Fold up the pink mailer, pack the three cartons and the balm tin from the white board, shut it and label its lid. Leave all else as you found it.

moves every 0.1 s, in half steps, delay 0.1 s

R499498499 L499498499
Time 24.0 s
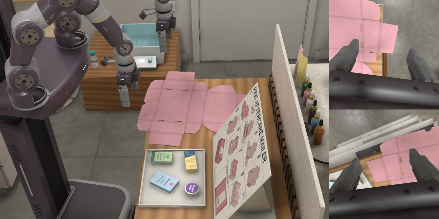C540 R451761582500600500524500597094e414647570 L485755660499600500525500597094e439646653

B502504501
B507515504
R499500501 B514529508
B519541512
B523549514
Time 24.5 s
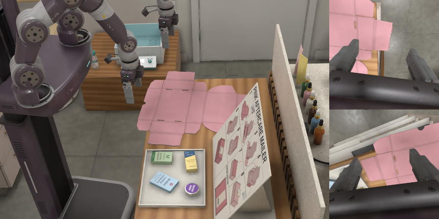C540 R456761589501600500523499597094e419647575 L489754668500600501523499597094e443646659

B524551514
B522546513
B517537511
B511524507
L490492490 B505510503
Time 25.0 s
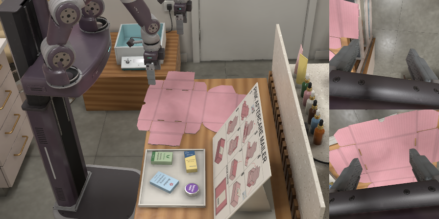C540 R474761616500600499518501598094e436647599 L504755696499600499519501598094e456646684

hold
hold
hold
hold
hold
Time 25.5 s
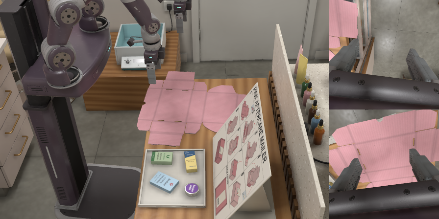C540 R474761616500600500518500598094e438647601 L503755696499600500519500598094e458646686

hold
hold
R500500494501496499496 L493500490500504500460
R515512487505478494500 L471516464500522500460
R532526481511458491500 L448532435500540500460
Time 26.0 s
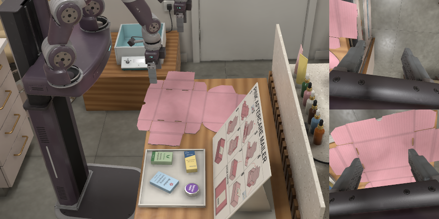C540 R475762616501600500515499599090e439647601 L502756695499600500521500598058e458646686

R540532475514448488500 L435538420501548499460
R540532472514448485500 L434540416501550499467
R537530472514448485500 L432540417500552500500
R537530475514446485500 L432540417499552501500
R537530475514446485500 L432540417497552500500
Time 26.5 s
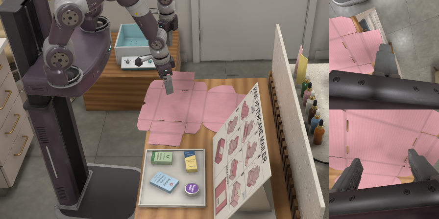C540 R486770609508599515468489594090e446653595 L486766675500600501562499579000e456646676

R537532475514448485500 L434542416497552500500
R536532476514448485500 L434542416499552499500
R535530478514448485500 L434540419499552499500
R532530486514448485500 L435540420497550500500
R530532498512450484500 L440544421499550501500
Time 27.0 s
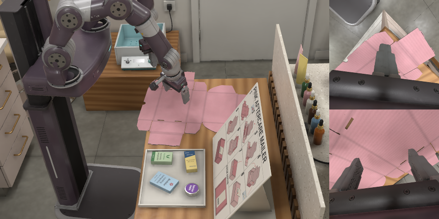C540 R496779603509595531426485566090e452666585 L468778654500600501591500542000e456651660

R527538518512452481500 L448550427500552500500
R525542537511452480500 L460556432500554497500e506554412
R521546553511454477500 L471562437499556499500e513560413
R519544562511456477500e507536512 L480562443499556501500e506562429
R510528545508472483500 L489542462497538500500
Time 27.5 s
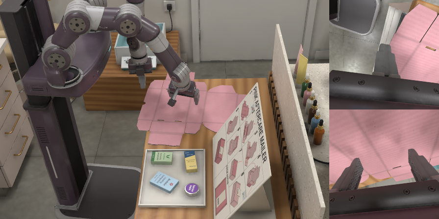C540 R503791611508590544404495526090e458681584 L457792636500600501600500494000e457664638

R503510520
R497498506500498497500
hold
R499498501500500500500 L499500499500500500500
hold
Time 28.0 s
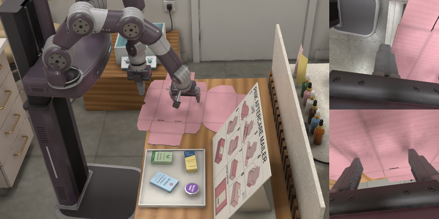C540 R504793615508588546402500518090e460686586 L456796633500600500598500483000e457669633

hold
L499498501
hold
hold
R496496502
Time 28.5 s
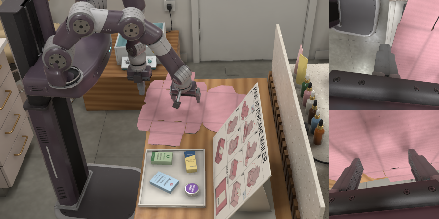C540 R504793615508588546402500518090e460686586 L456796633500600500598500482000e457669632

hold
hold
hold
R500504503 L499506501
R502510504 L499514504
R502512504 L499518504
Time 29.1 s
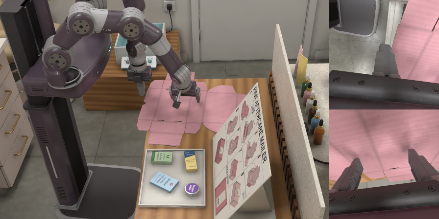C540 R504794615508588546402500518090e460686586 L456797633500600500598500483000e457670632

R500512503 L499518504
R497514500 L499516504
R497514500 L499514504
L499510501
hold
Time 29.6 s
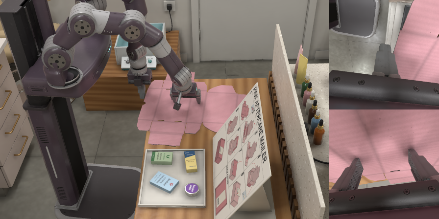C540 R505796616509588547402500518090e461688587 L456802634500600500598500483000e459675631

hold
hold
hold
R497516500 L513498498
L524496498
L520496499
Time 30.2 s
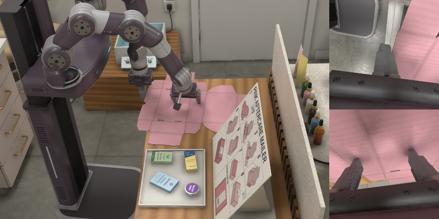C540 R505796616509588547402500518090e461689587 L457802634500600500598500483000e460675631

L511492500
L510486501
L510478504
L513472507
L514470508
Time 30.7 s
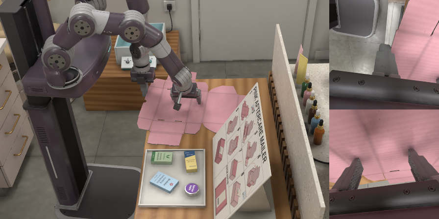C540 R505795616509588547402500519090e461689586 L459799635500600500598500482000e460672634

L519468506
L526466505
L531468505
R490518502 L535474503
L544480503
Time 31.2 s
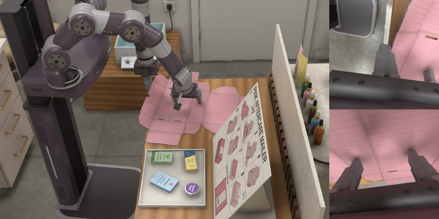C540 R506795616509588547402500519090e461689586 L464791636499600501598501482000e460665639

L551486504
L554494504
L557500504
L557504504
L551510504
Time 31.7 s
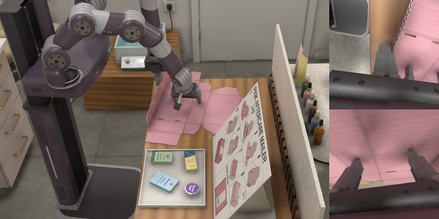C540 R506796616509588547402500519089e461689586 L476788636500600500598501482000e463663644

L542516501
L537522499
L528524499
L518522501
L511520502
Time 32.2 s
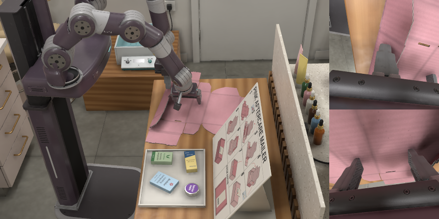C540 R506796616509588547402500519089e461689586 L485792636499600500598501482000e469668645

L511520502
L511522502
L510524504
L509524503
L509526503
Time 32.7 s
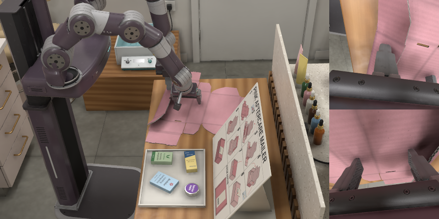C540 R506796616510588547402501519089e461689586 L486793635500600500598500482000e470669645

L507528504
L507528504
hold
hold
hold
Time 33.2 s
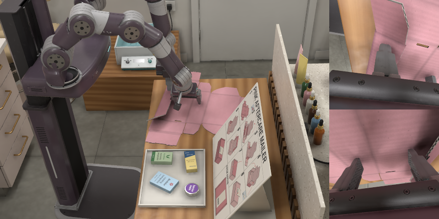C540 R506796616509588547402501519089e461689586 L486794635500600500598500482000e470670645

hold
L504524504
hold
hold
hold
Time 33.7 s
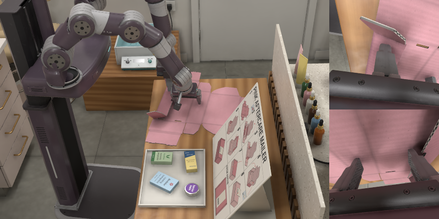C540 R506796616509588547402501519089e461689586 L486795635501600500598499482000e470671645

hold
hold
hold
hold
hold
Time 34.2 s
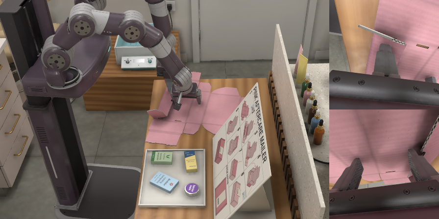C540 R506796616509588547402501519089e461689587 L487795635501600500598499482000e470671644

L488490507
L472466509
L456460511
L449468513
L454472514
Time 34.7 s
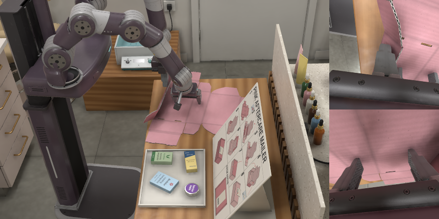C540 R506796616509588547402500519089e461689586 L480789637501600500598499482000e466665645

R490514502 L468470517501502501500
R490496502 L505460532500508500500
R489478500497502503500 L544450550499514501500
R486474495490526510500 L571460553494512503500
R476484488482552519500 L586478545490508502500
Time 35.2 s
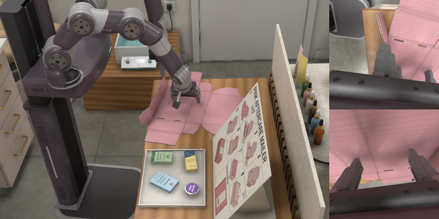C540 R504793615509589545402499522090e460686587 L482779645500600499597500476000e462656653

R468494484478566526500 L593494532489504500500
R467496480477568528500 L598502518490500499500
R465496481478568526500 L602506500496500496500
R464498486480568525500 L603510484498500493500
R463500493481570520500 L602512470501498490500
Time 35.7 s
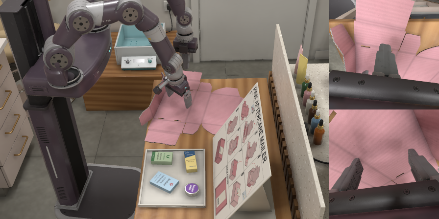C540 R496791611508597522434488574090e459675593 L508779650499600491596498474000e471661663

R462504497484572517500 L602514464502498489500
R459508503486574515500 L602516461502500486500
R461510507486574512500 L601520457502500483500
R461510510488572510500 L598522452502498480500
R458510510489568509500 L596524450501498479500
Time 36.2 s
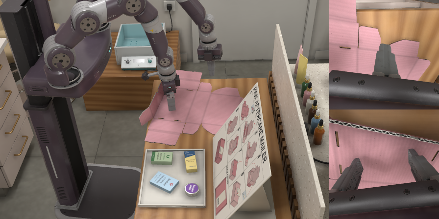C540 R487793612503600506496495600090e460671601 L535783640510599493596489474000e481675658

R454508511492548506500 L593526448501500479500
R455506510494526503500 L590530450499500480500
R476502505499510501500 L579542456500500486500
R500500500 L561550467500500489500
R510498498 L535536481
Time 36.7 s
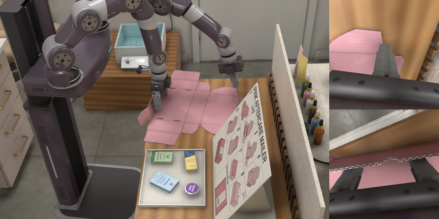C540 R478794614500600500526500597090e458671607 L558792627523597494594477474000e487699651

hold
hold
hold
hold
hold
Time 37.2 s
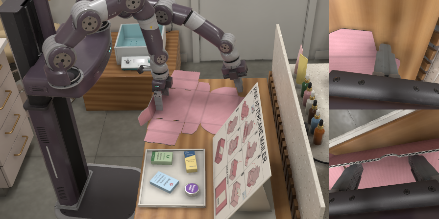C540 R479794614500600500526500597090e459671607 L561795626525597494593474474000e487709650

R500500497
L496498499
R499500499
hold
hold
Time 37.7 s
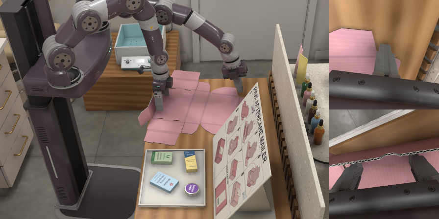C540 R480795614500600500526500597090e459672607 L561796625525596493593474475000e487709650

R501506501500502500500 L503502497
R503512503 L505506494
R501514501 L503510497
R500512500 L499510499
R497514500 L497510500
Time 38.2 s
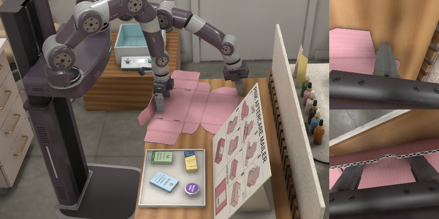C540 R480797614500600500526500596090e460674607 L562798625525597494593474474000e487714650

R497516500 L496510499
R497518500 L497508500
hold
hold
L496502502
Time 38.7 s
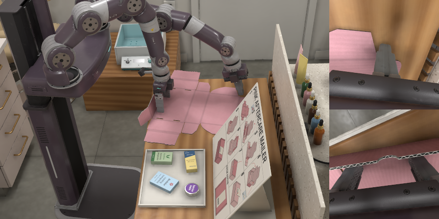C540 R480797614500600500526500596090e460675607 L561799625526596493593473475000e487717650

L489498503
L486498503
L487496505
L489496503
L489492503
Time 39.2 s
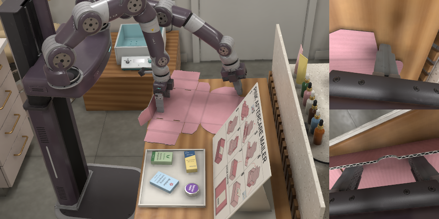C540 R480797614500600500526500596090e460674607 L560798625527596493593472475000e487711650

L489484503
L489474503
L487464502
L483452503
L473428505499502504500
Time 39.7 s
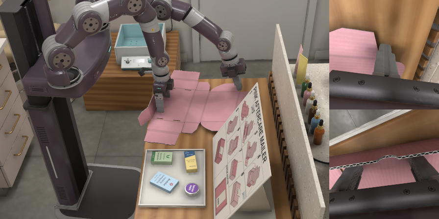C540 R480797614500600500526500597090e460674607 L559791625527596493593472475000e487704650

L462410508496502507500
L448416512495502511500
L442432515493502516500
L435448516491502519500
L430458516491502519500
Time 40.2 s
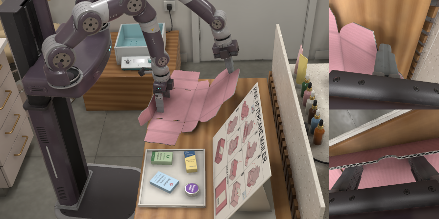C540 R480797614500600500526500597090e460674607 L549771628521597488594477476000e482680653

L428468515489502517500
L440478515489502517500
L489492503492502514500
L542506490493502510500
L573518484489498498500
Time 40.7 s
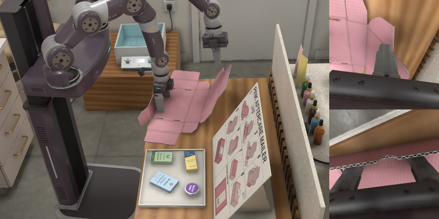C540 R480797614500600500526500597090e460675607 L538765631507597478596487476000e478670658

L577522482483496486500
L549514489488496486500
L520502497
L504498498
hold
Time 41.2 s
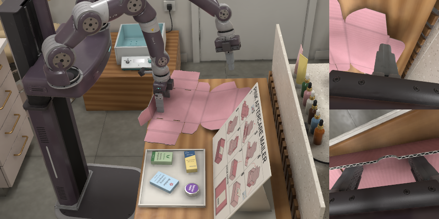C540 R480797614500600500526500597090e460674607 L551769628513595471596480479000e484682659

hold
hold
hold
L503498500
hold
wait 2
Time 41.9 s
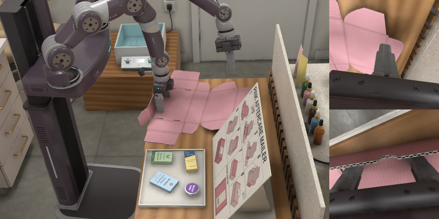C540 R480797614500600500526500597090e460674607 L551769628513595471596480479000e485682659

L500500500500500500540
L500500500500500500540
L500500500500500500540
L500500500500500500540
L500500500500500500540
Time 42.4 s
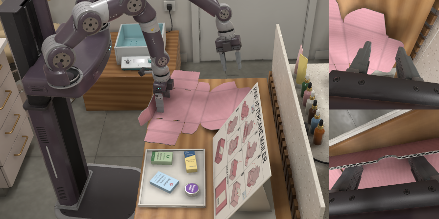C540 R480797614500600500526500597090e460674607 L552769628513595471596480479064e485682659

L500498500500500500515
hold
hold
L493522504509500503500
L485558510526502505500
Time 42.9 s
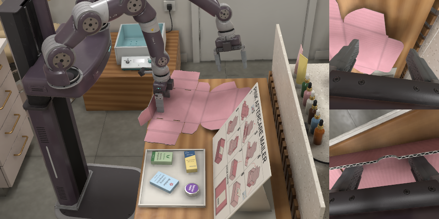C540 R480797614500600500526500597090e460674607 L552769628513595471596480479094e485682659

L479584513536502506500
L481590512537502507500
L485584510527500506500
L492576506516500504500
L493556502
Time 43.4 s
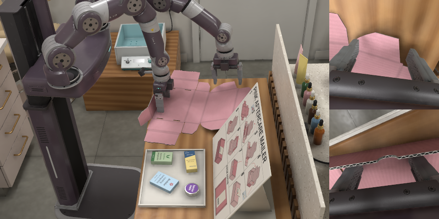C540 R480797614500600500526500597090e460674607 L547790631507600497596492474094e486696652

L489528503503500500500
L486500503500500500500
L487482502497500503500
L484470502494500503500
L482462502493500504500
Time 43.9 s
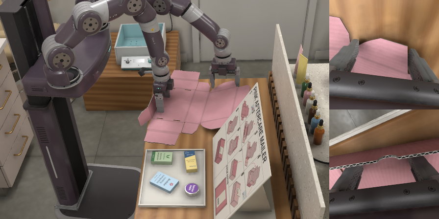C540 R480797614500600500526500597090e460674607 L545793632506600497596493474094e487699652

L475454504492500506500
L468446505489502509500
L458442507485502510500
L449440507482500510500
L441446510482500510500
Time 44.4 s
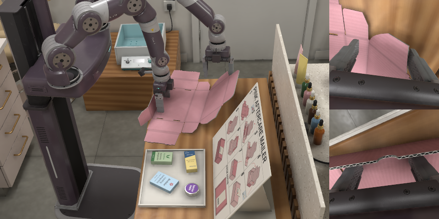C540 R480797614500600500526500597090e460674607 L536780633500599486596496474094e484684656

L434454515482502510500
L428468521483502509500
L424480525485502508500
L440500520489500506500
L471526511
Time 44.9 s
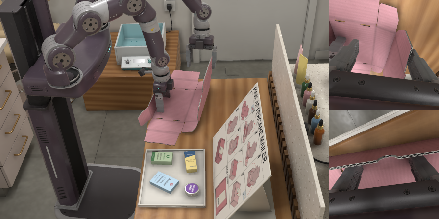C540 R480797614500600500526500597090e460675607 L518771638494596471596498474094e476667663

L492546503
L500552500
L500540500
L500520500
hold
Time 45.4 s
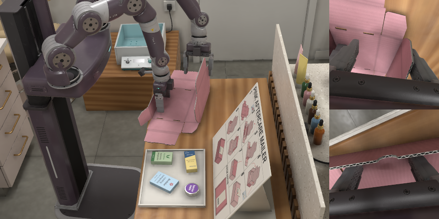C540 R480797614500600500526500597090e460674607 L517781639493595470597499474094e478672664

hold
hold
L522502494501500501460
L545500487501500501460
L555500486500502500460
L552500486500502500460
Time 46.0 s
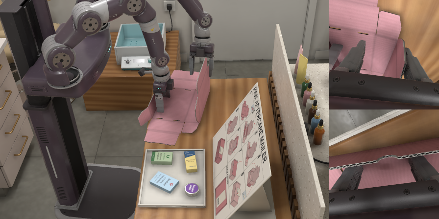C540 R481797614500600500526500597090e460674607 L521781638492595471597500474055e481675664

L534500490500500500460
L511500497500500500484
hold
L497500500500500500500
L494500500498500496500
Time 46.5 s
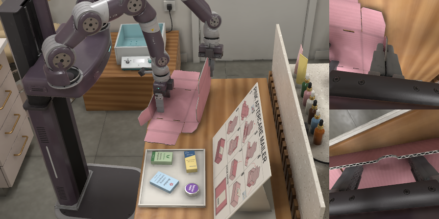C540 R481797614500600500526500597090e460674607 L529781636492595471596500474006e483680663

L487504499492502476500
L476506499486502457500
L475506504489500456500
L479508505493500469500
L485508505497502480500
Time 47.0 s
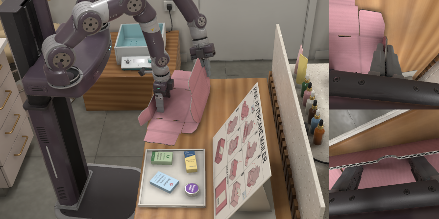C540 R481797614500600500527500596090e460675607 L526782637517591463593473476006e477673665

L489508503498502482500
L489506503498502482500
Re507516504 L486494503500500489500e437524509
L487476505501500499500
L490460502506500517500
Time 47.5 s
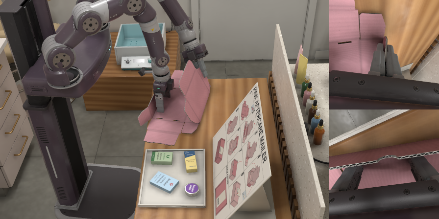C540 R481797614500600500527500596090e460675607 L523783637532585459587456477006e464678668

L489446500510502534500
L480446501511502546500
L469450504513500553500
L454464509511500546500
L441482513508500529500
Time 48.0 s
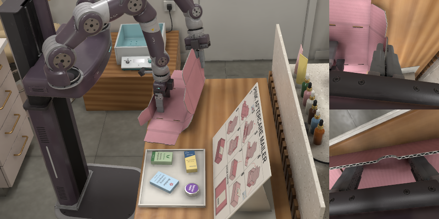C540 R481797614500600500526500597090e460674607 L519770639506594467596485474007e470665666

L435502513505502518500
L435516513
L442530512502502507500
L454536509
L465534505500502503500
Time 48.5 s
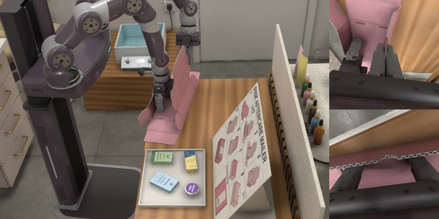C540 R481797614500600500526500597090e460675607 L506770643495595470597497474006e467661667

L476530502
L480528501
L483530501
L484532499
L487534499
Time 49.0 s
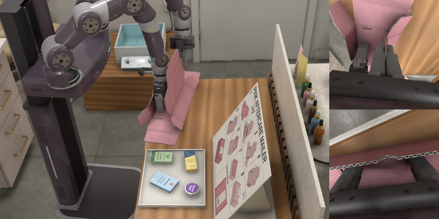C540 R481797614501600500526500597090e461675607 L501774644496595470596496474006e466662668

L487536499
L487538499
L487540499
L490542499
L490542499
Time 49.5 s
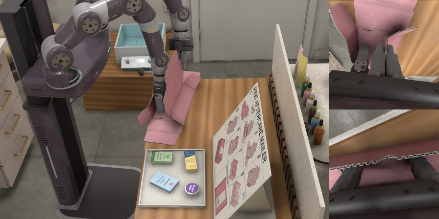C540 R481797614501600500526500597090e461675607 L500776644496595469597496474006e466663668

hold
hold
hold
hold
hold
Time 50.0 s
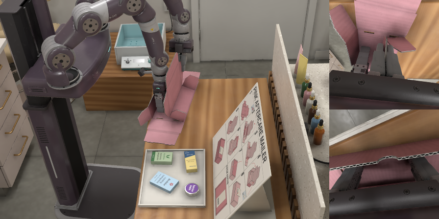C540 R481797614502600500526500597090e460675607 L499778644495595470597497474006e468664668

L497510497
L505490494502502504500
L520470491500502506500
L534458488
L545460484
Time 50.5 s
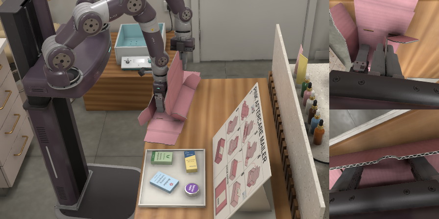C540 R481797614501600500526500597090e460674607 L501775644492595471596500473006e467663667

L556470481
L548482484
L527494489
hold
hold
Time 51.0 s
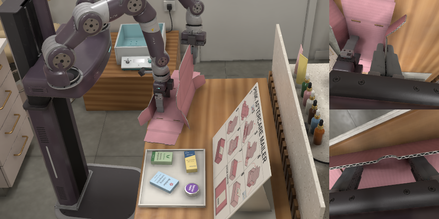C540 R481797614500600500526500597090e460674607 L512768641491595471596501473006e470663666

hold
L501500499500500500500
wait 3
L499500499500500500518
hold
hold
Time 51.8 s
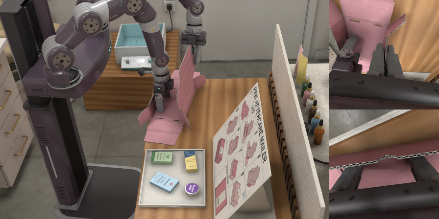C540 R481797614500600500526500597090e460674607 L512768641492595471596500473024e470663666

hold
R496500499 L509500528
R501484496500496500500 L519500553500496500500
R519472482504472498500 L532504560497486500500
R533470468508446497500 L543508551494474503500
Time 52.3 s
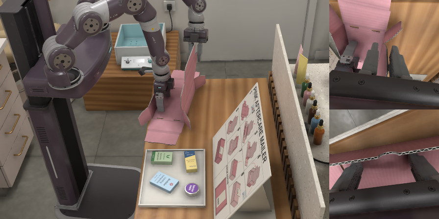C540 R482795614500600500523500597090e460673607 L515768648492595470597500476024e471664669

R530480465510432493500 L558518535490456507500
R520492472508430491500 L569526520488440510500
R514496480508428491500 L557532510483434515500
R509498481508428491500 L538534506479432519500
R507500484508428488500 L520536502477432522500
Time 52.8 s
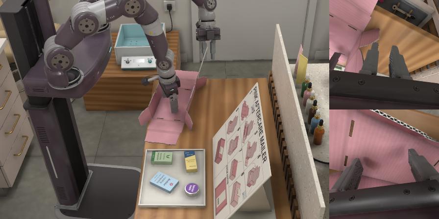C540 R488792607503599510462492592090e460670597 L530774655499591458597511522024e479674678

R504502487507430487500 L510534501478434523500
R501502490508430486500 L507534498477434525500
R498504493509430484500 L508536497475436526500
R498506496511430483500 L508536494475438529500
R497508497509436484500 L508534488476442532500
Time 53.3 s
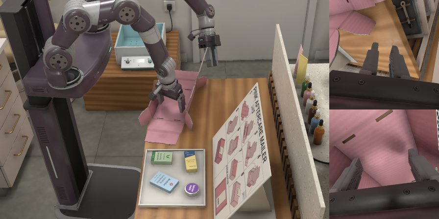C540 R489793604506598520413495550090e457673590 L534784655508581442563541566024e483684684

R497510497505460489500 L507534484474444533500
R497514497501484496500 L506532481477450533500
R497514500 L502520486485470522500
R497514500 L500506494493490507500
R499514499 L499498499
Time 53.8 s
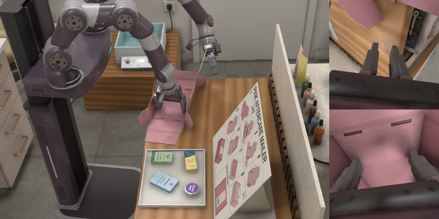C540 R489796604506597525404500526090e455678587 L536791652513573433521564574024e485694686

R496516499
R496516499
hold
hold
hold
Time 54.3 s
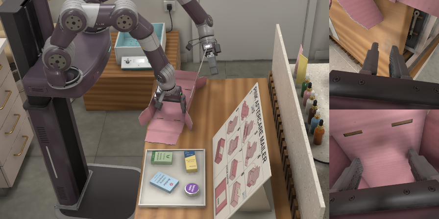C540 R489796604507597525404500526090e455679587 L536791652513573433521564574024e485695686

hold
hold
L497498497
hold
hold
L500498497
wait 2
L493506469500498500476
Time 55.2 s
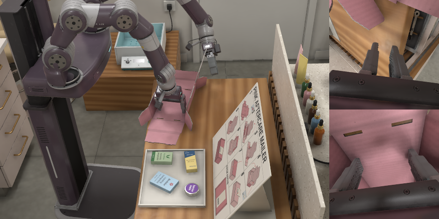C540 R489796604507597525404500526090e455679587 L536791651513573433521564574024e485695686

L485512442500496500500
L474512448
L462508473
L448504500
L434504518
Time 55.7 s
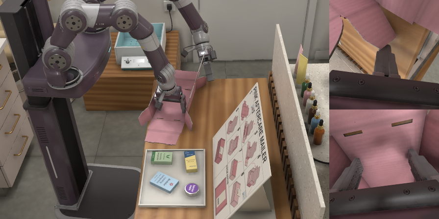C540 R489796604507597525404500526090e455679587 L530793643516573433520564574000e484693680

L418510514
L422504504
L425506490504500501500
L433506475506500500500
L439508457513502498500
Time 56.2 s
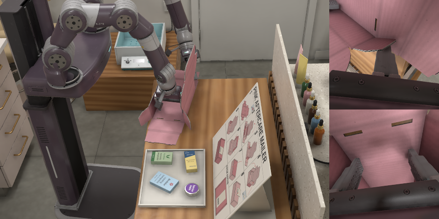C540 R489796604507597524404500526090e456679587 L511793646516574434520563575000e478687683

L453508445520502497500
L473504439524500495500
L488502437522500494500
L504500440518498492500e481488433
L514500447514498491500e488494445
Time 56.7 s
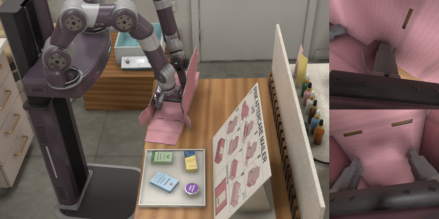C540 R489796604507597525404500526090e455679587 L502795632520583449522547585000e471681667

L512500467508498494500
L500496492503500500500
L475480523507506512500
L453464547516512524500
L451448558521514530500
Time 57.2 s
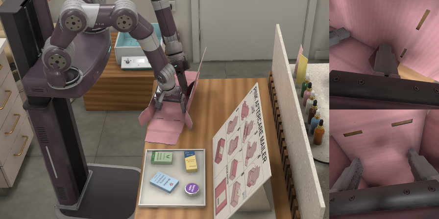C540 R489796604507597525404500526090e455679587 L500793630517588456523540589000e470678661

L455438559519514532500
L452444562518512531500
L441458566516512529500
L430476563514510529500
L418490558509510528500
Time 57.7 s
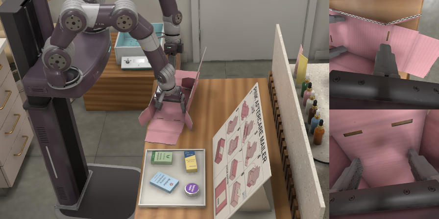C540 R489796604507597525404500526090e455679587 L487779647490595470524531592000e471660667

L411502551508508527500
L414508545506508525500
L444508527506506517500
L475502509
L494500500
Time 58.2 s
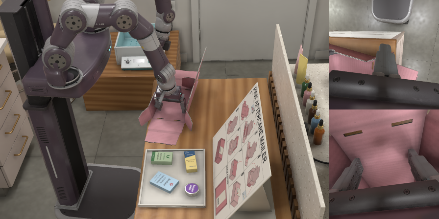C540 R489796604507597525404500526090e455679587 L469779657471593477524531592000e471658672

hold
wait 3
L500500500
hold
hold
hold
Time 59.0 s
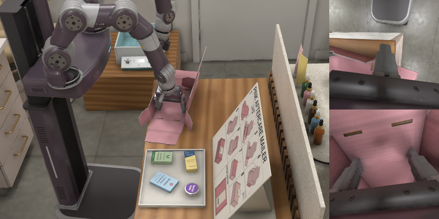C540 R489796604507597525404500526090e455679587 L469779658471593477524530592000e471658672

L496534502
L493566502
L504574498498498496500
L521560495498496490500
L544536494497494483500
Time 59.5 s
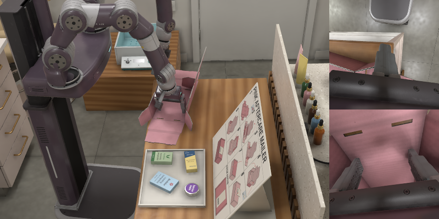C540 R489796604507597525404500526090e455679587 L470792658472593476524531592000e477668672

L563516491497494480500
L572504485498494479500
L570500475499494480500
L560498463501494484500
L548500452501496490500
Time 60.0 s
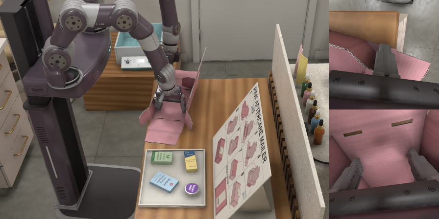C540 R489796604507597525404500526090e455679587 L486796653489596473524529593000e478673671

L532500442503500500500
L515498437503504508500
L495498438502504513500
L478498444503504514500
L465500453503504514500
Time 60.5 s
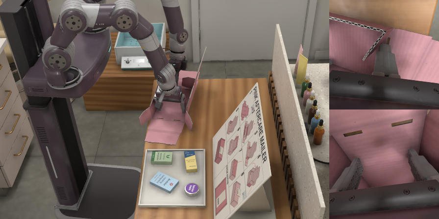C540 R489796604507597525404500526090e455679587 L489796638484596476524527593000e479674659

L462500464502504513500
L475500480
L497494492500500500500
L530472500504496487500
L557448507509494473500
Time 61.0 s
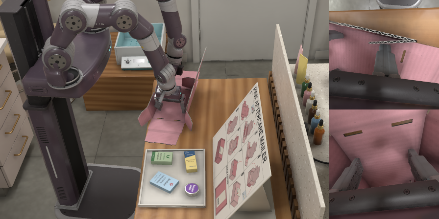C540 R489796604507597525404500526090e455679587 L484795632478595479525526593000e478674652

L554432518512496473500
L541428530514496483500
L533444553514498488500
L529468571515500492500
L527492585514500497500
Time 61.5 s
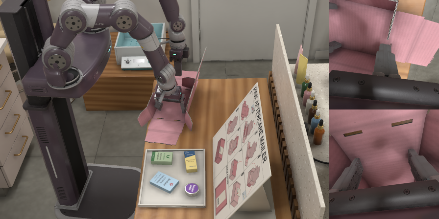C540 R489796604507597525404500526090e455679587 L497779641497599488525512596000e471660656

L523510593513500498500
L521524594511500497500
L520530593510500498500
L518536586510500498500
L517540579510500498500
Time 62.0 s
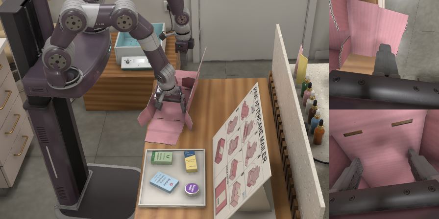C540 R489796604507597525404500526090e455679587 L503783664499600497525503597000e475662668

L513548562
L507554545
L502548524
L500534508
L499524501
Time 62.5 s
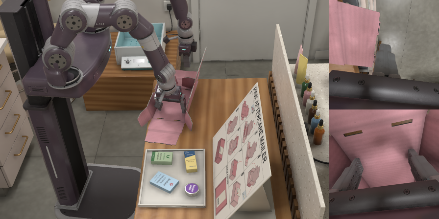C540 R489796604507597525404500526090e455679587 L506796676500600500525500597000e481672676

L499518499
L499516499
L501514499
L501508499
L499502499
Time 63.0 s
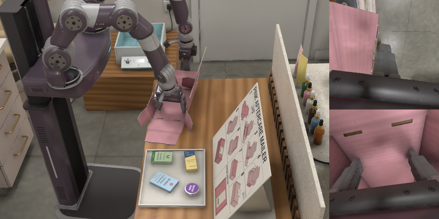C540 R489796604507597525404500526090e455679587 L506800677500600500525500597000e483677677

hold
hold
L498500493
L495500487
L495498485
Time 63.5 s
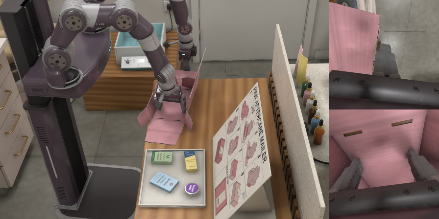C540 R489796604507597525404500526090e455679587 L506801676500600500525500597000e484677676

L498498487
L498498490
L500494494
L500488494
L498480493
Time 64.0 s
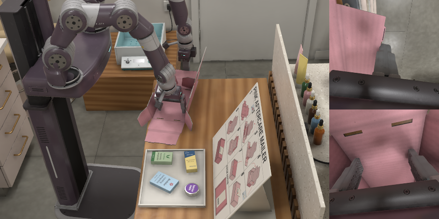C540 R489796604507597525404500526090e455679587 L505800674500600500525499597000e483677674

L498474490
L497472489
L495472485
L495470479
L494470475
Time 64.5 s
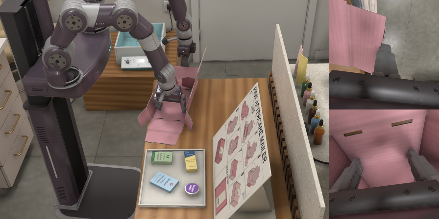C540 R489796604507597524404500526090e456679587 L505793672500600501526499597000e481671673

L495474479
L502478504
L508488532
L508520538
L505550527
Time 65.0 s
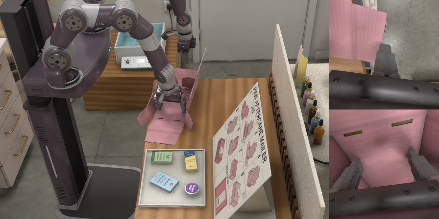C540 R489796604507597525404500526090e455679587 L506788674500600500525500597000e478667674

L502554507
L498540496
L497522494
hold
hold
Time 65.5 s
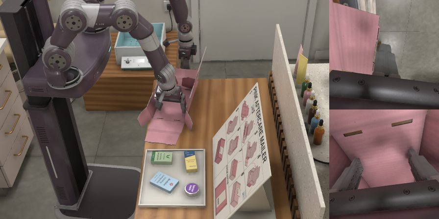C540 R489796604507597525404500526090e455679587 L506799676500600500525500597000e483676676

hold
L498498493
L498496487
L495486485496500502500
L494478483486500503500
L495476479476500505500
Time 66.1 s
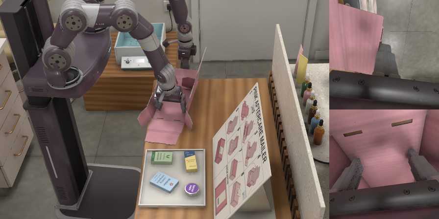C540 R489796604507597525404500526090e455679587 L505798674500600499525501597000e482675675

L494480475468500508500
L492484468461500510500
R497516500 L490484461458500510500
L489482454459500511500
L489478451464500510500
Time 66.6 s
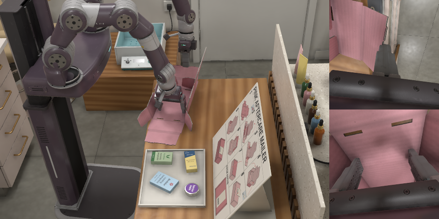C540 R489796604507597524404500526090e456679587 L504791669493595471524530592000e481673683

L490466458469500507500
L489460459476500505500
L487462455482500505500
L487470449485500505500
L487480447485500505500
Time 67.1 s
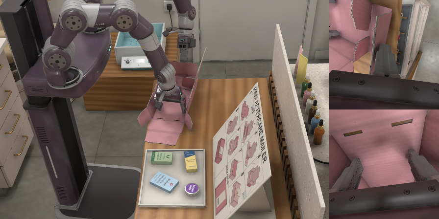C540 R489796604507597524404500526090e456679587 L501783658487585448522553582000e480672684

L489488451485500505500
L492494468
hold
Le511500502
hold
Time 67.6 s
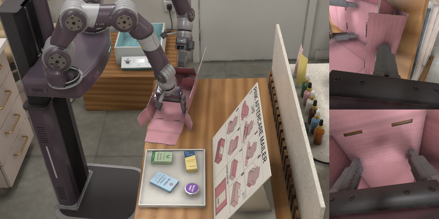C540 R489796604507597525404500526090e456679587 L499780649485579441520561577000e479671681

hold
L502514510492500503540
L503526520486500503540
L502520516489500503540
L500510503496500502520
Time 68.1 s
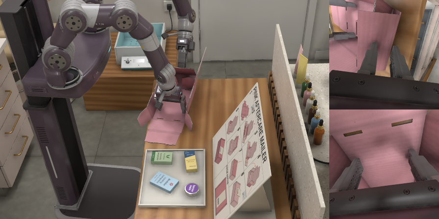C540 R489796604507597525404500526090e456679587 L500782651484576437519565573040e482676685

L495512485
L493520472
L492508462
L490490458
L490478455
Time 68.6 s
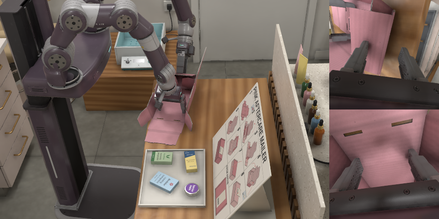C540 R489796604507597524404500526090e456679587 L498786647483574435518567572060e483679683

L489476454501500499500
L489484456504500498500
L492494462510500498500
L495504473517500497500
L498510484525500494500
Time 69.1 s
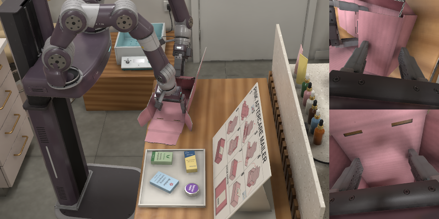C540 R489796604507597525404500526090e456679587 L495781636484577438519564575060e480673674

L500514492529500492500
L501518496531500493500
L500520497531500493500
L500522500532500492500
L500522500534500493500
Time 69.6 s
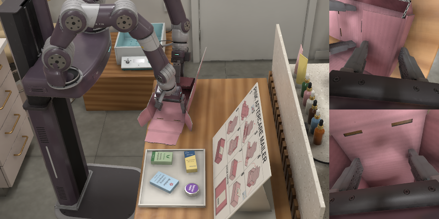C540 R489796604507597525404500526090e456679587 L495785634490591459523542588060e477668663

L500520500531500493500
L500514497518500495500
hold
L500506500503500500500
hold
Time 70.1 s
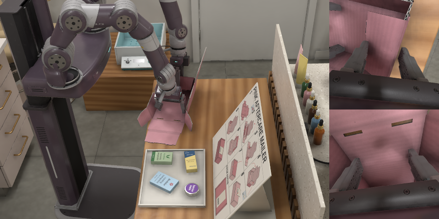C540 R489796604507597525404500526090e456679587 L495788634495597477525523594060e475667655

hold
L500510506510500498497
L500514508517500497500
L502514510523500496497
L502516510524500495500
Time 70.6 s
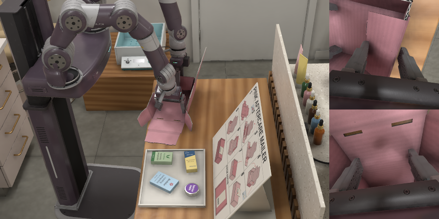C540 R489796604507597525404500526090e456679587 L495788635496598483525518595058e475667654

L502520513524500495497
L503524514518500492500
L510528515508498480497
L517530514499496466500
L524530512492498459500
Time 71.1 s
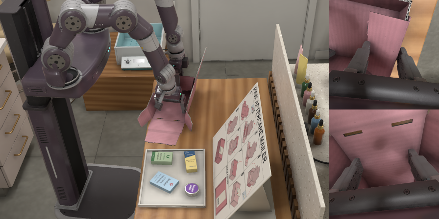C540 R489796604507596525404500526090e456679587 L496789636504600495525504597054e473666649

L529532516486496459497
L527530515485494461500
R499516501499500501500 L531526510490496458500
L533526512497494456500
L530526512503494456500
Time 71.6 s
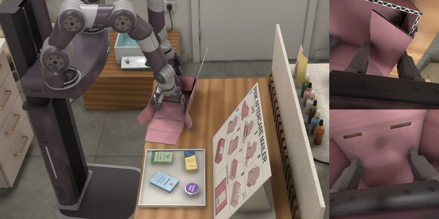C540 R489796604508596526404501527090e456680587 L498789634538590478526512596053e474669649

L526526513510494454500
L525526515514492459500
L519516512512494473500
R497514500 L516516515510496490497
R497496500 L513516515
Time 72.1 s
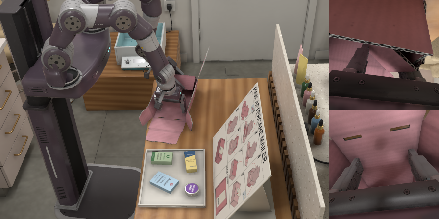C540 R489796604508596526404500527090e455679587 L502790634567572480527502596055e474681641

R497478500
R504474501
L505514510504496501500
hold
hold
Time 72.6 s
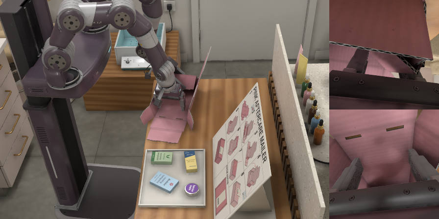C540 R489793603507597525404500527090e454676587 L503790635567571480527502596055e475682641

hold
R500500503
hold
hold
hold
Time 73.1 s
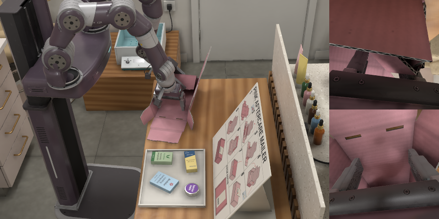C540 R489793604507597525404500527090e454676587 L503791635568571481526501596055e475682641

hold
Le511508488
R503500503
hold
R500500503
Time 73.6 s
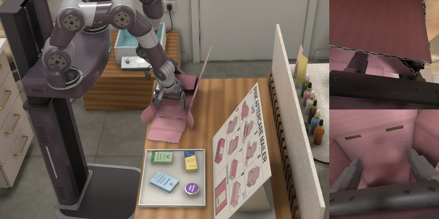C540 R489793604507597525404500527090e454676587 L503791636568571481526501597054e476682641

hold
hold
L503508508504498501490
L503508511504498501490
L503508514503498500490
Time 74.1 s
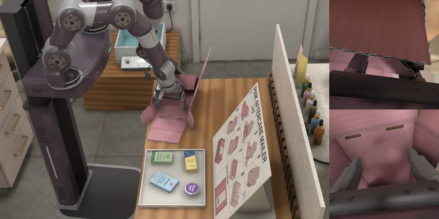C540 R489793604507597525404500527090e454676587 L503791636568571481526501597053e476682641

L500506514501498501490
L500506511501498501490
L499506507504498501490
hold
L499506504
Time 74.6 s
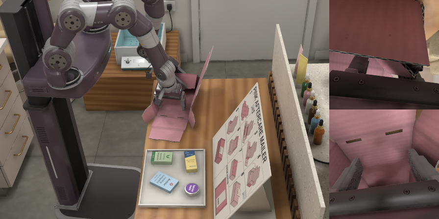C540 R489793604507597525404500527090e454676587 L504791638568571481526501597051e477683643

hold
hold
L499510501
L497514500
L497510497
L497506494
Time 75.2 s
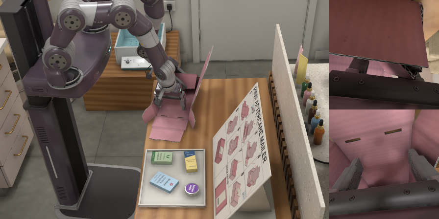C540 R489793604507597525404500527090e454676587 L504792638568571482526500597050e476683642

L497504494
hold
hold
hold
L499504504501500501500
L499504507
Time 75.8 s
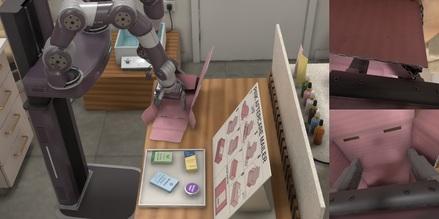C540 R489793604507597525404500527090e454676587 L504792637568571482525500597050e476683641

L500504508
L500502508
hold
hold
hold
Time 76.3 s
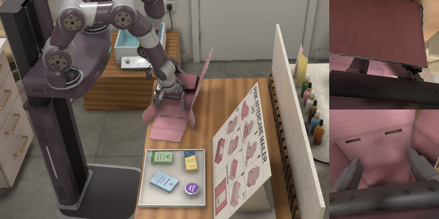C540 R489793604507597525404500527090e454676587 L504792638567572482525500597050e477683642

L497502503501500499490
hold
hold
hold
hold
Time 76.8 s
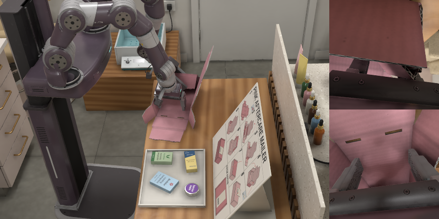C540 R489793604507597525404500527090e454676587 L504792638567572482526500597049e476683642

L497506500
L497510497
L497506494500498500500
R499500499 L496502493
hold
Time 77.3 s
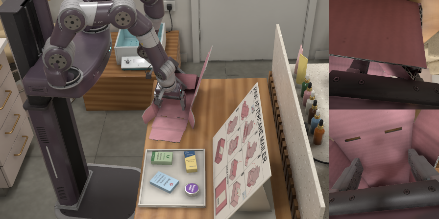C540 R489793604507597525404500527090e454676587 L504792637567572483525500597049e476683642

hold
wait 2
L500500503
L500500506
L502500507
L502500507
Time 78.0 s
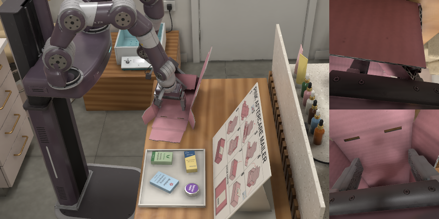C540 R489793604507597525404500527090e454676587 L504792637567572483525500597048e476683641

hold
hold
hold
L499500501500502500490
hold
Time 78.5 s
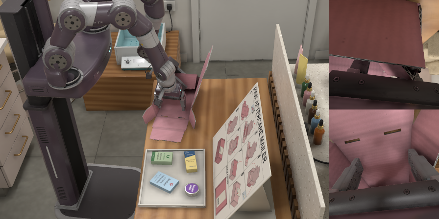C540 R489793604507597525404500527090e454676587 L504792638567572483525500597048e476683642

L499500501500500497500
hold
hold
hold
hold
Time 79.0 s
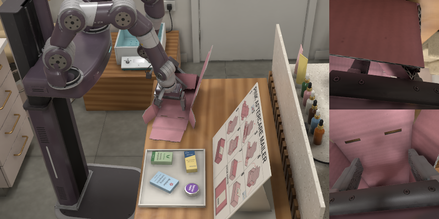C540 R489793604507597525404500527090e454676587 L504792638567572483525500597047e476683642

L499500501499500499508
hold
hold
L499500501501500499500
L499504501503498506500
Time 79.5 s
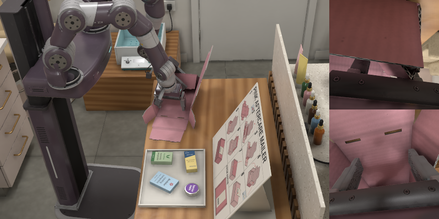C540 R489793604507597525404500527090e454676587 L504792638567572482525500597047e477683643

L497506503503498511500
L497508503505500515500
L496510504506500517500
L497508503506500517508
L497508503505498515500
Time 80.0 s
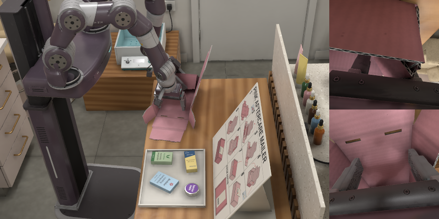C540 R489793604507597525404500527090e454676587 L504794639560579485525500597045e476680644

L499508504505498515508
L499508504505498515500
L499506504503498511508
hold
L499502501501500501508
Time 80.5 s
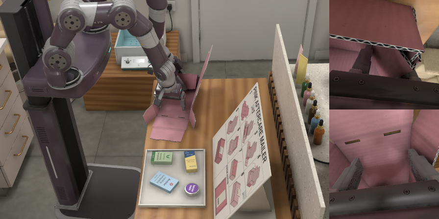C540 R489793604507597525404500527090e454676587 L503795639549586487524501597044e476676646

L499502501503500500500
L499502501503498500508
hold
hold
L500500500
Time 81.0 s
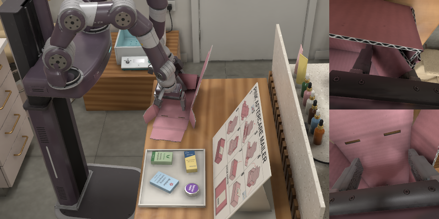C540 R489793604507597525404500527090e454676587 L503795639549587488524500597043e476676646

L500500500501500499508
hold
L500500500501498499508
hold
L500500500500498500490
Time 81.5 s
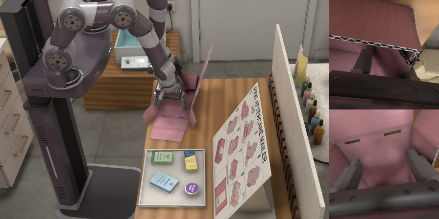C540 R489793604507597525404500527090e454676587 L503795639549587488524500597041e476676646

hold
L500500500501500499490
L500500503501500499490
L500500503501498499490
L500498503503498497490
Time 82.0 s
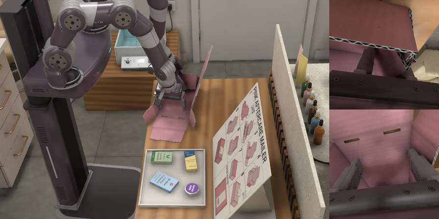C540 R489793604507597525404500527090e454676587 L503796639548587487525501597035e477676647

L502498504503498497490
L502500504
L502500504
hold
L500500503501498499490
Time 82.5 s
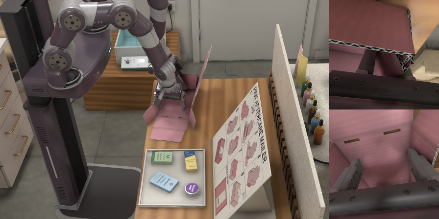C540 R489793604507597525404500527090e454676587 L503796640548587487525501597032e477677647

hold
L500498503501498499490
L499498501501498499490
L500498500504498498490
L500500500504498498490
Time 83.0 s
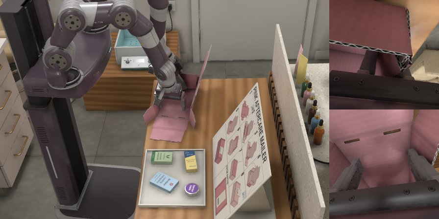C540 R489793604507597525404500527090e454676587 L503796640548587487524501597028e477677647

L500500500501498499490
hold
hold
hold
L499498501503498497490
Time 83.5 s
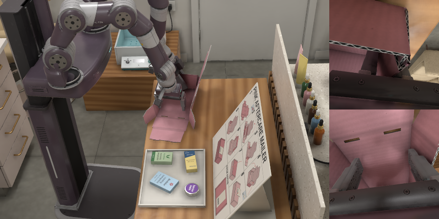C540 R489793604507597525404500527090e454676587 L504796640548587487525501597025e477677648

hold
L500500500504498498490
L500500500504498498490
L500500500504498498490
L500500500504498498490
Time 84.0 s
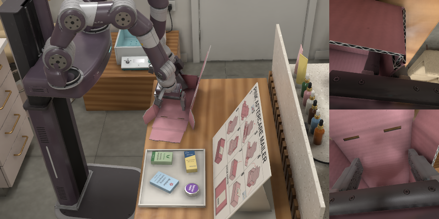C540 R489793604507597525404500527090e454676587 L503796640548587487525501597019e477676648

L499500501504498498491
L499500501504498498492
L497500500503498500492
L497500500501498499493
hold
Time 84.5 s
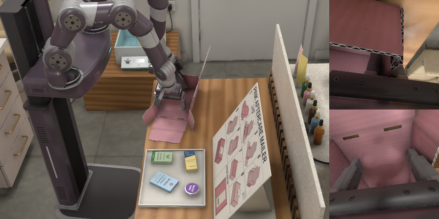C540 R489793604507597525404500527090e454676587 L504796640548587487524501597014e477677647

hold
L500498500
hold
hold
hold
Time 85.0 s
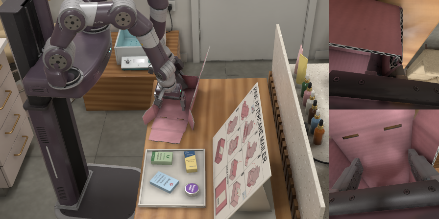C540 R489793604507597525404500527090e454676587 L503796640548587488524500597013e477677647

hold
hold
hold
hold
hold
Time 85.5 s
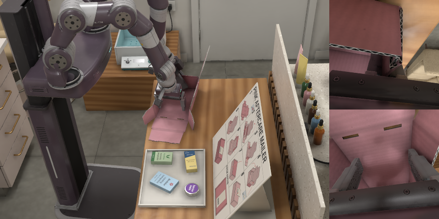C540 R489793604507597525404500527090e454676587 L504796640549587488524500597013e477677647

hold
hold
hold
hold
L499498501
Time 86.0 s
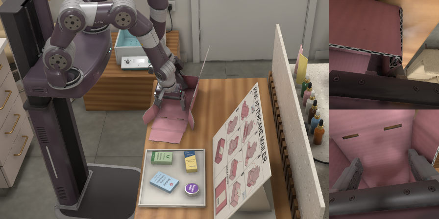C540 R489793604507597525404500527090e454676587 L504796640549587488524500597013e477677647

L497496500
hold
L497498500
hold
R499492499 L499498501500498500508
R502458486503502500500
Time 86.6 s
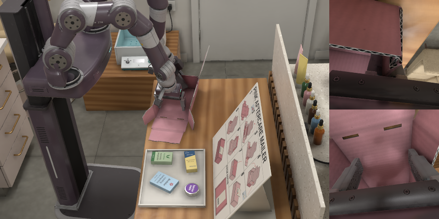C540 R489793604507597525404500527090e454676587 L503796640549586488524500597013e477677647

R506422470506508503500
R498420449510520504500 L499498499500500494500
R489440432513534504500 L500498497498502490500
R485466414517546502500 L500498497495502487500
R484486400519554504500e478494427 L503498500497502486500
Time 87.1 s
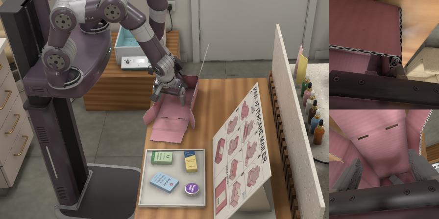C540 R489778594510595530408497540090e448665579 L504796640551585488524500597013e477678646

R484494394519558504500e479500423 L503502500498502487500
R484496400517554502500e479502428 L503508500498500487500
R488498437510534501500e486502454 L503510500498500487500
Re497500483 L504512501498500484500
R500500497 L504516501497500483500
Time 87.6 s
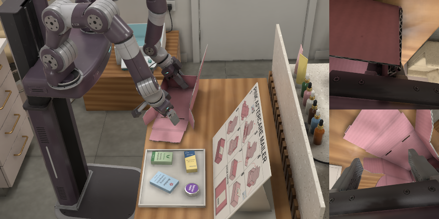C540 R485776570524589538434486574090e442664562 L504795640558580485525500597013e478680646

R501500501 L504518501497500483500
hold
L501520501497500486500
hold
L501518501
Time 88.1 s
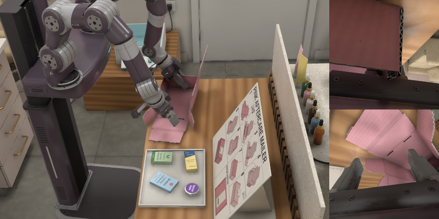C540 R485776570524590537435486575090e442664561 L505795640561578484525500597013e478682646

hold
hold
hold
hold
hold
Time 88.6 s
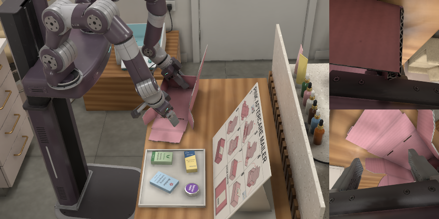C540 R485776570524590537435486575090e442664561 L505795640561578484525500597013e478682646

R499496501
hold
R500498503
hold
hold
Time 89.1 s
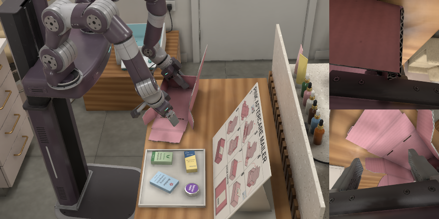C540 R484776570524590537435486575090e442664561 L505795640561578484525500597013e478682646

hold
hold
L501522501497498489509
L503526503
hold
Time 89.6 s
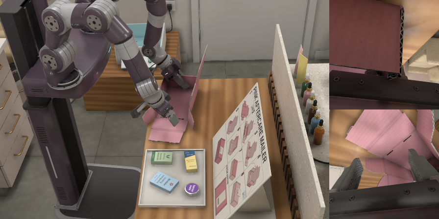C540 R484776570524590537435486575090e442664561 L505795639561578484525500597013e478682646

hold
hold
hold
hold
hold
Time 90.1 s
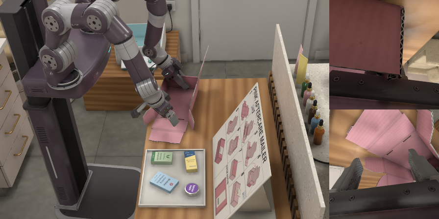C540 R484776570524590537435486575090e442664561 L505796640560578485524500597014e478682646

hold
hold
L500522503497500486509
hold
L500524503
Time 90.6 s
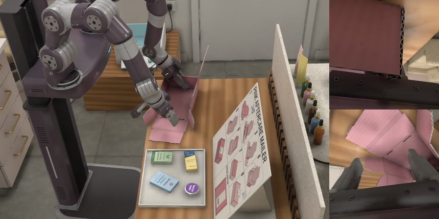C540 R484776570524590537435486575090e442664561 L505796639561578485524500597014e478682646

L500526503
hold
hold
hold
hold
hold
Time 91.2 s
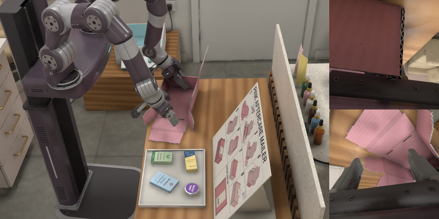C540 R484776570524590537435486575090e442664561 L505796639561578485525500597014e478682646

hold
hold
hold
hold
hold
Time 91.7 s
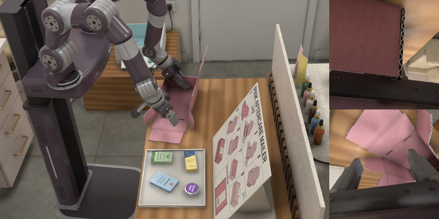C540 R484776570524590537435486575090e442664561 L505796639561578485525500597014e478682646

hold
hold
hold
hold
R522510485516528507460 L500510503498500493490
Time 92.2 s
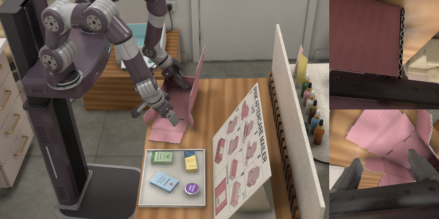C540 R484776570524590537435486575090e442664561 L505796639560578485525500597014e478682646

R544522470532554513460 L499498501500500497500
R554528463537564516460 L501496499500500497500
R554528463536564514460 L501496499
R560528471536562514460
R572530482536560514482 L496498502
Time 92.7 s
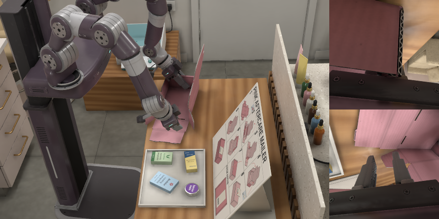C540 R495781562532582547473460588018e447674552 L506795639561578485525500597013e478682645

R589536496536558517500
R595536507533552517500
R563522509520532511500
R521506504
R501498501
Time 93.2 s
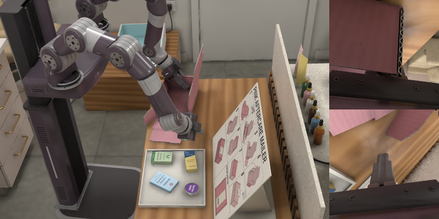C540 R515790561543573552518436574000e457690548 L505795639561578485525500597013e477682645

hold
hold
hold
R500500500 L500502503
L502502504
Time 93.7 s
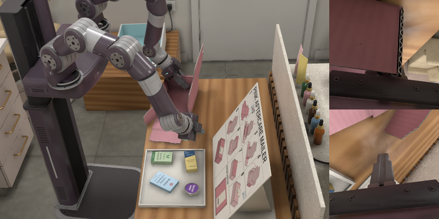C540 R516790561545573552519436574000e457690549 L505795639561578485525500597013e478682645

R497500500
hold
hold
hold
R508504532
R515510558
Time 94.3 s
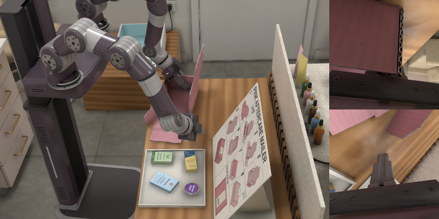C540 R516790560545573552519436574000e457690548 L505795640560578485525500597013e478682646

R505510559
R484506546
R460502528
R438500516
R428500515
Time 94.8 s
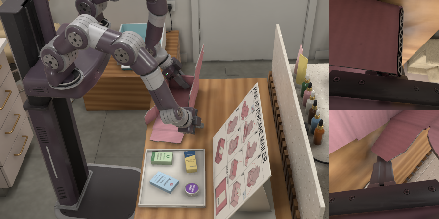C540 R514792572545573552519436574000e458690555 L505795640560578485524500597013e478682646

R429500523
R439502536497498500500
R449502548493498502500
R465502558487500505500
R479504566480500506500
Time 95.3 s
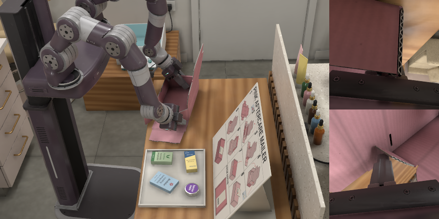C540 R498793580545574550519438576000e452685559 L505795639560578484526500597013e478682646

R499504565476500505500
R515502560476500505500
R527500550479500502500
R532500539484502499500
R523498522491502497500
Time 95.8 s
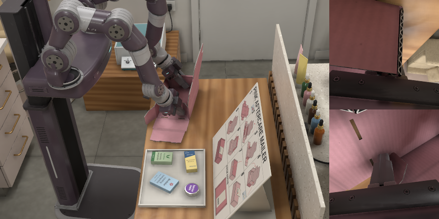C540 R499794595542584534522455586000e451681578 L505795640560578485524500597013e478682646

R503494506497500500500
R466480490498492514500
R436462478497486530500
R428444468497486535500
R431436465497488535500
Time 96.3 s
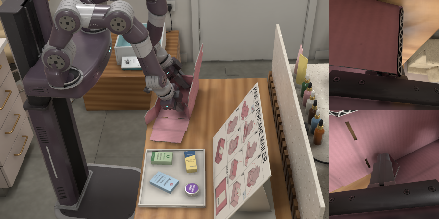C540 R496790596532590531522461590000e453674580 L505795640560578485524500597013e478682646

R425442466498488534500
R415456467500488533500
R404474476501492525500
R399490488501494520500
R397502496500496514500
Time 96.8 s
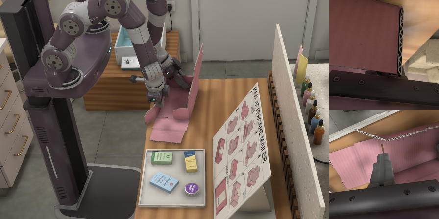C540 R475777588504595532523468592000e451657573 L505795640560578485525500597013e478682646

R401508500502496513500
R435506502
hold
R493500502
hold
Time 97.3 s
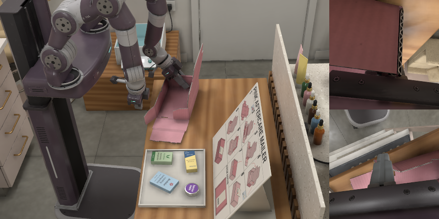C540 R457778588496594533523469592000e447656571 L505795640560578485525500597013e478682646

R494504500
R489532500
R486562500
R497570497498502496500e528566491
R514560494498502493500e521558492 Le508504494
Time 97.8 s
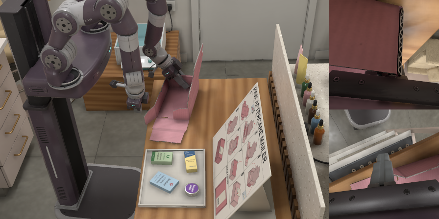C540 R455785588495594533523469592000e450662571 L505795640560578485525500597013e478682646

R538536483497502492500
R557514477495504490500
R567504481495504490500
R573506489494504492500
R571500503494502492500
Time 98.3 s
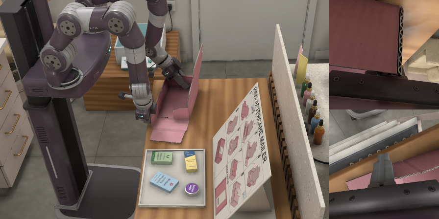C540 R466794584502595531523470592000e455671568 L505795640561578485524500597013e479682645

R564498519496502496500
R553498537497500503500
R543498548500498508500 L499500499
R524498556503496511500
R506498561505496513500
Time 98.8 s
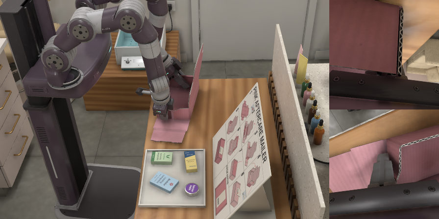C540 R482794589501596528524473593000e463673576 L506795640560578485524500597013e479682645

R489498558506496514500
R480498550505496513500
R485498530
R497494509500500500500
R524474484490504490500
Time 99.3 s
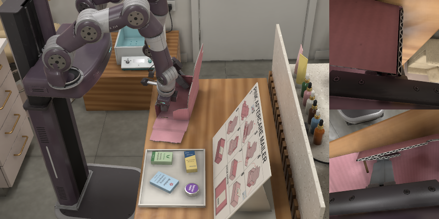C540 R481794602490595530523473593000e465674585 L505795640560578485525500597013e479682645

R546448466480506481500
R541430459478504482500
R523426455480502489500
R504444440483502495500
R492468424483500498500
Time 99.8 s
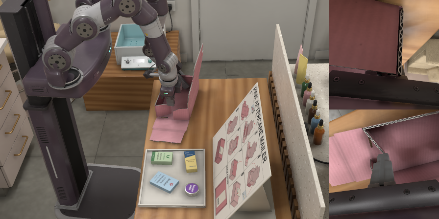C540 R489781594502599517524484596000e459662584 L505795640560578485525500597013e479682645

R484492411484500502500
R480510407486500503500
R474524407489500503500
R473530409490500502500
R475534413493500502500
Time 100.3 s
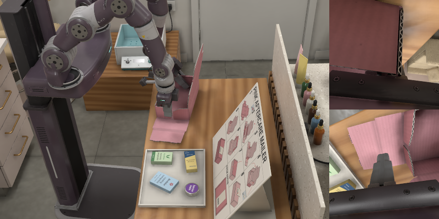C540 R485780572501600505524495597000e456659574 L505795640560578485525500597013e479682645

R478538421493500502500
R484546438
R486554457
R491546478497500500500
R494534492
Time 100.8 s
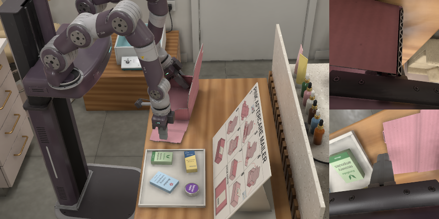C540 R480791554500600501524499597000e459668561 L505795640560578485525500597013e479682645

R497522500
R497516500
R499512501
R499512501
hold
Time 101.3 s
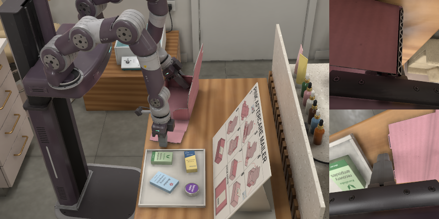C540 R480798553500600500524500597000e462674559 L505795640560578485525500597013e479682645

hold
R502502507
R505500513
R506498517
R505498515
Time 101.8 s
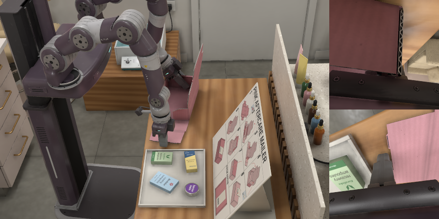C540 R480798554500600500525500597000e462674560 L505795639560579485525500597013e479682645

R500496511
R499494507
R499486507
R500480508
R500474511
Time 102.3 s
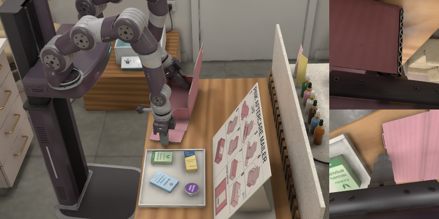C540 R481797555500600500524500597000e462673562 L505795640560579485525499597013e479682645

R500472511
R500470514
R502470518
R505470524
R504472523
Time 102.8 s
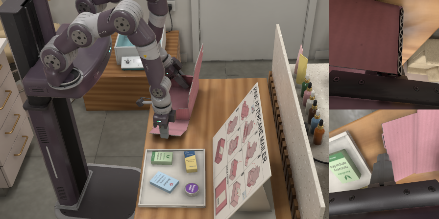C540 R481790557500600500524500597000e460667564 L505795640560579485524499597013e479682645

R497482494
R490496466
R490526461
R492552473
R494554492
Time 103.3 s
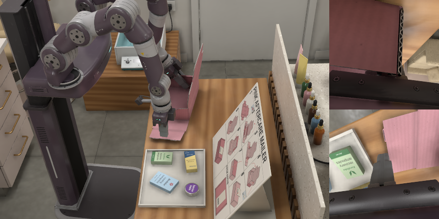C540 R481788554500600500524500597000e458666562 L505795640560578485525500597013e479682645

R497540503
R499520507
R497506503
hold
hold
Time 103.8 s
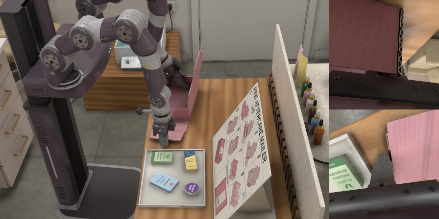C540 R480798554500600500524500597000e462674560 L505795640560578485525500597013e479682645

R499498501
hold
hold
R499496501
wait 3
R499498507
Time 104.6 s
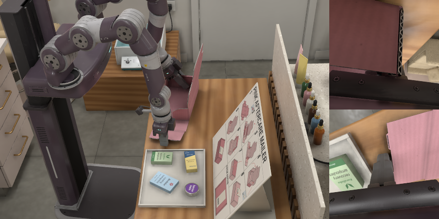C540 R480797554500600500524500597000e462674560 L505795640560579485525500597013e479682645

R499494513
R500486514506500500500
R502478516513500498500
R502476521522500494500
R502480527532500492500
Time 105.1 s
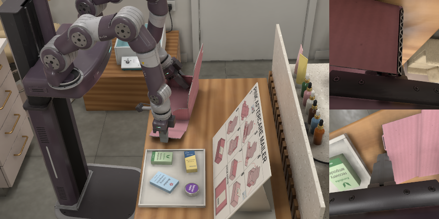C540 R481794557501600506524494597000e461672561 L505795640560579485525500597013e479682645

R505482532539500490500e488502464 Le499504499
R508484538542500490500
R508482544541502492500
R510472542536502490500
R510462539531500491500
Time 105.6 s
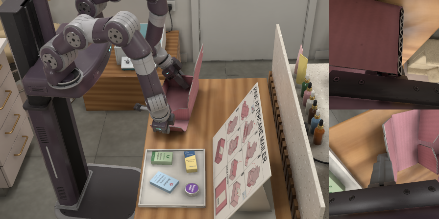C540 R483789565509592539523460589000e457671553 L505796640560579485525500597013e479682646

R508460541525500494500
R508462544521500495500
R510466548517500497500
R510476551514500497500
R509486549514500497500
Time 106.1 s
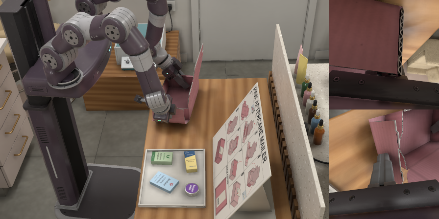C540 R486779575514582555520443580000e455669553 L505795640560579485524500597013e478682645

R505494532
R500498514504500498500
hold
hold
R495514490508500500540
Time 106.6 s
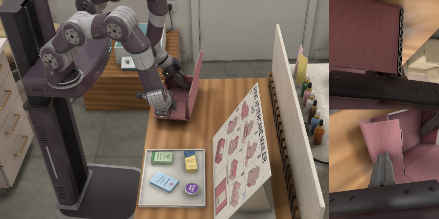C540 R487778581515579560519438576000e456669556 L505795640560579485524500597013e478682645

R494524480514500497540
R495520485511500497540
R497510497504500498520
R500512514
R504518528
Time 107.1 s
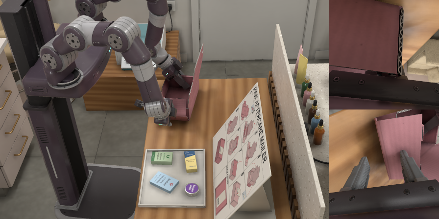C540 R486782578517574565518432572061e457675550 L505795640560579485524500597013e478682645

R507506537
R507488542
R507478545
R507476545499500501500
R510482542496500502500
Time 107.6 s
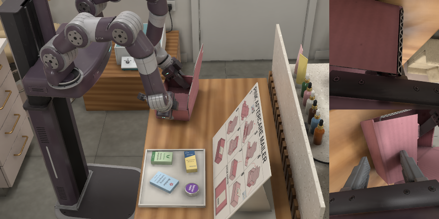C540 R489781588517574565518433572060e459674557 L505795640560578485525500597013e478682645

R508492538490500502500
R505504527483500503500
R502510513475500506500
R499514507471500508500
R497518506469500507500
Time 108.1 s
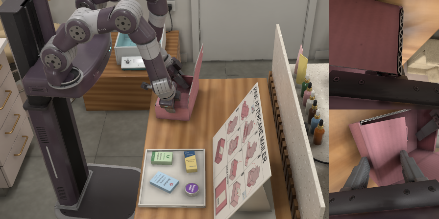C540 R491781595513584553521445581061e460669568 L505795640560579485524500597013e478682645

R497520503469498507500
R499520501468498508500
R497518500468500508500
R497518500470500505500
R499510501482500502500
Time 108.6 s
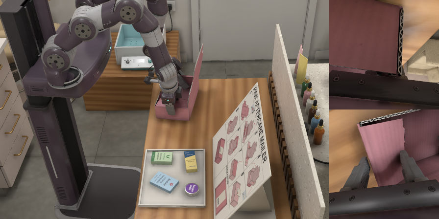C540 R491786595507596527524472593061e461667579 L505795640560579485524500597013e478682645

R499504501493500502500
R499500499
hold
hold
R496506496492500503495
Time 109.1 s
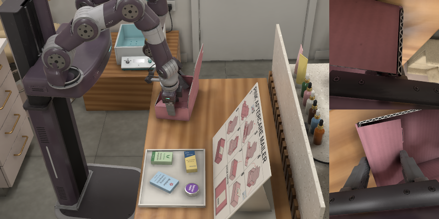C540 R491787595505597522524477594061e462667583 L505795640560579485524500597013e478682645

R497512492483500503500
R497510492479500505495
R496506493479500505500
R494506492480500503495
R495508490483500501500
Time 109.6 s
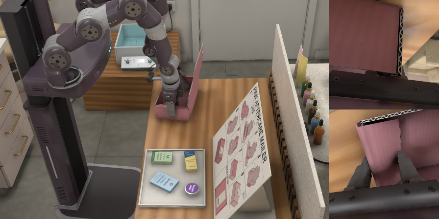C540 R491789593502600508524492597047e463668587 L505795640560579485525500597013e478681645

R501508490491502486495
R508508491496502469500
R511504491500502462495
R513502495504504460500
R513500495506504459496
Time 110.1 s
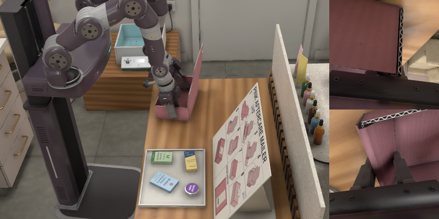C540 R492791592523597502525492597038e463668589 L505795640560578484525500597013e478682645

R511498494504504460500
R510500493500506462500
R508500494497506465500
R507500496488504469500
R507500496476502472500
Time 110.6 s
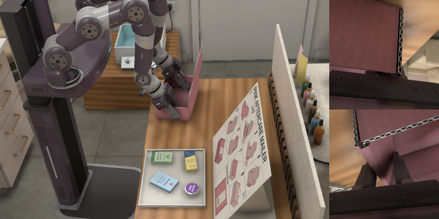C540 R496791591554584502524482595034e465673590 L505795640560579485524500597013e478682645

R505498494468504476500
R505498494467504480500
R501498493476502488500
R497500492
hold
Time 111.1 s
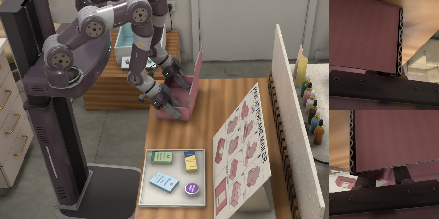C540 R497791590567572484524499597034e465681602 L505795640560579485524500597013e478682645

R498500496
hold
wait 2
L497498500500500500500
hold
hold
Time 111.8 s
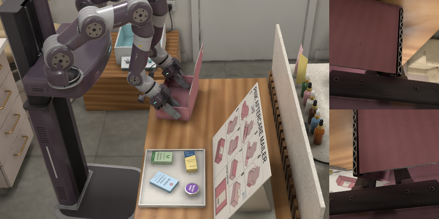C540 R497791590567572483524500597034e465681602 L505795640560579485524500597013e478682645

hold
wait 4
R498498496500500500466 L497498500500500500531
R497498492
R495500490 L496502502
R495504490
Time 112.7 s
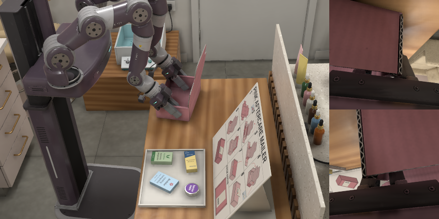C540 R497790589568572484524498597016e465681601 L505795640560579485524500597044e478681645

R498498496497500500500
R497498497
hold
hold
hold
R499502499500498500508 L501458501492502503500
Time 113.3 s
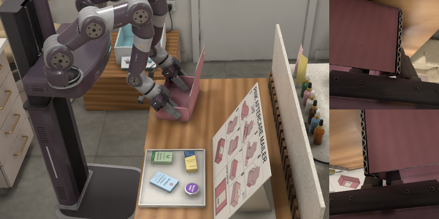C540 R497791588567572483525500597013e466681600 L505795640560579485524500597044e478681645

R499506499 L501422501486502512500
R497512500 L493418507495502528500
R497516500 L486436515510502542500
R496520499500500500508 L488452519519502550500
R496522499 L492464523521502553500
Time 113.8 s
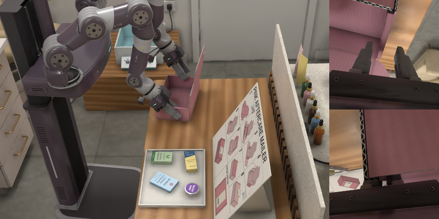C540 R497792588567572483525500597014e466683600 L504781641544588483524506597044e471661654

R497522497 L498466528521502553500
R499524499 L502462532516502550500
L507464548493502540500
R500522497 L513466565470502526500
L519466573457502517500
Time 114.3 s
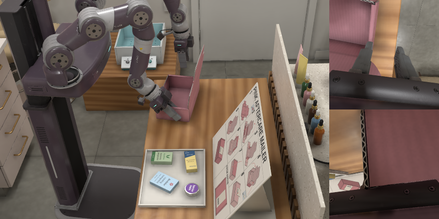C540 R496794588565574484525499597014e466683600 L504772650503600494524505597044e469654662

L519466570458502513500
L513478542473502508500
L505492513
hold
L500498497
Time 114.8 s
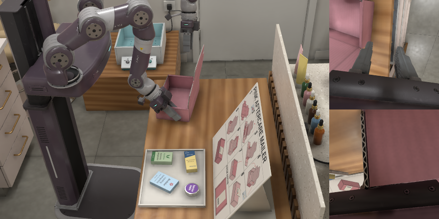C540 R496794588565575484525500597014e467683599 L508766664492594467524534591044e472656680

hold
hold
L500498497
hold
L498498496
hold
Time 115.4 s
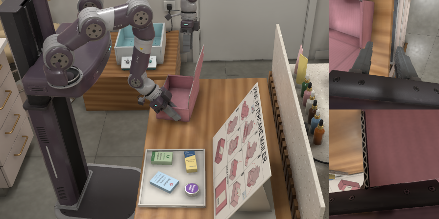C540 R496794588564575484525499597014e466683599 L507766663492594467524534591044e472655680

L500498497
hold
R500512497498500493490
R497502500500500497500
R497496500500500500500
R497494500
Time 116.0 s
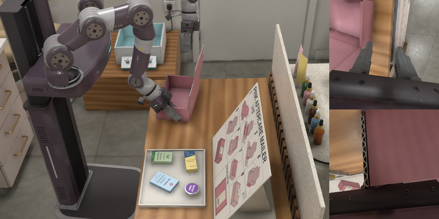C540 R496794588564575484525499597013e466683599 L508766663492594467524534591044e471655680

hold
hold
hold
hold
hold
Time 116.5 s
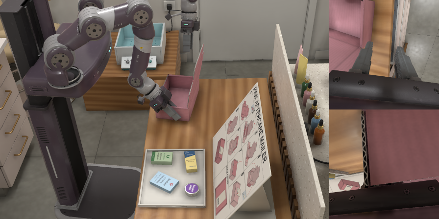C540 R496793588564575484525500597013e466682600 L508765663492594467524534591044e471655680

hold
hold
R497500497
hold
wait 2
R499500499500500500540
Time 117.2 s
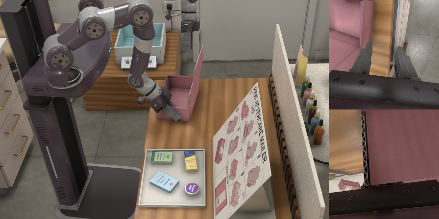C540 R496793588564575484525499597013e466682599 L508765663492594467524534591044e471655680

R499500499500500500540
R499498499500500500540
R499502499500500497521
R499500499
hold
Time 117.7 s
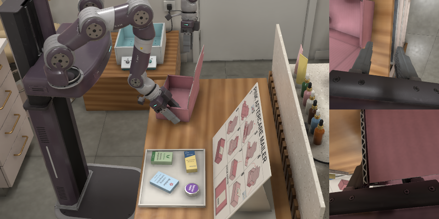C540 R496793588564575484525499597053e466682599 L508765663492594467524534591044e471655680

hold
hold
hold
hold
R497484500511500500500
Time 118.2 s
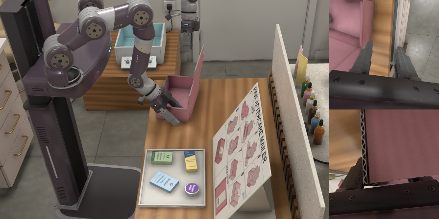C540 R496793588564575484525499597070e466682599 L508765663492594467524534591044e471655680

R497456500534498499500
R494436500540496510500
R483430498525494529500
R476440494507492545500
R474458487496492554500
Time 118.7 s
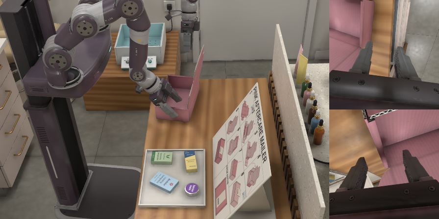C540 R494781588554584502524482595070e461666588 L508765663492594467524534591044e471655680

R478474482493494551500
R485486481496496537500
R489492476495498526500
R490496482498498520500
R488496489501498517500
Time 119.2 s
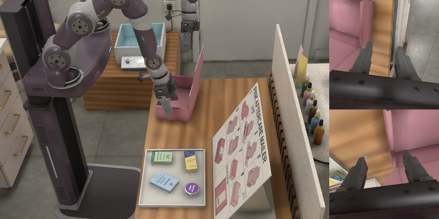C540 R490776583522598500524494597070e454655583 L508766663492594467524534591044e471655680

R490496488501498517500
R489496479499500518500
R479500447499512518500
R470500415500522514500
R466502396500526511500
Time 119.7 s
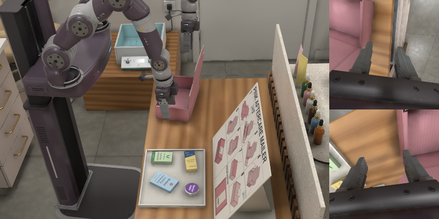C540 R486776575506600500529498596070e454655579 L508766663492594467524534591044e471655680

R471504391500524508500
R482504390500520506500
R491506390499516504500
R497506390499512501500
R499506390497510500500
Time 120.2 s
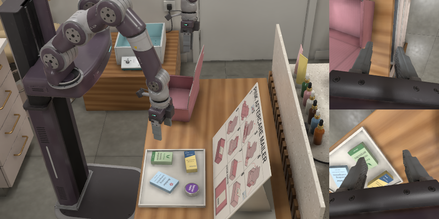C540 R481777546500600501546499589070e452658560 L508765663492594467524534591044e471655680

R501506388497512500500
R501506388497512500500
R502508390499512499500
R501510394499510499500
R501528411497508500500
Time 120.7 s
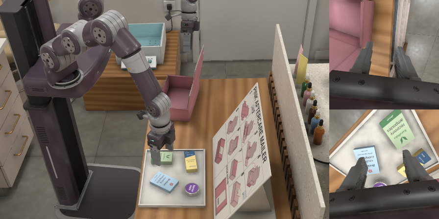C540 R480779517500600502555499583070e449665543 L508765663492594467524534591044e471655680

R504546432
R502538460
hold
hold
hold
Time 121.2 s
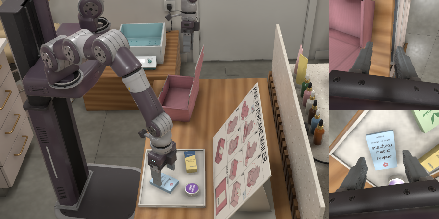C540 R481786505499600501557500582070e449675534 L508765663492594468524533591044e471655680

R499498501
hold
R501498501
hold
hold
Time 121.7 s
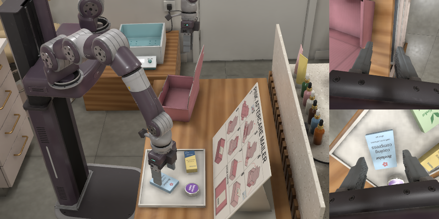C540 R481786505500600500557500582070e449675534 L508765663492594468524533591044e471655680

hold
R496514499
R494530497500502500500
R494536497
R497532500
R499524501
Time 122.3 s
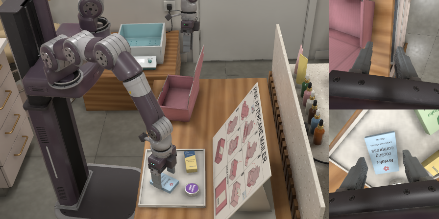C540 R481791504499600501558500582070e450679532 L508765663492594468524533591044e471655680

R497516503
R497508503
hold
hold
hold
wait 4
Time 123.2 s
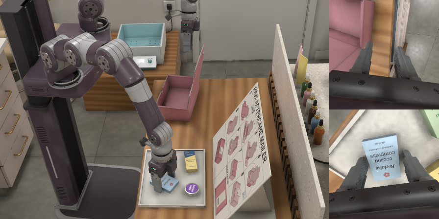C540 R481796504500600500558500582070e451683532 L508765663492594468524533591044e471655680

R497498500500500500479
hold
hold
hold
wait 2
R497466506
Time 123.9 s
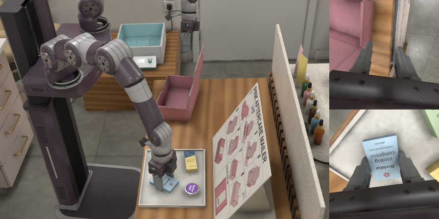C540 R480796504499600500558500582054e451683532 L508765663492594468524533591044e471655680

R499438516499498499500
R499438542500494500500
R497456574501490501500
R497468593501488501500
R498474602500488500500
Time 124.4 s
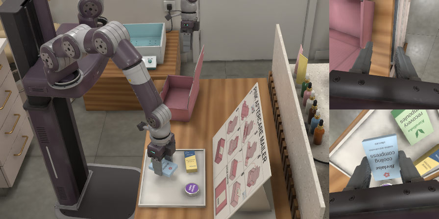C540 R480784515500600500554500584054e450671538 L507765663492594468524533591044e471655680

R496478606501486499500
R495478608503486500500
R495478608501486501500
R496478606501486501500
R499480606503486500500
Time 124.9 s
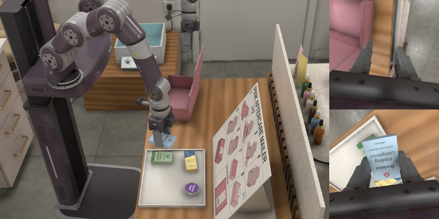C540 R480779543500600499543501590054e452661555 L508765663492594468524533591044e471655680

R501482608503486500500
R508486606501486501500
R513490606501484501500
R520492607503484500500
R525494605501486499500
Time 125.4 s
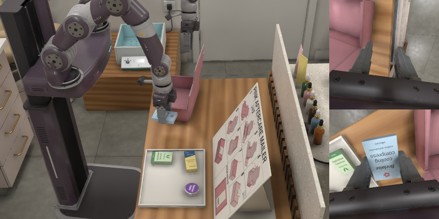C540 R483776570499600499531501595054e454656573 L508765663492594468524533591044e471655680

R526498604501490499500
R525500605503494500500
R525502605503496500500
R525502605
R525502605
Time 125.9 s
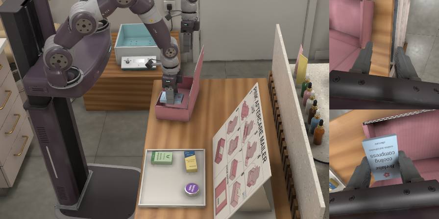C540 R491776598499600499524501597054e456658591 L508765663492594468524533591044e471655680

R526502604
R526502604
R524502597
R513500562
R504498523
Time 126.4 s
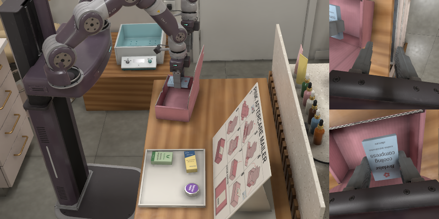C540 R498777624499600499524501597054e457665607 L508766663492594467524534591044e471655680

hold
hold
hold
hold
R499500499
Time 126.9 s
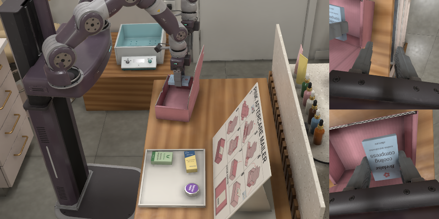C540 R499776625500600500524500597054e457666608 L508765663492594467524534591044e471655680

hold
hold
hold
R497526497
R497554497
R498568496
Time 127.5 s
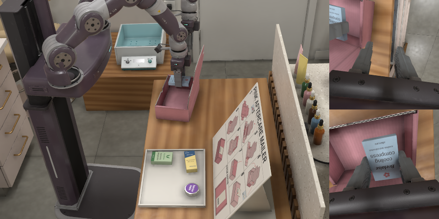C540 R499779625500600500524500597054e458668609 L508765663492594467524534591044e471655680

R500564497
R499552499
R497536497
R497522497
R497514497
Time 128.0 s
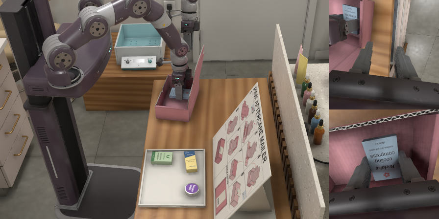C540 R499794624500600500524500597054e463679610 L508766663492594467524534591044e471655680

hold
hold
hold
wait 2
R497498500500500500512
hold
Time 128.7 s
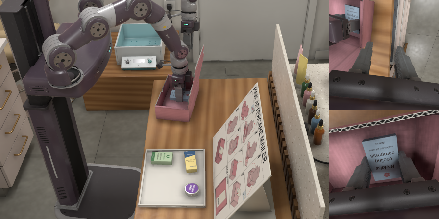C540 R499796624500600500524500597054e464681611 L508765663492594467524534591044e471655680

hold
hold
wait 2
R500458497
R498418493
R492404473
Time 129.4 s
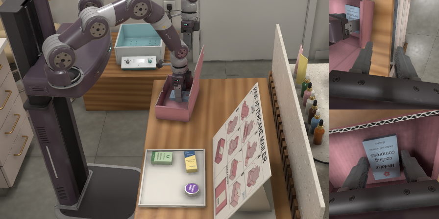C540 R499793624500600500524500597066e463679610 L508766663492594467524534591044e471655680

R486418451
R478444424500498500500
R474470405
R471490393499498501500
R468498391499496501500
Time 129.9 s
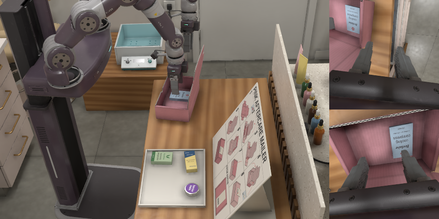C540 R495776610501600501523499597066e457662599 L508765663492594467524534591044e471655680

R467500389
R467498389499498501500
R467500389499498501500
R467500389499496501500e499490431 Le500502497
R470502389
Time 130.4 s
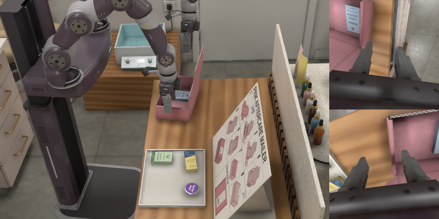C540 R487776581500600501520499598066e455657582 L508765663492594467524534591044e471655680

R472504389497496500500
R478506389497496500500
R481508389497494500500
R484512389499494501500
R488518393499494501500
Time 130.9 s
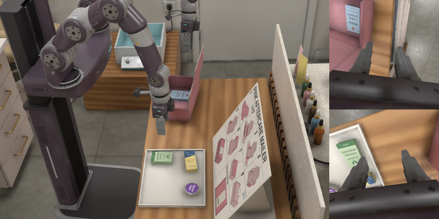C540 R481777553500600501516499599066e452657562 L508765663492594467524534591044e471655680

R493536408
R496550431499498499500
R497536462
R498512487
R497500500497500500500
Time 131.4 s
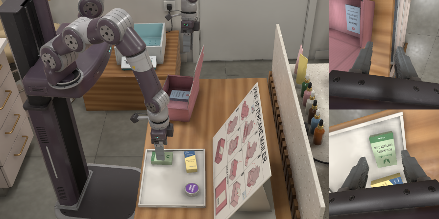C540 R479786532500600501513499599066e453667548 L508765663492594468524533591044e471655680

hold
hold
R497506503500498500491
R497514506500496500500
R497520506
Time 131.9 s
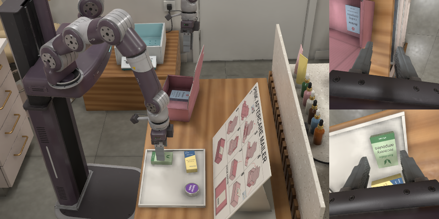C540 R479787532500600500512500599057e453667548 L508765663492594468524534591044e471655680

R499524504
R499526501
R497526500
R497522500
R499516501
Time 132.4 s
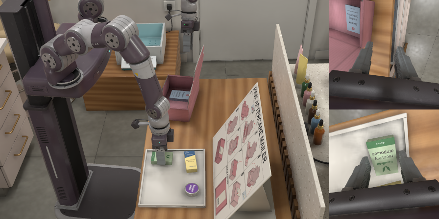C540 R479793533499600500511500599057e456672547 L508765663492594468524533591044e471655680

R499508501
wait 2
R497498500
hold
R499498501500500500486
R499498501
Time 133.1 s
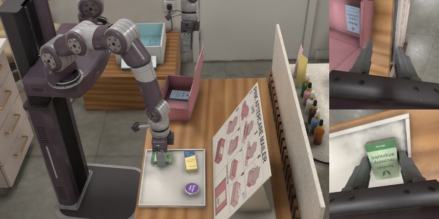C540 R479796533500600500511500599057e457674546 L508765663492594468524533591044e471655680

hold
hold
R497498500500500500495
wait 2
R500468503
R500438511
R501432537500502500500
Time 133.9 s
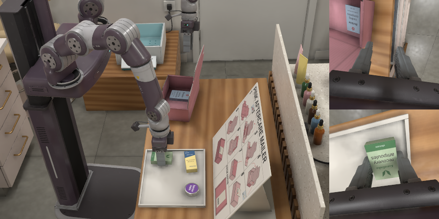C540 R479794533500600500511500599047e456673547 L508765663492594468524533591044e471655680

R501446564500506500500
R503456585500508500500
R504462595501508501500
R507466597501508501500
R510472597503508500500
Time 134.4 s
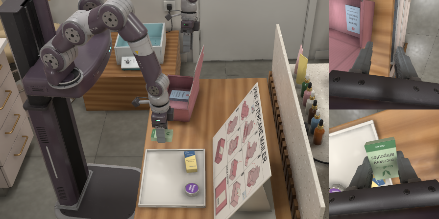C540 R480780550500600499516501599047e453660560 L508765663492594468524533591044e471655680

R512480599503506500500
R516488600503506500500
R522494600501506499500
R526498601501504499500
R526500601
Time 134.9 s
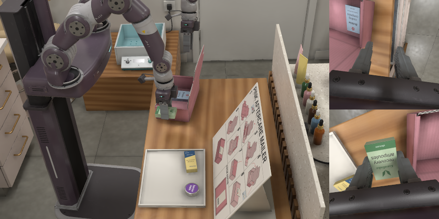C540 R485775575500600499522501598047e454656578 L508765663492594468524533591044e471655680

R526502601503502500500
R527504600
R526504593
R515504558
R504502523
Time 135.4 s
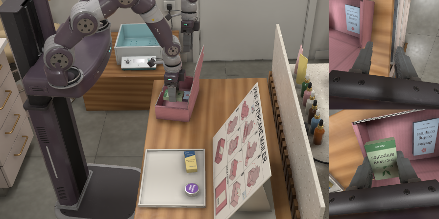C540 R493776601500600500524500597047e457660595 L508765663492594468524534591044e471655680

hold
R499498499500500500500
hold
R499498499
R499502499
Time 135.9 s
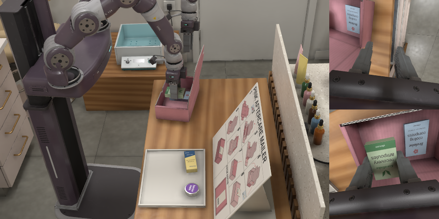C540 R494777604500600500524500597047e457661596 L508765663492594467524534591044e471655680

R499526499
R497552497
R497566497500502500500
R496564499
R496552499
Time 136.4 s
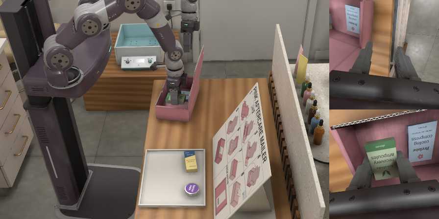C540 R494786604499600500524500597047e462668597 L508765663492594467524534591044e471655680

R496536499
R496522499
R499514499
hold
R499500499
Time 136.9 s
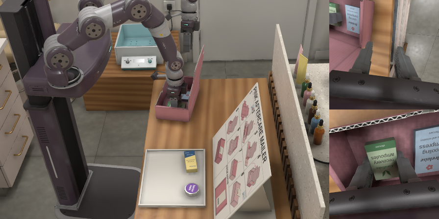C540 R494796604499600500524500597047e465676598 L508765663492594467524534591044e471655680

hold
hold
hold
R499498499500500500519
hold
hold
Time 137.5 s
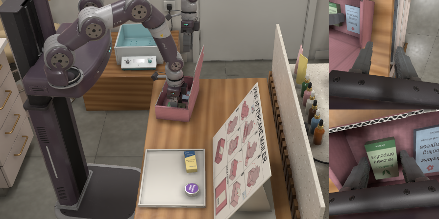C540 R494796604500600500524500597066e465676598 L508765663492594467524534591044e471655680

hold
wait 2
R497458500
R497420497
R495408490
R491418478500502500500
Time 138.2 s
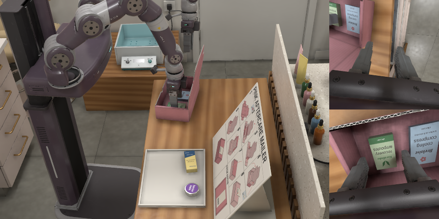C540 R494786604500600500524500597066e462669597 L508766663492594467524534591044e471655680

R483442445500508500500
R475470416500516500500
R470490398499524501500
R467498395499532501500
R466500394499536501500
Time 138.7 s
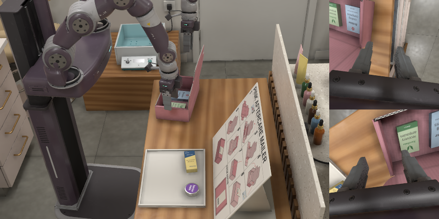C540 R488776585500600500537500593066e455658586 L508766663492594467524534591044e471655680

R468500396499538501500
R483502399499542501500
R500504401499548501500
R523506406499554501500
R541506410497560500500
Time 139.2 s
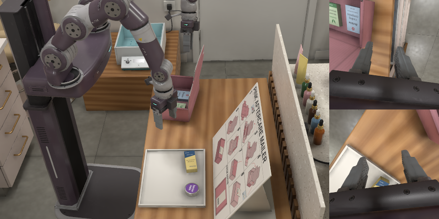C540 R484776559500600501570500572066e453657569 L508765663492594467524534591044e471655680

R555508412497564500500
R561508415499566499500
R562510416499566499500
R560514419499562499500
R544532429499544499500
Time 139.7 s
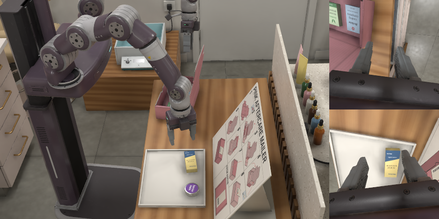C540 R499779536499600501598500522066e458668555 L508765663492594467524534591044e471655680

R525548444499524499500
R509536467
hold
hold
hold
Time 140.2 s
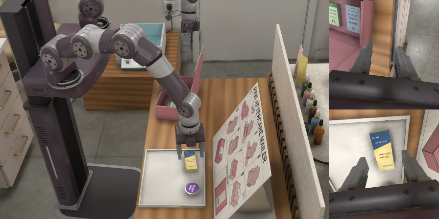C540 R504786526500600501600500506066e461680548 L508765663492594468524533591044e471655680

hold
hold
R499516499500502500488
R497530500
R496536502
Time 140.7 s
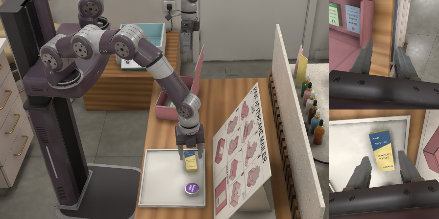C540 R504788526500600501600500505054e461681548 L508765663492594468524534591044e471655680

R499532501
R499526501
R497516500
R497506500
hold
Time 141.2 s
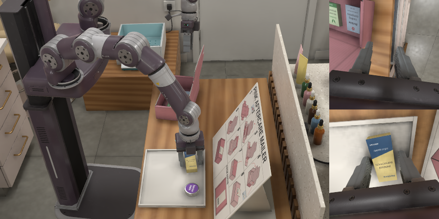C540 R504796526500600501600500505054e463687547 L508765663492594468524533591044e471655680

R499498501
hold
hold
hold
R497498500500500500478
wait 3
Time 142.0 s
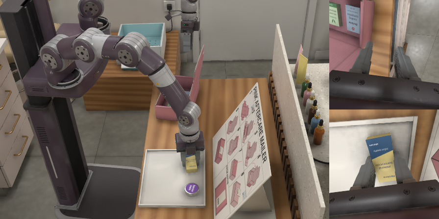C540 R504796526500600501600500505037e463687547 L508765663492594468524533591044e471655680

hold
R500498500500500500494
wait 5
R497498503
hold
hold
hold
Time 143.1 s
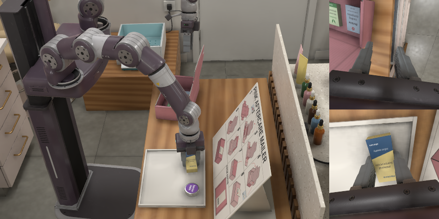C540 R504796526500600501600500505037e463687548 L508765663492594468524533591044e471655680

R495464506500496500500
R488434513500490500500
R469432539500470500500
R450450565500448500500
R439462583500436500500
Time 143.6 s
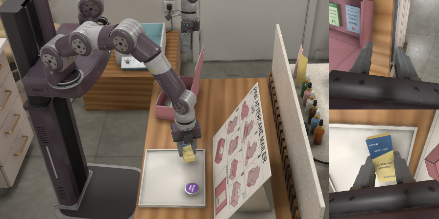C540 R500785532501600500598499520037e460677550 L508765663492594468524533591044e471655680

R433468588501430501500
R434470591500428503500
R439472591500430503500
R454476596501434501500
R472480600501438501500
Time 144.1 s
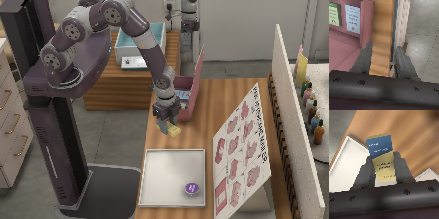C540 R485777556500600499567500574037e454660564 L508765663492594468524534591044e471655680

R495486605501444501500
R513492609501452501500
R522496611503462500500
R526500612503472500500
R528500614503484500500
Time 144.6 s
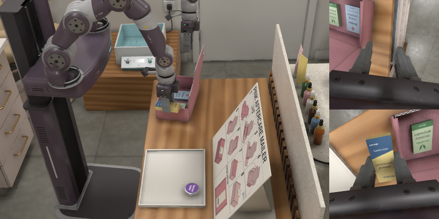C540 R487775584500600499530501596037e454657582 L508766663492594468524533591044e471655680

R526502612503492500500
R528502611
R528502611
R529502612
R525504605
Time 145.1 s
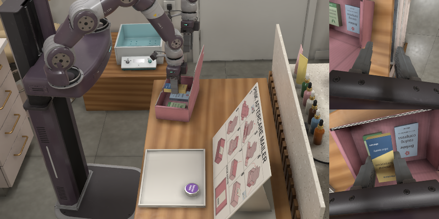C540 R495776613499600499524501597037e456662600 L508765663492594468524533591044e471655680

R515502566
R504498525
hold
hold
hold
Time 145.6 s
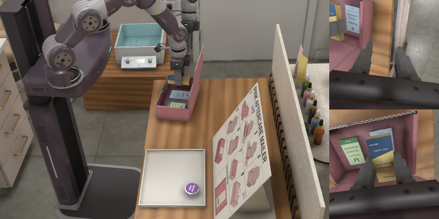C540 R498776624500600500524500597037e457666608 L508765663492594467524534591044e471655680

hold
R499500499
hold
hold
hold
R499520499
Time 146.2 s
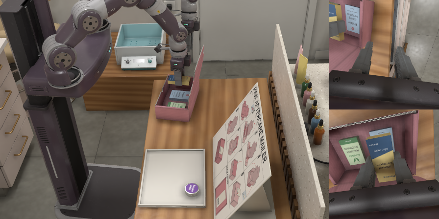C540 R499777624500600500524500597037e457667608 L508766663492594467524534591044e471655680

R500540497
R500550497
R499548499
R497542497
R497532497
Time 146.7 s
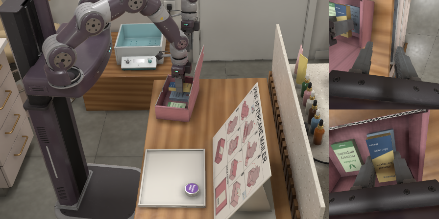C540 R499787624499600500524500597037e461674609 L508766663492594467524534591044e471655680

R497522497
R497514500
hold
R499500499
hold
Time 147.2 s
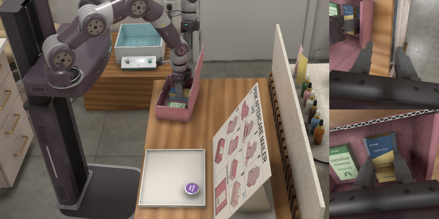C540 R499793624500600500524500597037e462678610 L508765663492594467524534591044e471655680

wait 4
R497498497
hold
hold
hold
R497498500500500500529
hold
hold
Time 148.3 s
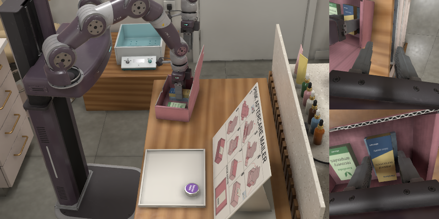C540 R499793624500600500524500597065e462678610 L508765663492594467524534591044e471655680

R497498497
hold
hold
R499498499
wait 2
R497458494
R495418487
R489412462
R479432431
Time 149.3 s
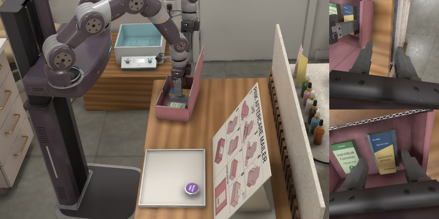C540 R499785623500600500524500597066e460672608 L508766663492594467524534591044e471655680

R476460406
R471484393
R468496388
R467500386
R467500389
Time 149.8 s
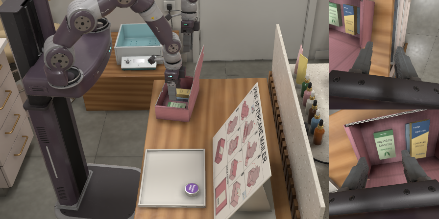C540 R492775600500600501524499597066e455660593 L508766663492594467524534591044e471655680

R465500388
R468500388
R471500388
R481500389499500499500e498498429 Le500502500
R494502390497500497500
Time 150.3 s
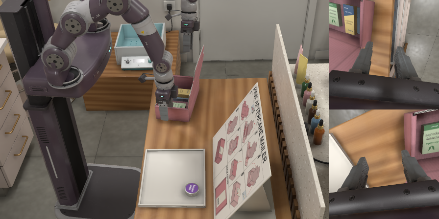C540 R484776571500600501524499597066e453657575 L508765663492594467524534591044e471655680

R511504389497500497500
R525504392496500496500
R533504391497500494500
R536504391497500494500
R538504390496500493500
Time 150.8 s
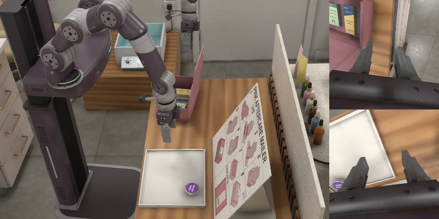C540 R487777542503600500524499597066e452661557 L508765663492594467524534591044e471655680

R538504390496502493500
R539504391497502492500
R540504393498500493500
R540504393497500494500
R536508397496500493500
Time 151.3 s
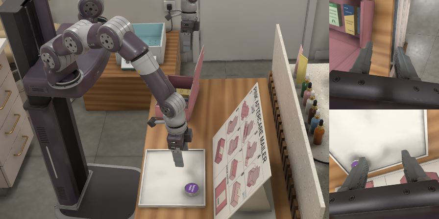C540 R498778514508600499524499597066e453672542 L508765663492594468524533591044e471655680

R526528411
R516546433
R507534463
R501512487
hold
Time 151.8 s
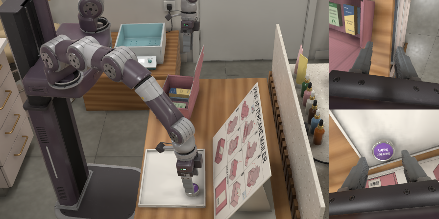C540 R504786493511599498524499597066e454690532 L508765663492594468524533591044e471655680

hold
hold
hold
hold
hold
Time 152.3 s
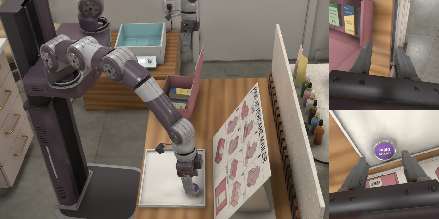C540 R504786493511599497524500597066e454690532 L508765663492594468524533591044e471655680

R497498503
hold
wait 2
R499514504
R499528504
R499534504
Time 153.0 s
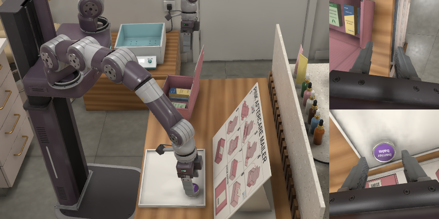C540 R504788494511599497524500597066e454691532 L508765663492594468524533591044e471655680

R499532501
R499526501
R499516501
R497506503
hold
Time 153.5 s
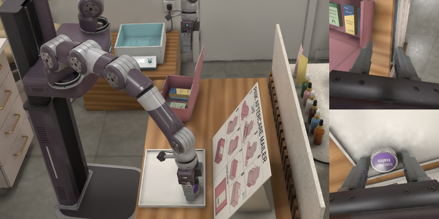C540 R504795494511599497524500597066e455697532 L508765663492594468524533591044e471655680

hold
hold
hold
R499498501501500499478
hold
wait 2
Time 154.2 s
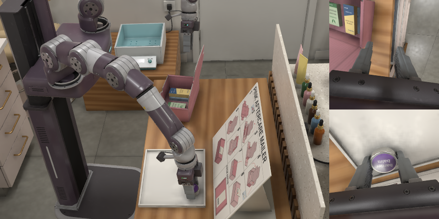C540 R504795494512599498524499597049e455697531 L508765663492594468524533591044e471655680

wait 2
R496466504
R492436514
R482438543500500503500
R471458574500500506500
R465472593500500506500
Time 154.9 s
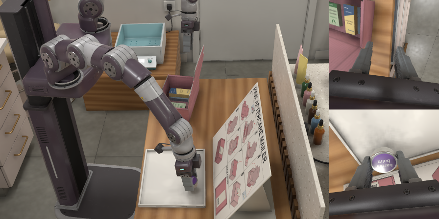C540 R502787498512599497524500597049e454687534 L508765663492594468524533591044e471655680

R461478603502500507500
R458482606
R459482605503500506500
R458480603503500508500
R459480605503500508500
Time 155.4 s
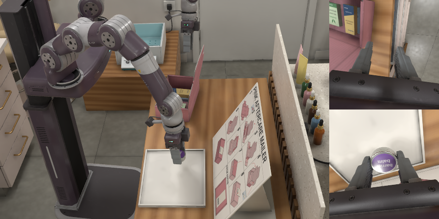C540 R493781524508600498525501597049e453669547 L508765663492594468524533591044e471655680

R458482606504500507500
R458482606503498506500
R465484604503498506500
R472486606503500506500
R485488607
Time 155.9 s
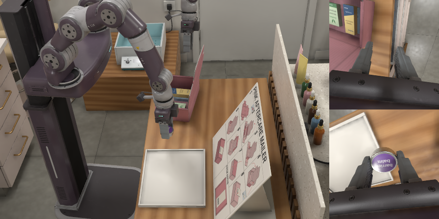C540 R484777551502600499524500597049e452659563 L508765663492594468524534591044e471655680

R499490606503500503500
R515494607501500501500
R523496607501500499500
R527498608501500493500
R527500608500500489500
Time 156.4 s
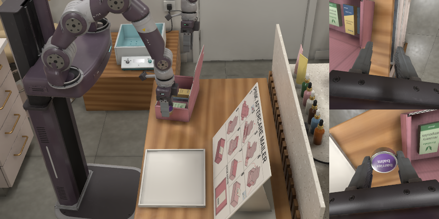C540 R486775579500600499524501597049e453657581 L508765663492594468524533591044e471655680

R527502608498498484500
R526504601498498484500
R516502565500500489500
R505500524 L499498499
hold
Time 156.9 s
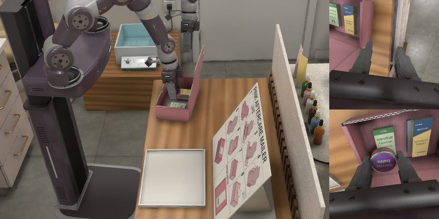C540 R493776604511599496524501597049e453659597 L508765663492594467524534591044e471655680

hold
hold
hold
R497516500
R499536499e527526506 Le501504499
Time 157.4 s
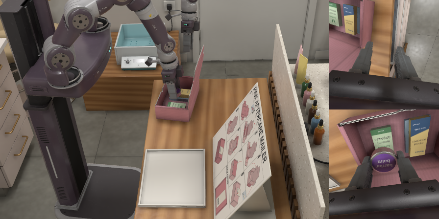C540 R494776604512599497524500597049e453659598 L508765663492594467524534591044e471655680

R499548499
R499546499
R496538499
R497530500
R497522500
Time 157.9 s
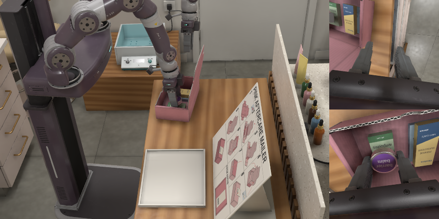C540 R494787604511599497524500597049e459667599 L508766663492594467524534591044e471655680

R497516497
hold
R499500499
hold
hold
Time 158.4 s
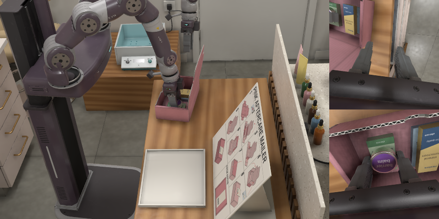C540 R494791604512599497524500597049e461670599 L508765663492594467524534591044e471655680

hold
hold
R497498497
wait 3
R496498499500500500517
hold
R499500499
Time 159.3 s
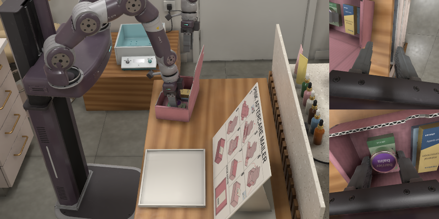C540 R494791604512599497524500597065e461670599 L508765663492594467524534591044e471655680

hold
hold
hold
R497470500
R497442500
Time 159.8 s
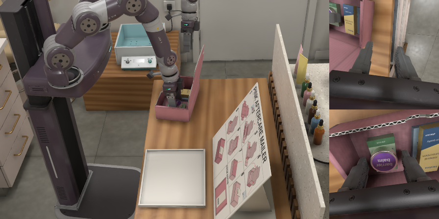C540 R494791604511599497524500597066e461671599 L508765663492594467524534591044e471655680

R499430499
R499436499
R499460499
hold
R499498499
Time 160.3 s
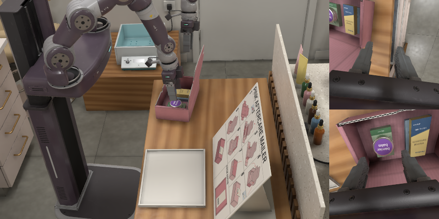C540 R494777604512599497524500597066e454660598 L508765663492594467524534591044e471655680

hold
R493498499503500500460 L497494497500502500487
R470494494516500504460 L494478486503514494500
R451490487529500508460 L494458475505530486500
R441490483533498509475 L493448466509538481500
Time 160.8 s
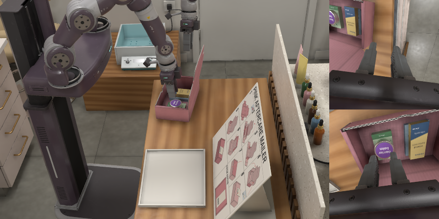C540 R490776603510599504524494597014e454658596 L507763662492595469531532590031e470654679

R439498489540498504500e464506442 L492442462511542480500e480478481
R439506498548498498500 L492436459509548478500
R449510504544500494500 L490432455511554477500
R473504502525500494500 L491430451512558476500
L497436448513562477500
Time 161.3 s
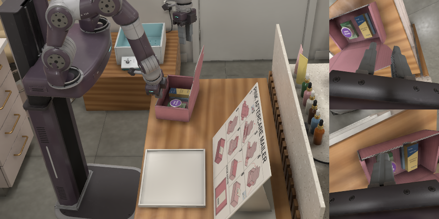C540 R476777602509592538523460589000e445660582 L505747651501598479572514568031e458643671

R499500501 L501446443515564478500
L504454440516564480500
L504460440518564481500
L509466440516560483500
L518474443514552485500
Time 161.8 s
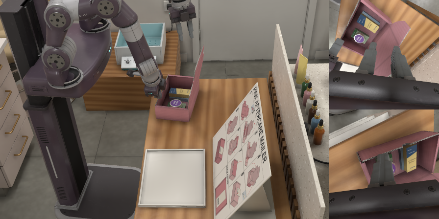C540 R476778602510591540522459588000e444661581 L506734636511599491598490516031e447637663

L529488448511544491500
L544500453510534495500
L555508459507526498500
L560514460506522500500
L550514467504516501500
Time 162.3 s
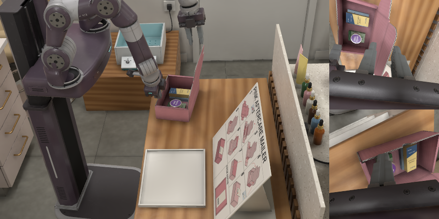C540 R476778602510591540522459588000e444661581 L517733622514599496597485481031e453643654

L528508482503508500500
hold
hold
hold
hold
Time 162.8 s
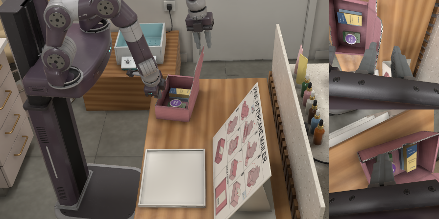C540 R476778602510591540522459588000e444661581 L523734619514599497596486475031e459649650

hold
hold
R500498503 L497498503
hold
hold
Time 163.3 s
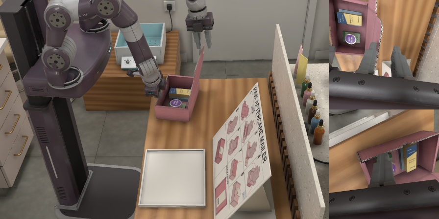C540 R476778603510591540522459588000e444661581 L523734619514599497596486475031e459649650

hold
R496506502 L496514499
R496512502500502500500 L493530499
R496514502 L492542500
R496512502 L493546502
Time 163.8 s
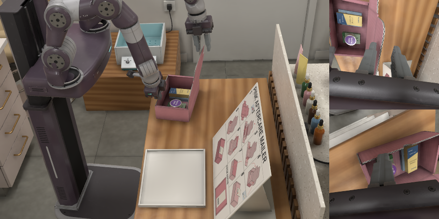C540 R476779603510591540523459588000e445662581 L522739619514599497596486475031e460649650

R497512500 L492546503
R497512500 L492542503
L493528502
hold
hold
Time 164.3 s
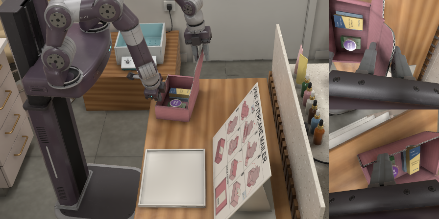C540 R476781603511591540523459588000e445665581 L521749619514599497596486475031e463653648

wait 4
L499496499
hold
hold
hold
L494500503497500483481
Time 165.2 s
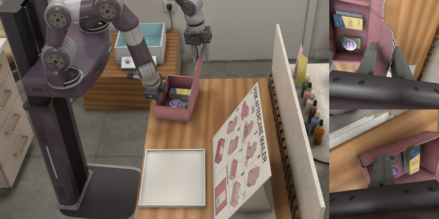C540 R476781603510591540523459588000e445665581 L521749619514599497596486475031e463653648

L492500506493500466500
L492498506492500462500
L497498506492500462500
L503500503492500465500
L501500499492502471500
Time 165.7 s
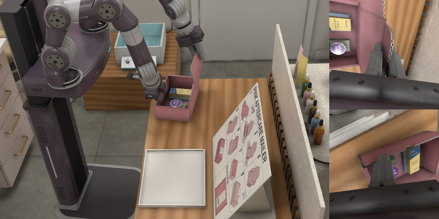C540 R476781603511591540523458588000e445665581 L519749620541591490588458477014e456647650

L501502499492502473500
L501502499493500472500
L500502500495500470500
L501502499493500472500
Re500506500 Le476530511
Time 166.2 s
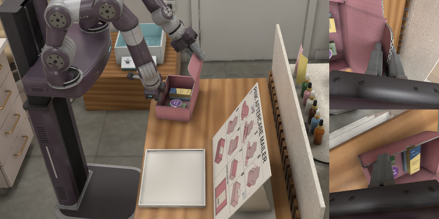C540 R476781603511591540523459588000e445665581 L519749620561578484575437480013e445653654

hold
hold
hold
hold
L494496503503500508512
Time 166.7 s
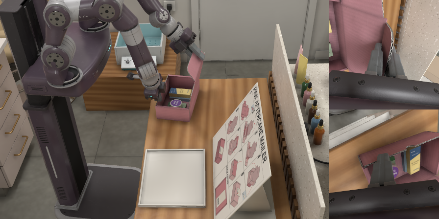C540 R476781603511591540523459588000e445665581 L520750619564575483572434481013e442657656

L486492506505500518500
L485488505506500522500
L485486505506498525500
L483482506506498522500
L485482508506500520500
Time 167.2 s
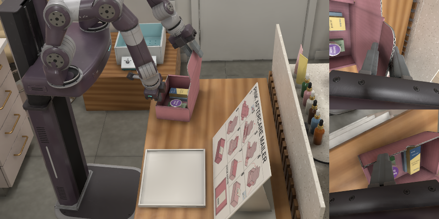C540 R476781603511591540523459588000e445665581 L516747620550586487583448478025e449645652

L483480506506500520500
L479478505505500521500
L475464504504500523500
L475444504504500525500
L479448502505502521500
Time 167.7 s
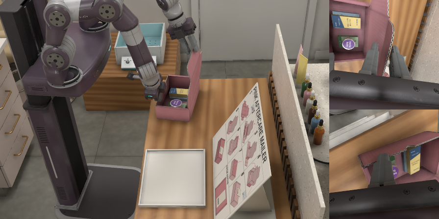C540 R476781603511591540523459588000e445665581 L511740622534594492591465477025e448639653

L489472500
hold
L500498500499500501500
hold
hold
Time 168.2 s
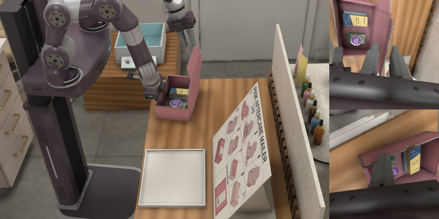C540 R476781603511591540523459588000e445665581 L509734622527596493593472475025e446638655

L500498500500500500475
L511500494502498504500
L519502488502498507500
L517506491
L507508496500500503500
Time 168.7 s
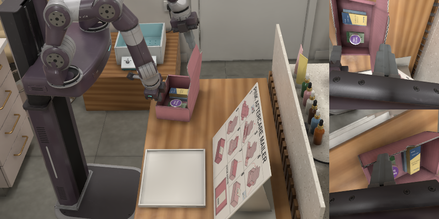C540 R476781603511591540523459588000e445665581 L512735620524597494594475476000e449640653

L500510500
L496510502
L485510505500500503500
L475510506502500507500
L469514507503500508500
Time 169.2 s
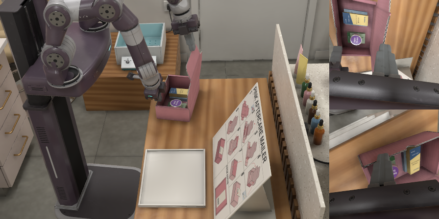C540 R476781603511591540523459588000e445665581 L511737621522597494594478476000e451641653

L468516508503500508500
L465518508502500510500
L465520508502500510500
L468526508503500514500
L472534507503500517500
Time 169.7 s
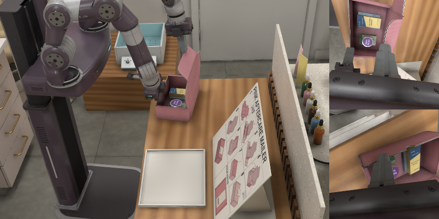C540 R476781603511591540523459588000e445665581 L503741623514599497596486476000e449640653

L479544505505500515500
L489548503503500511500
L496550502502500507500
L501550501
L508548500
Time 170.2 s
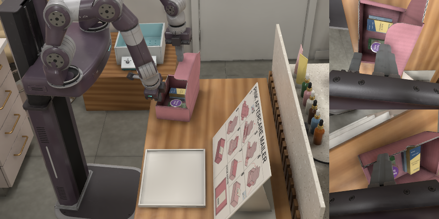C540 R476781603511591540523459588000e445665581 L499752624503600500597497475000e455645650

L516544498
L521538495
L523530496
L516518498
hold
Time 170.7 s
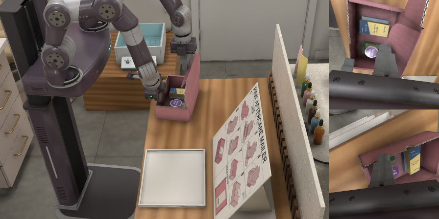C540 R476781603511591540523459588000e445665581 L504761623503600500597497476000e462652647

hold
L497502500
hold
hold
hold
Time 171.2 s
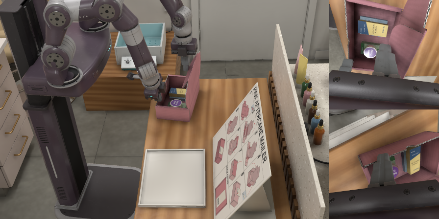C540 R476781603511591540523459588000e445665581 L504761622503600500597497476000e462653646

L469484512493498504500
L444464527485492510500
L448452544478476515500
R499502499 L466454556475460515500
R502478480500498500500 L491470568476450516500
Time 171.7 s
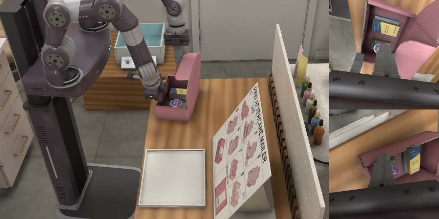C540 R476781603511591540523459588000e445665581 L496754629497599488599502488000e458645653

R510454457503498500500 L510488578481444520500
R516452433504500498500 L519498579484440523500
R517466417506500500500 L524504577485440522500
R517476412506500500500 L526510569487440523500
R518476410504500498500 L533514558489438526500
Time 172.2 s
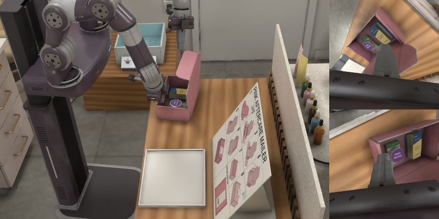C540 R479772587511589543522455587000e443659572 L500753649491594468590522537000e461644670

R524474413 L541520547494438527500
R533474418501500499500 L548526537495438528500
R550470423 L550530528497438527500
R566466436500502497500 L554530521497440524500
R572472464498506490500 L558524505495444514500
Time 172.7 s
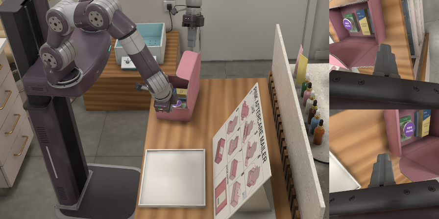C540 R489765566512588546522453586000e444660559 L513759659489589457547543577000e472655680

R568482489495508485500 L558518491496450504500
R541490503495506487500 L535510492497470497500
L511502497
R500498500500502497500 L499498499500498497500
hold
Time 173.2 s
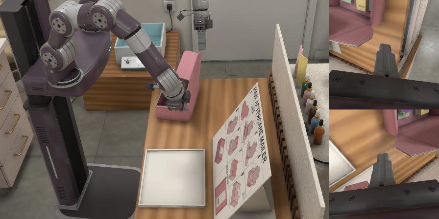C540 R500762563521588543522453586000e446661558 L523763658498588452522547586000e477661682

hold
hold
hold
R504498507500500497540 L500498492500498497540
R509500514498500496540 L499500483500498497540
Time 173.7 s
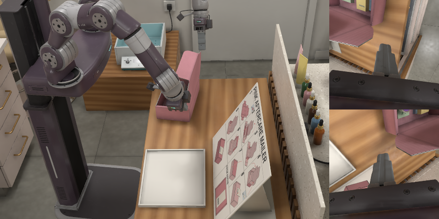C540 R501762563521588543522453586000e446661558 L523763658499588452522547586000e477661682

R506500517499500499540 L492500482500500500540
R499500516501498501516 L484498488502502504516
R489498514502496504500 L476498494502504507500
R482498513502496507500 L470498497502506510500
R475498518502496510500 L463498493502506513500
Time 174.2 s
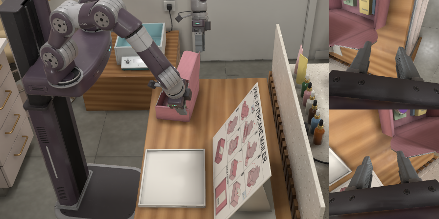C540 R501762566520588543521453586049e447661560 L520763655496588453521546586049e476660680

R471498522503494511500 L457498487500506511500
R470498529505494510500 L455500477
R471500533504496507500 L458500472500502503500
R473502535 L464504466
R480502536 L472502463
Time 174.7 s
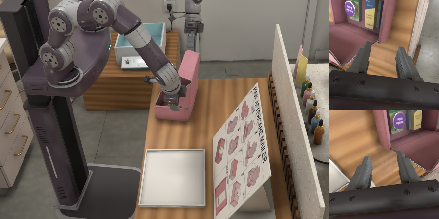C540 R494762573512588546521453586050e446659562 L510762651490588454521547586049e474657678

R486500539 L480502462
R490500540 L488500466
R497500538 L494498478
R502498532
R503498520
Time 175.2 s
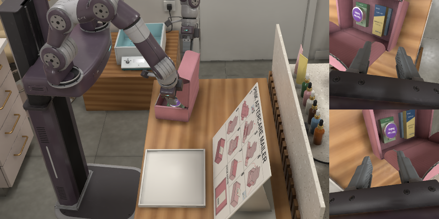C540 R492762582511588546521453586050e445657567 L506763643489589455521546586049e472655673

L497498500
hold
hold
R506500497495464482500 L508500497495536482500
R515504495492430462500 L518502495492572465500
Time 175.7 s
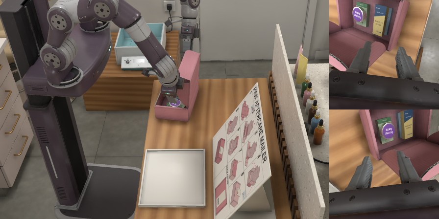C540 R493762584511588546518453586050e446657568 L506763643489589455524546585049e472655673

R524506498490416455500 L525504491490586458500
R528508499489416454500 L526506486490586455500
R529510508489414454500 L525510479490586455500
R530512515490416455500 L522510474490584455500
R529512522490422458500 L516510466489580456500
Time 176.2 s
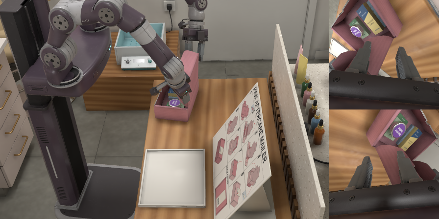C540 R500764584511588546436471571050e448662568 L513765640487588455590530533050e476660671

R525510529493430461500 L510512460489572462500
R521508536498442468500 L501510458488560469500
R515508539502454474500 L496508458489548476500
R508506527501474484500 L495504473494526486500
L498502490497508494500
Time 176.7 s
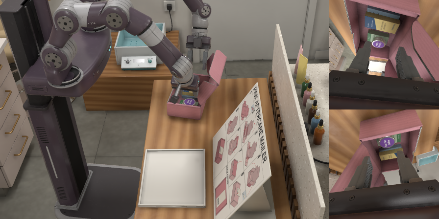C540 R506767592511587549404497526050e452668572 L515768629486587453597503476050e478665665

hold
R497498500500500500500
hold
L497498500
R500498500500500500460 L497498500500500500460
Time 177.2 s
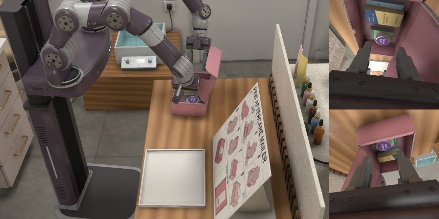C540 R507767592511587549403498525050e452669572 L515768629486587452597501475050e478665665

R500498500500500500460 L497498500500500500460
R497498500500500500460 L499498501500500500460
R496498502500500500480 L499498501500500500480
R497498500
hold
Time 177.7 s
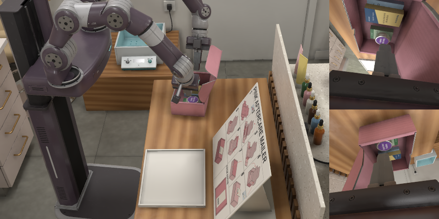C540 R507767592511587549403498525000e452669572 L515768629486587452597502475000e478665665

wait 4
R497498500
hold
hold
R470506521496496499532 L475496512500500500540
R443516540490492499500 L456492527
R437524553484492499500 L455488551499498499500
R445530555482496502500 L467490573499496499500
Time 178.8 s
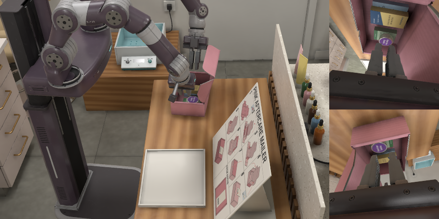C540 R501769596510588546402499522033e450667576 L511767631486587452597502475028e476662666

R454536558483498503500 L480494591500494497500
R461536554485500505500 L488496601
R474524533490500502500 L492498605500500497500
L492502599501502496500
L492502561
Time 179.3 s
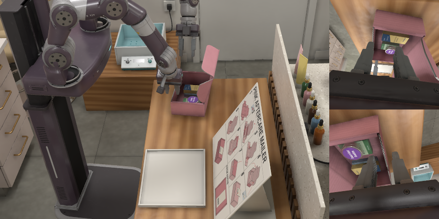C540 R491778610507594533402500520032e448666587 L506766655490586451598499478040e473658681

L494500521
hold
L499500499500500500500
hold
hold
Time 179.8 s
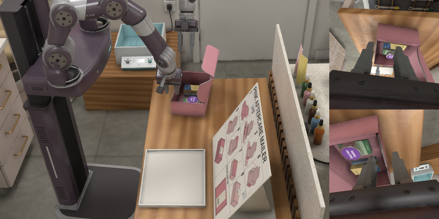C540 R491778610507594534402500520032e448666587 L505766663491587451597498478040e473658686

R497516500
R499536499
R498544496
R498540496
R497524497
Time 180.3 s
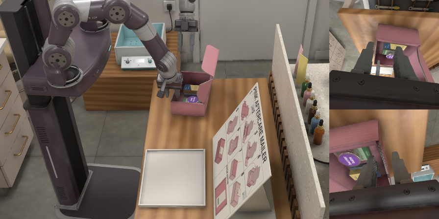C540 R491784610507594534402500520032e451671587 L505767663491587451597498478040e473659686

hold
hold
hold
hold
R499500499500500500468
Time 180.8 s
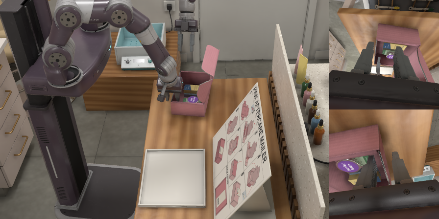C540 R491787609507594534402500520032e451674587 L505766663491587451597498478040e473659686

hold
R497498500
hold
hold
hold
R481498491
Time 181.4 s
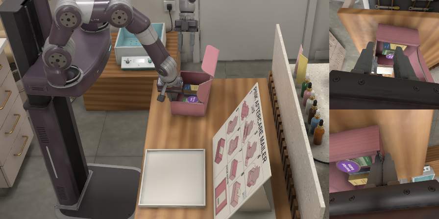C540 R491787610507594534402500520006e451674587 L505767663491587451597498478040e473659686

R464498483500498500500
R454496479
R454496479
R457498479500498500500
R457498479 L499498499
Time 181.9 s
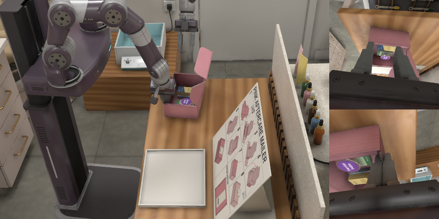C540 R483787606507594534402501520005e447672585 L505766663491587451597498478040e473659686

R456498480499498501500
R457498482499498501500
R473500488
hold
hold
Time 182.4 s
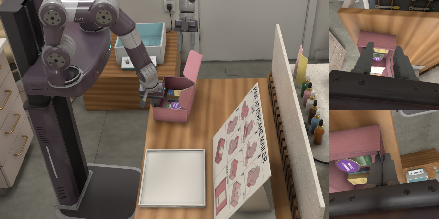C540 R473787602507594534402500518005e441670582 L505766663491587451597498478040e473659686

hold
hold
hold
R499496499500500500539
hold
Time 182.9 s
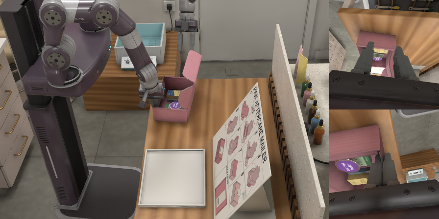C540 R473787602506594534402500518005e441670582 L505766663491587451597498478040e473659686

R497498500
hold
hold
hold
R500470494501502499500
R504442487503504500500
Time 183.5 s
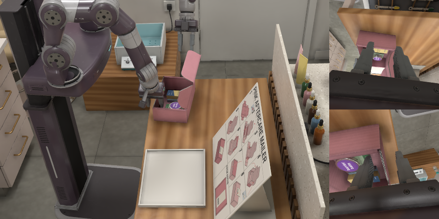C540 R473787602506594534402500518044e441670582 L505766663491587451597498478040e473659686

R506438462507502498500
R509450435510498498500e493470452 Le499500501
R517460415513496495500e501484441
R525466409513494495500 L503498494
R537470411514494494500 L521498478501504496500
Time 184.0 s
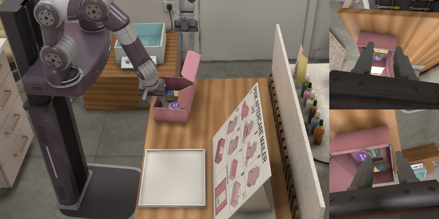C540 R475774589509591540402501518044e437661573 L505766663491587451597498478040e473659686

R550474421511492494500 L537498461500506492500
R560480439508492494500 L547498450498508493500
R567484461504494493500 L548498449498508493500
R572488482501496493500 L547498450498508490500
R573490495500498492500 L544496453498506490500
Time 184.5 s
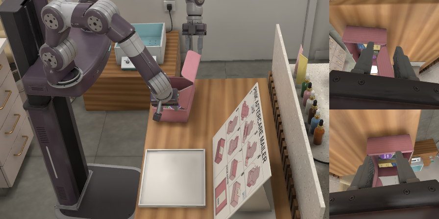C540 R489768571511587549401505512044e442665561 L515767653492587451596493472040e476662680

R572492499498498493500 L527496471
R568492501498498493500 L507498490499502499500
R544494503 L497498500
R514496502498500496500
hold
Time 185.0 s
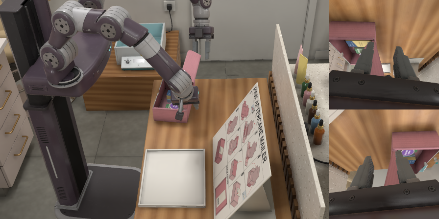C540 R506766570513586548401510510044e450671561 L521766646494587451594489469040e478664676

L497498500
R499498504 L497500497500500500504
R496498519501500501500 L492500485
R494498533 L484498471500500503500
R493496537500500503500 L479496467
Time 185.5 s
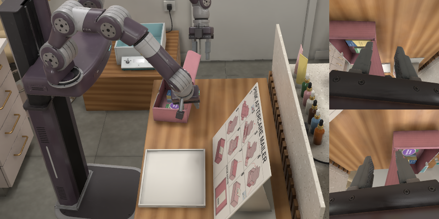C540 R506766571514587548401511510044e450671562 L520767645494587450594489469044e478664675

R491496536 L481496468
R495496534 L485496469
R500498533 L488498469
R502500532501504501500 L491498469499498501500
R502500532501506501500 L491500469500494503500
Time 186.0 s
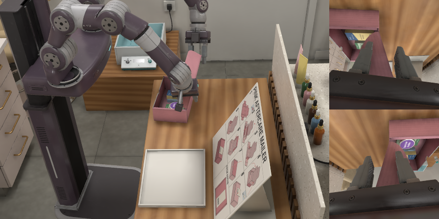C540 R506765581513587548401509510044e450669567 L516766637493587451595490469044e477662670

R494500533502508504500 L484502471500492506500
R490504540504512507500 L475506465499488507500
R487508549507516507500 L469508460497486509500
R497498500500500500500 L497498500500500500500
R503498497
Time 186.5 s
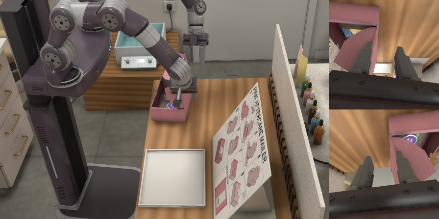C540 R505766584512588545401506514045e449667569 L514766634493589454596493473044e475661667

hold
hold
hold
hold
L497498500
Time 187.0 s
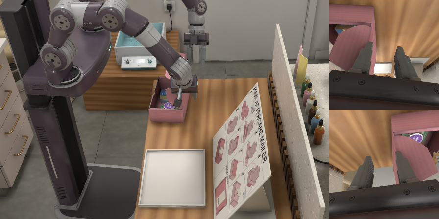C540 R505766584512588546401507512044e450668569 L515766634493588453596493472044e475661668

hold
hold
hold
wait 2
R495500476500504503500 L502500524501496501500
R490502452502512507500 L504500548502488507500
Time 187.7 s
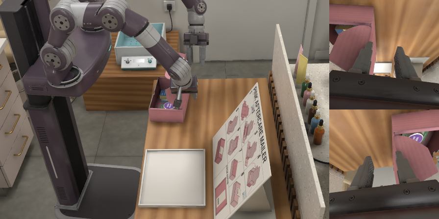C540 R505766583512588546401507513044e450668569 L515766635493588453596493472044e475661668

R483504443505532518500 L498502558502468518500
R473506444508552529500 L488506557502446532500
R469506449510568539500 L479508552504428539500
R468506461510574545500 L475506545506422544500
R467504477509578546500 L473504532506420544500
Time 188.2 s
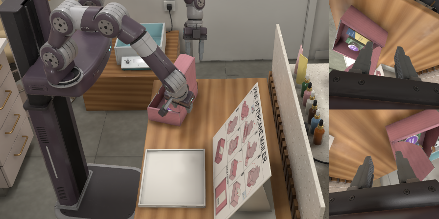C540 R499767569510587548417481552044e449668561 L513768649492588452597518517044e476662676

R467500491507578545500 L471502519506420544500
R467498500508578544500 L468498511507420545500
R469496504507578542500 L466496507506420547500
R469496507507578545500 L468498505504420545500
R470498505507572542500 L470500505506426541500
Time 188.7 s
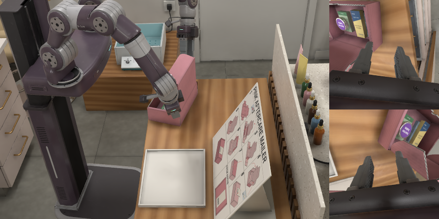C540 R491767568510587548485454588044e446665559 L505768653492587452546546576044e474659680

R480500503505546527500 L480498503505454527500
L492498500
L499498499499498501500
hold
hold
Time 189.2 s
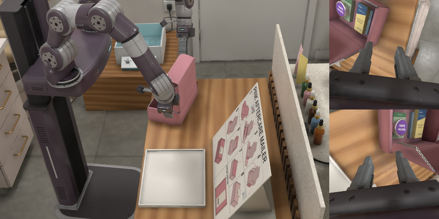C540 R488768569509587548517451586044e445663559 L502768654492587452515549586044e473657680

R466502495500522500500 L514502491501512499500
R440508491500540500500 L530504479501522499500
R453506492499532499500 L536504473500526500500
R481502496 L535504475500526500500
R497500500 L524504484500516500500
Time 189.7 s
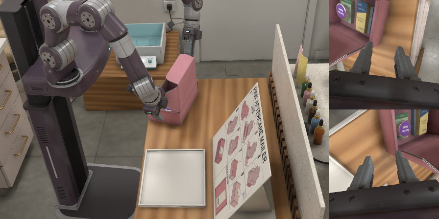C540 R480769567519587545533451581044e439660558 L508769650485587454528548583044e476662677

hold
hold
hold
hold
hold
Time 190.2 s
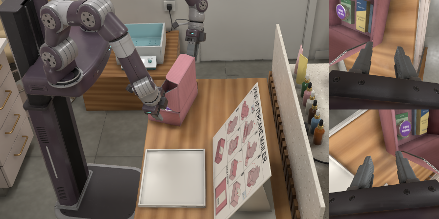C540 R480769567519587545533451581044e438659558 L510770648482587455532548581044e478664675

R500498500
R501498501
L499498501
hold
hold
hold
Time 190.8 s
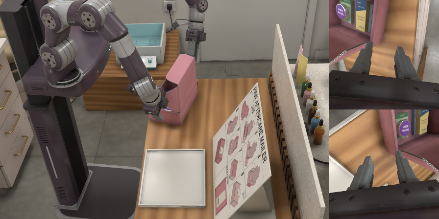C540 R480769567519587545533451581044e438659558 L511770648482587455532548581044e478664676

R500498514 L491498486
R502498530 L485498472
R503498535 L482498469
R501498534 L478498474
R501498531 L479500475
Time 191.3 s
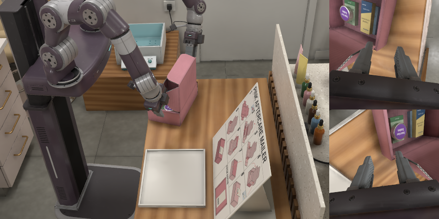C540 R481769573519588545533452581044e439659561 L508769643483588455532548582044e477663673

R502498530 L482500475
R505498527 L485498475
R506498525 L489498476
R505498515 L494498486
hold
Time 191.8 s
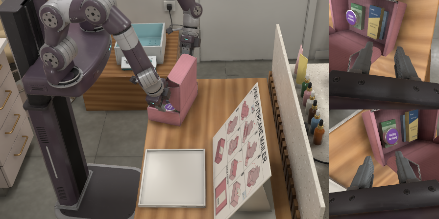C540 R483769580519588545533452581044e440659566 L504770637483588455532548582044e476662669

hold
hold
R505498494495474487500 L508498500494528486500
R514498488489448473500 L518498498491554472500
R519498488488436466500 L521498495488564466500
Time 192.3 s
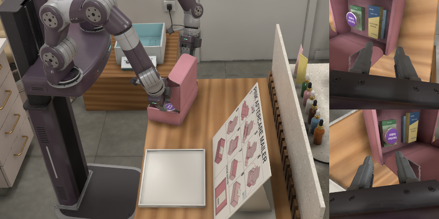C540 R484769579518587545520452585044e440659566 L506770637482587455546548575044e476662668

R520498491488436466500 L520498494488564466500
R518498495488436466500 L518496492488564466500
R517496497486438465500 L515496490489564465500
R517496499486438465500 L512494487489564465500
R517494502488438466500 L511494486488564466500
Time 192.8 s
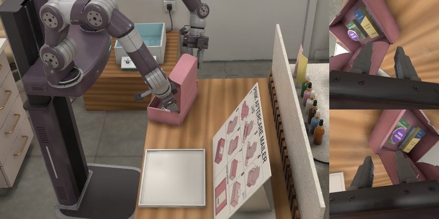C540 R489768577519587545455467583044e441662565 L511769634482588455590533528044e478665667

R517492505488436466500 L509492484488564466500
R517492505486442468500 L509492484489560468500
R510494504492464479500 L504494490492538479500
R503498503 L500498497
hold
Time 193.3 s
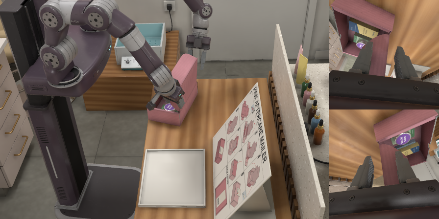C540 R493767578518587545417489554044e441664566 L513768631482588455597510480044e478666665

hold
R499498501500500500500
hold
R500496503498494496500 L499496499498504496500
R504494504495484490500 L501494496497514489500
R506494505494478486500 L501494493495524485500
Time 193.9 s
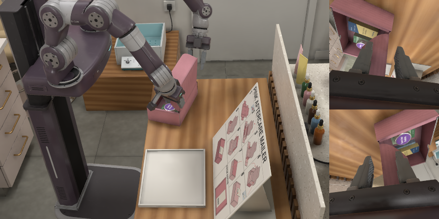C540 R494767578519587545415491552044e441664566 L514767631483588455597508478044e478666665

R506494505494474483500 L501494493494526483500
R507492507492472482500 L501492493494526483500
R506492508492474482500 L498492493494526483500
R506494508494478486500 L497494492495522485500
R505496510497486492500 L494496489495514490500
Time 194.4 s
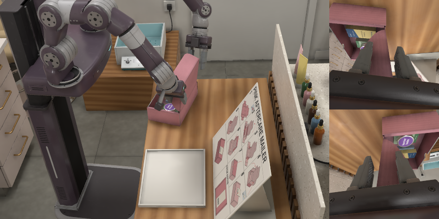C540 R496766579521587544405508530044e440664568 L514766629485588454589492455044e477665665

R503498511498494496500 L495498487
R502498513 L495500487
R502500513501504501500 L494500489501496501500
R502502513503508503500 L493500490500494503500
R502502513503508503500 L491502489499492504500
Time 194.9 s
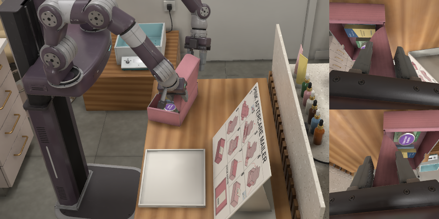C540 R497766582521587544404510527045e440664570 L513766626486588454587489453044e476664663

R500502511503508503500 L493502488500492506500
R502502510503508503500 L493504488500492506500
R502504510504510504500 L493504488500490506500
R503504511504510504500 L491506489500490506500
R502504513504510504500 L493504490500490506500
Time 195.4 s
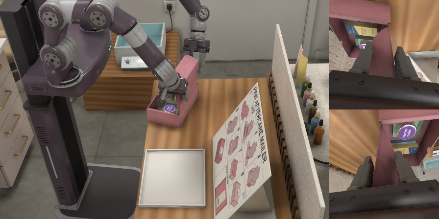C540 R498767585521587545406505534045e441665571 L512767623485587453591494460044e476665662

R500502511503508503500 L491504492500494506500
hold
hold
R500498500500500500490
R500498500500500500490
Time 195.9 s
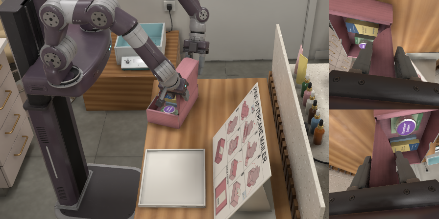C540 R498767586522586546408503538045e442666571 L511768622485587452593496463044e476665661

R500498500497500500460
R500500500497502500490
R499500501497502500464
hold
hold
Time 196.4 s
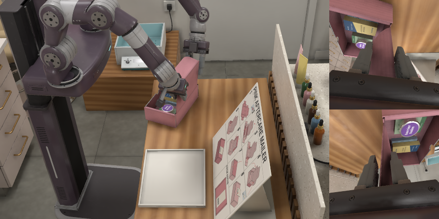C540 R498767586522586546407503537019e442666571 L512768622485587452593496463045e476665661

hold
L497500497500500500500
hold
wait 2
L497500497500502500460
L497500497500502500460
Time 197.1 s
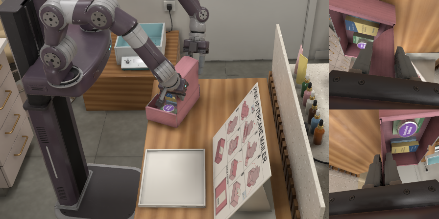C540 R498767586522586546408503538010e442666571 L511768623485587452593496464043e476665661

L494502497500500500469
R502498504499504501500 L491502495500500500500
hold
hold
hold
hold
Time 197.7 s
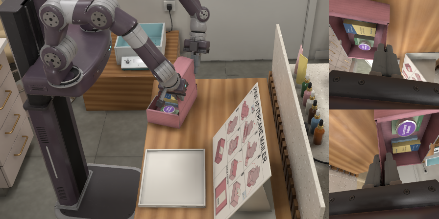C540 R498767586522586546407504536010e441666571 L512767623484587452593496463003e476665661

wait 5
L493502496
hold
hold
hold
R502498507499504499500 L490502499499496499500
R503498508497502497500 L489502503498494496500
R502498513496498493500 L486502509497492492500
R500498514494496489500 L483502515495490487500
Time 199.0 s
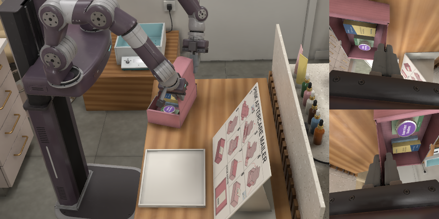C540 R498767586522586545406506534010e441666571 L511767624487586451593494465003e476664662

R501500517495494485500 L482502519495488485500
R501500520495494482500 L479502522495486482500
R501500520495492482500 L479502522495486482500
R502500518495492482500 L479502522495486482500
R502500518497494483500 L482502519497486483500
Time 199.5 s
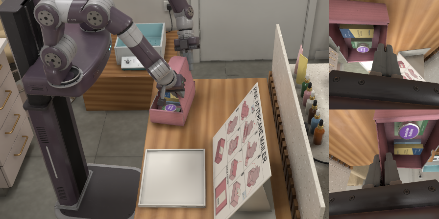C540 R498768591531584544405522523010e437666574 L507768629506584447594478475003e471659666

R500502514497496486500 L483502515497488486500
R500500511497498489500 L486502512498490490500
R500500508498500493500 L488502507498494493500
L494502503498496496500
hold
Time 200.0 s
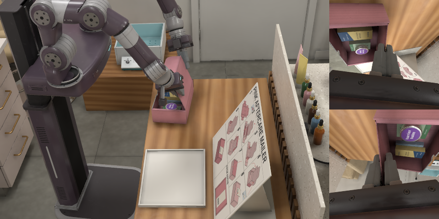C540 R499768593536582545407532516010e434668575 L504768633518582446593468482003e461661669

Le449530504
hold
Le451530503
L497500500
hold
R499498501500500500500 L499498501500500500500
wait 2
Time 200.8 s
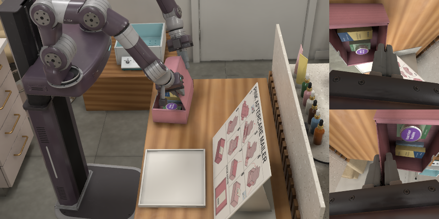C540 R499768593536582545407532515010e434669575 L504768633518582446593468482003e460661669

hold
R497498500500502500540 L497498500499498499540
R497498500500502500540 L497498500499498499540
R499498501500502500534 L500498500500498500540
L500498500500500500522
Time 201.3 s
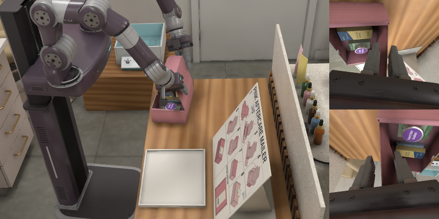C540 R499768593536582545407532515050e434668575 L504768633518582446593468482036e459661669

hold
hold
hold
hold
R497500500500500500524 L499498501500498500524
hold
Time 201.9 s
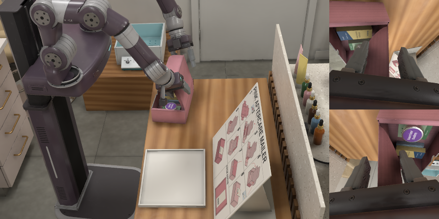C540 R499768593536582545407532516059e434668575 L504768633518582446593468482058e460661669

hold
hold
R497498497500502500500 L497500503
R493500490500506500500 L495504511500502500500
R487502482500508500500e494498497 L495504523e496508513
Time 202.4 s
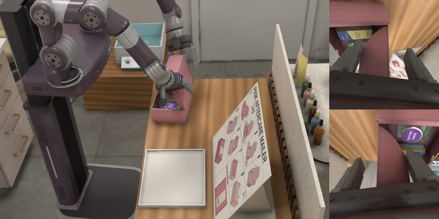C540 R498768593536582545407532516083e434668575 L504769633518582446593468483082e459661670

R485500472500506503500e495494487 L495500531500500503500e496508519
R485496464e499494483 L497494538502500507500e496502521
R483494457500500506500e499494477 L501488545502500507500e495496526
R486492451 L501486542e495496523
R486490445502500504500 L501490525501500501500e498496514
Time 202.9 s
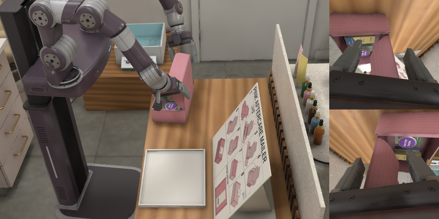C540 R495768585536582544407530520083e433667572 L504768642515583446594471482082e458662675

R486490451500500503500 L497496509501500501500e503500503
R493494472 Le501500501
R497498492
hold
hold
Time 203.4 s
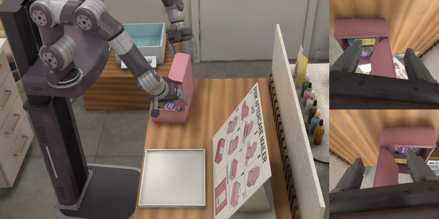C540 R493766576534583544406528520083e432666567 L505767645514583446594472482082e458661676

hold
R540510480489504509478 L496476507498464523478
R579522462478510518500 L496452516494428547500
R596528459472512521500 L499444518493414557500
R594530467474510519500 L496446519493412557500
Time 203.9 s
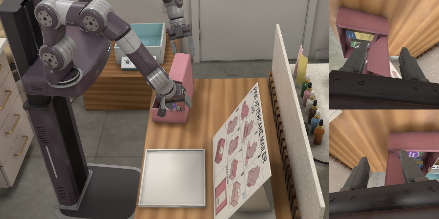C540 R500769572529588537405523521061e440668566 L504762647514585449599488507060e457656676

R579532498479508516500 L492448512493410557500
R562538531485506513500 L489450500490410554500
R547542564492502509500 L490456488489408550500
R535544580497500506500 L489460476489406547500
R519528556500500503500 L489466468489406544500
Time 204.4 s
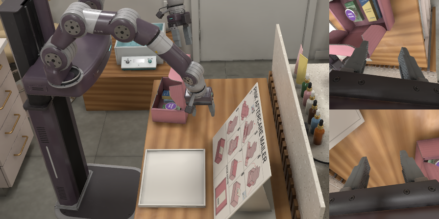C540 R521778574516596521403511523061e458679571 L503749648512588454556532576060e452645675

R505510521 L489470462489406541500
L490472458487406540500
L491472454486408539500
L497480448486412539500
R499498501 L502488439483416539500
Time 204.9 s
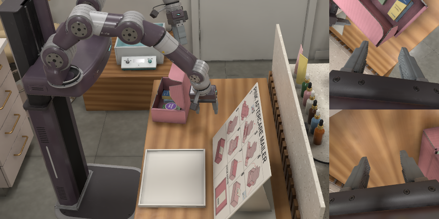C540 R523782581515597521403510523061e461683575 L501742638516589458465545582060e446638670

L509496429481420537500
L512500420481424535500
L516502416480426533500
L514502420480432530500
L508500450486458517500
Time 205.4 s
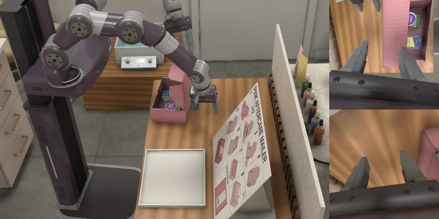C540 R523782581515597521403510523061e461683575 L503741619517589458409530528060e449639661

L502498483
L499498499497498500500
L499498501
hold
L499500501
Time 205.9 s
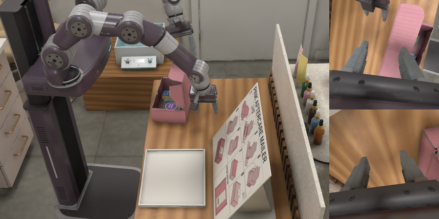C540 R523782581515597521403510523061e461683575 L504741612518588456403524508060e450641658

L496514504
R497500506 L492526506
R500504535 L482530508
R501508566500500503500 L471526508
R500510582502500504500 L461526510
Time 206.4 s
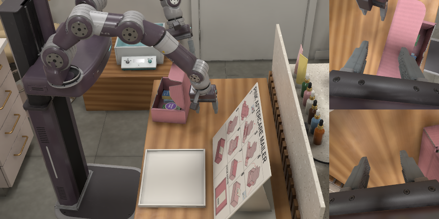C540 R524783584515597522403510523061e462684577 L503746613518588456403524508060e452642658

R498510586502498504500 L456528508
R494512582502498504500 L455534507
R490512575502500504500 L458536507
R483512559502500504500 L462540508
R477510545502498504500 L465544508
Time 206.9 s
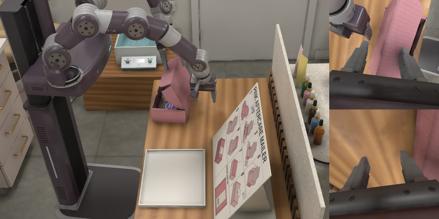C540 R523786605511597522403505523061e464687588 L493754615518588456403524508060e449645657

R477506528 L468546505
R478502512 L475544504
R484500502 L484528502
R492500500
hold
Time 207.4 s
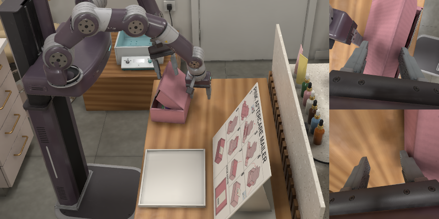C540 R519788612509597523402504522060e463687592 L486765617517588456403523509060e448652657

hold
hold
L494510500
L493522499501502499500
L494526497
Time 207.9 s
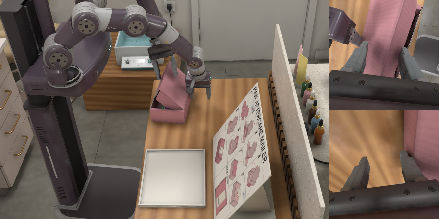C540 R519788612509597523402503522060e463687592 L485767617517588456403523509060e448653657

L496526499
L494526500499500499500
L496524502
L496524502500500500500
R499498499 L494520500500502503500
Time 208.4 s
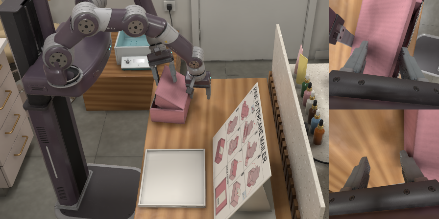C540 R519788612509597523402504522060e463687592 L484774617517588456403523510061e449659656

R505492489500502500500 L487514502503506511500
R515484475 L486510503505510521500
R516476457 L486508503505510527500
R508470445 L489508503505512527500
R502466436 L490510505507512528500
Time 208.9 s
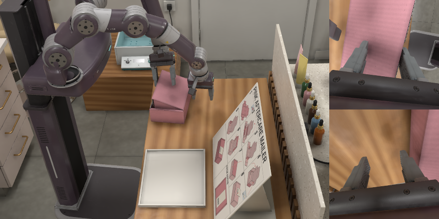C540 R521785605509597523403503523061e463686589 L482776618502591458402509517061e457659654

R501464432 L492514506507512528500
R499464431 L493518504504510523500
R501466435 L494520503503506517500
R500480459 L496520502503504511500
L496520502503502508500
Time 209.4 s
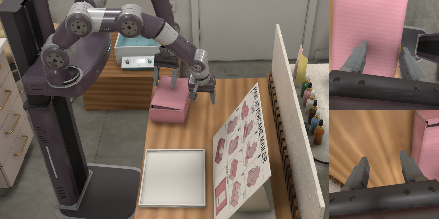C540 R521776588509597523403504523061e461680579 L481779619483591462403492525062e467662651

hold
R499498501
hold
R497498500
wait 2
R471484487494510503470 L498474511500504500500
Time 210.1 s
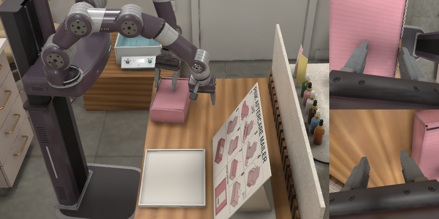C540 R521776588509597523403503523061e461679578 L481781619481591463404490525060e469664651

R443470474488520507500 L502450524500512494500
R427460467486524509500 L511450546498534479500
R427460467486524509500 L516468565496558463500
R428462465485522510500 L524480574496572452500
R431464465483522512500 L529484577497578448500
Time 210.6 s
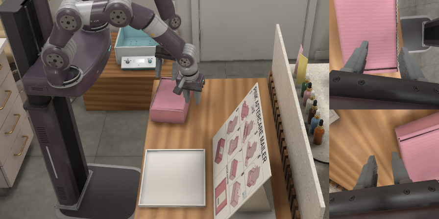C540 R508769581507599513407501538031e452667578 L483772627486592465412504547060e465656658

R431464465485524510500 L529486580498582446500
R432466467485522510500 L529484580498582446500
R454476479490514507500 L527484580497582445500e478498556
L525484573497576451500
L517492546499548469500
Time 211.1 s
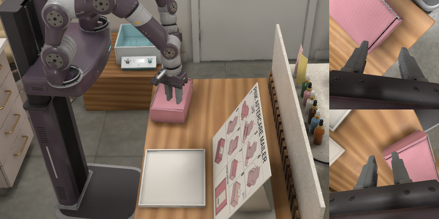C540 R492761574501600501416500554031e442656578 L492769647505593462477538590060e458653672

R500500500 L508496518501518487500
hold
hold
hold
L497498500
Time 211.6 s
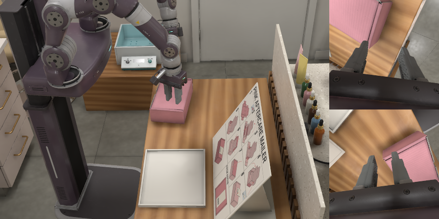C540 R492761574500600501416499554031e442656578 L494768653509591460502540592060e456654676

hold
R497498500 L497500500
hold
hold
hold
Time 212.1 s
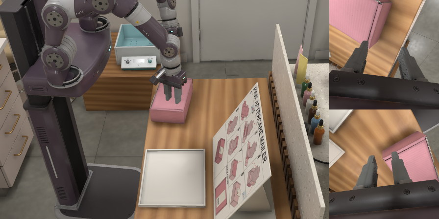C540 R491761574500600501416499554031e442656578 L494768653509591460502540592060e456654676

B499497500
B496489500
B492478500
B487467500
B483457499
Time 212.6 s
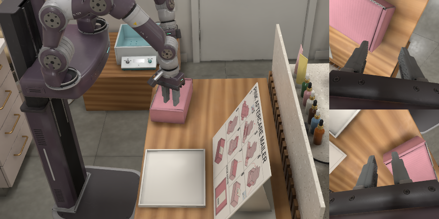C540 R489761569499600500416500554031e439656574 L491768648509591460502540592060e454653672

B480448499
B478443500
L499498499 B477440500
B476439499
B477440499
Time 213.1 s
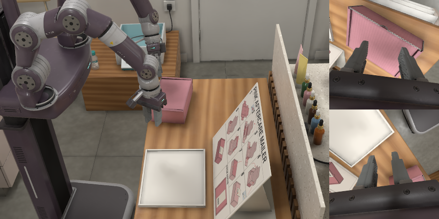C540 R472761541500600501416499555031e424656549 L474768621509591460502540592060e439653647

B478445500
B481451500
B484460499
B488469499
B493481500
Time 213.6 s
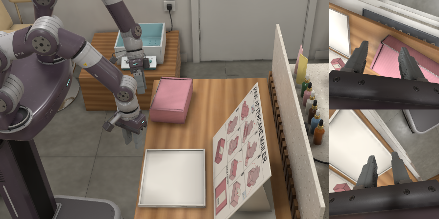C540 R457761517500600501416499555031e408656524 L459767596509591460502540592060e423654622

hold
hold
hold
hold
hold
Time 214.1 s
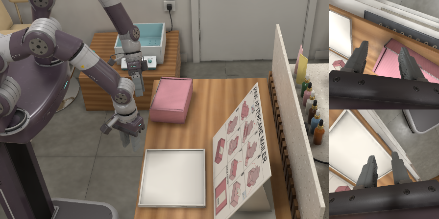C540 R456761515500600500416499555031e406656519 L458768594509591460502540592060e421654617

hold
hold
hold
hold
R501500496499500499500
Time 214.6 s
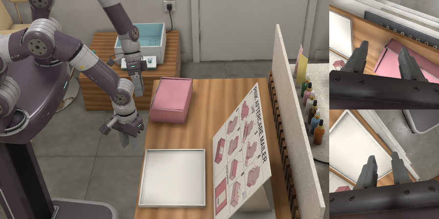C540 R455761515500600501416499555031e406656519 L458768594509591460502540592060e421653617

R518502473496500493500
R542506435488500483500
R569508392481500471500e522512465 Le499500499
R592508353473498461500e528518450
R605504318467494453500
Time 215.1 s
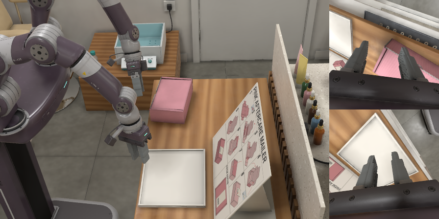C540 R466762498514599490417517554031e408658515 L458768594509591460502540592060e420654617

R605496294463488446500
R594486286461482442500
R574480290464476442500
R545478303468468443500e500546377
R514486330476460447500e468572379
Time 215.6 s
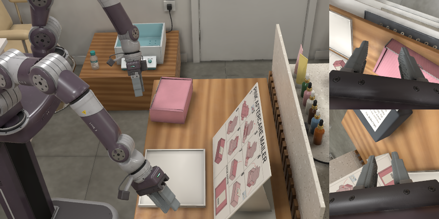C540 R490761445559575470431566528031e415668492 L458768594509591460502540592060e420653617

R479492368483458454500e451578388
R445502404490456461500e444570393 Le500500497
R422514437496456466500e439570404
R408522466503460473500e437566419 Le501502499
R408524487506464481500e440558438
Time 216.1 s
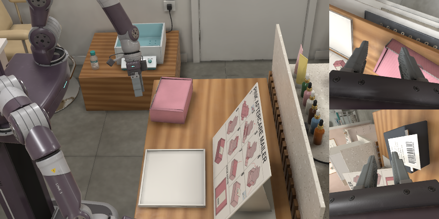C540 R479763417588546493454589498031e402685463 L458767594509591460502540592060e420654617

R415520500508470486500
R434514506507478490500
R461508507505488494500
R485502505
R494498503
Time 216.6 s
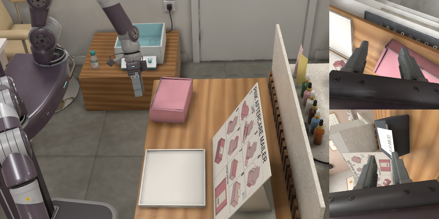C540 R462767417592538513463593495031e390696453 L458768594509591460502540592060e420654617

R497498503
hold
R500502503500498497500
R509518503501498484500
R519538506503500473500 Le506498500
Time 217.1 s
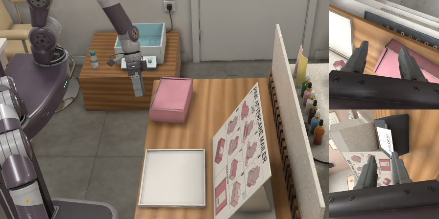C540 R463768417592536514465593495031e390697453 L458768594509591460502540592060e420654617

R524546506505500469500
R526540508505500472500
R529530510502502477500e510584510 Le501500501
R531516510501502484500
R533506509501502490500
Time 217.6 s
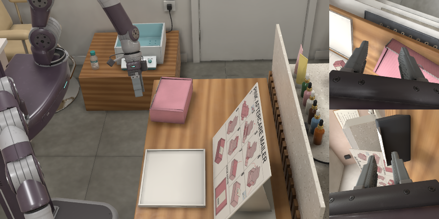C540 R470778419598513516487599498031e392721453 L458768594509591460502540592060e420654617

R530500506
R529500508
R527498506
R516498504
hold
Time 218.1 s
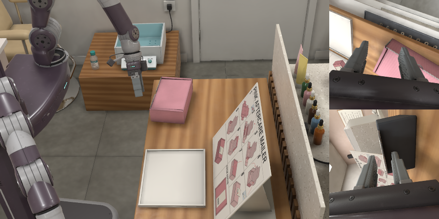C540 R478779420598510515490599498031e396729456 L458768594509591460502540592060e420654617

hold
R497496503
hold
hold
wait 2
R499496501500500500495
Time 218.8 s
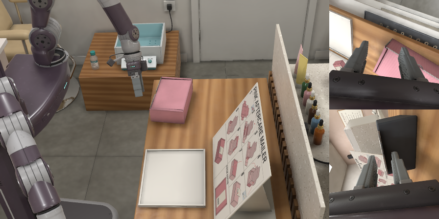C540 R478779420598510515490599498031e396729457 L458768594509591460502540592060e420654617

hold
R499498504500500500495
R499498504
R497496503500500500495
R499496501
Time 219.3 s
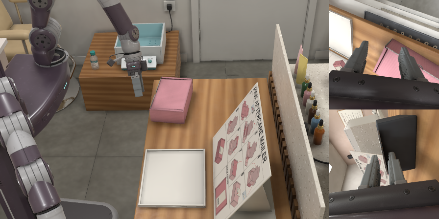C540 R479779420598511515490599498020e396729457 L458768594509591460502540592060e420654617

R499498501500500500495
hold
R497496503499500499497
hold
R497496503500500500497
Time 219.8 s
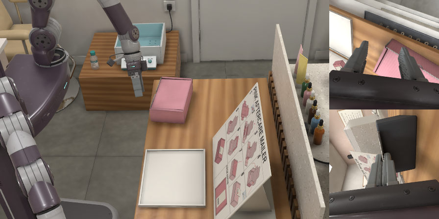C540 R478779420598510515490599498004e396729457 L458768594509591460502540592060e420654617

hold
hold
hold
R496488502 L499498501500500500460
R493470502 L499498501500500500460
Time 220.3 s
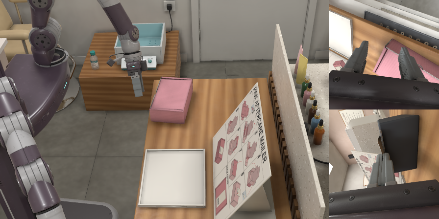C540 R478778420598510515491600498000e396729457 L458768594509591460502540592060e420654617

R484446499 L497498503500500500460
R476434502 L496498504500500500480
R475442529500500500500
R479460560500502500500 L499500501
R490478589499504501500
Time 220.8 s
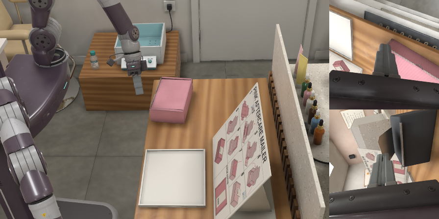C540 R474767422598510514490599498000e395711454 L458767594509591460502540592000e420653617

R498490605499504501500 L504500507
R499494612500504500500 L531500526500504497500
R499496615500504500500 L559504545500506494500
R501498613500504500500e539470540 L575506557500508494500e526516519
R501498613500502500500 L578506560501508493500
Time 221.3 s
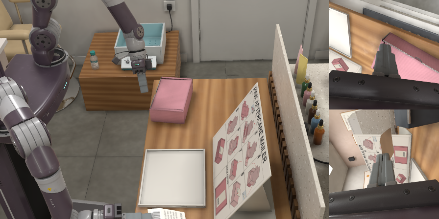C540 R474765448599511509489599499000e402695463 L465768598510591460505540592000e424656620

R501498613500504500500 L577506558501508493500
R498498613500504500500 L575506557501506493500
R498498613500504500500 L578504557501506493500
R499496612499504499500 L578504557503506494500
R499498612499504499500 L578506557503508494500
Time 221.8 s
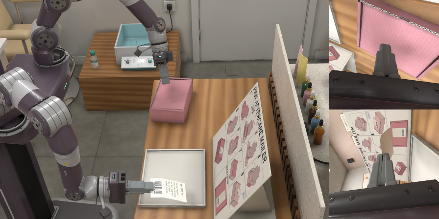C540 R474765477599512504488599500000e413690477 L486770612511591460514539591000e434665628

R499498612500504500500 L572506551501508493500
R498498610500506500500 L543502533
R498498610501506499500 L513498512
R496498609501506499500
R495500608500506500500
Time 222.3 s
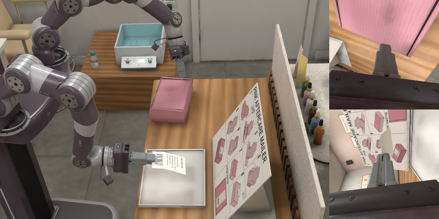C540 R475765507599512499488599500000e426690505 L501772622512591460519538591000e441675634

R496500606499506499500 L499498499
R498500608499506499500
R496502609500506500500
R495502608501506501500
R495500608500508500500
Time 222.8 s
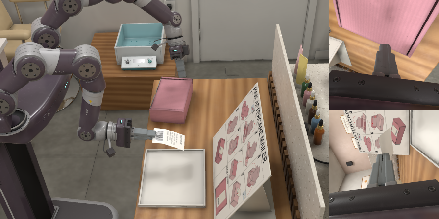C540 R476765536599512493488599500000e426691542 L501772622512591460519538591000e441675634

R496500606500508500500
R496502606500506500500
R496502606500506503500
R495500608500506503500
R495500608501506501500
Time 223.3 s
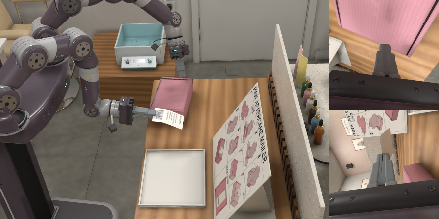C540 R476766565598513487487599501000e414691570 L501771622513591460519538591000e441675633

R495502608500506500500
R496502606500506500500
R496502603501504501500
R500504599501504501500
R506506590
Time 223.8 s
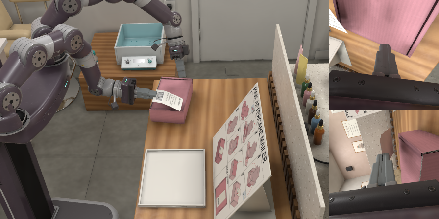C540 R476767594597513481487599502000e403696585 L501771622513591460519538591000e441675633

R507508578
R504504545
hold
R500496497500498500500
hold
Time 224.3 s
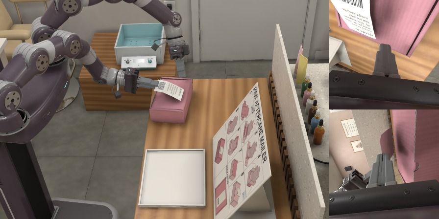C540 R477769610597513479487599503000e399704590 L501772623513591460519538591000e441675633

R500498497
hold
R500506497500500503500
R504516496502500504500
R504524496503500506500 L495502485
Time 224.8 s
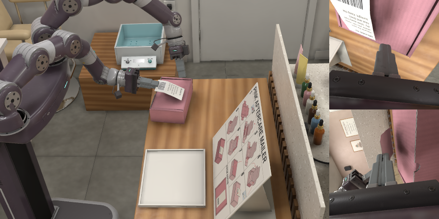C540 R478769610597514480486599502000e400704590 L501771622513591460519538591000e441675633

R503522497502500504500 L490512461
R500522497500500506500 L486518445
R498520496 L485518442
R497514497 L486518448
L487516455
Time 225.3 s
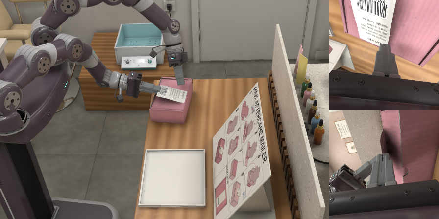C540 R479775610596519480482598504000e401708589 L498775613513591460519537591000e442675628

R497500500501500501500 L490514464
L492512471
R497496497500500500500 L494512480
L497510489
R499498499 L497510494
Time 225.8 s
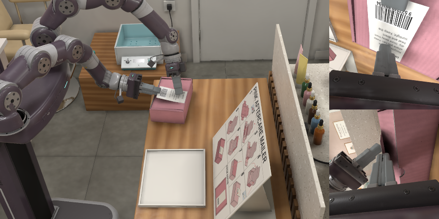C540 R479776610596519480481598504000e401709589 L496780604512591460519537591000e442676624

L497510497e507506501
L499506499e507504501
Le504504501
hold
hold
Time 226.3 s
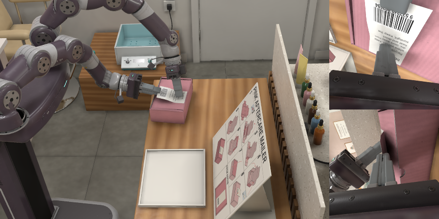C540 R479776610596519480481598504000e401709589 L496781604512591460519538591000e443677623

hold
hold
hold
R497498497
hold
hold
R498498496500500500514
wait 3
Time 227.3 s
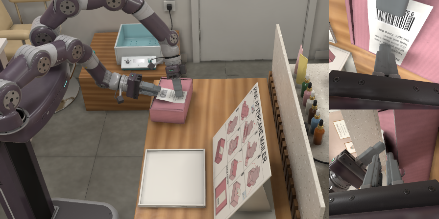C540 R479776610596519480481598504014e401709589 L496781604512591460519538591000e443677623

R497498497
hold
hold
hold
R486498500
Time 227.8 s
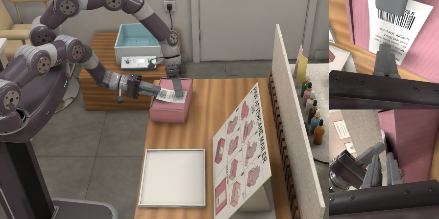C540 R479776609596519480481598504014e401709589 L496781604512591460519538591000e443677623

R472496504
R469496504
R480496501
hold
hold
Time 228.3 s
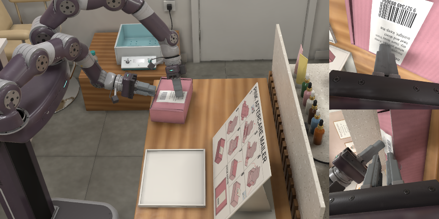C540 R473776610596519480481598504014e398707591 L496782604513591460519538591000e443677623

hold
R498486473
R500474445 L496500499
R500472424 L490490499
R501474411 L480480501
R500476404 L466482504
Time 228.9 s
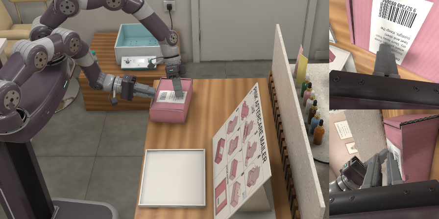C540 R474773601596520480481598504014e400700588 L496781604512591460519538591000e443676623

R498476400 L459492506
R500478398 L468506502
R501478397 L486512500
R501480397 L494514500
R500482404 L496508499
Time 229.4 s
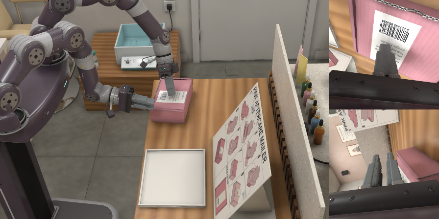C540 R473767575596520481481598504014e408689577 L489780605513591460519538591000e440673624

R498488441 L489492500
R498494476 L479478502
R496496496 L461480507
L449492510
L461506507
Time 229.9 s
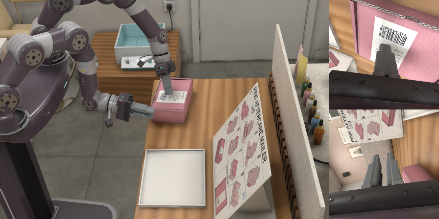C540 R473765562596520480481598504014e412686570 L485779606513591460519537591000e437670625

L480514501
L491516497
L497512497
R499498499
L499496499
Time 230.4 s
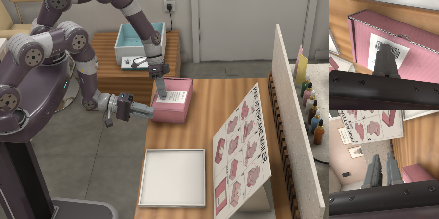C540 R473765562596520480481598504014e412686570 L479782607512591460519538591000e436671626

L499482501
L499468504
L497474503
L497488500
hold
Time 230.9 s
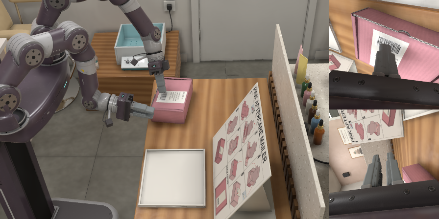C540 R473765562596519480481598504014e412686570 L479778608513591460519537591000e434667626

hold
L499498499
hold
hold
L498498496
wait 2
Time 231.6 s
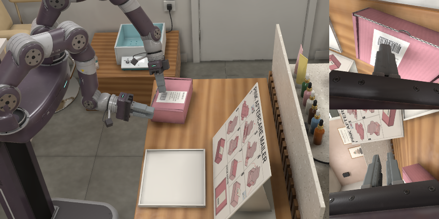C540 R473765562596520480481598504014e412686570 L480778608512591460519538591000e434667626

hold
R496492493500500500540 L507470528500500500540
R495486487500500500540 L517444557501500499540
R495484485500500500540 L522444576500500500540
R495484485501500499530 L524458583500500500540
R495484485 L525464587500500500540
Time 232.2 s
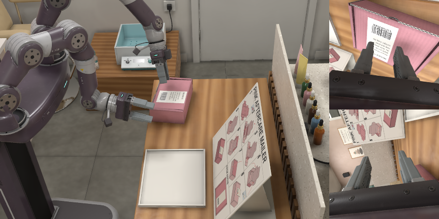C540 R473763560596520480481598504059e412684569 L483770618513591460519538591040e432664631

R497484483 L525464587
R495484482 L527464588
R495484485 L522468581
L513478551
L503490517
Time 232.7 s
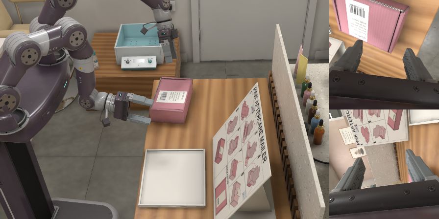C540 R472759556596520480481598504080e412680566 L491761641513590459519538590080e433666643

R497498497
hold
hold
hold
hold
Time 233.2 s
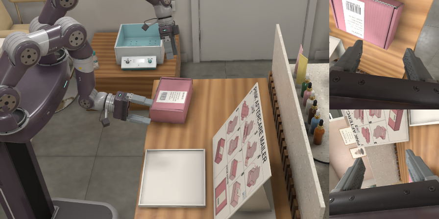C540 R472759556596519480481598504080e412680565 L492760643513591459519538591080e433666644

R499498499
hold
hold
hold
hold
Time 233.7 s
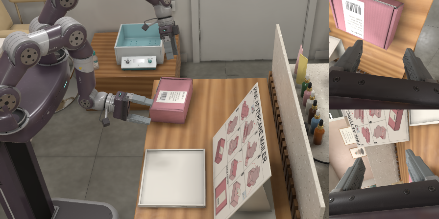C540 R472759556596519480481598504080e412680565 L492760643513591460519538591080e433666644

hold
hold
hold
hold
hold
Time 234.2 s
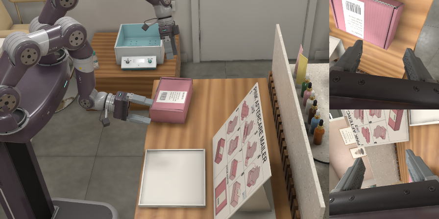C540 R472759556596519480481598504080e412680565 L492760643513591460519538591080e433666644

done
